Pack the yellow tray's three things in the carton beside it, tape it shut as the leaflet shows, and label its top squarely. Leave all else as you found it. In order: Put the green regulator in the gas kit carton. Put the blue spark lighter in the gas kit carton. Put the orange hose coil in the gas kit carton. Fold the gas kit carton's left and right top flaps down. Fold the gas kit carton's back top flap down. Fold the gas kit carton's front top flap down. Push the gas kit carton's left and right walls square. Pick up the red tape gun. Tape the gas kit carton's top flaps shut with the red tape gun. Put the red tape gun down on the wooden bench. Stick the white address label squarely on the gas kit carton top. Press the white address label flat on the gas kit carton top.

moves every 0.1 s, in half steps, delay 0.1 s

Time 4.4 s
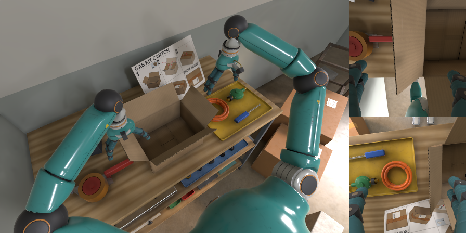C553 R546631394499600500413499450126t500425646i512574647m488574647e609603364 L457647330501600501587499549126t500575645i512426647m488426647e430609263

hold
R500494500e500504504 L500494500
R501482497e497510517 L502482499e491506509
R501466497503500501500e495500518 L501468497e487506515
R502454499e494478507 L499456498501500502500e491494513
R501442497e492456493 L501444497503500501500e498482514
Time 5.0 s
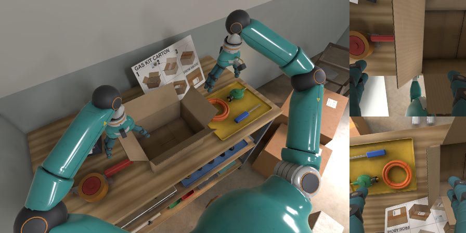C553 R547625394498600501413499450126t500425646i512574647m488574647e609603367 L457641329500600501587499549126t500575645i512426647m488426647e429609264

R500442496e494448487 L503444496e501476511
R501450497e498452490 L501452497e503468505
R502454499503500501500e500454491 L500454500e505462502
R502454499e499456489 L500454500501500502500e507462501
R501460497e499460489 L502460499e508466498
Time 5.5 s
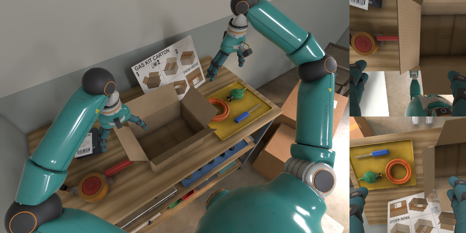C553 R547611393498600502413499450126t500425646i512574647m488574647e607591364 L457627329500600502587499549126t500575645i512426647m488426647e429602266

R501462497e498460490 L502464499e508468498
R500458500e496456486 L500460500e512464497
R500456500e494454483 L500456500e514458493
R498464501e490460483 L500464500e515466495
R497478504497500499500e486470485 L499478503497500499500e515478499
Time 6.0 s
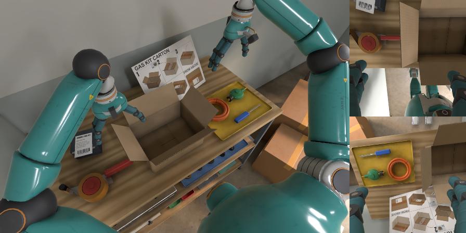C553 R547599392498600502413499450126t500425646i512574647m488574647e606579361 L457615329499600503587499549126t500575645i512426647m488426647e432592265

R495492509e484478485 L496492506496500497500e515486499
R494506512497500499500e487490491 L494506507e508502503
R496508506 Le502508504
R499510503499500498500 L499510503
L502494499500500500500
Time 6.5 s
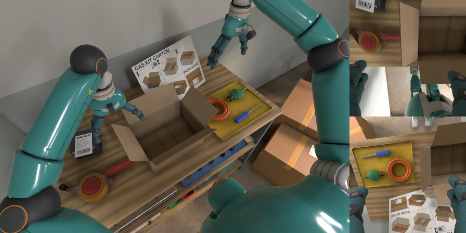C553 R546600394499600499413499450126t500425646i512574647m488574647e603574358 L457616330501600500587499549126t500575645i512426647m488426647e435590266

hold
L501496497
B502496501
B505491502
R502500504 B508484503
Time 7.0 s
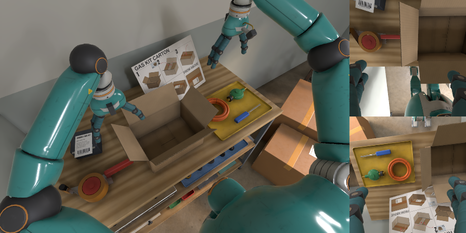C553 R546598394499600500414499450126t500425646i512574647m488574647e603574358 L457615330501600501587499550126t500575645i512426647m488426647e435590266

B512478505
B514473506
B516470507
B518467507
B519465507
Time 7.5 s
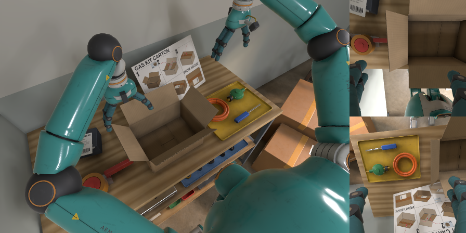C553 R552599407499600500415499448126t500425646i512574647m488574647e609574371 L464615341501600501586499551126t500575645i512426647m488426647e442590276

B519464507
B518465508
B517468508
B516471506
B514475505
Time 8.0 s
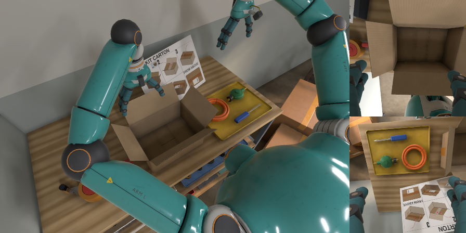C553 R559599425499600500416499446126t500425646i512574647m488574647e616574390 L472615356501600501584499554126t500575645i512426647m488426647e453590290

B511480504
B508485504
B504491502
hold
hold
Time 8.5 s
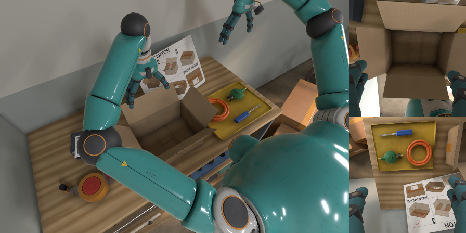C553 R562599433499600500417499445126t500425646i512574647m488574647e620574400 L476615364501600500584499555126t500575645i512426647m488426647e458590298

hold
hold
hold
hold
hold
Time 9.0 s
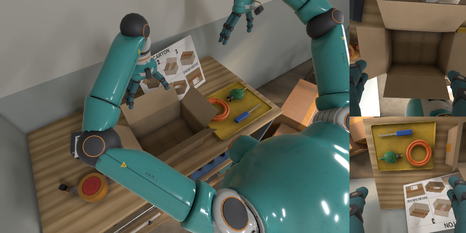C553 R561599433499600500417499445126t500425646i512574647m488574647e620574400 L476615363501600501584499555126t500575645i512426647m488426647e458590298

hold
R500500500 L500500500
R502504499500498500500
R505508497500496500500
R511514495500494500500
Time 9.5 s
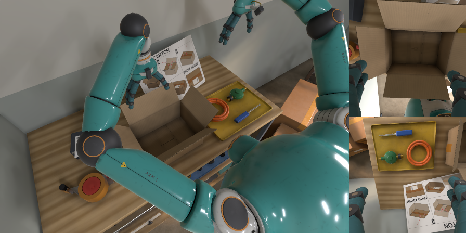C553 R562599433499600500417499444126t500425646i512574647m488574647e621574400 L476615363501600501584499555126t500575645i512426647m488426647e458590298

R517520490498492501500
R522526485498488501500
R526530481499486503500
R533536476499484503500
R538540469500484500500
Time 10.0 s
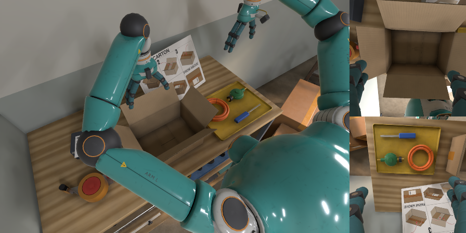C553 R567606429498600500423498436126t500425646i512574647m488574647e630578402 L476615363501600501584499555126t500575645i512426647m488426647e458590298

R542542462500482500500
R544544457498482501500
R547546454498482501500
R548546451500482500500
R548544448499484498500
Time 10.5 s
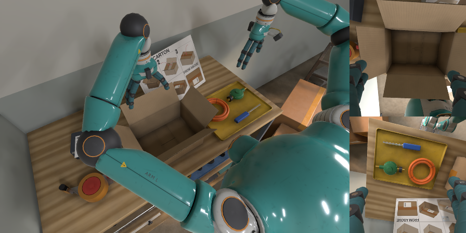C553 R579617418497600500435498424126t500425646i512574647m488574647e647583402 L476615363501600501584499555126t500575645i512426647m488426647e458590298

R546542447499484498500
R542540449499486498500
R538536455498488496500
R533530462498490496500
R526522470499494498500
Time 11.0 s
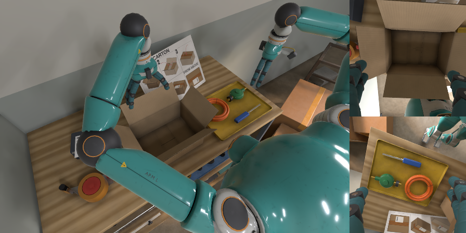C553 R590628405499600500445500416126t500425646i512574647m488574647e662588398 L476615363501600501584499555126t500575645i512426647m488426647e458590298

R518514478499496498500
R510508489
R503504496
hold
hold
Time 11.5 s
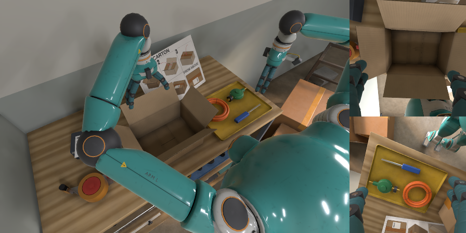C553 R593631401500600500448500415126t500425646i512574647m488574647e666589396 L476615363501600501584499555126t500575645i512426647m488426647e458590298

R500512518500486500500t500501500i500499500m500499500 L489502485500484500500e496488478
R499528540500470500500t500510500i500490500m500490500 L475504470500466500500e492474451
R498544561498452501500t500512500i500488500m500488500 L462504454500450500500e491466429
R496554575498442501500t500511500i500489500m500489500 L453508443500438500500e489474421
R496558586500436500500t500508499i500490499m500490499 L448508438501430502500e487488422
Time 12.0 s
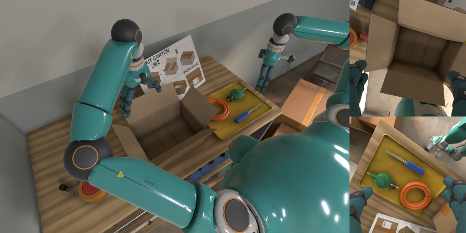C553 R593638411500600499471499404111t500435646i512563647m488563647e666591397 L470616356501600501565499576126t500575645i512426647m488426647e457585289

R497560588501434502500t500507500i500496500m500496500 L448508436500430500500e488500428
R498562589501432502500i500496500m500496500 L449508435500430500500
R497560588501434502500t500499500i500497500m500497500 L451506439500430500500
R497564588500434500500t500508502i500489501m500489501 L452512441498428501500
R497556583503438501500t500501500i500500499m500500499 L453508443498430501500
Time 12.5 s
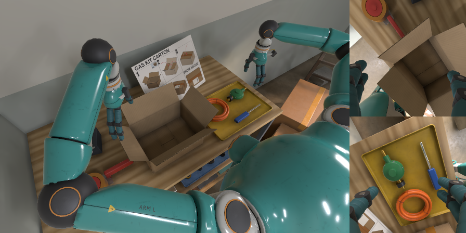C553 R593655434500600499531499405097t500442646i512556647m488556647e661599402 L456618339500600501505499600126t500575645i512426647m488426647e454585270

R498542565503452501500t500511500i500492500m500492500 L453508443498430501500
R497530546503466501500t500498498i500504499m500504499 L453508443498428501500
R498514523501480502500t500497499 L456506444500430500500
R500504509i500505500m500505500 L456508445500430500500
L457508447498428501500
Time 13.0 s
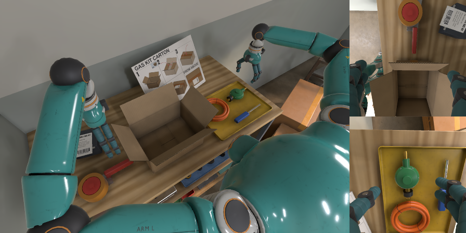C553 R592663447500600499561499421092t500445646i512554646m488554646e656605406 L444620324500600501443499582126t500575645i512426647m488426647e454587256

L458508449498428501500
L462506452500430500500
L466506456500430500500
L467506458498430501500
L468506460498430501500
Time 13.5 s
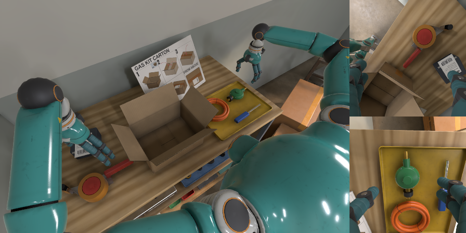C553 R592663447500600500561500421095t500443646i512555647m488555647e656605406 L434622311500600500405500530126t500575645i512426647m488426647e455590245

L469504462500430500500
L469504464500434500500
L475504470500448500500
L483504479498462501500
L492502488499480503500
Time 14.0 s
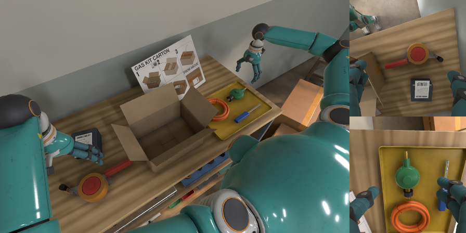C553 R592663447500600500561500421095t500443646i512555647m488555647e656605406 L426623302501600500404501474126t500575645i512426647m488426647e456592240

hold
L500498500500500500500
hold
L501500502
hold
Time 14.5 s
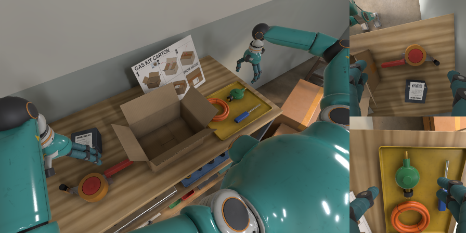C553 R592663447500600500561500421095t500443646i512555647m488555647e656605406 L425623301500600500405500468126t500575645i512426647m488426647e457592239

hold
R491524495
R482550491
R476578487500498500500
R476588487
R481586489500498500500
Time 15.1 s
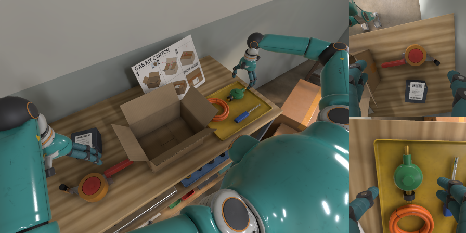C553 R588675445500600500561500421095t500443646i512555647m488555647e654608408 L425623301500600500405500468126t500575645i512426647m488426647e457592239

R491574495
R496562497e492520506
R499550498
R500526500
hold
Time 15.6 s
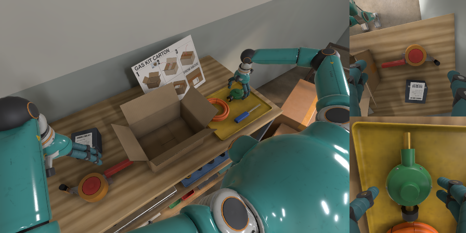C553 R586693444500600499562500421095t500443646i512555647m488555647e651616410 L425624301500600500405500468126t500575645i512426647m488426647e457592239

R500500500
hold
hold
hold
R502506499t500507500i500495500m500495500
R504512498
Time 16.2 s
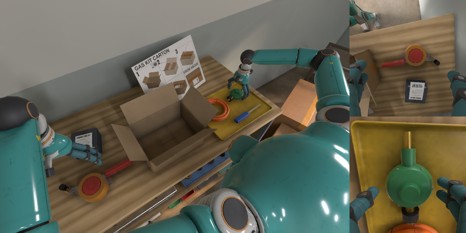C553 R586693444500600500562500421095t500443646i512555647m488555647e651616410 L425623301500600500405500468126t500575645i512426647m488426647e457592239

hold
R500504500t500502500i500495500m500495500
Ri500495500m500495500
Ri500495500m500495500
Rt500502500i500495500m500495500
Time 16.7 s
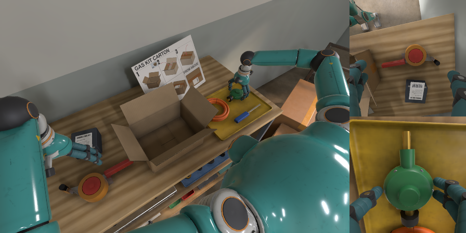C553 R587695443500600500562500421081t500450646i512548647m488548647e651617410 L425623301500600500405500468126t500575645i512426647m488426647e457592239

Rt500503500i500501500m500499500
Rt500504500i500501500m500501500
Rt500499500i500499500m500499500
Rt500504500i500495500m500495500
Rt500508500i500491500m500491500
Rt500511500i500490500m500490500
R500496500
R500472500t500512499i500490499m500490499
R497442499
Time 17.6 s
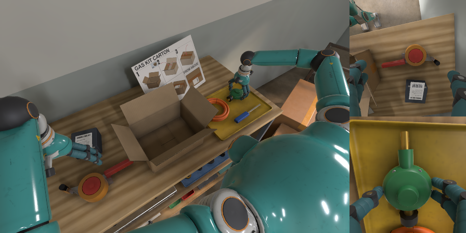C553 R587694443500600499562500421076t500452646i512545647m488545647e651617410 L425623301500600500405500468126t500575645i512426647m488426647e457592239

R490410494
R483392484t500512499i500489499m500490499
R477384480t500510499i500490499m500490499e491452495
R474386477500502500500t500502501i500498501m500498501e485452496
R482426484t500503501i500497501m500497501
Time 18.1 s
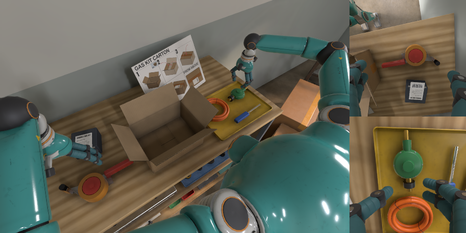C553 R583667440499600500562500421044t500469644i512531645m488530645e652608409 L426623301500600500405500468126t500575645i512426647m488426647e457592239

R492478493499500498500t500503501i500497501m500497501
hold
R501500502t500505500i500495500m500495500
Rt500505500i500495500m500496500
R499500498t500505500m500496500
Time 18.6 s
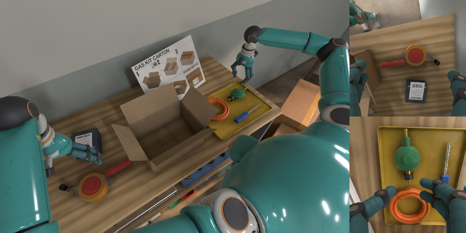C553 R581661439500600500561500421036t500473645i512527646m488526646e650604408 L425623301500600500405500468126t500575645i512426647m488426647e457592239

Rt500505500i500496500m500496500
Rt500505500i500496500m500496500
Rt500505500i500496500m500496500
Rt500505500i500496500m500496500
Rt500505500i500496500m500496500
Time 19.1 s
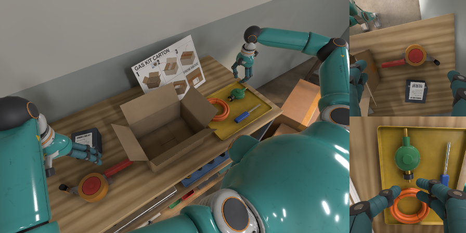C553 R581661439500600500561500421023t500481645i512521646m488521646e650604408 L425623301500600500405500468126t500575645i512426647m488426647e457592239

Rt500505500i500496500m500496500
Rt500505500i500496500m500496500
Rt500505500i500496500m500496500
Rt500504500i500496500m500496500
Rt500505500i500496500m500496500
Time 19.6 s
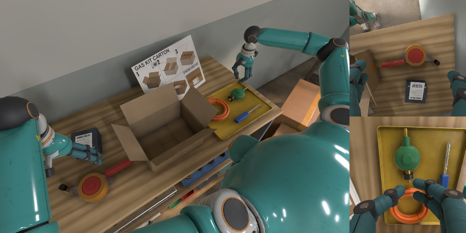C553 R581661438500600500561500421010t500488645i512515646m488515646e650604408 L425623301500600500405500468126t500575645i512426647m488426647e457592239

Rt500504500i500496500m500496500
Rt500505500i500496500m500496500
Ri500496500m500496500
Rt500493500i500502500m500502500
R501506502t500484500i500511500m500511500
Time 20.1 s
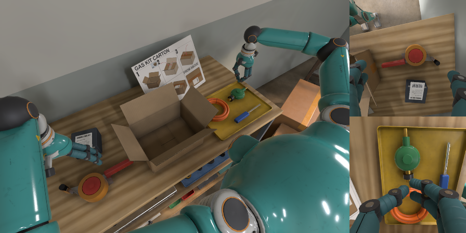C553 R581661438500600500561500421000t500494645i512510646m488510646e650604408 L425623301500600500405500468126t500575645i512426647m488426647e457592239

R504510505t500476500i500520500m500520500
R504514505t500473500i500525500m500525500
R504514505t500472500i500528500m500528500
R506514504t500471500i500529500m500529500
R506514504
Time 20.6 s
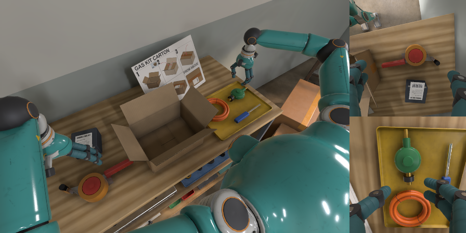C553 R582664439500600500561500421062t500460646i512538647m488538647e650605408 L425623301500600500405500468126t500575645i512426647m488426647e457592239

R504514505
R504514503
R504514503500498500500m500502500
R504514505
R504512505
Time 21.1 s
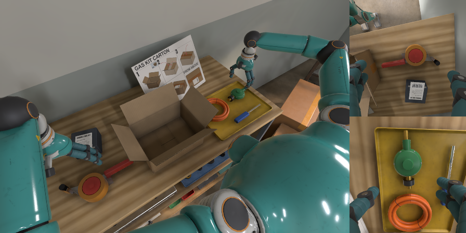C553 R583668440500600500562500421094t500444646i512555647m488555647e651607408 L425623301500600500405500468126t500575645i512426647m488426647e457592239

R506512504
R506514504
R504514505
R504514503
R504514503
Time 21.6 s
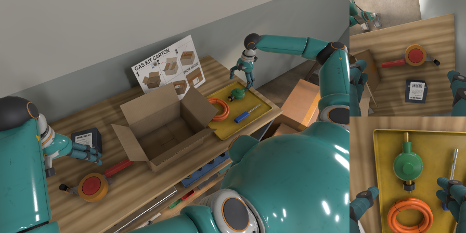C553 R585672442500600500562500422095t500443646i512555647m488555647e652608408 L426623301500600500405500468126t500575645i512426647m488426647e457592239

R506514504
R504514505
R504514505
R504514505
R504512505
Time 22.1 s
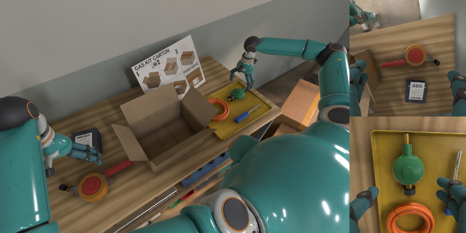C553 R586676443500600500562500422095t500443646i512555647m488555647e652610409 L425623301500600500405500468126t500575645i512426647m488426647e457592239

R506512504500498500500
R505514502
R504514503
R504514503
R504514505
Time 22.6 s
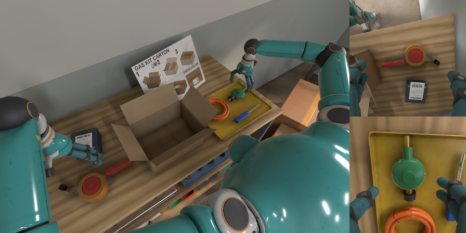C553 R587679444500600500563500422095t500443646i512555647m488555647e653611409 L426623301500600500405500468126t500575645i512426647m488426647e457592239

R504514505
R504514505
R504520503
R501528502
R500534500
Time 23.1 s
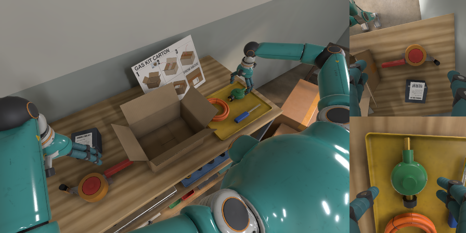C553 R588684444500600500563500422095t500443646i512555647m488555647e653613409 L426623301500600500405500468126t500575645i512426647m488426647e457592239

R500534500e496508502
R500532500
R500528500
R500524500
R500516500
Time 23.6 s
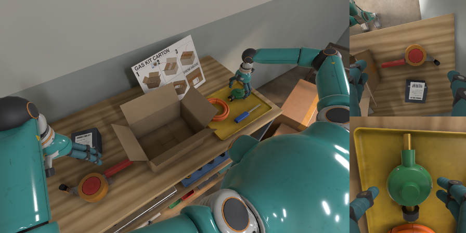C553 R588692444500600500563500422095t500443646i512555647m488555647e652616409 L425623301500600500405500468126t500575645i512426647m488426647e457592239

hold
hold
hold
R502504499t500506500i500495500m500496500
R504508500
R504508500m500496500
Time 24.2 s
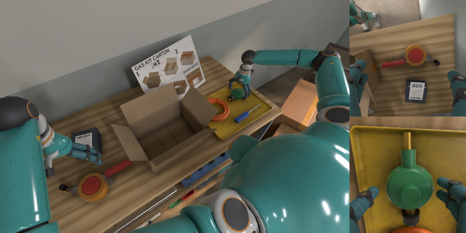C553 R588694444500600500563500422093t500444646i512554647m488555647e652617409 L425623301500600500405500468126t500575645i512426647m488426647e457592239

Ri500495500m500495500
Ri500495500
Rt500501500i500495500m500495500
Rt500503500i500495500m500495500
Ri500501500m500495500
Rt500504500i500501500m500500499
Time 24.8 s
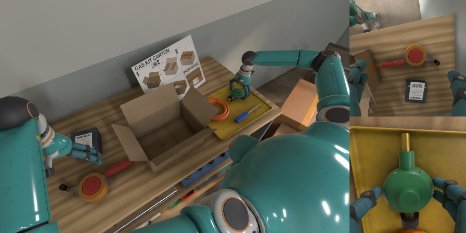C553 R589695444500600500563500422080t500450646i512547647m488547647e652617409 L426623301500600500405500468126t500575645i512426647m488426647e457592239

Rt500499500i500499500m500500499
Rt500503500i500495500m500496500
Rt500507500i500492500m500492501
Rt500511499i500490499m500490500
Ri500491500
Rt500512499i500490499m500490499
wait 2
R499494498
R497488499
R497480499
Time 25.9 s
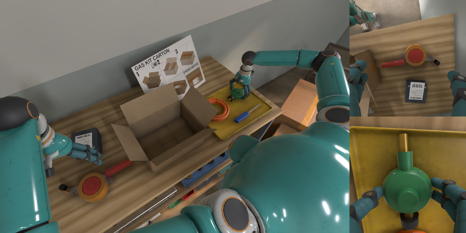C553 R589695444500600500563500422075t500452645i512544646m488545646e652617409 L426623301500600500405500468126t500575645i512426647m488426647e457592239

R496472497
R496456495
R496446497
R496438497
R493428494 L500502500
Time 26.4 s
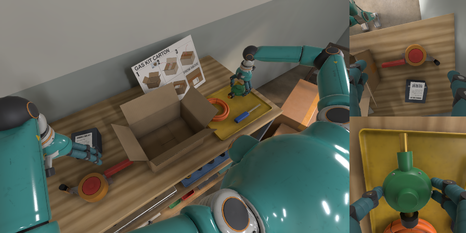C553 R588686444500600500563500422075t500452645i512544646m488545646e653614409 L426623301500600500405500468126t500575645i512426647m488426647e457592239

R486408489e496460495
R478388482500502500500e489454496
R470376474e483454497
R466378470499502498500e474460501
R453384462500504500500e461458503
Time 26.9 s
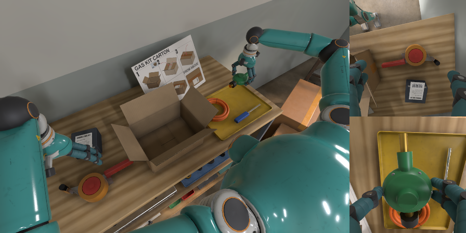C553 R583660440500600500562500422075t500452645i512544646m488545646e651604408 L426624301500600500405500468126t500575645i512426647m488426647e457592239

R437402452e449460504
R417428437500502500500e434466505
R403460426e420480509
R395482424500502500500e413486508
R395496424e409492504
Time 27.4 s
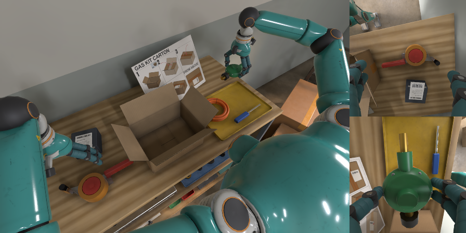C553 R565638425500600500560500420075t500452645i512544646m488545646e636595409 L426623301500600500405500468126t500575645i512426647m488426647e457592239

R392498421500502500500e403490495
R393496420e399488488
R394502422500502500500e395494484
R392498423e395494475
R392496423e394492464
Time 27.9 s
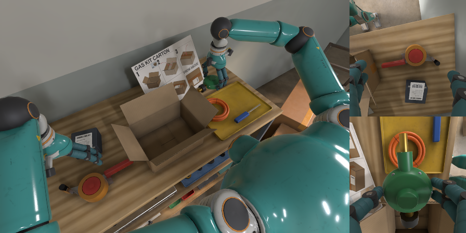C553 R536638404501600500559500419075t500452645i512544646m488545646e609592407 L426624301500600500405500468126t500575645i512426647m488426647e457592239

R393498420499502503500e394492453
R393498420e394494444
R395500424501502502500e396498434
R399520428e402510434
R409536435e415520434
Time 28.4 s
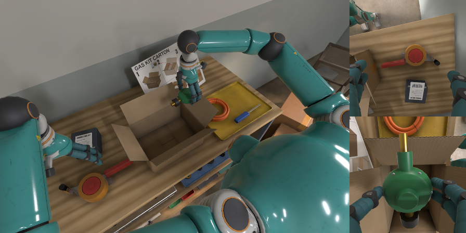C553 R507638383501600499557499418075t500452645i512544646m488545646e580591394 L426624301500600500405500468126t500575645i512426647m488426647e457592239

R437550455e441528455
R461546474e468524475
R486534493
hold
hold
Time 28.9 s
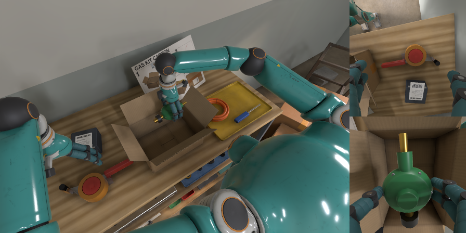C553 R492649372501600500557499418075t500452645i512544646m488545646e566597383 L425624301500600500405500468126t500575645i512426647m488426647e457592239

hold
R499524498
R497556499
R497588499
R497606499e496552511
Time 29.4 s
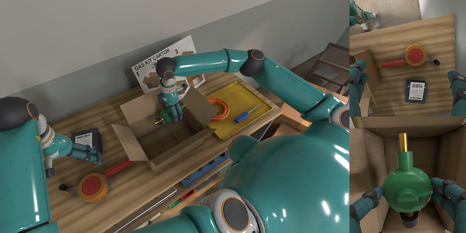C553 R492655372500600500557500418075t500452645i512544646m488545646e566600384 L426624301500600500405500468126t500575645i512426647m488426647e457592239

R499616498e496558506
R499614498e495560503
R496594497e494552501
R497578499e496544500
R498558501e497532499
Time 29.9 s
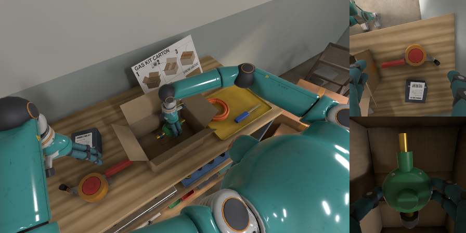C553 R491684371501600500557499418075t500452645i512544646m488545646e564615385 L425624301500600500405500468126t500575645i512426647m488426647e457592239

R500544500e498524496
R502526499
hold
hold
hold
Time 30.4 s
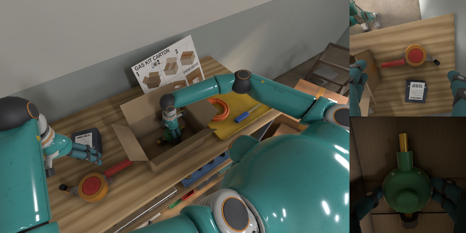C553 R491694371500600500557500418075t500452645i512544646m488545646e564621385 L426624301500600500405500468126t500575645i512426647m488426647e457592239

R500500500t500506500i500496500m500495500
Rt500499500i500500501m500500501
R500498500t500498500i500502500m500502500
Rt500497500i500503500m500503500
Rt500497500i500504500m500504500
Rt500493500i500508500m500508500
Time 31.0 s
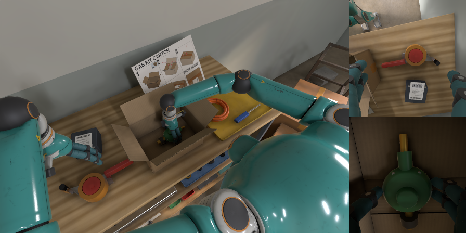C553 R491694371500600500557500418079t500450645i512546647m488547647e564621385 L426624301500600500405500468126t500575645i512426647m488426647e457592239

Rt500496500m500506500
hold
hold
hold
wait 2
R500488500
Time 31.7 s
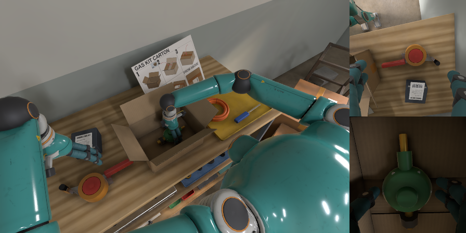C553 R491694371500600500557500418091t500445645i512554647m488553647e564621385 L426624301500600500405500468126t500575645i512426647m488426647e457592239

R500466500
R500438500
R500414500
R500398500e504440498
R500392500
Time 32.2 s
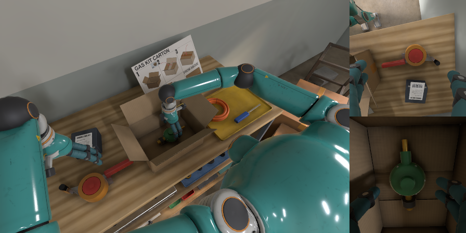C553 R491679371500600500557500418091t500445645i512554647m488553647e565615386 L426624301500600500405500468126t500575645i512426647m488426647e457592239

R500392500
R499396498
R500410500
R500432500
R500460500e499474489
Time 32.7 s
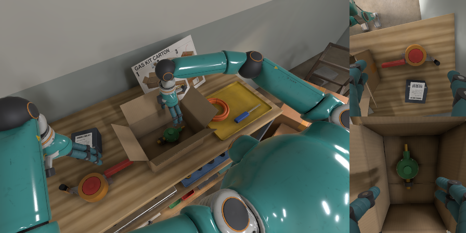C553 R491652371500600500557500418091t500445645i512554647m488553647e565600383 L425624301500600500405500468126t500575645i512426647m488426647e457592239

R500482500
hold
hold
R506474504t500507500i500496500m500496500
R522452509t500515500i500488500m500488500
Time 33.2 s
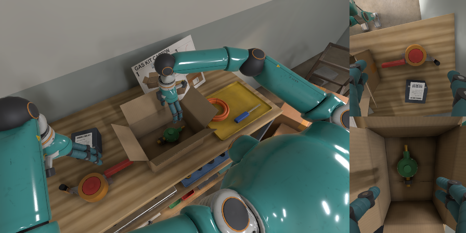C553 R491649371500600500557500418091t500445645i512554647m488553647e565597382 L425624301500600500405500468126t500575645i512426647m488426647e457592239

R558454524
R594476539t500508500i500488500m500488500e585480572
R614490550i500488500m500488500e605486581
R620498552499498498500t500501500i500488500m500488500e610494574
R619502550t500504500i500495500m500495500e614502563
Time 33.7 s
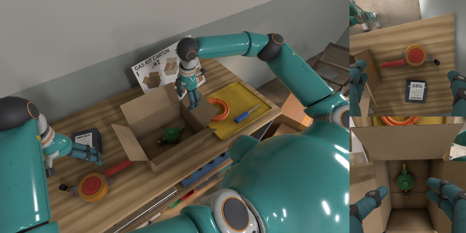C553 R512640380499600500557501418062t500459646i512537647m488537647e582591395 L426624301500600500405500468126t500575645i512426647m488426647e457592239

R616500549t500510500i500495500m500495500e614504550
R618500548499498498500t500504500e618504539
R619504550t500502500e621506531
R619504550t500502500e619508521
R618508548499498498500t500507499i500495499m500495499e621510511
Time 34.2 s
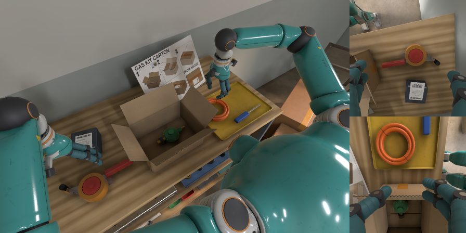C553 R544640394499600500559501419049t500465646i512531647m488531647e613592408 L426624301500600500405500468126t500575645i512426647m488426647e457592239

R615522541t500501500i500498500m500499500e621516502
R614540535t500505499i500496499m500496499e618520493
R605558525497498499500t500499500i500502500m500502500e612524484
R600574519
R595580513
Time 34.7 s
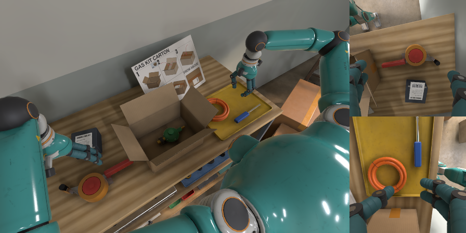C553 R574650404499600500560500420042t500469645i512528646m488528646e646597408 L426623301500600500405500468126t500575645i512426647m488426647e457592239

R589578511
R572564508
R551546505
R526524503
hold
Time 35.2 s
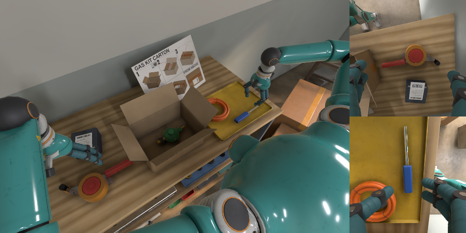C553 R593667406500600500560500420045t500468645i512530646m488530646e667602400 L426624301500600500405500468126t500575645i512426647m488426647e457592239

hold
hold
R490520494500498500500
R481544489
R473568486
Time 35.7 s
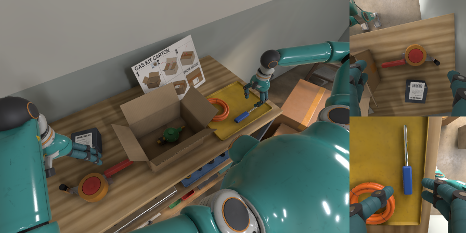C553 R592670405500600500561500421045t500468645i512530646m488530646e667603400 L426623301500600500405500468126t500575645i512426647m488426647e457592239

R472580487e465532525
R479580488
R490570494
R496558497
R499546498
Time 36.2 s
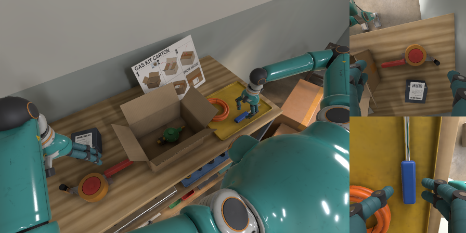C553 R587690403500600500561499421045t500468645i512530646m488530646e659611406 L425624301500600500405500468126t500575645i512426647m488426647e457592239

R500526500
hold
hold
hold
R499508498t500504500i500495500m500496500
R500514496
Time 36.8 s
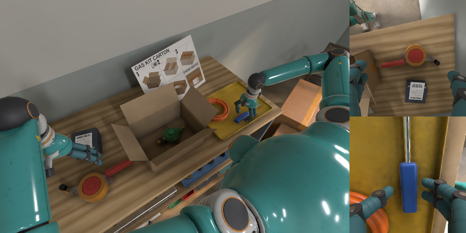C553 R587695403500600500561500421045t500468645i512530646m488530646e658615407 L426624301500600500405500468126t500575645i512426647m488426647e457592239

Rt500504500m500496500
R500502500t500504500i500496500m500496500
Rt500504500i500496500m500496500
Rt500504500i500496500m500496500
Rt500504500i500496500m500496500
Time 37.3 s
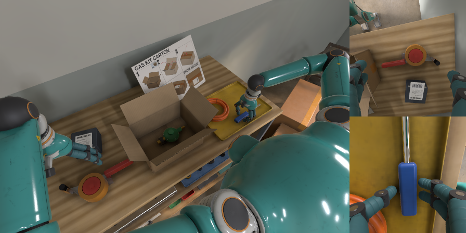C553 R587696402500600500561500421034t500474645i512524646m488525646e658616407 L426624301500600500405500468126t500575645i512426647m488426647e457592239

Rt500504500i500496500m500496500
Rt500504500i500496500m500496500
Rt500504500i500499500m500496500
Rt500501500m500500501
Rt500510497i500492498m500493498
Rt500520491i500484494m500485494
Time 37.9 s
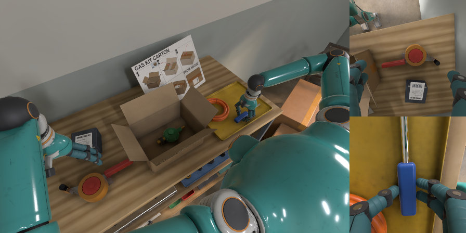C553 R587696402500600500561500421026t500478646i512521647m488521647e658616407 L426624301500600500405500468126t500575645i512426647m488426647e457592239

R500496500t500527487i500478491m500479491
R499470498t500525488
R497440499t500525488i500478492m500479492
R488410497500502500500
R475390494500504500500
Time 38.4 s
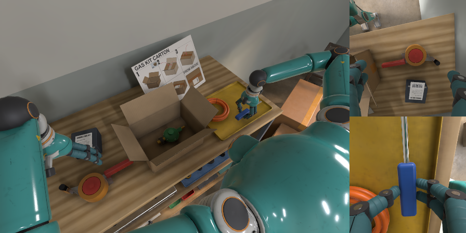C553 R586688402500600500561500420022t500480644i512519646m488519646e659613406 L426624301500600500405500468126t500575645i512426647m488426647e457592239

R467380491500506500500e474450501
R462374489499506498500e464448504
R459374488499508498500e458452505
R454378487500508500500e452454505
R437390479500508500500e429456509
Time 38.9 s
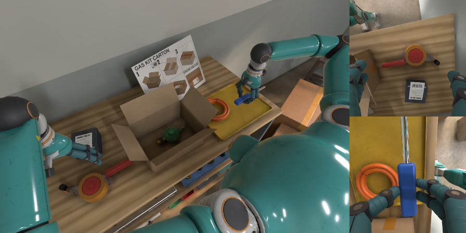C553 R576654399500600500556500417022t500480645i512519646m488519646e653600406 L426623301500600500405500468126t500575645i512426647m488426647e457592239

R418410468502506499500e406462511
R398440458502506499500e384468508
R387474449500506500500e373478503
R382494443500506500500e369486496
R380498442501506502500e368488483
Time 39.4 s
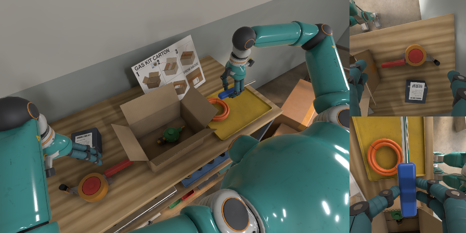C553 R551638388500600500551500414022t500480645i512519646m488519646e626590408 L425624301500600500405500468126t500575645i512426647m488426647e457592239

R378498443501506502500e374490471
R380500444501506502500e377492461
R380500442501504502500e378496449
R380500442501504502500e385498440
R380498444501506502500e391498428
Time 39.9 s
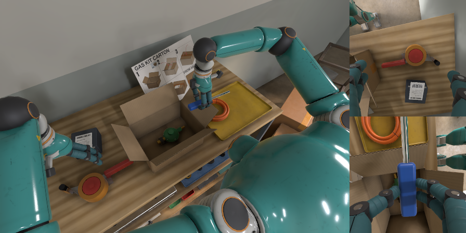C553 R519637372501600500546499411022t500480644i512519646m488519646e592588400 L426624301500600500405500468126t500575645i512426647m488426647e457592239

R381502446501506502500e393504418
R387500448501504502500e401508408
R393498451502504504500e410510399
R409504457502504504500e425514403
R426518464
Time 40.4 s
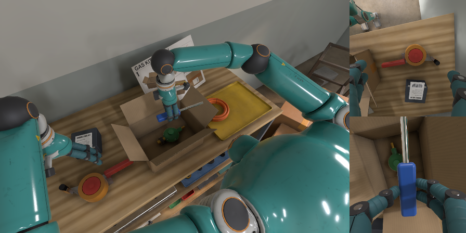C553 R489638358501600500542500409022t500480644i512519646m488519646e564589376 L425623301500600500405500468126t500575645i512426647m488426647e457592239

R436524473499502503500
R443526474
R456540477
R470544483
R483530492
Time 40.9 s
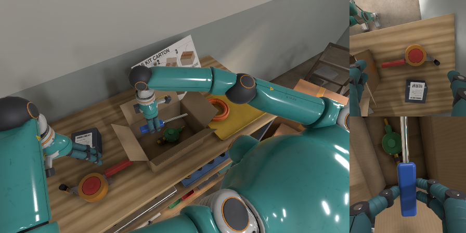C553 R475647350501600499541499409022t500480644i512519646m488519646e549598351 L425624301500600500405500468126t500575645i512426647m488426647e457592239

hold
R499500503501500502500
hold
R500500500
hold
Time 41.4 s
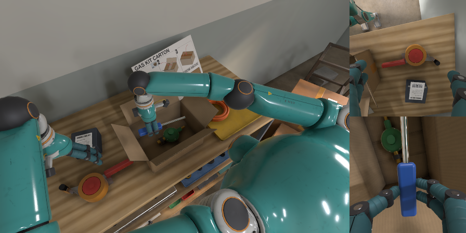C553 R474649350500600500540500409022t500480644i512519646m488519646e548601348 L426624301500600500405500468126t500575645i512426647m488426647e457592239

R500506500
R500530500
R501560502
R504592503
R504612503e504548536
R504622503e502556523
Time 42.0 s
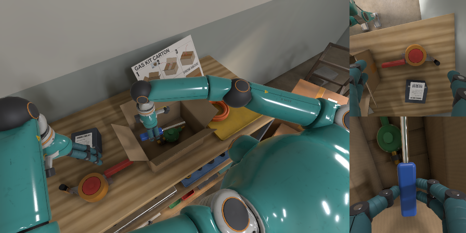C553 R474661350500600500541500409022t500480644i512519646m488519646e549606355 L426624301500600500405500468126t500575645i512426647m488426647e457592239

R503616501e499558512
R503602501e497556504
R500578500e498546496
R500560500e498536492
R500548500e498528492
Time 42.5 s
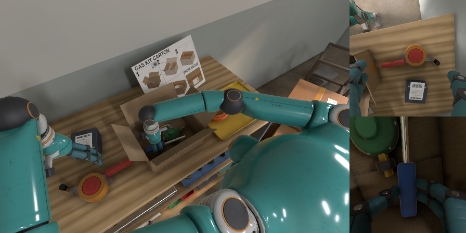C553 R474689350500600500541500409022t500480644i512519646m488519646e549620357 L425624301500600500405500468126t500575645i512426647m488426647e457592239

R500524500
Rt500525489i500478491
hold
hold
Rt500518493i500484494m500485495
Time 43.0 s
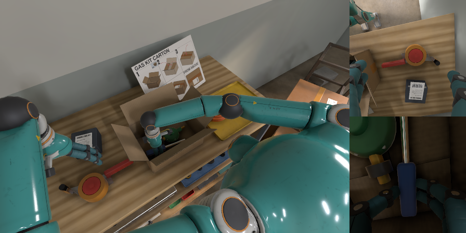C553 R475695350500600500541500409022t500480645i512519646m488519646e548624357 L426624301500600500405500468126t500575645i512426647m488426647e457592239

Rt500505499i500495499m500495499
R500500500t500499500i500501500m500501500
Rt500498500i500502500m500502500
Rt500497500i500504500m500504500
Rt500496500i500505500m500505500
Rt500487500i500513500m500512500
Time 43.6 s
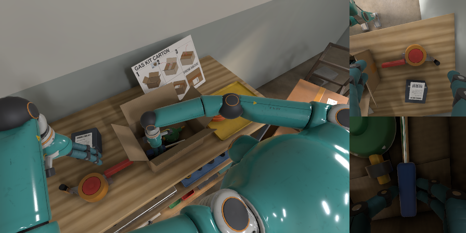C553 R475695350500600500540500409027t500477645i512522647m488522647e548624357 L426624301500600500405500468126t500575645i512426647m488426647e457592239

Rt500489500i500511500
hold
Rt500496500m500504500
hold
Rt500498500
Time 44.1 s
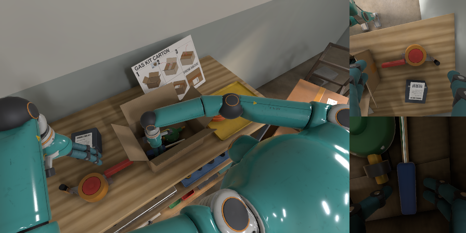C553 R475695350500600500541500409050t500466645i512534647m488533647e548624357 L425624301500600500405500468126t500575645i512426647m488426647e457592239

R500494500
R500470500
R500440500
R500408500
R502386499t500501500
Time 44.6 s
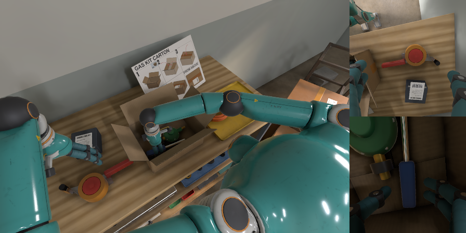C553 R475689350500600500540500409053t500464645i512534647m488534647e549620358 L425624301500600500405500468126t500575645i512426647m488426647e457592239

R502374499
R500374500
R499372498e497434461
R505380502e501436464
R527408514500502500500e520442524
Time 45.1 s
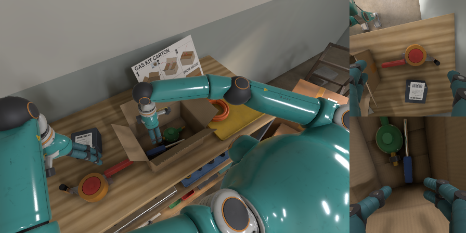C553 R475656350500600500540500409052t500465645i512534647m488534647e549603355 L426624301500600500405500468126t500575645i512426647m488426647e457592239

R548438530499506498500e540452574
R566460546499508498500e556460600
R581482554500508500500
R594498557500508500500
R603504562499510498500
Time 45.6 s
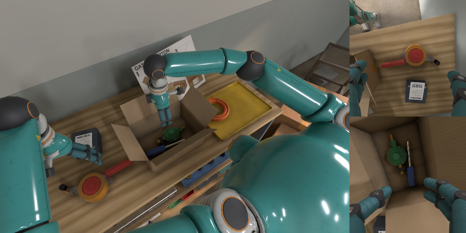C553 R488640359499600500536501407052t500465645i512534647m488534647e561591373 L425623301500600500405500468126t500575645i512426647m488426647e457592239

R607502567499512498500e597490591
R608502568499512498500e602490580
R608502568499510498500e604496570
R608504568498510496500e604504561
R605502567499510498500e608504551
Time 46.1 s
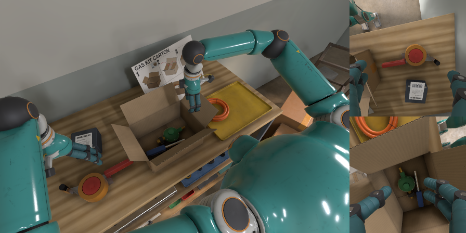C553 R516640376499600501527501404052t500465645i512534647m488534647e588589398 L426624301500600500405500468126t500575645i512426647m488426647e457592239

R607506567499510498500e613506542
R603518564499512498500e608512533
R595546557499514498500e601524527
R581574544499514498500e585534521
R562596528499514498500
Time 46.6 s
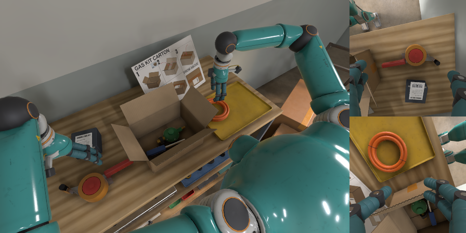C553 R543645393499600500517501401052t500465645i512534647m488534647e617592408 L426623301500600500405500468126t500575645i512426647m488426647e457592239

R543600517499512498500
R528584509499508498500
R518556505500506500500
R507528501
hold
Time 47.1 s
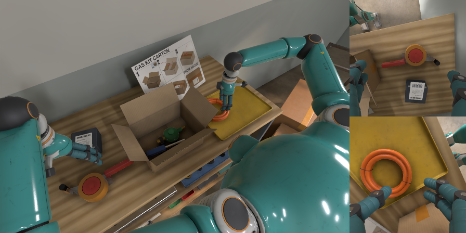C553 R554667398500600500507500400052t500465645i512534647m488534647e628602412 L426624301500600500405500468126t500575645i512426647m488426647e457592239

R500500500
hold
R498506501
R494526501
R489550501e484520503
R485574501e478532506
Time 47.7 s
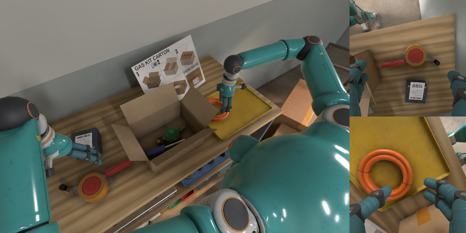C553 R554670398500600500507500400052t500465645i512534647m488534647e628604412 L426624301500600500405500468126t500575645i512426647m488426647e457592239

R484582499e477540507
R490580498
R494564501
R498554501
R500542500
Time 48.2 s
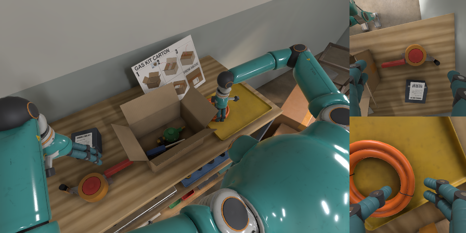C553 R551690398500600500506500400052t500465645i512534647m488534647e622614413 L425624301500600500405500468126t500575645i512426647m488426647e457592239

R500522500
hold
hold
R503504501t500501500i500498500m500498500
R504506500t500505500i500495500m500495500
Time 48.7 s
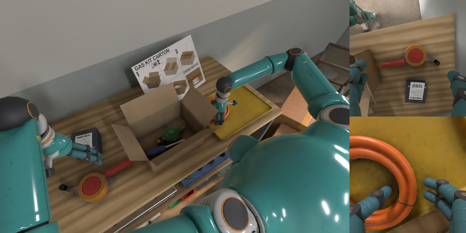C553 R551696398500600500507500400052t500465645i512534647m488534647e622617414 L426624301500600500405500468126t500575645i512426647m488426647e457592239

R503506501
Rt500505500i500494500m500495500
R500500500t500505500i500494500m500495500
Rt500505500i500494500m500495500
Rt500505500i500494500m500495500
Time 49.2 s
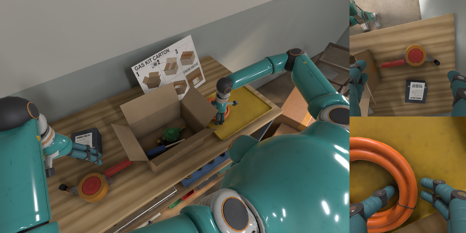C553 R552697398500600500507500400040t500470645i512528647m488528647e622618414 L426624301500600500405500468126t500575645i512426647m488426647e457592239

Rt500505500i500494500m500495500
Rt500505500i500494500m500495500
Rt500505500i500494500m500495500
Rt500505500i500494500m500495500
Rt500505500i500499499m500495500
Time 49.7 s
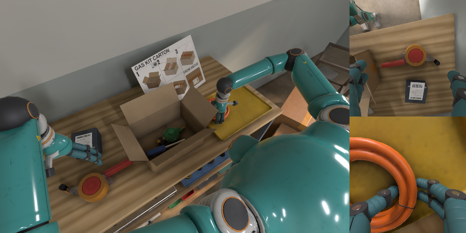C553 R552696398500600500507500400025t500478645i512520647m488521647e622618414 L426624301500600500405500468126t500575645i512426647m488426647e457592239

Rt500505500i500499499m500495500
Rt500504499i500494498m500497499
Rt500514494i500485495m500489495
R500496500t500522489i500478492m500482492
R500472500t500518492i500483494m500485494
R500442500500502500500t500518492i500483494
R501410502500510500500t500520491i500483494m500485495
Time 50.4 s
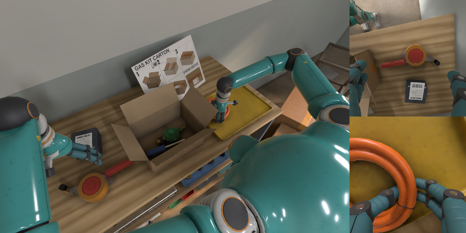C553 R552694398500600500506500400018t500482645i512517646m488517646e623617414 L425624301500600500405500468126t500575645i512426647m488426647e457592239

R502390504500518500500t500523489i500481493m500484494e512438492
R503376505500524500500t500526487i500480492m500482493e513430490
R503372505502526499500t500527486i500479491m500481492e511432486
R503372505502528499500e508438485
R498368505502530499500e503438483
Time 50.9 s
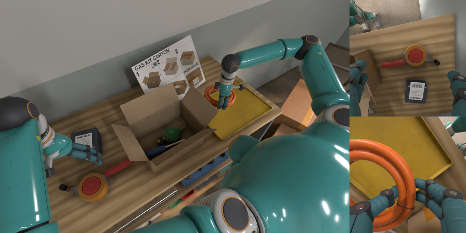C553 R552666399500600499490499401018t500481645i512516646m488516646e626601412 L426624301500600500405500468126t500575645i512426647m488426647e457592239

R485378496500532500500e482442482
R465386486502536499500e462444480
R433420466502536499500e425454478
R405454450502536499500e397466474
R390480441502532499500e387476467
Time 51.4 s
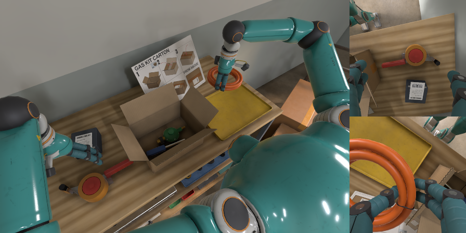C553 R545635396500600499460499408017t500481645i512516646m488516646e619587407 L426624301500600500405500468126t500575645i512426647m488426647e457592239

R387494439502530499500e384484460
R386500437503530501500e386490452
R389498438503530501500e390494441
R389498438503530501500e391498430
R389498438503530501500e393502418
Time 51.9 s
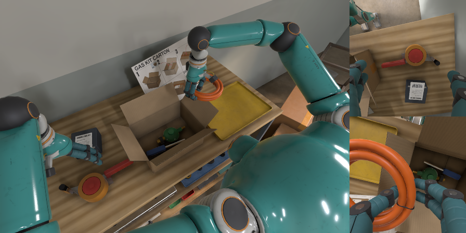C553 R515633380501600499435500424017t500481645i512516646m488516646e588583395 L425624301500600500405500468126t500575645i512426647m488426647e457592239

R389500438501528502500e395510408
R390504441501526502500e397520396
R407532449503520501500e413536406
R424564456503514501500e429554421
R450572473e457550452
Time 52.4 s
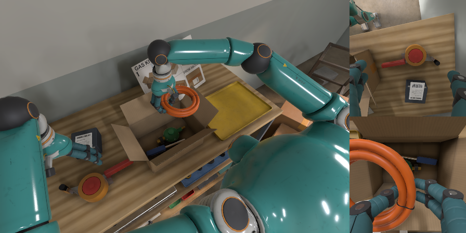C553 R487636363501600499419500442017t500481645i512516646m488516646e560587370 L425624301500600500405500468126t500575645i512426647m488426647e457592239

R470560483501502502500e478534473
R488538494501500502500
Rt500528485i500480492m500482493
hold
hold
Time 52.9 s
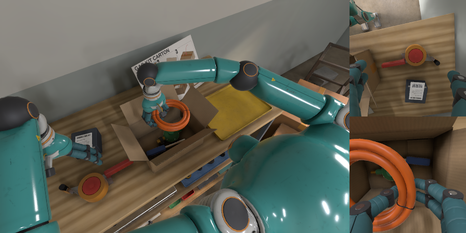C553 R479649359500600500417500445017t500481645i512516646m488516646e554596363 L425624301500600500405500468126t500575645i512426647m488426647e457592239

R500522500
R498548501
R499576503
R499594503
R499602503
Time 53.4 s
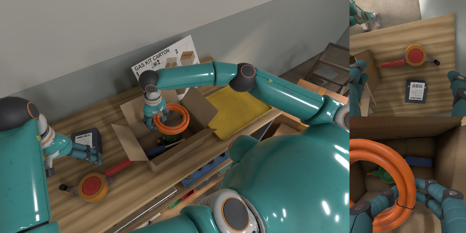C553 R479658359500600500417499445017t500482645i512516646m488516646e554600366 L425624301500600500405500468126t500575645i512426647m488426647e457592239

R498598501e493550503
R500580500e495540498
R500564500e496534497
R501548502502500499500e496526497
R501540502e496524497
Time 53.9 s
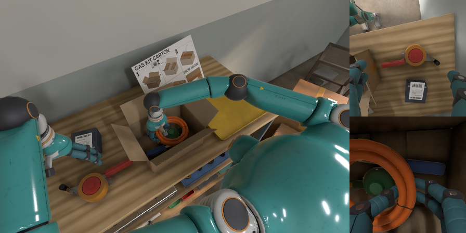C553 R479682360500600500417499445017t500482645i512516646m488516646e553613367 L425623301500600500405500468126t500575645i512426647m488426647e457592239

R500520500e498512496
Re498504496
hold
hold
R500502500t500521490i500484494m500486495
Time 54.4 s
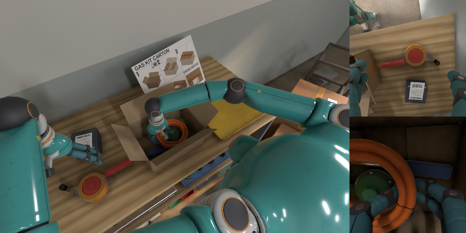C553 R479687360500600500417500445017t500482645i512516646m488516646e552616367 L426624301500600500405500468126t500575645i512426647m488426647e457592239

Rt500507498i500494499m500495499
Rt500499500i500501500m500501500
Rt500498500i500502500m500502500
Rt500497499i500503499m500504500
Rt500497499i500504499m500504500
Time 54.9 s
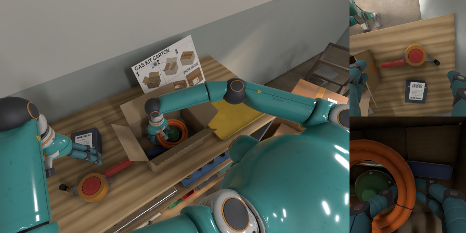C553 R479687359500600500417500445022t500479646i512518647m488518646e552616367 L426624301500600500405500468126t500575645i512426647m488426647e457592239

Rt500489500i500513500m500512501
Rm500510500
Rt500493500i500508500m500508500
Rt500498500m500503500
R500496500
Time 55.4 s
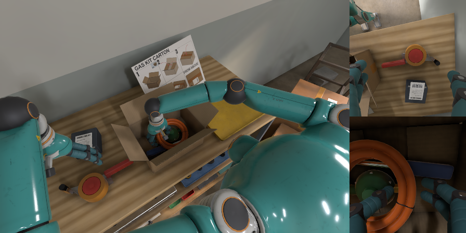C553 R479688360500600500417500445044t500469645i512530647m488529646e552616367 L426624301500600500405500468126t500575645i512426647m488426647e457592239

R500472500
R500444500
R500412500
R500390500e506438495
R500382500e505434487
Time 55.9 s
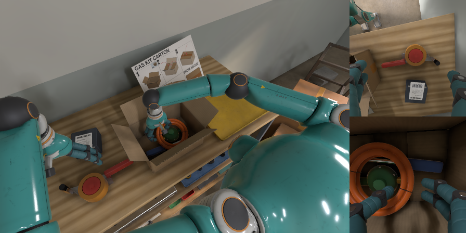C553 R479673360500600500417500445044t500469645i512530646m488530646e553610367 L425624301500600500405500468126t500575645i512426647m488426647e457592239

R501386497e503442479
R501406497e500458478
R500434500e500472480
R500470500e498488487
hold
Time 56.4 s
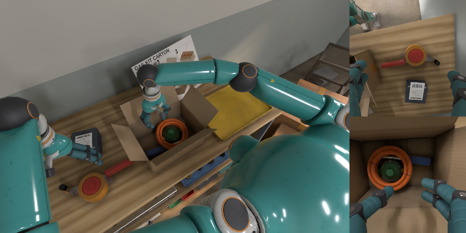C553 R479649360500600500417500444044t500469645i512530646m488530646e553597363 L426624301500600500405500468126t500575645i512426647m488426647e457592239

R500498500
hold
R503498501t500504500i500496500m500496500 L500502500
R517484512t500505500 L501510506500498500500
R536470525499500503500i500495500m500496500 L502520513500496500500
R559466541496500506500t500504500i500496500m500496500 L500528520500494500500
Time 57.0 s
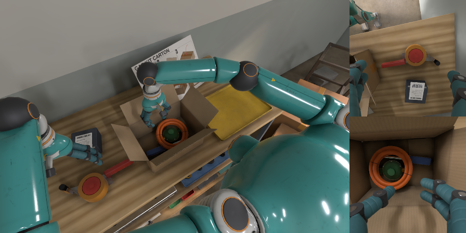C553 R480648360500600500417500444039t500472645i512528646m488527646e555595364 L425624301500600500405500468126t500575645i512426647m488426647e457592239

R578474552493500508500t500504500i500496500m500496500 L502534523500492500500
R593484560490500511500t500504500i500496500m500496500e609474612 L501542526500490500500
R602494565489500514500t500504500i500496500m500496500e625486609 L500546529500490500500
R607502567487500515500t500504500i500496500m500496500e632500597 L501548530500490500500
R607504567486500513500t500504500i500496500m500496500e634512582 L503550530500490500500
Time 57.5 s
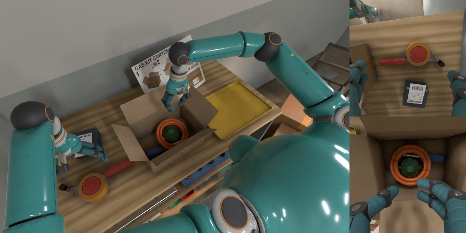C553 R501641374490599495417489445027t500477645i512522646m488522646e580587392 L426634308500600500408500460126t500575645i512426647m488426647e455593242

R604502566487498515500t500504500i500496500m500496500e638518567 L503550530501488502500
R604504566487498515500t500504500i500496500m500496500e638526554 L501550530501488502500
R604502566487500515500t500504500i500496500m500496500e639528536 L501548530500490500500
R602508565487500515500t500504500i500496500m500496500e635530522 L500548529500490500500
R579534551490498511500t500504500i500496500m500496500e608534513 L500546529501490502500
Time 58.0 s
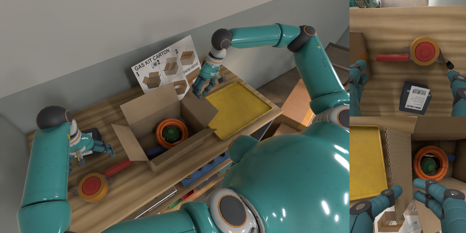C553 R528642392475596484421471447016t500483645i512517646m488516646e617592409 L426648316500600500413500451126t500575645i512426647m488426647e453595247

R550572531493498508500t500504500i500496500m500496500e567544510 L501546526500490500500
R523576516t500504500i500496500m500496500 L501534521500492500500
R507564506t500504500i500496500m500496500 L501524515500494500500
R489532492t500504500i500496500m500496500 L509508514
R470494479t500504500i500496500m500496500 L522488518
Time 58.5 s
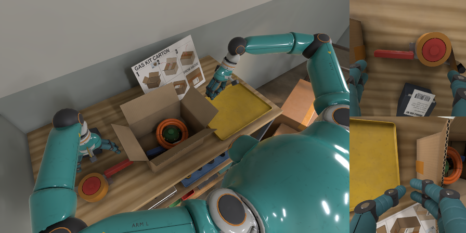C553 R541656400469593479424462448005t500489645i512511646m488511646e634602411 L427658322500600499417500444126t500575645i512426647m488426647e451597252

R454470469t500504500i500496500m500496500 L538472529503500501500
R445468464t500504500i500496500m500496500 L550468536
R455480470t500503499i500498499m500498499e452484496 L558474539
R468490480t500512494i500492496m500492496 L560482542
R468496480t500520488i500485492m500485492 L549492534
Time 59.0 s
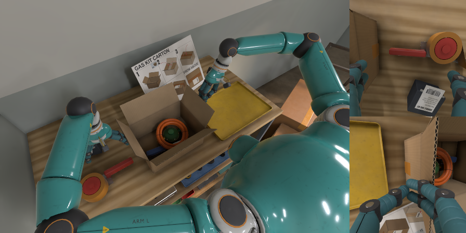C553 R530652393469593479423463448000t500494645i512505646m488505646e623599411 L437652330500600500417500444126t500575645i512427647m488426647e451596256

R454496469m500486493 L536496525
R438502458t500511494i500491496m500492496 L524502517i500498499
R429508452t500504498i500498499m500498499e425496487 L520502515i500497499m500497499
R440514462t500498501i500502501m500502501e438496485 L529510519i500496499e500496518
R462514476i500502501m500502501e460502490 L541520529i500495498e499496527
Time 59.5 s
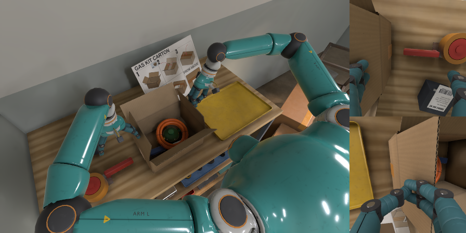C553 R517652384469593478423462448000t500497643i512503645m488502645e609599409 L447651336500600500417500444126t500575645i512429647m488428647e450595262

R474518483m500502501 L546534531m500496498
R474528482 L543548530i500494497m500495498
R472544482 L533556522i500493497
R474562482 L523560516m500495498
R478566486 L516554510i500498499
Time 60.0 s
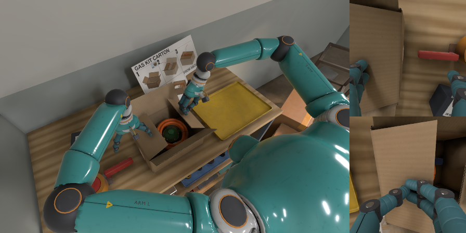C553 R508658378469593479424462448000t500495644i512504645m488503645e599601407 L457661343500600500417500444126t500575646i512425646m488427647e449597269

R483560488t500506497i500496498m500496498 L512544507i500502501
R489540492t500515491i500488494m500488494 L507528506
R496522497t500522486i500482490m500482490 L503514501i500503501
Rt500520487 Li500502501
Rt500518489i500484492m500484492 Li500502501m500501500
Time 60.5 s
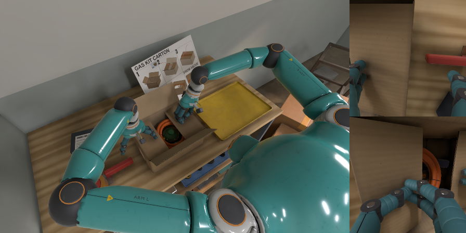C553 R504669375469593479424462448000t500500642i512503645m488503645e594607406 L460670345501600500417501444126t500575645i512425646m488423645e449600272

Rt500514492i500487494m500487494 L497502499m500502501
R512486506t500510495i500490496m500490496e512484501 L491484500m500503501
R524464509t500506497i500493497m500493497 L483460497
R538432511t500504498i500496498m500496498 L472426498
R549412510i500495498m500495498 L468406498m500502501
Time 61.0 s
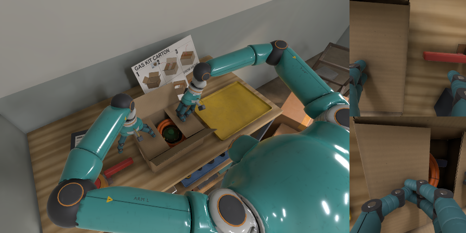C553 R507664376469593479424462448000t500499643i512503645m488503645e597604407 L458664345501600500417501444126t500575645i512425646m488425646e449599271

R554404492502502499500t500506497i500494498m500494498 L492408521i500502501
R554410465t500507496i500493497m500493497e544440495 L530430554
R544436430504500500500t500508496m500492497e523442487 L562460579i500499500e518478584
R531468401505500502500t500509495i500492496m500492496e496452482 L579486587
R520490384506500499500t500510495i500491496m500491496e473458475 L583498587
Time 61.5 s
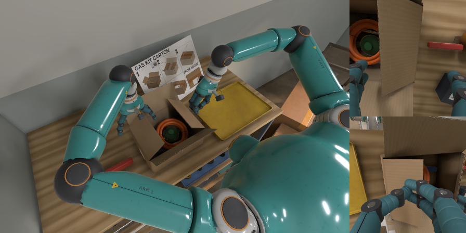C553 R520643367468593482423463447000t500499643i512503645m488503645e608591406 L463646357500600500417500444126t500575645i512427647m488426647e452592280

R519498381506500499500e459460469 L583504587
R517496381507500501500t500504498i500497498m500497498e452454461 L570518573
R519504382505500502500t500498501i500501501m500501501e444458456 L552548553
R513528405m500501500e444476462 L527568529
R505562440503500501500t500498500i500501500m500501500 L510580511
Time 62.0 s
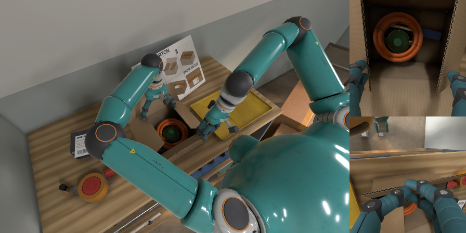C553 R525642335467593487424465445000t500498644i512504646m488504646e597579397 L481652375500600499417500444126t500575645i512426647m488426647e459593303

R501574473 L501576502
R499564494t500499500 L500566500
R490530516 L500544500
R476490538 L499522498i500500499m500499500
R468470549503500501500
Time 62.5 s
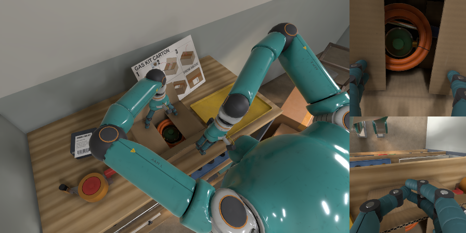C553 R523656331467594488424466445000t500497643i512504646m488504646e588582395 L482667376500600500417500444126t500575645i512426647m488427647e458600306

R465470552506500504500
R469480546507500506500e512494503
R477490535505500506500e512494503 Lm500498499
R471492541511500508500
R459490559517500512500
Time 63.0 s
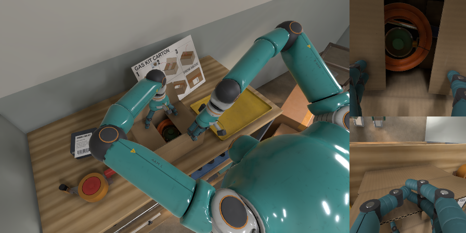C553 R516650343463593492425465443000t500497643i512504646m488504646e592582397 L482667376500600500417500444126t500575646i512426646m488427647e458600306

R453494569518498516500
R455506568518500516500 Li500500501
R467514551515500513500
R478516533511500510500 Lm500498499
R481530529511500510500e494508501
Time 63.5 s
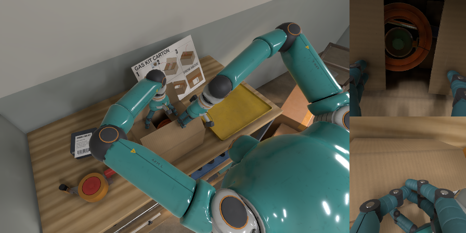C553 R506651358452588505430466437000t500497643i512504646m488504645e593584398 L482667376500600500417500444126t500575646i512426647m488426647e458600306

R477552535517500512500
R476562534518500514500
R482560526514500511500t500504498i500495498m500495498 Lt500501500
R490544516510500506500t500514492i500488494m500487494
R496522506t500521486i500482490m500481490
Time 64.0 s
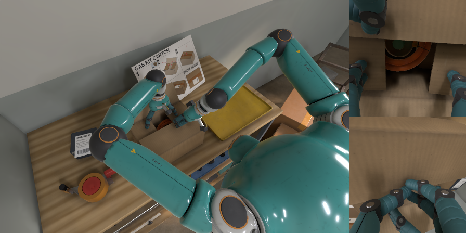C553 R500662366444581516433467433000t500498643i512504645m488504645e590589399 L482667376500600500417500444126t500575646i512426647m488425646e458600306

Ri500482491 Li500500499m500500501
R502506499500500500500t500519488
R502506499 Lm500501500
Lt500501499m500501500
R502504499t500517489i500484492m500485492 Lm500501500
R512486501t500511493i500489495m500489495 L494490496m500501500
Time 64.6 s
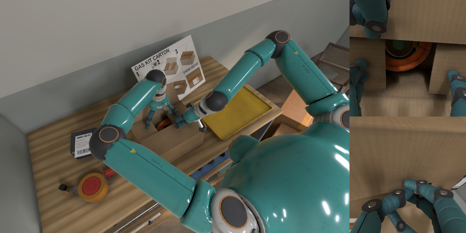C553 R500664366443580517434467432000t500501642i512502644m488502645e589591399 L482667376500600500417500444126t500575646i512426646m488425646e458600306

R524462504t500505496i500494497m500494497 L490470494m500502501
R538432511t500499500i500499500m500499500 L486442489i500500501
R544408519497500499500t500495501i500502501m500503501e572442503 L482420484
R520414546491498500500t500496501i500502501e570462507 L485412469t500500501
R477444577484496499500i500502501e545502516 L494422450m500500499
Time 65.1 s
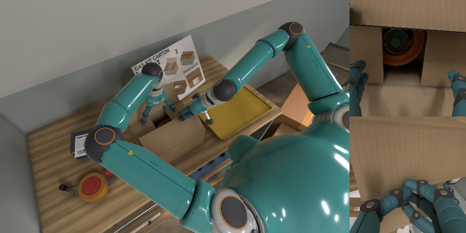C553 R507650369443580517434467433000t500498642i512504645m488503646e600583400 L479656374500600500417500444126t500576645i512425646m488426647e458596302

R445474599480496500500e514534520 L504450429m500499500
R431490606480494500500e489550519 L512480414t500499500
R424496607480494500500e467558514 L520502406m500499500
R425498604481494502500e450562506 L522518412
R433496596484496503500e444556498 L516530437
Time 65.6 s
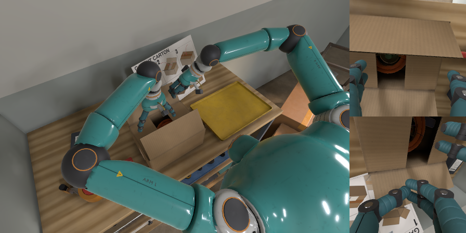C553 R494642394443582501436456436000t500496643i512505646m488505646e602591405 L481645355500600501417500444126t500575646i512426647m488425647e454589285

R444496582486496502500e441546488 L510540469
R448500573487496502500e432540479 L508554483
R453520560490498502500t500500501 L506562488m500506502
R460554541495500503500 L503572488m500507503
R473572522498500501500i500499500 L504570489i500504501m500508503
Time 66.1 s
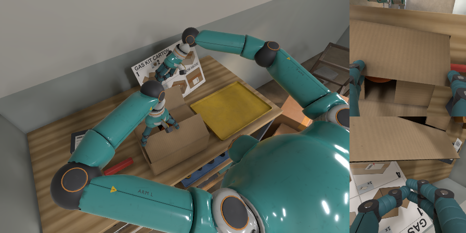C553 R479644415442580487439447441000t500496643i512505646m488505646e584604401 L484655346501600501418502443126t500575645i512423646m488421645e451593278

R484566508i500499500m500499500 L506558493m500508503
R503534488 L503540496i500505501
R521496466 Lm500506502
R535472452499500498500e553464528 L500516496t500498501
R537474447496500497500t500501500e548462522 Lt500497501i500504502
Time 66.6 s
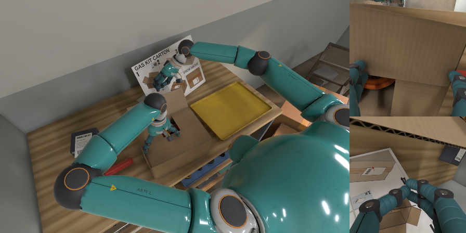C553 R477655414442580487440446441000t500496643i512505647m488505646e583611401 L484665345501600501418501443126t500577645i512425646m488426646e450597279

R530480452496500495500 Li500504502m500506502
R523488465496500495500i500499499
R527492458495500494500 Lt500496502m500506503
R541490441491500491500 Li500505503
R549498426490500487500i500498499 Lt500495502i500506503
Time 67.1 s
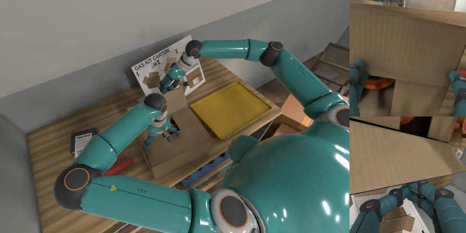C553 R485650402444581484437446444000t500497644i512506646m488505646e593604405 L484665345501600501418501443126t500577645i512425646m488425646e450597278

R549514426489500485500e527480505
R537522443492500488500m500498499 Lt500495502
R523514465497498493500 Lm500507502
R518528474495498494500i500496499 Li500507502
R522548467491500491500
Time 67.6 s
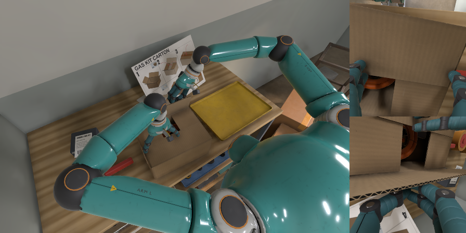C553 R496651387451585478433448448000t500497644i512506646m488505646e599600406 L484665345501600501418501443126t500576645i512425646m488425647e450596278

R523560465490500489500 Lt500494502
R519564469492500488500i500496499 Lt500494503
R513554481496498491500 Lt500493503i500507503
R506530493497498495500 Lm500507503
Ri500495499
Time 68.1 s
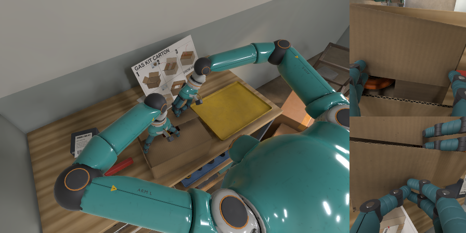C553 R500662380456586473429448452000t500497644i512508647m488505646e599605407 L485665345500600501417501444126t500576645i512425646m488426646e450596278

R503524492t500510495i500487495m500490495 Li500508503
Rt500518490i500480491m500484491 Lt500493502
R506504495t500509497i500488497m500493497e497488499 L499498498t500488501i500512501m500511501
R512474501t500473510i500521507m500525507 L499468498t500487500i500513500m500513500
R512434507499504498500t500437509i500546506m500554506 L498426501498502501500t500488500i500512500e511464495
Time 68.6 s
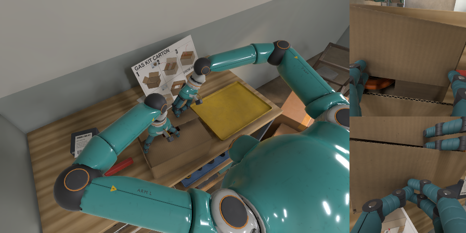C553 R500662380457586471429448453000t500501642i512508646m488504646e599605408 L485665344501600501417501444126t500574646i512427647m488427647e450596278

R510394513492514502500t500433504i500563500m500564501 L498388501499504503500t500492499i500510499m500510499
R506410508480532500500t500437492i500546497 L487396495500522500500t500493500i500511500m500511500
R494454501468550502500t500458485i500530493m500528493e525482501 L471434490499548498500t500494500i500511500m500511500
R483486492459558502500t500469485e524492504 L456470487501566497500t500494500i500512500m500512500
R482494491457562503500t500482489 L454490487502572499500t500494500i500512500m500512500
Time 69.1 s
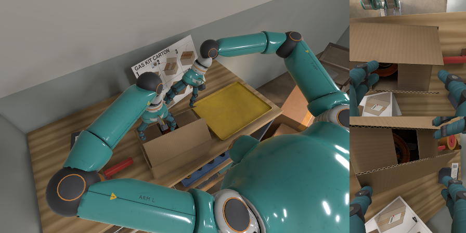C553 R502643382451582470421444476125t500426646i512567649m488568649e605596408 L482643343500600501408501460094t500558646i512447647m488446647e452589274

R484494490457564503500t500492494 L455498484502574499500t500493500i500512500m500512500
R483494488458564505500t500501500 L455500484504574498500t500492500i500512500m500512500
R481494487458564505500t500508505e514468491 L455502484504572498500t500491500i500512500m500512500
R479494488456564505500t500512508e508450483 L452504483502572499500t500491500i500505500m500511500
R481494489461560505500t500515509e501436473 L457502485502568499500t500491500i500505500m500505500
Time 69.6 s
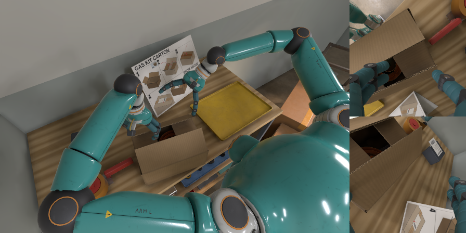C553 R497641379433569474428446543126t500407634i512574647m488573647e610592407 L470641339503600503403502525067t500547646i512464647m488463647e451592265

R485496492467552505500t500516510e486416456 L463502487502560499500t500491500i500504500m500504500
R485494492469548504500t500515509e467388427 L468500489504554500500t500492500i500501500m500501500
R486498493472542502500t500513507e450370395 L472504491502546499500t500489498i500510498m500511498
R489494496477534502500t500509504e437376373 L476502491502538499500t500496500i500501500m500501500
R492494502479532501500t500506502e437406377 L479504492499534498500t500494499i500505499m500504499
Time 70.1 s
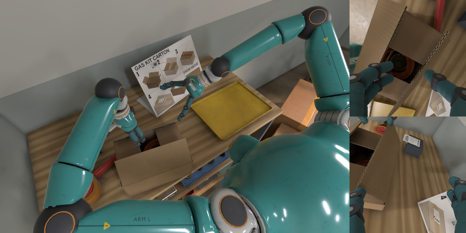C553 R493639376421560486458464583126t500424646i512574647m488573647e605567392 L460641336505600504430501571047t500534645i512469647m488470647e451594260

R488490503481532502500e449438398 L480500494500532500500t500500501i500497501m500496501e500498500
R485490501479538503500t500502501e450456404 L477500493502540499500
R488500497470548501500t500497499e447468401 L469506490501554497500
R485484492469552504500t500496498e458468398 L461496488501566497500
R489496490472544502500 L459502484498572496500
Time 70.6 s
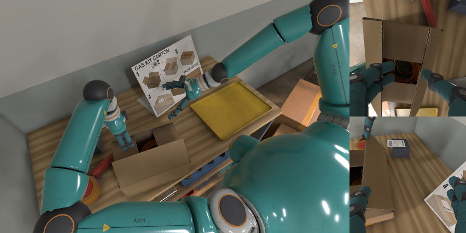C553 R491637376418557499488485598126t500428647i512574647m488573647e592551365 L454641334507600503461500592044t500531646i512471647m488471647e451594259

R491500495480530500500 L458502487498574496500
R496498500489516501500 L459498488500574496500
L461500488498574496500
R500502500500500500500 L461500488498574496500
L461500488498574496500
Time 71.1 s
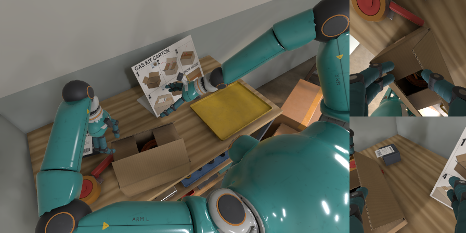C553 R489636374419557510512501599126t500425645i512574647m488573647e587549354 L443641330510599496527501596044t500532646i512470647m488470647e450597260

L461502488498574496500
L464504489498574496500
L469508490498572496500
L476514491498574496500
L484522494497574499500e498504505
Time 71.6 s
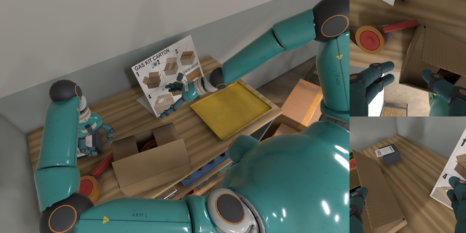C553 R489637374419557510512500599126t500425645i512574647m488573647e587549354 L433641327508599488581501558044t500532646i512470647m488470647e449599264

L488526497496574500500e500502500
L492528497496574500500
L492528497497572499500
L492528497498572501500
L494530496498572501500
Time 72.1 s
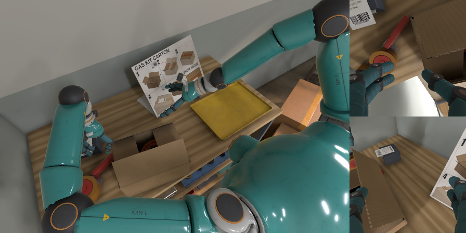C553 R489637374419557509512500599126t500425645i512574647m488573647e587549354 L429648326498599483600501493044t500532646i512470647m488470647e448601264

L495532498496572500500
L495530498496572500500
L495530498496574500500
L494526496497566499500
L496520497497552499500
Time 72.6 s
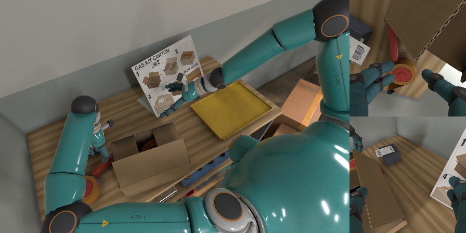C553 R489637374419557509512500599126t500425645i512574647m488573647e587549354 L427656325486598486574501433044t500532646i512470647m488470647e448603260

L496514497500534500500
L497508499500516500500
hold
hold
hold
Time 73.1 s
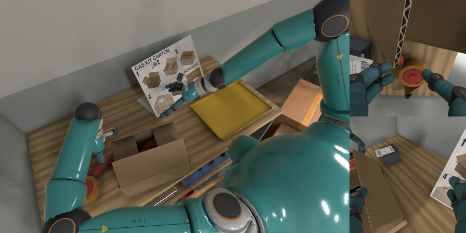C553 R489637374419557509512500599126t500425645i512574647m488573647e587549354 L426659325482598489552500415044t500532646i512470647m488470647e448604257

R520500486500494496500 L496498495502488490500
R544502472498486490500 L490496489505478478500
R568502457496480482500 L484494481509466467500
R585504446494474478500 L481496478512458459500e501500493
R595506439493470477500 L482508482513452454500
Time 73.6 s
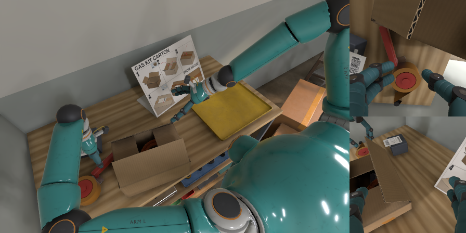C553 R499637367424565500501501600126t500425645i512574647m488573647e595546359 L424658322502600492567493426044t500532646i512470647m488470647e448604257

R591516439492468475500 L490522489513452454500
R566546449494468474500 L499542498512452455500
R535580461495470476500 L504554505511454457500
R504602471494476478500 L505564506510462464500
R484604481495482485500 L508566507508472474500
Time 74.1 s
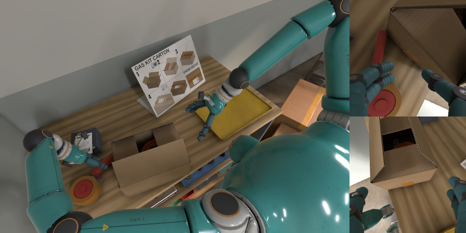C553 R517649354442578479476508597126t500425645i512574647m488573647e609553379 L424668321542590513584467458044t500532646i512470647m488470647e447609257

R481600487498488490500 L512560507506484484500
R484588490499494494500 L512548506
R488570493 L506526504
R490552494500500500500 L503510501
R494528496
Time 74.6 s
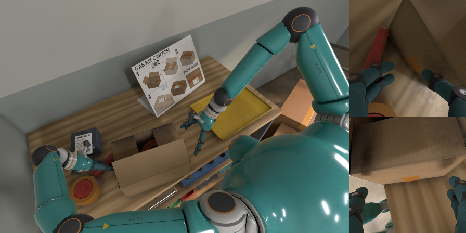C553 R513673351450582473469512594126t500425645i512574647m488573647e589566384 L426679323549585520584459465044t500532646i512470647m488470647e447616257

hold
hold
hold
R485506496 L509500500500498500500
R472510491500498500500 L521500501
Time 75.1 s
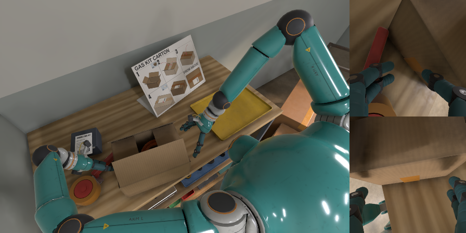C553 R512675350449582473469512594126t500425645i512574647m488573647e585567382 L427679323549585520584460465044t500532646i512470647m488470647e447616257

R471508490 L521502503
R480502492 L518500505
R487500495 L517500508
R487498495 L515502508
R487498500 L514502511t500508502
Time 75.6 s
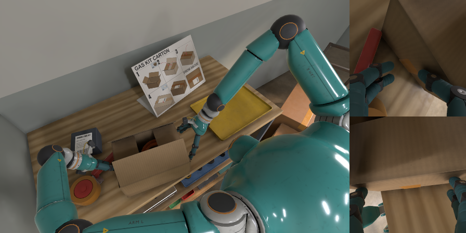C553 R507677349450582473468512594126t500425645i512574646m488573647e582571382 L430679323548585520585460466037t500524644i512470647m488470647e447615254

R489498505499498503500 L514504515499498498500t500510502
R494500516i500499500 L519504522499496498500t500513503
R499498525499496503500 L525504526502494499500t500515503
R504498531499494503500 L532504531502494499500t500517503
R505498539499492503500i500498501 L535504536500494500500t500518503
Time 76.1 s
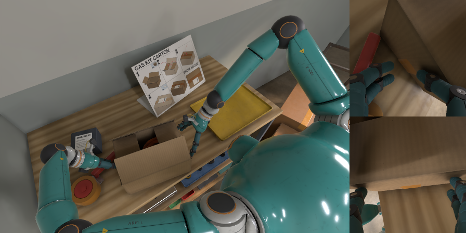C553 R508677353451582472467512593126t500424645i512575646m488573647e585573387 L432679326548585522586460468036t500523643i512470647m488470647e447615254

R509498547499490503500 L539502541500492500500t500520504e501490506
R511496555499490503500t500502501i500497502 L543502544500490500500t500521504
R512496558499490503500i500496502e558556552 L546500547502490499500t500522504
R510496557499490503500i500495502e553554541 L549500548501490497500t500522503
R509496556499490503500i500495502e547550533 L549500548501490497500t500522502
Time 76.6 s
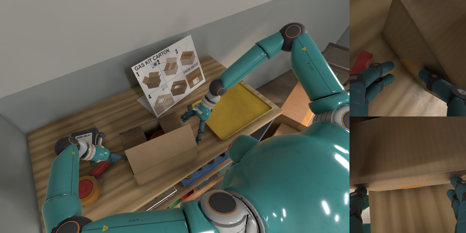C553 R514677368453582468459512591126t500424645i512576646m488573647e601586402 L440679334546585525588460475039t500527645i512470647m488470647e447613255

R508496554497490504500i500494502e541544525 L550500549502490499500t500523502
R505496548497490504500t500503502i500494503 L546502545500492500500
R504494540499492503500i500493503 L544500541499492498500t500524502
R499494529499494503500i500492503 L539500535501492497500t500524501
R497496521499494503500t500503501i500492503 L534500530t500524501
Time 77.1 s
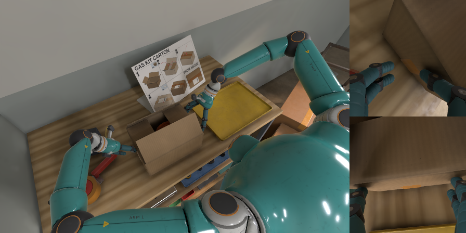C553 R519677383456582465452512587126t500424646i512577646m488573647e612597409 L447680343544585528590460482041t500528645i512470647m488470647e447613258

R493496512i500492503 L530500526502496499500t500525501
R491496504i500491503 L526498523
Rt500504501
L518498514
R492494493i500491503 L511498510
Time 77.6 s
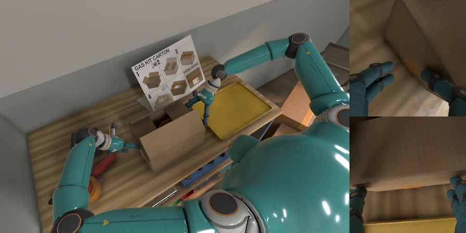C553 R520677387457583464451512586126t500423645i512576646m488573647e615600410 L449680345543585529590460483042t500530645i512470647m488470647e447614259

R499494498t500505502i500490504 L504498505
R512496506t500506502 L493498494t500522501
R519496513 L482496486t500518501
R516500510 L486498489t500510500
R509502505t500498499i500504498 Lt500495500
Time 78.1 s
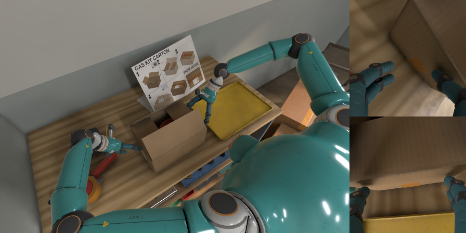C553 R523676389456582464450511586125t500428646i512567649m488573647e618600411 L447679343544585530590460483063t500550646i512470647m488470647e447614258

Ri500507497 L497502499t500484500
Rt500496499 Lt500482500
Lt500487499
Rt500499500 Lt500493499
R503484501499502503500 L491490495497504504500
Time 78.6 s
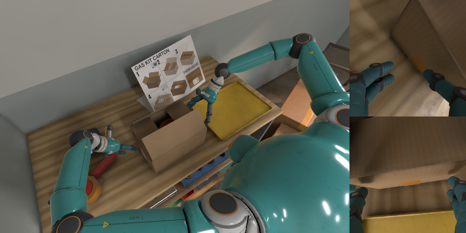C553 R524676389456582463451512586126t500425645i512573647m488573647e619600411 L446680343544585530590460483046t500533646i512470647m488470647e447614258

R506458504500506504500 L476472487492510511500
R510426506501512506500e537452489 L457452479486520522500
R514398507501518511500e553438481 L438436467481530531500
R517382508502522513500e561436475 L426436460476536538500
R515376508502524513500e563438470 L422444457473540542500
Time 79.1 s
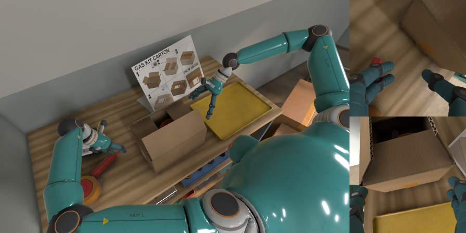C553 R526658391447579469459508591126t500425645i512573647m488573647e627592409 L435669337531594514592474471044t500532645i512470647m488470647e447610260

R492392497501528515500 L422462457472540544500
R453414480502534519500 L422470462472540544500
R427448468502534519500 L434478467475534536500
R420480463503528516500e423416450 L454486478483524526500
R423500464502524513500e400400426 L471494485489516519500
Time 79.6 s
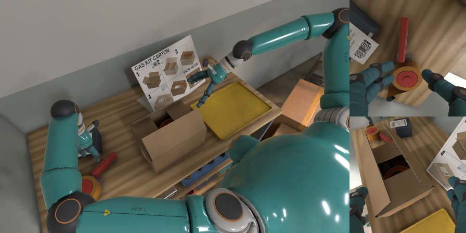C553 R516636387429569488485502599126t500425646i512573647m488573647e631574400 L415660326495599487583497445044t500532645i512470647m488470647e448605265

R428504465502522513500 L482494491493510512500
R434504469502520513500e364390343 L493496494
R439502474502520513500e371428344
R437498479503522512500e391464368
R440500480503520512500e412488394
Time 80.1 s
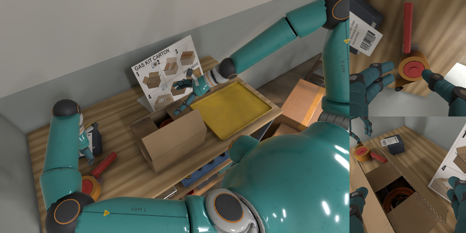C553 R497637378421561501502501600126t500425646i512573647m488573647e600550370 L412659324487598483580500440044t500532645i512470647m488470647e448604265

R449502480502516510500
R470504488
R490500494
hold
hold
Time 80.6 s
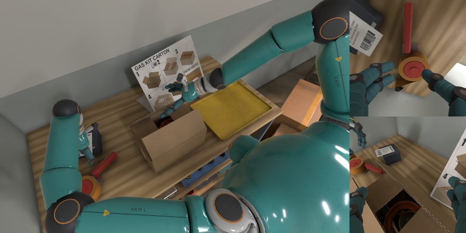C553 R489637374419557509511500599126t500425646i512573647m488573647e586549352 L412659325487598483580500440044t500532645i512470647m488470647e448604265

L501528502
L502560504
L503594505
L502606508
L501602502e495532509
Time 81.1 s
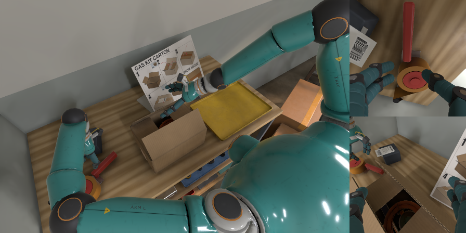C553 R489637374419557509511500599126t500425646i512573647m488573647e586549352 L413674326488598483580500440044t500532645i512470647m488470647e447608266

L496584495e496524506
L494568492
L494552492
L497528493
hold
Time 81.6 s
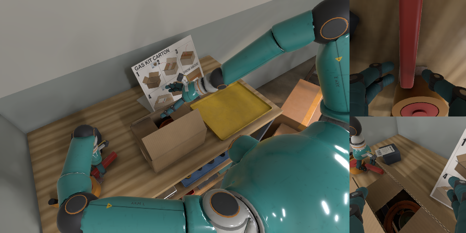C553 R489637374419557509511500599126t500425646i512573647m488573647e586549352 L412693325488598483580500440044t500532645i512470647m488470647e446615268

hold
L500500500
L500500500500498500500t500496500i500505500m500505500
L504498503t500495500i500506500m500506500
L506494508500498500500t500495500
L505496506t500495500i500506500m500506500
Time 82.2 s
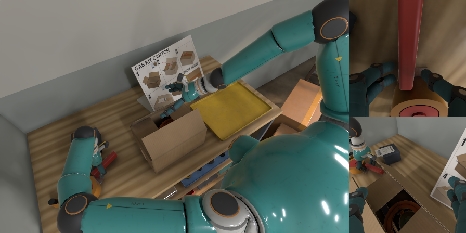C553 R489637374419557509511500599126t500425646i512573647m488573647e586549352 L412693324488598483581500441039t500529645i512473647m488473647e446615268

Lt500495500i500506500m500506500
Lt500495500i500506500m500506500
L500500500t500495500i500506500m500506500
Lt500495500i500501500m500501500
Lt500495500
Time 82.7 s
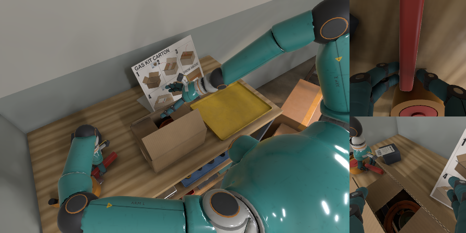C553 R489637374419557509511500599126t500425646i512573647m488573647e586549352 L413693325488598483581500441024t500522645i512481647m488481647e446615268

Lt500495500
Lt500496499i500505499m500505499
Lt500486494i500513495m500513495
Lt500478489i500521492m500521492
Lt500475486i500521491m500522491
L498496501503498501500t500474486i500521491m500522491
L486484502512490501500
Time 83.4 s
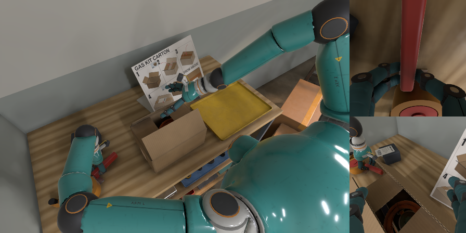C553 R489637374419557509511500599126t500425646i512573647m488573647e586549352 L413693325488598483581500441016t500516645i512483646m488483646e446615268

L471466505525478501500t500475487
L453450509539466503500
L443438511549458505500
L440436509551452509500
L441440501549448514500
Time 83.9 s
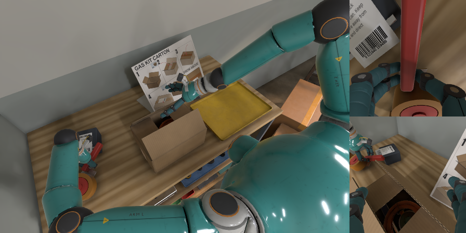C553 R489637374419557509511500599126t500425646i512573647m488573647e586549352 L402681328485598511593518469016t500516645i512484646m488483646e447612259

L444450493544446519500
L446454488542444522500
L447458487538444524500
L449460486536442525500
L456468486529440528500
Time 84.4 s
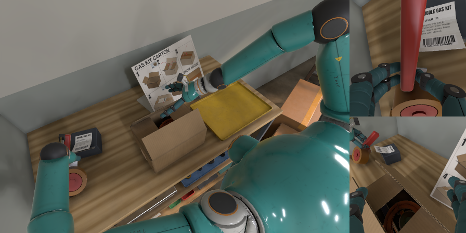C553 R489637374419557509511500599126t500425646i512573647m488573647e586549352 L386668326455583533589537528016t500516645i512484646m488484646e450606246

R500500500 L464476484522438532500
L466478485518436533500
L466476485516436534500
L472462489514438538500e485522547
L482444491510440540500e485516558
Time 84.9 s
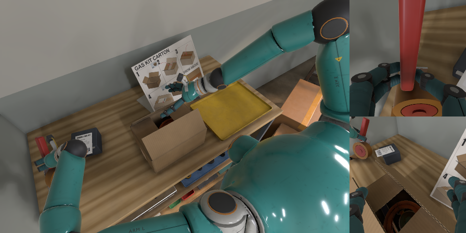C553 R489637374419557509511500599126t500425646i512573647m488573647e586549352 L375662322421560511546546576016t500516645i512484646m488484647e449608247

L500410496507446543500
L515384499503454543500
L530372503502470532500
L539370508502486519500
L543372511502500510500
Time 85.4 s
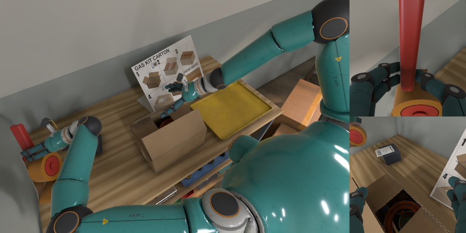C553 R489637374419557509511500599126t500425646i512573647m488573647e586549352 L378635321407531480497548588016t500516645i512484646m488484647e447609260

L547376515504508503500
L552378515506512499500
L556386515506514499500
L563404516507516501500
L567428519509518500500
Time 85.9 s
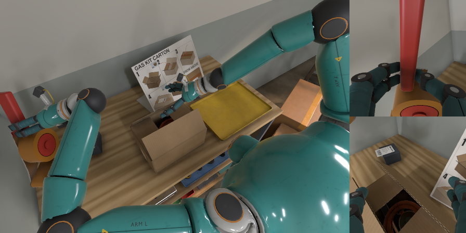C553 R489637374419557509511500599126t500425646i512573647m488573647e586549352 L391603325405530490504543590016t500516645i512484646m488484647e449600257

L554454516507516501500
L536476511505512502500e506484490
L542486513505514502500
L559482516508518503500
L586482523512526503500
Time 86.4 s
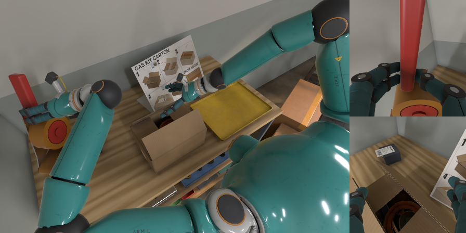C553 R489637374419557509511500599126t500425646i512573647m488573647e586549352 L405594329404528506517537591016t500516645i512484646m488484647e451595254

L605484530516532501500
L594490526513530500500
L567496519509522500500
L534500511504512500500
hold
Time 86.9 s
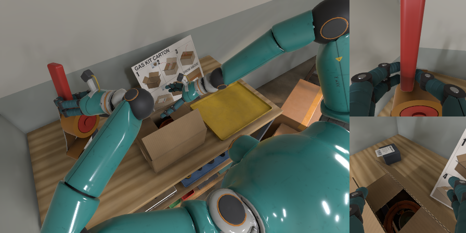C553 R489637374419557509511500599126t500425646i512573647m488573647e586549352 L427591336408525531538528588016t500516645i512483646m488484647e453594250

hold
hold
hold
B497497500
R500500500 B492491501
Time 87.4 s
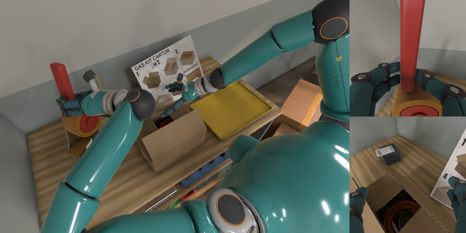C553 R489637374419557509511500599126t500425646i512573647m488573647e586549352 L427592336409525532539528588016t500516645i512484646m488484647e453594250

B486483501
L511492499501500502500 B481477502
B477472502
B474469503
B472466503
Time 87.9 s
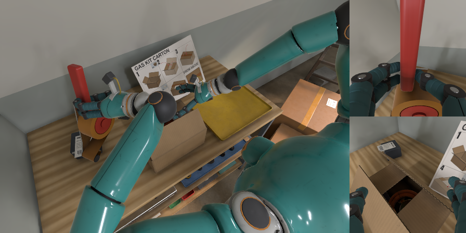C553 R502637372419557509511500599126t500425646i512573647m488573647e598549351 L442591334408525532538528588016t500516645i512484646m488484647e465593248

B470465503
B471466503
B472468503
L497500499 B475470502
B479474502
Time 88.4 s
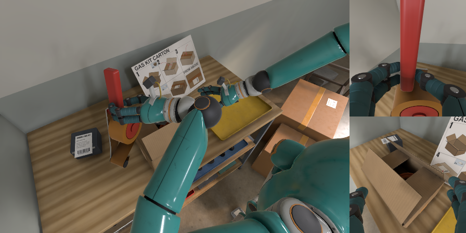C553 R526637368418557508510500600126t500425646i512573647m488573647e621549348 L465591329408525531537528589016t500516645i512484646m488484647e489593244

B483479502
B488486501
B493493500
hold
hold
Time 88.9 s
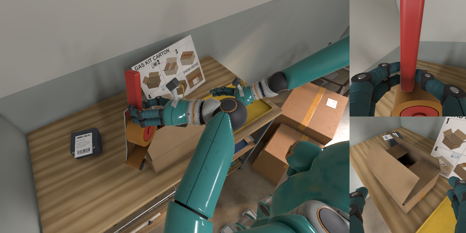C553 R536637367418557507509500600126t500425646i512573647m488573647e633549347 L476591327408525530537528589016t500516645i512484646m488484647e502594242

hold
hold
hold
hold
hold
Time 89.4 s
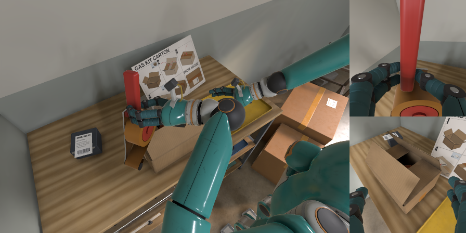C553 R536637367418557507509500600126t500425646i512573647m488573647e633549347 L475591327408525530537528589016t500516645i512484646m488484647e502594242

hold
hold
hold
R475500499499498498500
R445504495500496496500
R412508493501492493500
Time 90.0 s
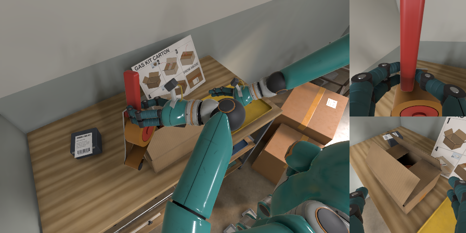C553 R534637367419558507509500600126t500425646i512573647m488573647e632550348 L475591327408525530537528589016t500516645i512484646m488484647e502593242

R391508490501490493500
R382506490501490493500
R382506490500488491500
R391504490499490494500
R401504492500492496500
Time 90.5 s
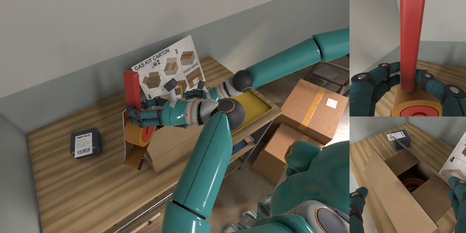C553 R506639364423564501500499600126t500425646i512573647m488573647e619569363 L475591327408525530537528589016t500516645i512484646m488484647e502594242

R415502489500492496500
R432502492500492496500
R454500495
R479500499
hold
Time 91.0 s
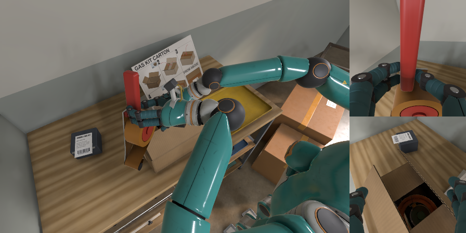C553 R486640363426568496494500600126t500425646i512573647m488573647e604594362 L475592327408525530537528589016t500516645i512484646m488484647e502594242

hold
Li500520492m500522490
hold
R499500498e502510508
Re501520517
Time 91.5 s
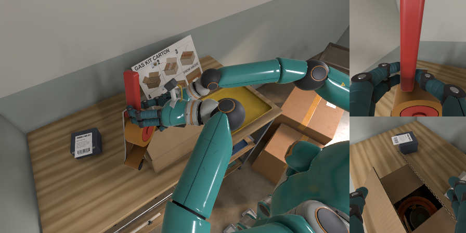C553 R485640363426567496495500600126t500425646i512573647m488573647e604594362 L475592327408525530537528589016t500516645i512483646m488484647e502594242

Re501526517
R500498500e501528515
Re502528513
Re500532513
R499498498e498532510
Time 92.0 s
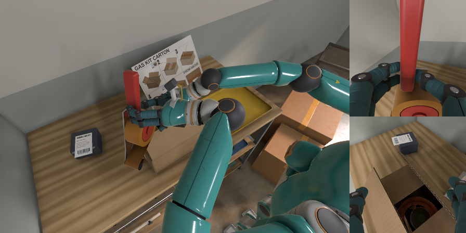C553 R485640363426567496495500600126t500425646i512573647m488573647e604601366 L475592327408525530537528589016t500516645i512483646m488484647e502594242

R499498498500498500500e498532505
R499498498e497534504
R501498497501500502500e497534504
Re496536500
R499496498e495534494
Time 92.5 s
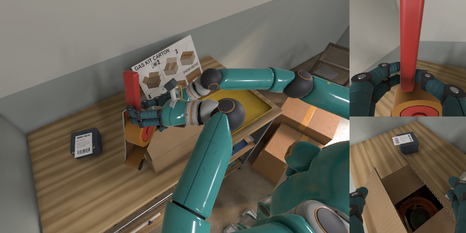C553 R485640363426567496495500600126t500425646i512573647m488573647e603610367 L475592327408525530537528589016t500516645i512483646m488484647e502594242

Re492536493
R500500500e493534490
R500496500e492530488
Re492528484
R500500500e491530482
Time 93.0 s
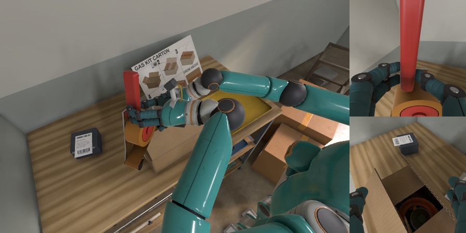C553 R485640363426567496495500600126t500425646i512573647m488573647e601618365 L475591327408525530537528589016t500516645i512483646m488484647e502593242

R499496498501500502500e492526477
R500498500e491526476
Re490522474
Re490520474
R498498501e491516471
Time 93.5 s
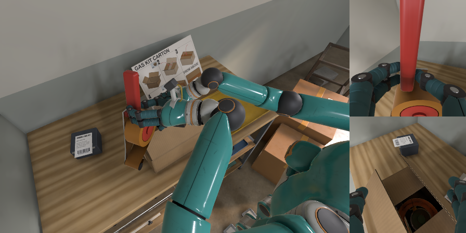C553 R485640363426567495494501600126t500425646i512573647m488573647e599626359 L475592327408525530537528589016t500516645i512483646m488484647e502594242

R498496501e492512469
R500498500e492512469
Re492510469
R501500502
hold
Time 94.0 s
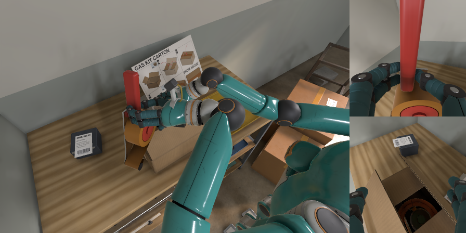C553 R485640362426567495494501600126t500425646i512573647m488573647e596629351 L475592327408525530537528589016t500516645i512483646m488484647e502594242

hold
hold
hold
R486518489500502504500
R473540480499502507500e501512493
R465558472500502509500e502516495
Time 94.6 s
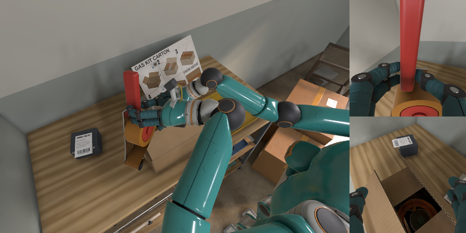C553 R484641362425566496495500600126t500425646i512573647m488573647e596630350 L475591327408525530537528589016t500516645i512483646m488484647e502594242

R466562476502506513500e504526494
R475568474500512520500e513568494
R486566476500520529500e525598497
R494566478505526533500e533608495
R499560483511528537500m500499501e532592487
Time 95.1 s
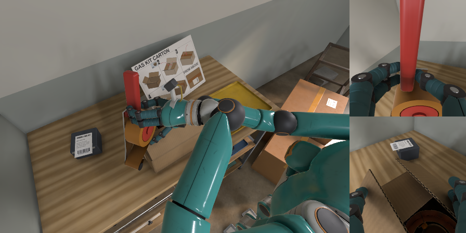C553 R477657356416554505505499600126t500425645i512573647m488575646e598642349 L475592327408525530537528589016t500516645i512483646m488484647e502594242

R500556487510526531500e525568484
R499544494508520523500e516542482
R500530500506512513500m500497502e507522486 Lt500476488m500523489
Rm500496502e503510492
Rm500496502
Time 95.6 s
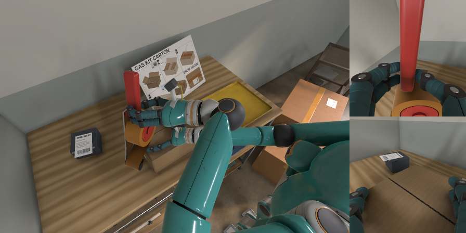C553 R476666353408530524523493597126t500425646i512573647m488576646e604657346 L475592327408525530537528589016t500516645i512483646m488484647e502594242

Rm500496501
Rm500495501
L502498504
L516494524499506503500
Rm500495502 L530492550497512504500
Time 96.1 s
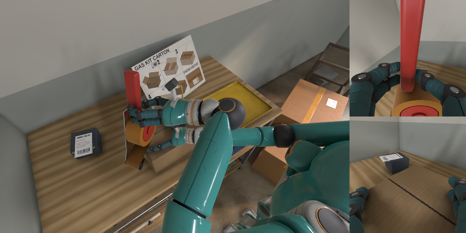C553 R476666353408530524523493597126t500425646i512573647m488575646e604658346 L476592328408525531537528589016t500516645i512484646m488484646e502594242

L548488579494518505500
Rt500499500m500494502 L560488598493524508500
L567486608493526508500
Rm500494502 L567486608493526508500
L570490606493526508500
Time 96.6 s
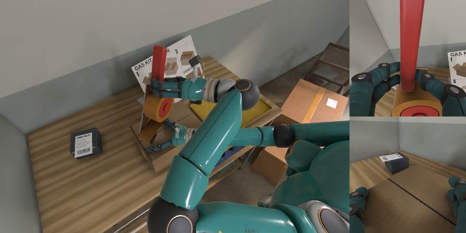C553 R476666353408530524523493597126t500424646i512573647m488574646e604658346 L491589352414522546551536578016t500516645i512484646m488484646e500594262

L574498604493524508500e518492593
L582506598493522508500e526488592
L588516591493518508500e534476586
Rm500494503 L594526582493516508500e544464579
Rt500501500 L597534574493514508500e553458574
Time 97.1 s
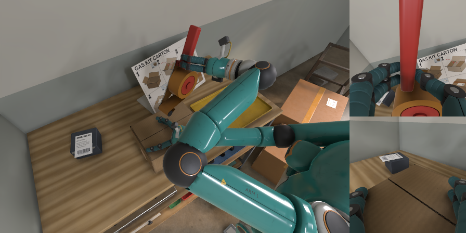C553 R476666353408530524523493597126t500424646i512573647m488574646e604658346 L513591380423520561562545564016t500517645i512484646m488484646e505590288

R498508501499504498500 L600536570494514507500e562458575
L600542570494512507500e570466577
L598542571494512507500e578470576
R499508503m500493502 L600540570493512508500e583482576
L595554565490510507500e580500575
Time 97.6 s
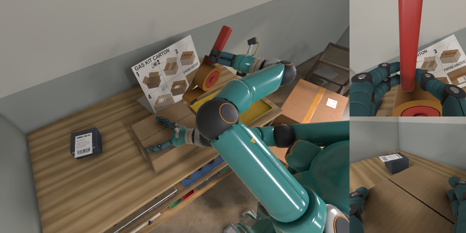C553 R476666353408530525524493597126t500425645i512573647m488575647e604657345 L540601399429519568566553554016t500517645i512483646m488484646e523581309

L589564562493510508500e584504569
L572582550492508511500e574520562
L555602536489506514500e570526555
L534622524488504517500e559540550
Rm500493502 L522624514490502516500e561540544
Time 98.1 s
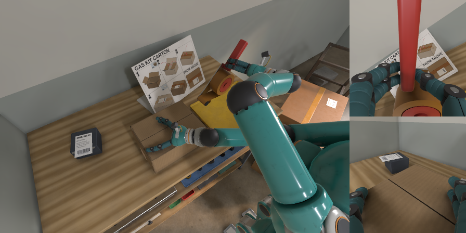C553 R476666353408530525524493597126t500425645i512573647m488574646e604658345 L560624413432518571563564544016t500517645i512483646m488484646e544584327

L512630507489500514500e553554541
L509620505491500513500e549556534
L500598500492500511500e541544525
L494566496494502507500e525528515
L493538494
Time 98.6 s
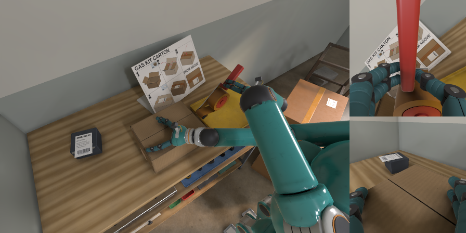C553 R476666353408530525524493597126t500425645i512573647m488574646e604658345 L562654415430515570555574539016t500517645i512483646m488484646e558597337

Rm500494503
L499498498
hold
L497500499499500503500
L490504494495500509500
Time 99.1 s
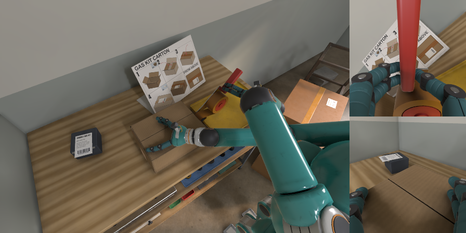C553 R476666353408530525524493597126t500425645i512573647m488574647e604658346 L562657414430516570555575538016t500517645i512483646m488484646e559599338

L485506487491500513500
Rm500494502 L483506484488500517500
L482506484489502519500
L482508484489502519500
L484504485490500516500i500521491m500521490
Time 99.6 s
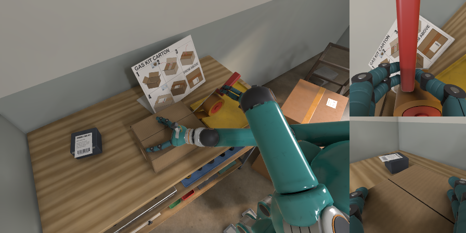C553 R476666353408530525524493597126t500425645i512573647m488574647e604658346 L558659411429512570545584531016t500517645i512483647m488485646e559599338

L489502490
L491500495
Li500523490m500518491
Rm500495501
Rt500501501 L493496499
L495482498
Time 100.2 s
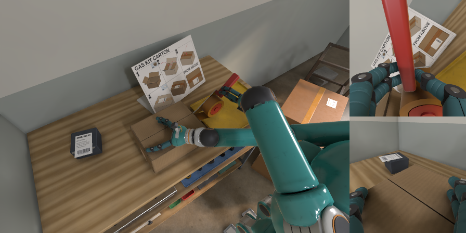C553 R476666353408530525524493597126t500424645i512573647m488573647e604658345 L557660409429511569541586529016t500517645i512483647m488486646e559598338

Rt500502501 L495466498496500506500
L496454497
L495452498
L491450495500498500500
L485452492504498494500
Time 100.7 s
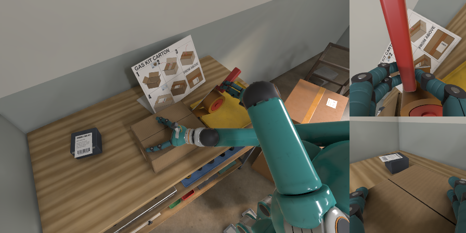C553 R476666353408530525524493597126t500425646i512573647m488573646e604658345 L557650409429511570541587528016t500518645i512482647m488486646e558592336

Rm500496502 L476452487509498487500
L469454481515500480500
L468452480517500479500
Rt500501500 L467454478517498479500m500517492
L467454478516498477500
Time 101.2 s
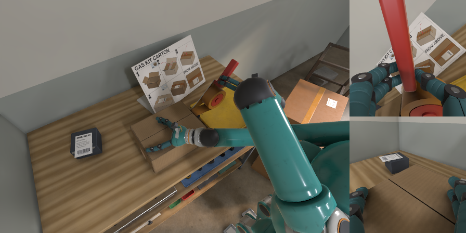C553 R476666353408530525524493597126t500425646i512573647m488574647e604658345 L552639405431515571555574538016t500518645i512482647m488486646e549583329

L466456479517500476500
L462460476517500476500
L456468472517500476500
L455474470519500475500
L454476469518500474500
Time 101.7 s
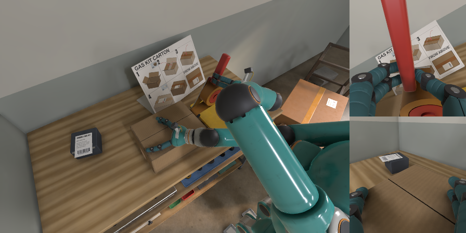C553 R476666353408530525524493597126t500425645i512573647m488574647e604658345 L543629399435519574571551549016t500517645i512482647m488486646e535577317

L455474470517500474500
L455474470517498476500
L455474470519498475500
L454476469519500475500e455498433
L452480470517500476500
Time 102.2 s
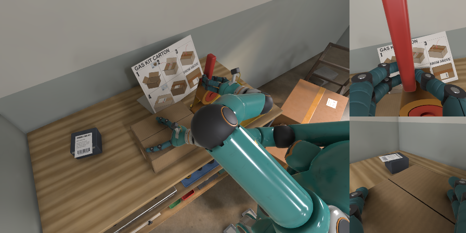C553 R476666353408530525524493597126t500425645i512573647m488574647e604658345 L532623392440521577580522556016t500517645i512482647m488486646e520577302

L452486470517500476500
L451496468516500477500i500524489m500517493
L451500466515500480500
L451502466515500480500
L451502468515500480500
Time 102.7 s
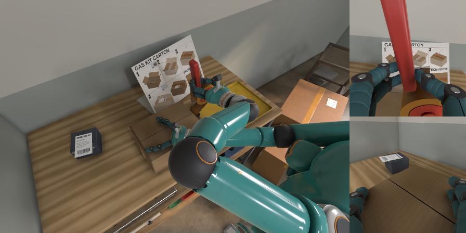C553 R476666353408530525524493597126t500425645i512573647m488574647e604658345 L520621384445522581582495557016t500517645i512482647m488486646e509580284

L449502467515498480500e475520432
L449502467516500482500e481518432
L448502465514500482500
L448502465511500486500
L451506466506500490500
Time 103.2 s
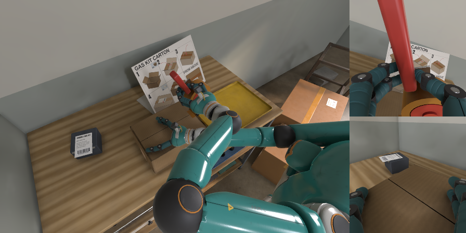C553 R476666353408530525524493597126t500425645i512573647m488574647e604657345 L508621375450521584579471555016t500517645i512482647m488486646e503586266

L449504467503498496500
Rm500496501 L450500469502498499500i500526488m500515493e493526443
L455502470e493532448
L473508480
L490504494
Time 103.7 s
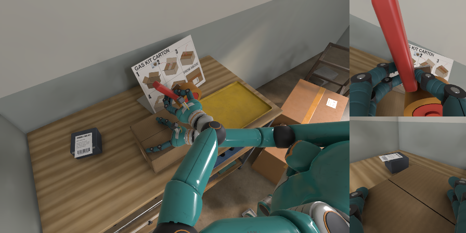C553 R476667353408530525524493597126t500425645i512573647m488573647e604658345 L497622367450520584576464554017t500517645i512481647m488487646e500593251

hold
Rm500497501
R501502502
R508484485500498496500m500498501e502496519
R519466465502494495500t500499500e504492536
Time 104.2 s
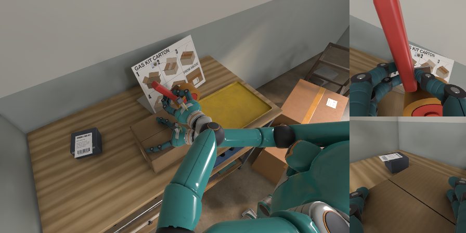C553 R477667353408531525524494597126t500426646i512573647m488573647e604658345 L497622367450520584577464554017t500517645i512481647m488486646e500593250

R537462434503492496500m500500501e511496541
R552478409501494497500m500502499e515512522
R556502407m500502499e515528499
R545520423m500502499e513524498 Li500527487m500515494
R527534454e509516500
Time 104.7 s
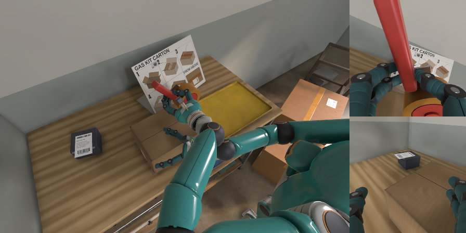C553 R488661333408532521520492598126t500425645i512573647m488573647e607660351 L497621367450520584577464553017t500517645i512481647m488486646e500593250

R510538484 L497506499
R502528499 L485504492
L470500479
L454502469
L447504463
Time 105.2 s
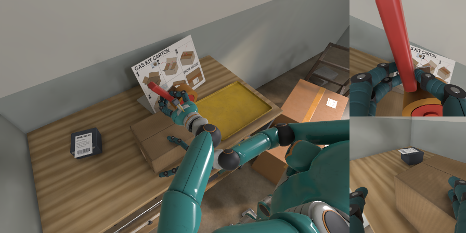C553 R490666329408532521519491598126t500424645i512573647m488575646e609663351 L493621364450520584577465553016t500517645i512481647m488486646e501594246

Rm500498501 L442504461
L444504460
L444504460
Rm500497501 L444504460
L442504461
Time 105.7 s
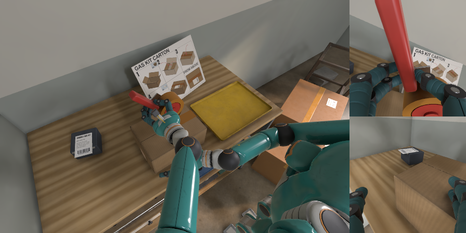C553 R490666329408532521519491598126t500425645i512573647m488575646e609663351 L478621354450520584577464553017t500517645i512481647m488486646e504596233

L442504461
Rm500497501 L441504459
L444504460
Rm500497501 L444504460
L444502462
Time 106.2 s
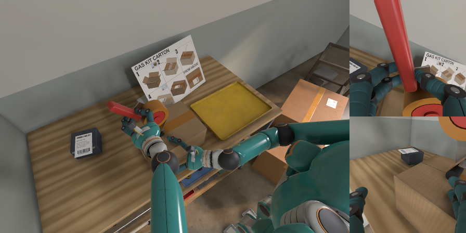C553 R490667329408532521519491598126t500425645i512573647m488575646e609663351 L464621344450520585577464553017t500517645i512481647m488486646e508596224

L448502465496500502500
L457504470
Rm500496501 L474504483
Rm500496502 L490504494
hold
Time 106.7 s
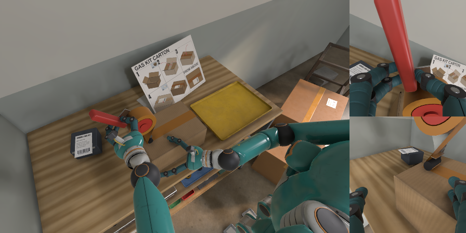C553 R490667329408532521519490598126t500424645i512573647m488575646e609663351 L453621337451520584577464553017t500517645i512481647m488486646e511597220

Li500528486m500514494
R498506501 L496502500499500503500
R498508501 L483496492502500499500
R498510501 L470492483505500496500
R499512503 L460496477508500489500
Rm500495502 L459502475512500483500
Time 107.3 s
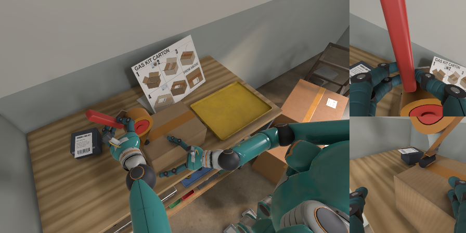C553 R490667329408531522519490598126t500425645i512573647m488575646e609663351 L450620335451520585576461553016t500517645i512482646m488486646e511597219

L467506478512500483500
L476508483511500486500i500524488m500516494e496514495
Rm500494502 L484508490510500489500e497518495
L484510490510500489500e496518495
L484512490508500489500e496514497
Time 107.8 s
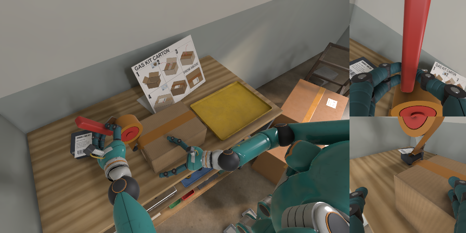C553 R490667329408531522519489598126t500425645i512573647m488575646e609663351 L443622330453519587570447549016t500517645i512485645m488484646e511599218

Rm500494502 L481514487509500487500i500522490m500518493
Rm500494502 L474526482513500481500
L468530480517500476500
L466532476520500473500
Rm500493502 L469538477518500474500
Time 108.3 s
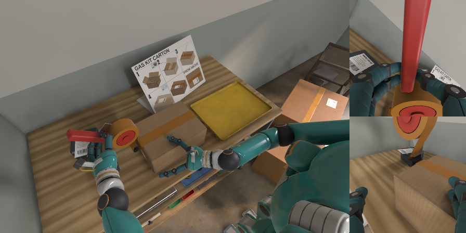C553 R490667329408531522519489598126t500424645i512573647m488575646e609663351 L437628326456516588561433542016t500517645i512485645m488484646e510601219

L474542482519500475500
L475546485519500475500
L476546487518498474500
L481540489521498470500e481506534
Rm500493503 L490534494528500460500e482516526
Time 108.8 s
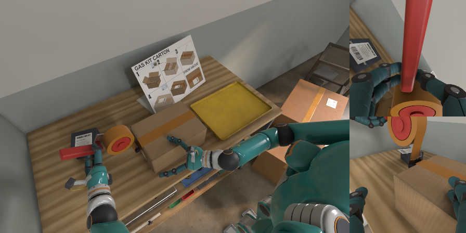C553 R490667329408531522519489597126t500425645i512573647m488574646e609663351 L429639320459511591543415530016t500517645i512485645m488484646e506597229

L496528497529500458500e484520518
L500520500527500463500e487518515
L500512500520500473500i500519491m500522492e492512511
Rm500492503 Le497506504
hold
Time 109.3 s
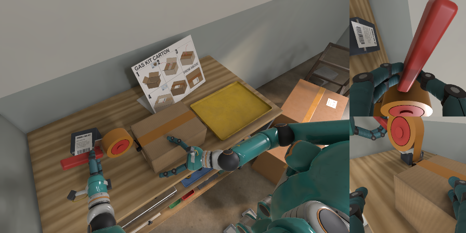C553 R490667329408531522520489597126t500425645i512573647m488575646e609663351 L427646319461504592516402511017t500518645i512487645m488481647e502601234

Li500517492m500524491
hold
L501496506500504500500
Rm500491503 L492496506492510511500
L486496502487514515500e491508513
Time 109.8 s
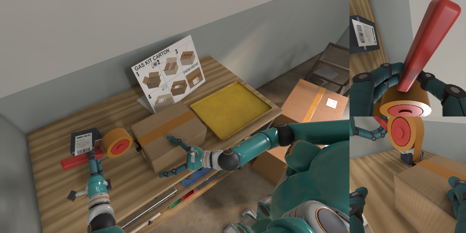C553 R490667329408531522520489597126t500425645i512573647m488575646e609663351 L427646319462504592516402511017t500518645i512487645m488481647e502601234

Rm500491504 L483496497487514515500e491512513
Re502500499 L485498487491510509500e494512507
L490496483500506500500e499512498
R499508503493500499500 L496498482506502495500e502506495
R498510501
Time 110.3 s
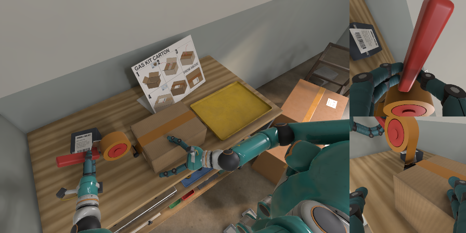C553 R490667329408531522520489597126t500425645i512573647m488574647e609663351 L424645317471509595528406518016t500518645i512486645m488482647e501604236

hold
Rm500491502
L497500499
hold
hold
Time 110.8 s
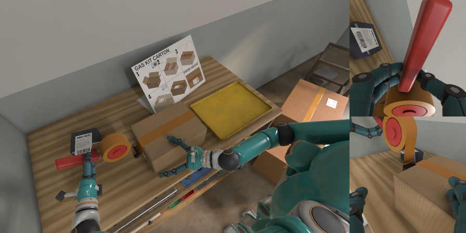C553 R490667329408532522519489597126t500424645i512573647m488574647e609663351 L424646316472508596527405516016t500518645i512486645m488482647e501604236

hold
L499500503508500489500t500474487i500517493
L496500506517500479500
L500502509519502475500
Rm500491504 L504502509517502479500
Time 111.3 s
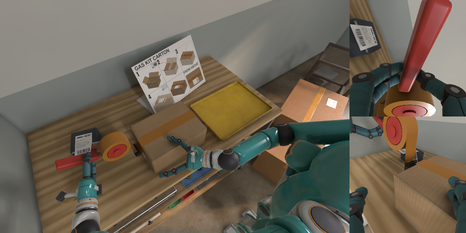C553 R490667329408532522519489598126t500425645i512573647m488574646e609663351 L423646317472505596520403511016t500518645i512486645m488482647e500606238

L510504511514500482500
L511504510511500486500
L511502508m500525490
hold
Li500515494
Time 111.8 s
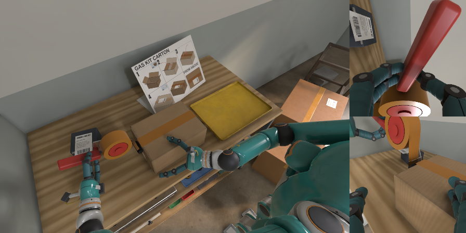C553 R490667328408532522519489597126t500425645i512573647m488575646e608663351 L425647318473500596508400502017t500518645i512487645m488480647e499607239

Rm500490503
L506502508
Rm500490503 L503512507
L503524505
L502532504
L503536505506502493500
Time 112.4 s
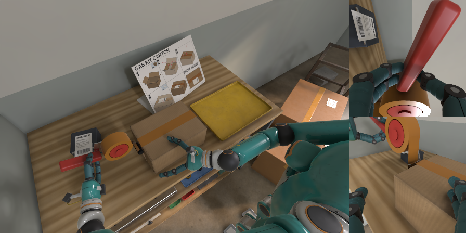C553 R490667329408532522519489597126t500425645i512573647m488574646e609663351 L424651318473500596509400502017t500518645i512487645m488480647e499609240

Rm500490504 L504538505
L504534505503500496500
L502508504495500504500
Rm500489503 L502480504489500514500
L498458501485500520500
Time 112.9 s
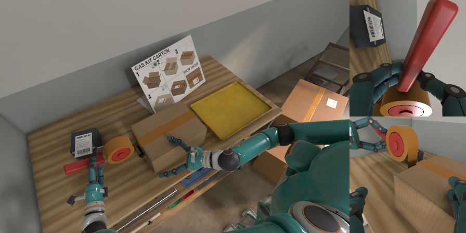C553 R490667329408532522519489597126t500425645i512573647m488574647e609663351 L424657318473502596512401505017t500517645i512486645m488481647e497613243

L497448499483500521500
L502440499483500521500
L506432504484500523500
L510424506486500522500
L510418506485500520500
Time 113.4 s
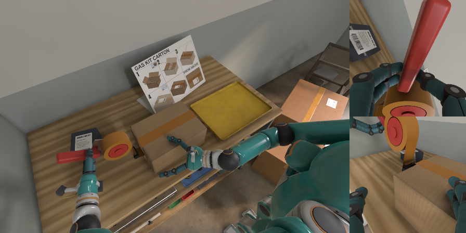C553 R490667329408531522519489597126t500424645i512573647m488574646e609663351 L425642319472511595534408521017t500517645i512486645m488481647e501603235

Rm500490504 L507406506483500521500
L504398503484500523500
L501426502492500515500
L498464501496500506500
L498484501499500503500
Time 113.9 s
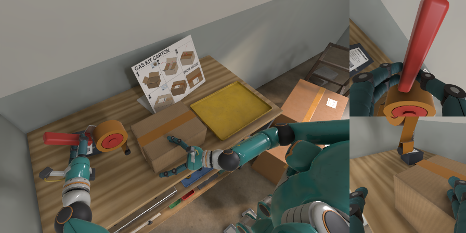C553 R490667329408531522519489598126t500424645i512573647m488574647e609663351 L427621320469518593550419532016t500517645i512486645m488481647e507598226

L498484501499500503500
Rm500490503 L499486503
L499486503501500502500e503490507
L499486503499500503500e503484507
Rm500491503 L498484501e507484506
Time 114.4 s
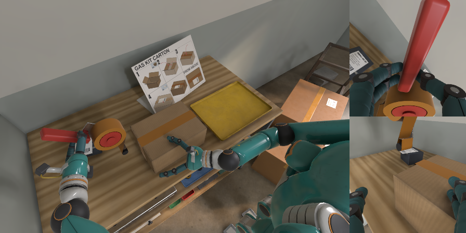C553 R490667329408532522519489597126t500424645i512573647m488573647e609663351 L427617320468518593552421533017t500517645i512486645m488481647e507597225

hold
hold
L499498498
hold
Lt500474486i500515494m500525489
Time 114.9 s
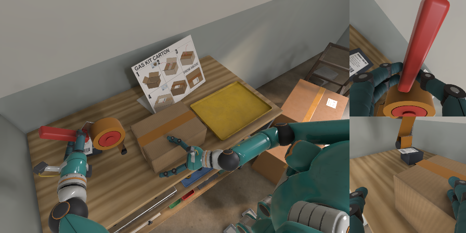C553 R490667329408532522519489597126t500424645i512573647m488574647e609663351 L427616320468519593553422534016t500517645i512486645m488481647e508595226

R502496499t500509500i500491500m500489501 L500480518503494505500
R507472492t500512500i500488500m500487500 L498448547505486520500
R527448496494498496500t500511500i500488500 L502426565506480526500
R557434513495496494500t500509500i500489500m500491499e514494544 L508422567506476526500
R581442535493494490500t500507500i500489500m500490500e529500566 L516430561504476522500
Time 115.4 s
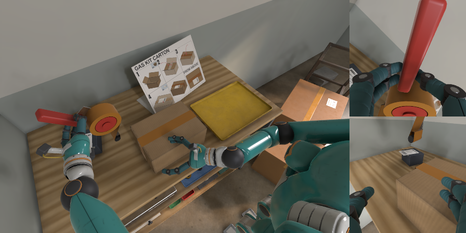C553 R494659328408534520518491598108t500436646i512561647m488561647e608662352 L426605330456511589559429538016t500517645i512485646m488481647e508593227

R590458550494492487500t500506500i500489500m500489500e541506573 L523444553498476519500
R595470559496490486500t500506500i500489500m500489500e551506575 L530450544495476518500e495496513
R598472562495490485500t500507500i500489500m500489500e555502574 L536452538494478516500e494500512
R601472563493492486500t500508500i500489500m500489500e555498569 L541464529490478511500
R601472563493492486500t500508500i500489500m500488500e558496566 L548466526487478510500
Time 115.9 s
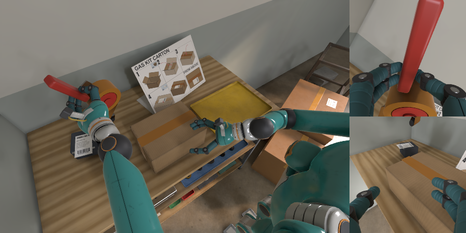C553 R519649342411545511510495599082t500446646i512545647m488546647e620663371 L433591342436505577561442554016t500516644i512485646m488481647e506591231

R601472563495490485500t500509500i500488500m500488500e558492561 L553472519485480510500
R598472562495490485500t500509500i500488500m500488500e558488557 L558480510480480509500
R586476555495492485500t500509500i500494500m500494500 L561488502477482507500
R564480542497494488500t500509500i500494500m500494500 L566492495474482506500
R542488527t500511500i500496500m500496500 L568498485471484505500
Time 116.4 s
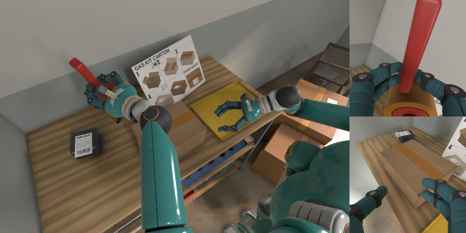C553 R544642357417555502502499600055t500459646i512531647m488531647e635661387 L448586345423512563554460574016t500516644i512485646m488481647e507587235

R519496513498500496500t500512500 L569504478469484504500
Rt500506499i500493499m500493499 L570506469466486503500t500476488i500518493m500526488
Rt500503500i500499500m500499500 L572506461464486504500
Rt500502500 L573510452461486505500e510480498
R500500500t500502500i500502500m500502500 L571510444458488505500e509484500
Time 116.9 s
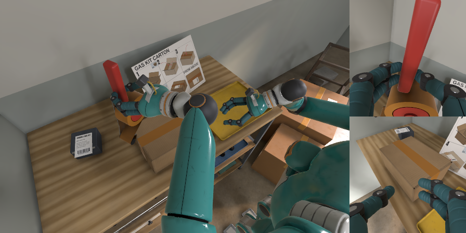C553 R547641360418557501501500600038t500470646i512525647m488525647e638660389 L467588336414525545544488589016t500516644i512485646m488481647e508583236

L557508448466490503500e504494498
L527506472483494501500
hold
L496500502
L500498500500500500500
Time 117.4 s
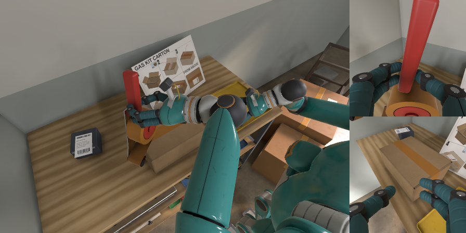C553 R547641360418557501501500600038t500472646i512527647m488527647e638660389 L476590328411531535539508592016t500516644i512485646m488482646e509581236

hold
hold
B501501500
B505506500
B510512499
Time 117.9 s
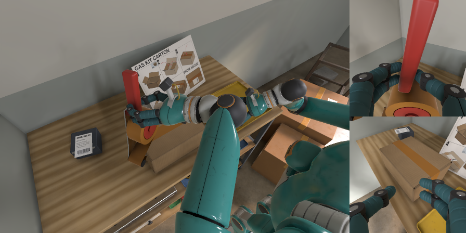C553 R547641360418557501501500600038t500472646i512527647m488527647e638660389 L476590328411531535539508592016t500516644i512485646m488482646e509581236

B515518499
B520524498
B524529498
B527532498
B529534498
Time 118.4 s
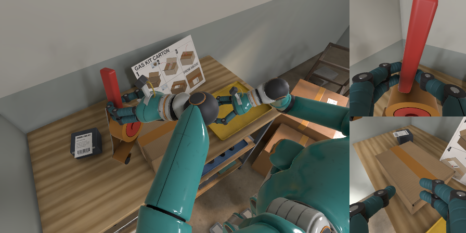C553 R532641362418557501502500600038t500472646i512527647m488527647e625660391 L460590330412531535539508592016t500516644i512485646m488482646e495581238

B530535498
B529535497
B527532498
L502498499 B524529498
B520524498
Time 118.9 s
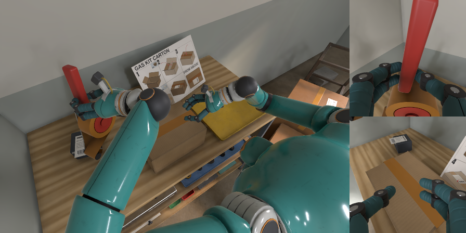C553 R508641365418558502502500600038t500472646i512527647m488527647e602660393 L436590334412531536540508591016t500516644i512485646m488481646e471581241

B516519498
B511513499
B505506500
hold
hold
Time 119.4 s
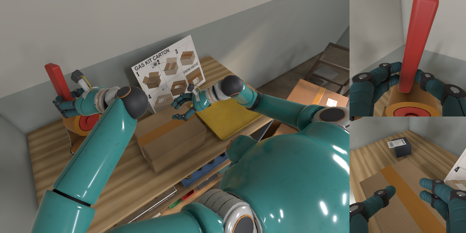C553 R499641366418558502503500600038t500472646i512527647m488527647e591660394 L426590336412531536540508591016t500516644i512485646m488482646e459581243

hold
hold
hold
hold
hold
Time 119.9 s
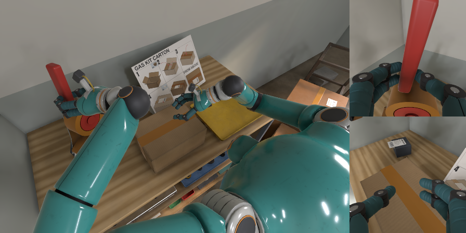C553 R500641366418557502503500600038t500472646i512527647m488527647e591660394 L427590336412531536540508591016t500516644i512485646m488482646e459581243

hold
hold
L481500489490510507500
L461502479477520513500
L445512468472526516500
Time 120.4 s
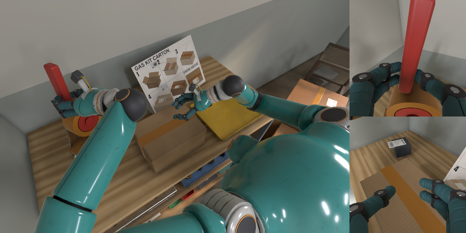C553 R500641367418557502503500600038t500472646i512527647m488527647e591660394 L425590335413530539545514588016t500516644i512484646m488482646e459582241

L442518466472528516500
L456520472478524510500
L476518483487516506500
L480532485488514503500
L473554480488518503500
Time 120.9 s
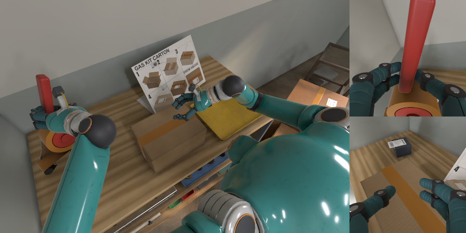C553 R500641366418557502503500600038t500472646i512527647m488527647e591660394 L414595328419530551558534574016t500516644i512484646m488482646e461595227

L471586476489518505500
L477610480491514504500e519544460
L482622484491512504500e516538468
L483622488492512502500e514532473
L484614490488514499500e509506487
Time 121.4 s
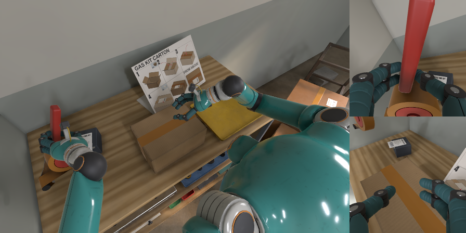C553 R500641366418557502503500600038t500472646i512527647m488527647e591660394 L407622324425532559566543561016t500516644i512484646m488482646e465606217

L482612495485516496500e501486502
L485596505480520492500e491472518
L486592513474522483500e482462533
L489580519469524481500e476466542
L493574519466528481500
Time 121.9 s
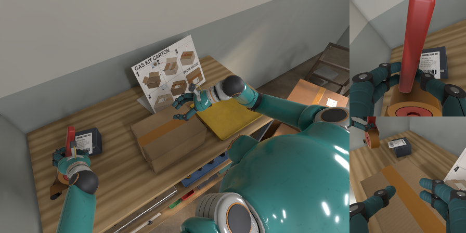C553 R500641366418557502503500600038t500472646i512527647m488527647e591660394 L403650325440548564579545541016t500516644i512484646m488482646e464602219

L502546514468532484500t500477489i500519492
L512528507471534490500
L518518505472536491500
L520520506466540489500
L525524510459548488500
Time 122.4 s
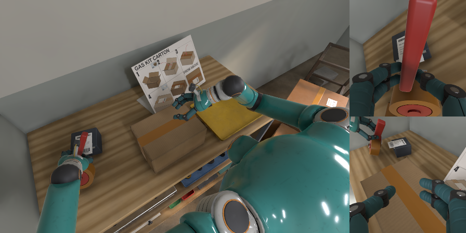C553 R500641366418557502503500600038t500472646i512527647m488527647e591660394 L405661327465571561591542503016t500517645i512485646m488483646e459598228

L534530511455550493500
L541538507451550499500
L544546504448548503500
L545552501446546503500t500475488i500517494
L541554498448542507500
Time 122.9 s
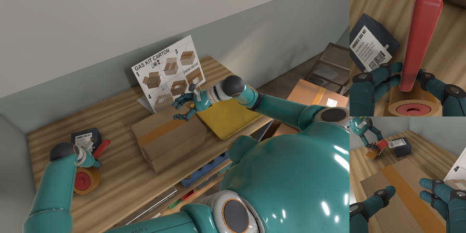C553 R500641366418557502503500600038t500472646i512527647m488527647e591660394 L415673329490593534581528448016t500518645i512486646m488483646e453595243

L537554494452534512500
L534554488456528514500
L532554487459524515500
L528548489462522514500
L523540492468518511500t500473487i500515494m500523490
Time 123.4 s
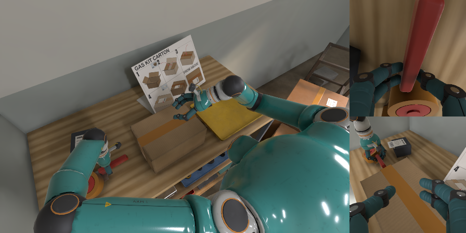C553 R500641366418557502503500600038t500472646i512527647m488527647e591660394 L424688326483598497559508420016t500518646i512486646m488484646e450595262

L514524493481510507500e496514533
L507510497493504503500
hold
hold
L507500488499490498500
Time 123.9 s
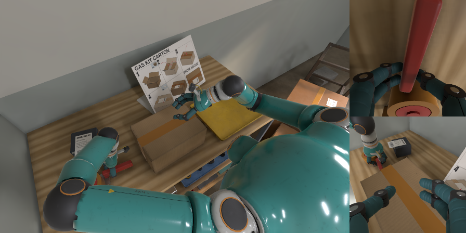C553 R500641366418557502503500600038t500472646i512527647m488527647e591660394 L427692324477596486553501415016t500518646i512486646m488483646e449596270

L516500477499482498500
L518498474500480500500
L516498477500482500500
L510500484500486500500
hold
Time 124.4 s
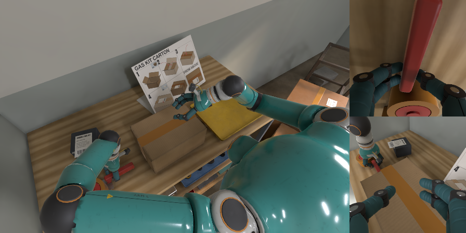C553 R500641366418557502503500600038t500472646i512527647m488527647e591660394 L430693319480597483564500423016t500518646i512486646m488483646e449596266

L502498499
hold
Lt500479491i500512496m500518493
L500500500t500493497i500504498m500506498
Lt500501500i500499500m500499500
Lt500502500i500498500m500498500
Lt500503500i500497500m500497500
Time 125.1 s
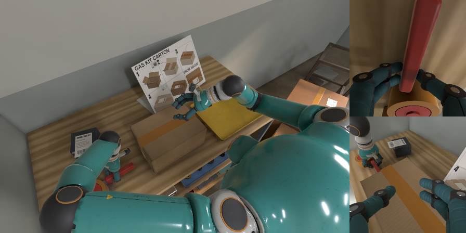C553 R500641366418557502503500600038t500472646i512527647m488527647e591660394 L431693319480597483565500424018t500519646i512485646m488482646e449596266

Lt500504500i500496500m500496500
Lt500508500i500490500m500491500
Lm500493500
hold
hold
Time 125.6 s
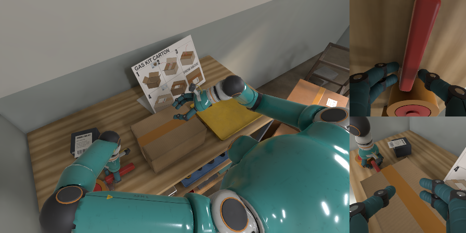C553 R500641366418557502503500600038t500472646i512527647m488527647e591660394 L431693318480597483566500424034t500527646i512476646m488474646e449596266

L500494500
L500470500
L500438500
L500402500
L500380500502496499500e516462464
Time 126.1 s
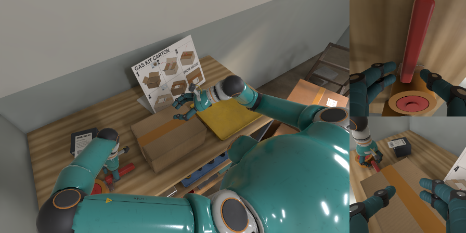C553 R500641366418557502503500600038t500472646i512527647m488527647e591660394 L431686318480597483565500424038t500529646i512473646m488473646e450594263

L494388501510470502500
L487406502519442502500
L480446500528418502500
L479478501533406504500
L479494501534400506500
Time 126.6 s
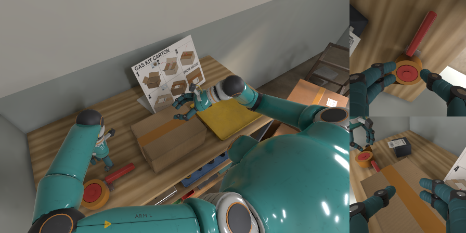C553 R500641366418557502503500600038t500472646i512527647m488527647e591660394 L428661319484598490589509455038t500529646i512473646m488473646e453588253

L479494501534400506500e506504471
L479494501536398505500e508502470
L479494501535398503500
L480496500533400500500
L479494503533398495500
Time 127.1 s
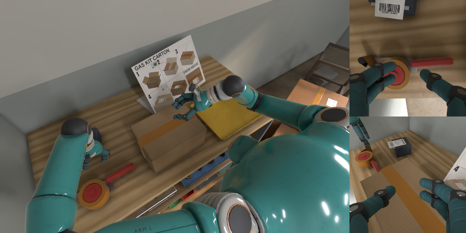C553 R500641366418557502503500600038t500472646i512527647m488527647e591660394 L423659320483598506587512547038t500529646i512473646m488473646e454590246

L481496502532400489500
L480496500533400482500
L479494501535400477500
L479496501536400474500
L480496500536402474500
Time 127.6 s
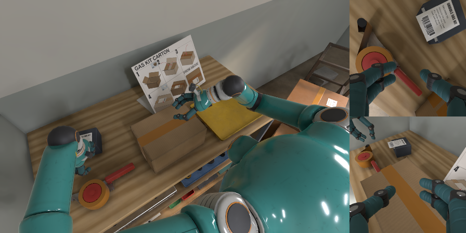C553 R500641366418557502503500600038t500472646i512527647m488527647e591660394 L417657320484597520513482597038t500529646i512473646m488473646e455593240

L482496500536404474500
L483494501536404474500
L483496501535402472500
L481496502534404468500
L480496500534406464500
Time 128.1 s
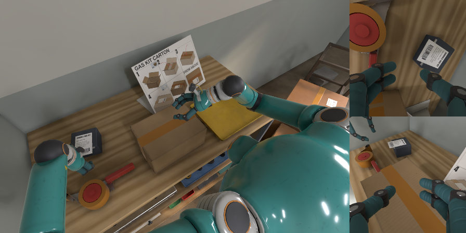C553 R500641366418557502503500600038t500472646i512527647m488527647e591660394 L412656321482591538429462559038t500529646i512473646m488473646e457595234

L480496500535408457500
L480496500535412452500
L479496501537412447500
L479494503537414447500
L481496502537416447500
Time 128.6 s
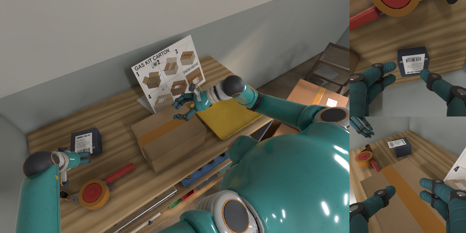C553 R500641366418557502503500600038t500472646i512527647m488527647e591660394 L407655322482585550403495474038t500529646i512473646m488473646e458597231

L481498502539418446500
L482504500537418443500
L482514500536418441500
L486532502536422441500
L490546502535428439500
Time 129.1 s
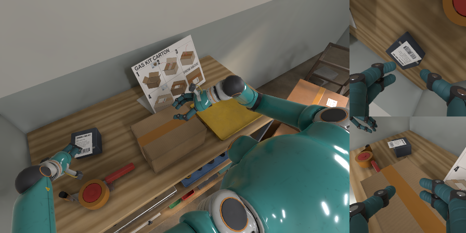C553 R500641366418557502503500600038t500472646i512527647m488527647e591660394 L402655323480574564459553426038t500529646i512473646m488473646e459598228

L492546502531444448500
L493538499522460463500
L497522499513480481500
L500508500504494494500
hold
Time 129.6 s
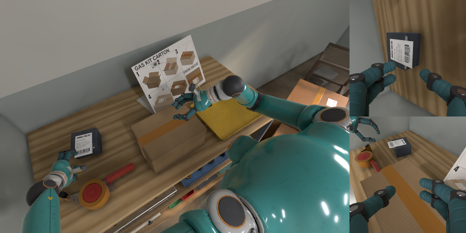C553 R500641366418557502503500600038t500472646i512527647m488527647e591660394 L399665323478567571519574436038t500529646i512473646m488473646e458599229

hold
hold
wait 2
L503500501
hold
hold
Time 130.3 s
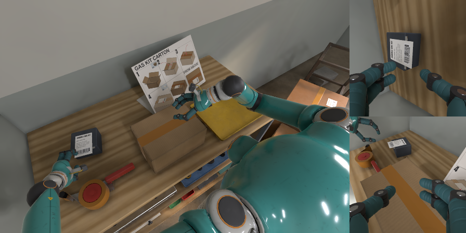C553 R500641366418557502503500600038t500472646i512527647m488527647e591660394 L399665323478567571519574436038t500529646i512473646m488473646e458599230

hold
L502508510510500502500
L501516517517500503500
L500522520518500505500
L497524517517500508500
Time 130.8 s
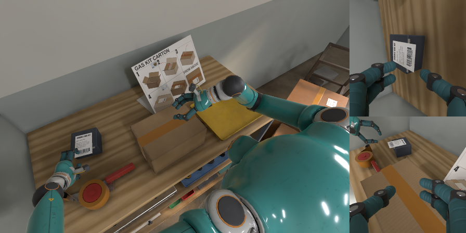C553 R500641366418557502503500600038t500472646i512527647m488527647e591660394 L400667326477561576518579442038t500529646i512473646m488473646e458599230

L497524517516500506500
L497522517515500504500
L497522517516498506500
L497524517514498507500
L496524515513500505500
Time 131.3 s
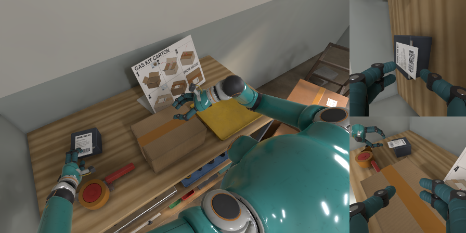C553 R500641366418557502503500600038t500472646i512527647m488527647e591660394 L399674330474549583515587453038t500529646i512473646m488473646e455602234

L492528521511500504500
Re500500500 L491536527e483536524
L489532534e484532527
L488520535
L492504526
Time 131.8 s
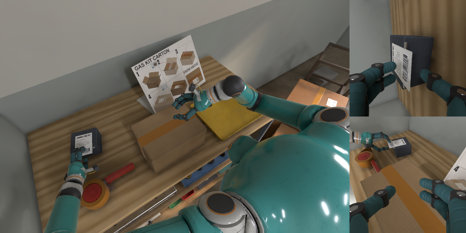C553 R500641366418557502503500600038t500472646i512527647m488527647e591660394 L397681337473544586513590458038t500529646i512473646m488473646e451610241

L498500510
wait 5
L499500498
hold
hold
hold
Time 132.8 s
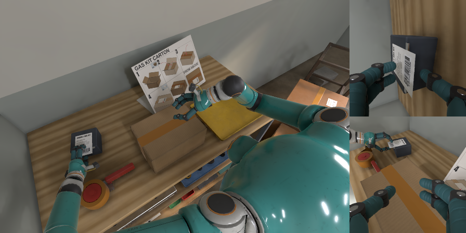C553 R500641366418557502503500600038t500472646i512527647m488527647e591660394 L396682339473544586513590458038t500529646i512473646m488473646e450611243

Rt500507500i500493500m500493500 Lt500494499i500504500m500504500
Ri500494500m500494500
Rt500505498i500497499m500497499 Li500504500m500504500
Rt500505500i500496500m500496500 Lt500495500i500504500m500504500
Rt500505500i500495500m500495500 Lt500496500i500504500m500504500
Rt500503501i500496501m500496501 Lt500496500i500504500m500504500
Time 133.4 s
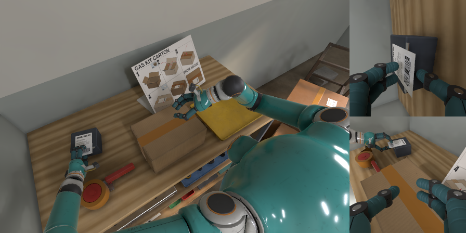C553 R500641366418557502503500600025t500479645i512521646m488521646e591660394 L396682339473544586513590458027t500522645i512478646m488478646e450611243

Rt500504500i500495500m500495500 Lt500496500i500504500m500504500
Ri500498499m500498499 Lt500496500i500504500m500504500
Rt500502500i500498500m500498500 Lt500496500i500504500m500504500
Rt500502499i500498499m500498499 Lt500496500i500504500m500504500
Rt500501500i500499500m500499500 Lt500496500i500504500m500504500
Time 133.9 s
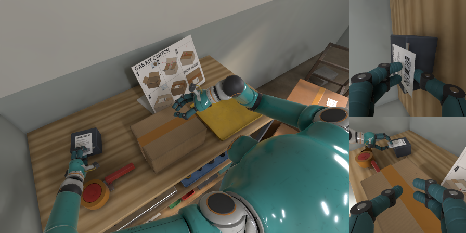C553 R500641366418557502503500600016t500484645i512516646m488516646e591660394 L396682339473544586513590458015t500516645i512484646m488483646e450611243

Rt500503500 Lt500496500i500504500m500504500
Rt500505498i500497499m500497499 Lt500496500i500504500m500504500
Rt500499500i500500501m500500501 Lt500496500i500504500m500504500
Lt500496500i500504500m500504500
Ri500501501m500501501 Lt500496500i500505500m500504500
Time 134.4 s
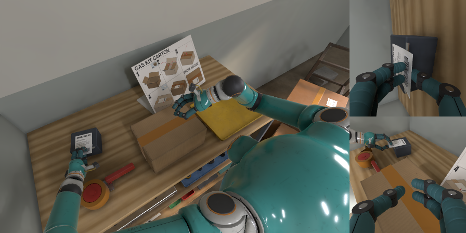C553 R500641366418557502503500600011t500486644i512515646m488515646e591660394 L396682339473544586513590458004t500510645i512489646m488489646e450611243

Lt500496500i500505500m500504500
Li500505500m500505500
Lt500499500i500501500m500501500
L498502501t500496498i500503498m500502499
Lt500493496i500506497m500504497
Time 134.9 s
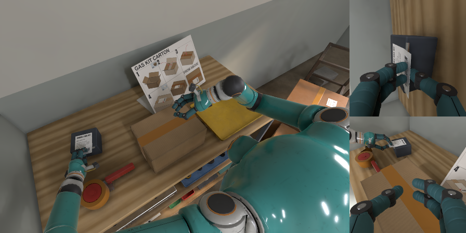C553 R500641366418557502503500600014t500484645i512515647m488515647e591660394 L396682339473544586513590458000t500508646i512492648m488492647e450611243

Lt500491496i500507497m500506497
R502500499 L499492498503500501500t500492496i500507497
R505500497 L502472490507500501500i500508497
R510502498501500497500 L505448478512506503500
R514502496500500496500 L509418458518520505500
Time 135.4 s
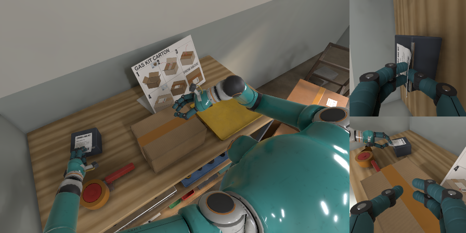C553 R500641366418558502503500600014t500484645i512515647m488515647e591661394 L396678338473541587512591461000t500506645i512493646m488492646e450610242

R515502495 L523402451521534503500m500506498
R518504496500500496500 L547404455517546503500
R522506496499500494500 L576418468510552502500
R526504494499500494500 L602442487501550502500
R528506493499500494500 L621460502495550503500
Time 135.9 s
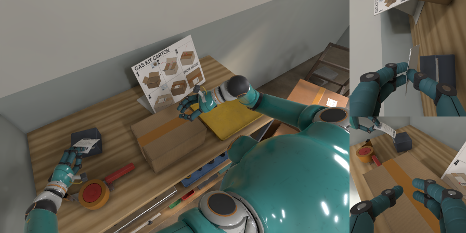C553 R506642365421561502503500600014t500484645i512515647m488515647e592660395 L409654328505528596498596472000t500506645i512493646m488493646e456602232

R530506493501498493500 L629470510493548503500
R530506493501498493500e511492508 L628472512492546502500
R531506492501500493500e516480519 L628472512492546502500
R530506493498500492500e520472524 L626472513490546502500
R528506493498500492500e518474520 L629472514490548502500
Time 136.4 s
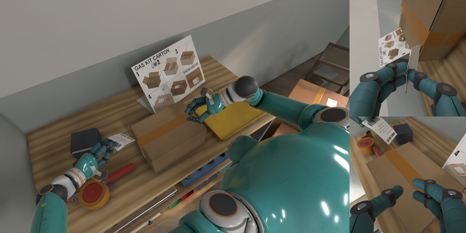C553 R514644363425566502502500600014t500484645i512515647m488515647e595659397 L444647330542535584483594470000t500506645i512493646m488493646e460598227

R525504492499500494500e515478517 L628474523491546504500
R522506494500500496500e514482515 L624488537491542504500
R518504496500500496500e510486513 L616498553492536506500
R514502498500500496500 L607508571494530505500
R512502497500498496500 L592514573495524504500
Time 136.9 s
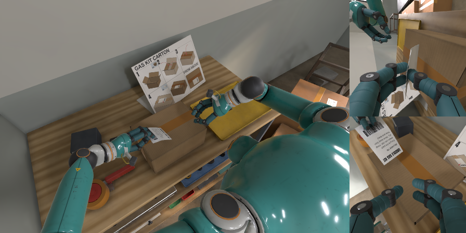C553 R520645361428569502502500600014t500484645i512515647m488515647e599653402 L477643339568544559467590472000t500506645i512493646m488493646e457599233

R510502498e508490507 L573512561495520504500e470512576
R508500498e509484509 L546508540497512504500
R505500497499500498500e507490506 L523504520
hold
hold
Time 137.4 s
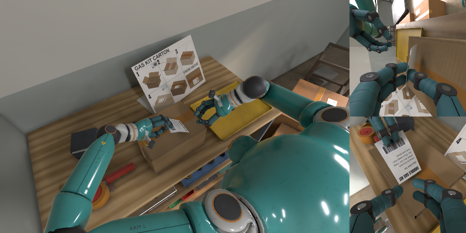C553 R522645360429571501501500600014t500484645i512515647m488515647e601651404 L491645351573547549461588474000t500506645i512493646m488493646e450602249

L497500499500500500500
hold
hold
R500500500 L500520496497500504500
L501538493494500507500
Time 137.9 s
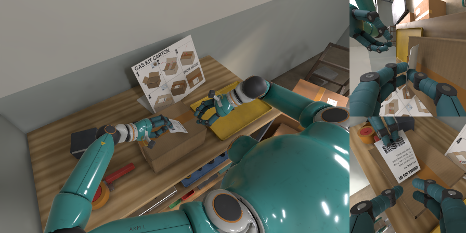C553 R522645360429571501501500600014t500484645i512515647m488515647e601651404 L491646351573547549461588474000t500506645i512493646m488493646e450602249

L501538493495500509500
L497528495494500510500
L490532494488500517500
L487540491483500526500
L487540491481500529500
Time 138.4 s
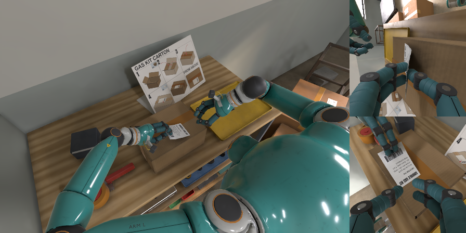C553 R522645360429571501501500600014t500484645i512515647m488515647e601651404 L490656349567559545451581467000t500506645i512493646m488493646e450602250

L488532494482500526500
L494520496488500517500
L497506499
hold
hold
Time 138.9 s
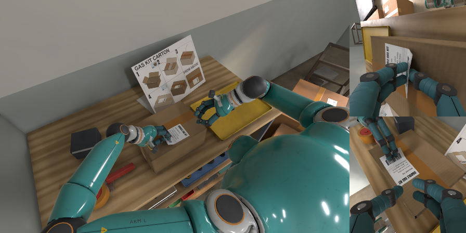C553 R522645360429571501501500600014t500484645i512515647m488515647e601651404 L488662347557573538439568459000t500506645i512493646m488493646e449601253

R476512491
R451526481
R429536472
R418542468
R421546469
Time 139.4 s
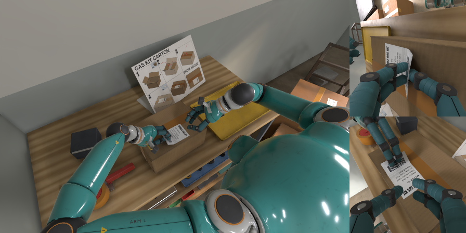C553 R510651356430571501501500600014t500484645i512515647m488515647e595653400 L488662347557573538439568459000t500506645i512493646m488493646e449600253

R437546475501500502500
R461544483
R482540491
R506532504
R524522517e535512514
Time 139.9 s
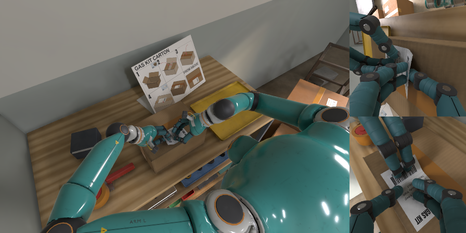C553 R499662351429571501502500600014t500484645i512515647m488515647e588658394 L488662347557573538439568459000t500506645i512493646m488493646e449600253

R525518535
R512514543
R484512527m500507503
R466510503m500511505
R477510475m500513506
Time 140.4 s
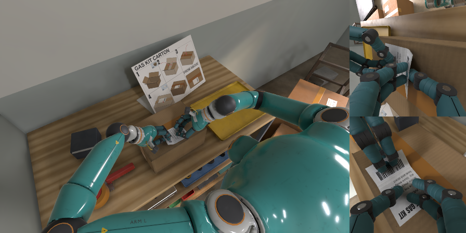C553 R500664357429570501501500600009t500484645i512515647m488506642e594659397 L488662347557573538440568459000t500506645i512493646m488493646e449601253

R502510457m500514506
R525512450m500512506
R538516458m500505503
R539518488m500497501e520512506
R527520516m500494499e528506513
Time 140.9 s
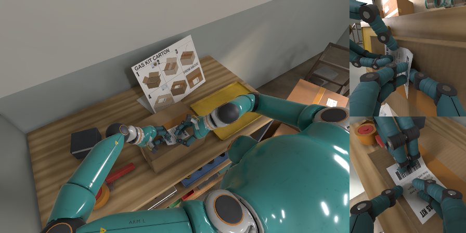C553 R502662348428569502501498600020t500484645i512515647m488526649e589660393 L488662347557573538440568459000t500507645i512493647m488493646e449601253

R498518523m500493499
R475518518m500494499
R475516508
Rm500501502
Rm500505503
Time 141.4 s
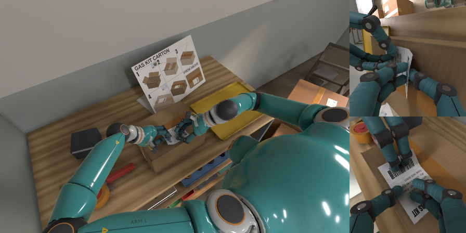C553 R501663352429570502501499600012t500484645i512515647m488510644e591659395 L488662347557573538439568459000t500506645i512493646m488493646e449601253

Rm500507504
Lt500502500i500497500m500497500
Rm500509505 Lt500504500
Rm500510505
Rm500511506 Lt500503500i500497500m500497500
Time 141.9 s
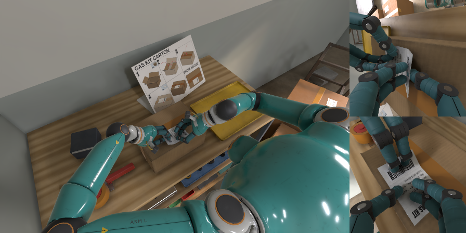C553 R501663352429570502502499600012t500484645i512515647m488510644e590659395 L488662347556573538439568459001t500509645i512491646m488491646e449601253

Rm500512506 Li500497500m500497500
Rm500513506 Lt500498499
Rm500514506 Lt500495499i500497500m500497500
Rm500514506 Lt500494499i500497500m500497500
Rm500515506
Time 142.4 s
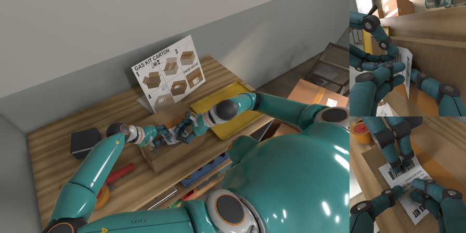C553 R501663352429570502502499600012t500484645i512515647m488511645e590659395 L488662347556573538439568459004t500508644i512488646m488487646e449601253

Rm500516506 Lt500496500i500496500m500497500
Rm500516506 Lt500498500i500496500m500496500
Rm500517506 Lt500501500i500496500
Rm500518506 Lt500504500i500496500m500496500
Lm500497500
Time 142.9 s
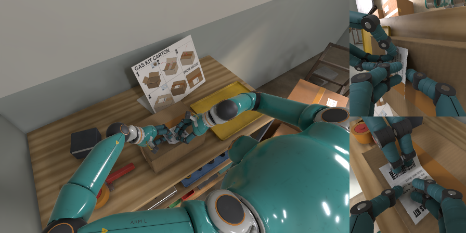C553 R501663352429570502501499600013t500484645i512515647m488512645e590659395 L488662347556573538439568459006t500505644i512483646m488483646e449601253

Rm500519506 Lt500503499
Rm500519506 L496502502t500503499
Rm500520506 L494502501m500499500
Rm500520506 L494502501t500499500
Rm500521506 Lt500497501
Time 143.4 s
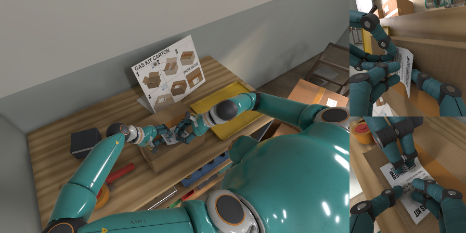C553 R501663351429570501501499600013t500484645i512515647m488513646e590659395 L488662347557573538439568459014t500511644i512480646m488480646e449601253

hold
Rm500521506 Lt500497501
Rm500521506 L493502499t500497501
L486500493
Rm500522506 L477500489t500499499
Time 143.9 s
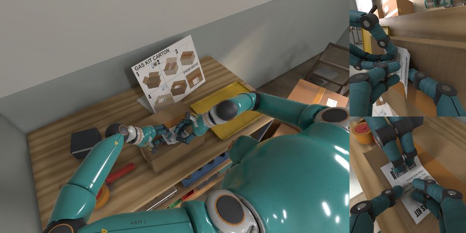C553 R501663351429570501501499600013t500484645i512515647m488514646e590659395 L487662347557573538439568459010t500507646i512480646m488480646e449601253

L473498484t500501499
L468496480t500503499
Rm500514503 L467494478t500503499
Rm500509502 L466494481t500503499
Rm500505502 L467496482t500502499
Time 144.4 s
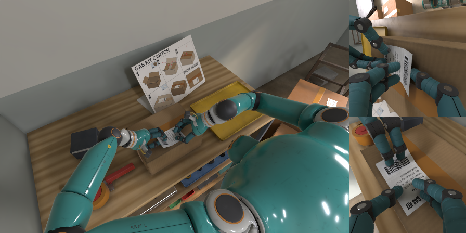C553 R500662352428569502501499600021t500484645i512515647m488528650e590659395 L482662343557573538440568459014t500511647i512480646m488480646e450601249

Rm500502501 L473496484t500500498
Rm500500501 Lt500498498i500499500
Rm500497500 L498500501t500498499
Rm500495500 Lt500499500m500499500
Rm500493499 Lt500500501i500499500
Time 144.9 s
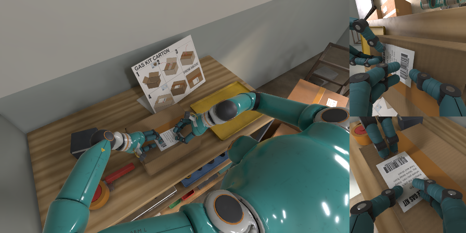C553 R500662352428569502501498600020t500484645i512515647m488528650e590659395 L478662341556573538439568459014t500511644i512480646m488480646e451600246

Rm500490498
Rm500489498
Rm500487497 L501500502
Rm500485496
Rm500483495
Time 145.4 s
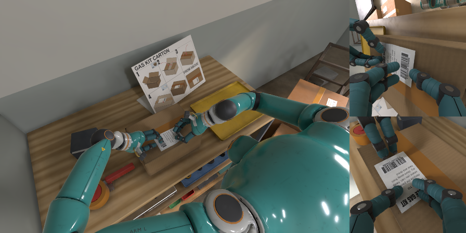C553 R500663353428569503502497600019t500484645i512515647m488525649e590659395 L478662341556573538439568459015t500511645i512479646m488479646e451600247

Rm500482495
Rm500481495
Rm500484495 L496500497
L476498483501500497500
L451496468502502495500
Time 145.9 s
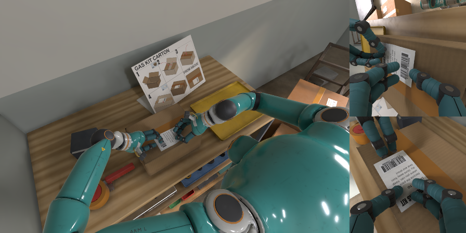C553 R500663353428570502502498600012t500484645i512515647m488511645e590659395 L478661341557573538439568459015t500511645i512479646m488479646e451600247

Rm500495499 L431494457504502494500
Rm500497501 L421496451506502493500
Rm500499501 L417496446506500493500
Rm500500502 L421502449505502491500
Rm500502502 L440530462506502488500
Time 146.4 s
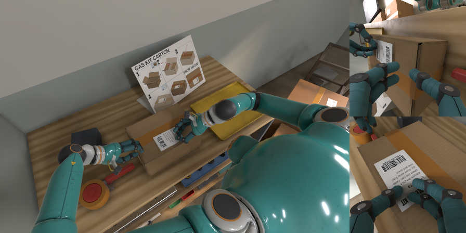C553 R500663352429570502502499600011t500484645i512515647m488508644e590659395 L459660329561568541443573463015t500511645i512479646m488479646e453601240

Rm500503503 L463562478507502488500
Rm500504503 L484580490507502488500e484526527
Rm500505503 L497580499506502490500
Rm500507504 L511558508506502493500
R496512497m500508504 L517530512
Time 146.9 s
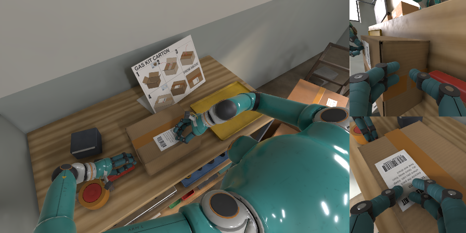C553 R501663352429570502502499600011t500484645i512515647m488509644e590659395 L452676325569558543451581469015t500511645i512479646m488479646e450607245

R480512485m500509504 L513510509
R459512475499502498500m500510504
R446512466m500509504
R440512462497502499500m500508504e451490468
R439512460497504499500
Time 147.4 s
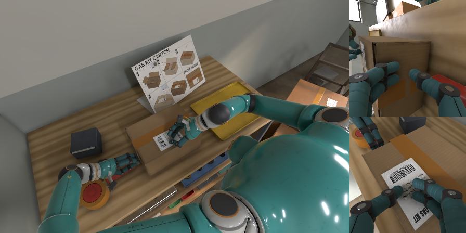C553 R493663347429570503503499600015t500484645i512515647m488516646e583658391 L455678326569558544451582470015t500511645i512479646m488479646e449608246

R443512463 L498502501
R457498479497502499500
R482482500m500500501
R525480539m500498500
R565490571m500495498e570508553
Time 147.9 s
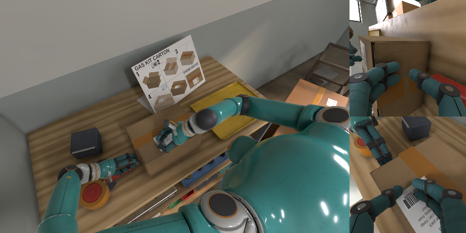C553 R483660342430571503505500600017t500484645i512515647m488520649e573654384 L454678326569557544451582470015t500511645i512479646m488479646e449608246

R574506576e583516554
R556514558m500496498e569516538
R518522525e533516513
R488522499
R484516490
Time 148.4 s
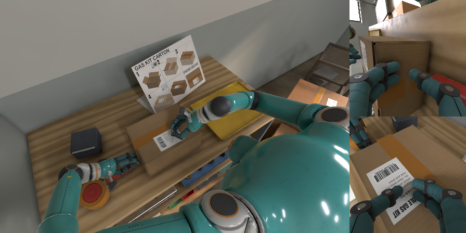C553 R496663356429570503505500600014t500484645i512515647m488515647e589658395 L455678326569558544451582469015t500511645i512479646m488479646e449608246

hold
hold
hold
Rm500500501
hold
R487510491
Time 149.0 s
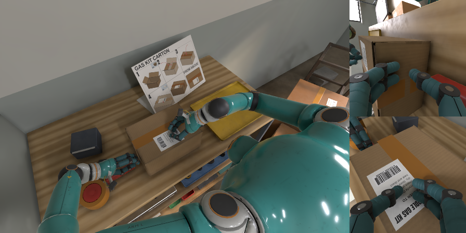C553 R495663355429570504505499600014t500484645i512515647m488515646e587658394 L455678326569558544451582469015t500511645i512479646m488479646e449608246

R463510478
R444510467
R439510460
R442506461
R449500462m500501502e457482470
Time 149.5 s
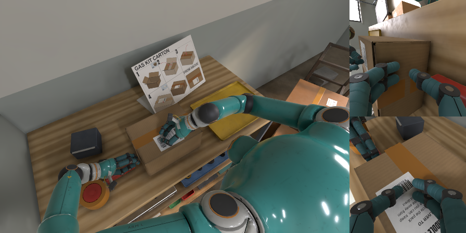C553 R484663349429570504505499600014t500484645i512515647m488515646e579657388 L455678326569558544451582469015t500511645i512479646m488479646e449608246

R487492473
R546482489
R592482503m500500499
R611490509m500499499
R597508509e557522532
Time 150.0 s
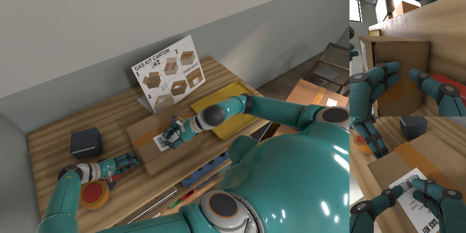C553 R492660345429570503505500600014t500484645i512515647m488515647e578656388 L454678326569557544451582470015t500511645i512479646m488479646e449608246

R561526507
R516528497
R475516481
R451512468
R440512462
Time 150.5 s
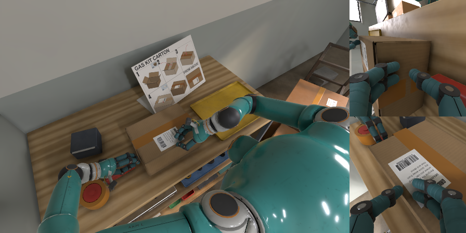C553 R500663344429570504505500600014t500484645i512515647m488515646e585660391 L455678326569558544451582470015t500511645i512479646m488479646e449608246

R437510461m500501501
R437510461e452486465
R450496469m500502502
R471470481
R504444505
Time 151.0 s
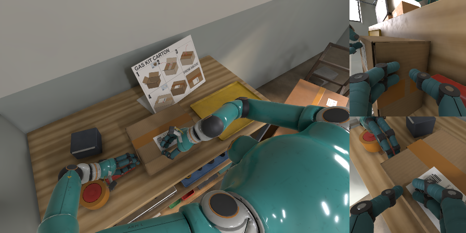C553 R486662335430571504505500600014t500484645i512515647m488515647e572656382 L454678326569558543451582469015t500511645i512479646m488479646e449608246

R546432531
R576436553m500499499e536478547
R590448564e552482557
R584462560e561470564
R566474546e554472552
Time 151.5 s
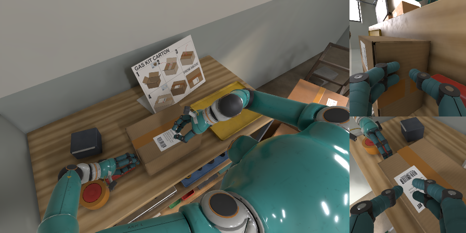C553 R502646346429570503505500600014t500484645i512515647m488515647e577651390 L455678326569557544451582469015t500511645i512479646m488479646e449608246

R541482529e534480530
R517496512e514494511
Re503498501
hold
hold
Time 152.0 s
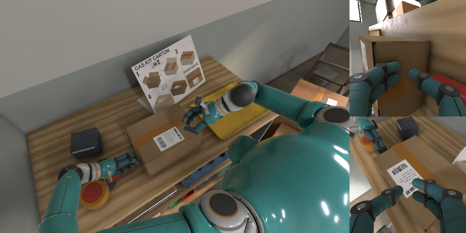C553 R509643351429570503505500600014t500484645i512515647m488515646e585647398 L454678326569558544451582470015t500511645i512479646m488479646e449608246

R521488503t500491500i500509499m500509500e513472518 L484486490t500515500i500497500m500497500
R543472506t500483500i500517499m500517500e524456528 L470466479t500523500i500488500m500489500
R560458509t500476500i500524500m500525500e534444535 L466436470t500528500i500480500m500481500
R571454510t500473500i500528500m500528500e544434537 L470414465t500529500i500475500m500475500
R576452510t500472500i500529500m500529500e556422538 L477398465t500529500i500472500m500472500
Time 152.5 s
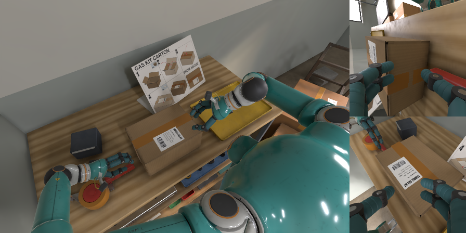C553 R519637352429570503505500600050t500466645i512533647m488533647e590639403 L449668321569558544451582470051t500534646i512466647m488467647e451606243

R573454510501500497500t500473500i500526500m500526500e553432528 L486392465t500529500i500474500m500471500
R562460508t500472499i500524500m500524500e542452518 L486392465t500528499i500476500m500475500
R547470506t500480499e535462514 L486400467m500484500
R524484504i500511500m500512500e522476509 L490422474t500509499i500488499m500489499
R507494501t500497500i500507499m500507499 L492446484t500503500
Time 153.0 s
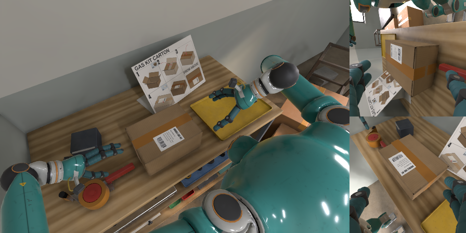C553 R535626354429571503504500600125t500427645i512569647m488569647e602624410 L445641312569558544451582469126t500574645i512431647m488430647e456599234

Ri500504500 L494472492t500501500
L499492498m500499500
hold
hold
hold
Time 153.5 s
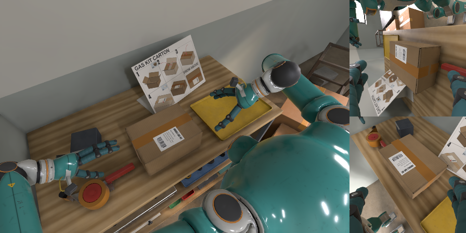C553 R535626354430571503504500600126t500425645i512574647m488574646e603623410 L444636310569558543451582470126t500575645i512426646m488426646e457598233

hold
hold
hold
hold
hold
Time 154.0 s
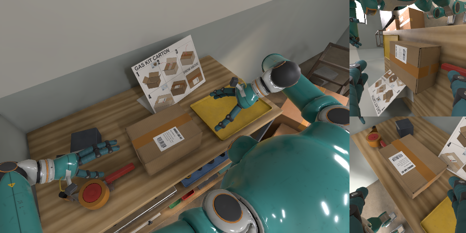C553 R535626354430571503504500600126t500425645i512574647m488574646e603623410 L444636310569558543451582470126t500575645i512426646m488426646e457598233

hold
hold
hold
hold
hold
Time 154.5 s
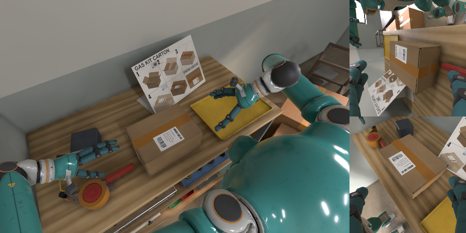C553 R535626354430571503504500600126t500425645i512574647m488574646e603623410 L444636310569558543451582470126t500575645i512426646m488426646e457598233

done
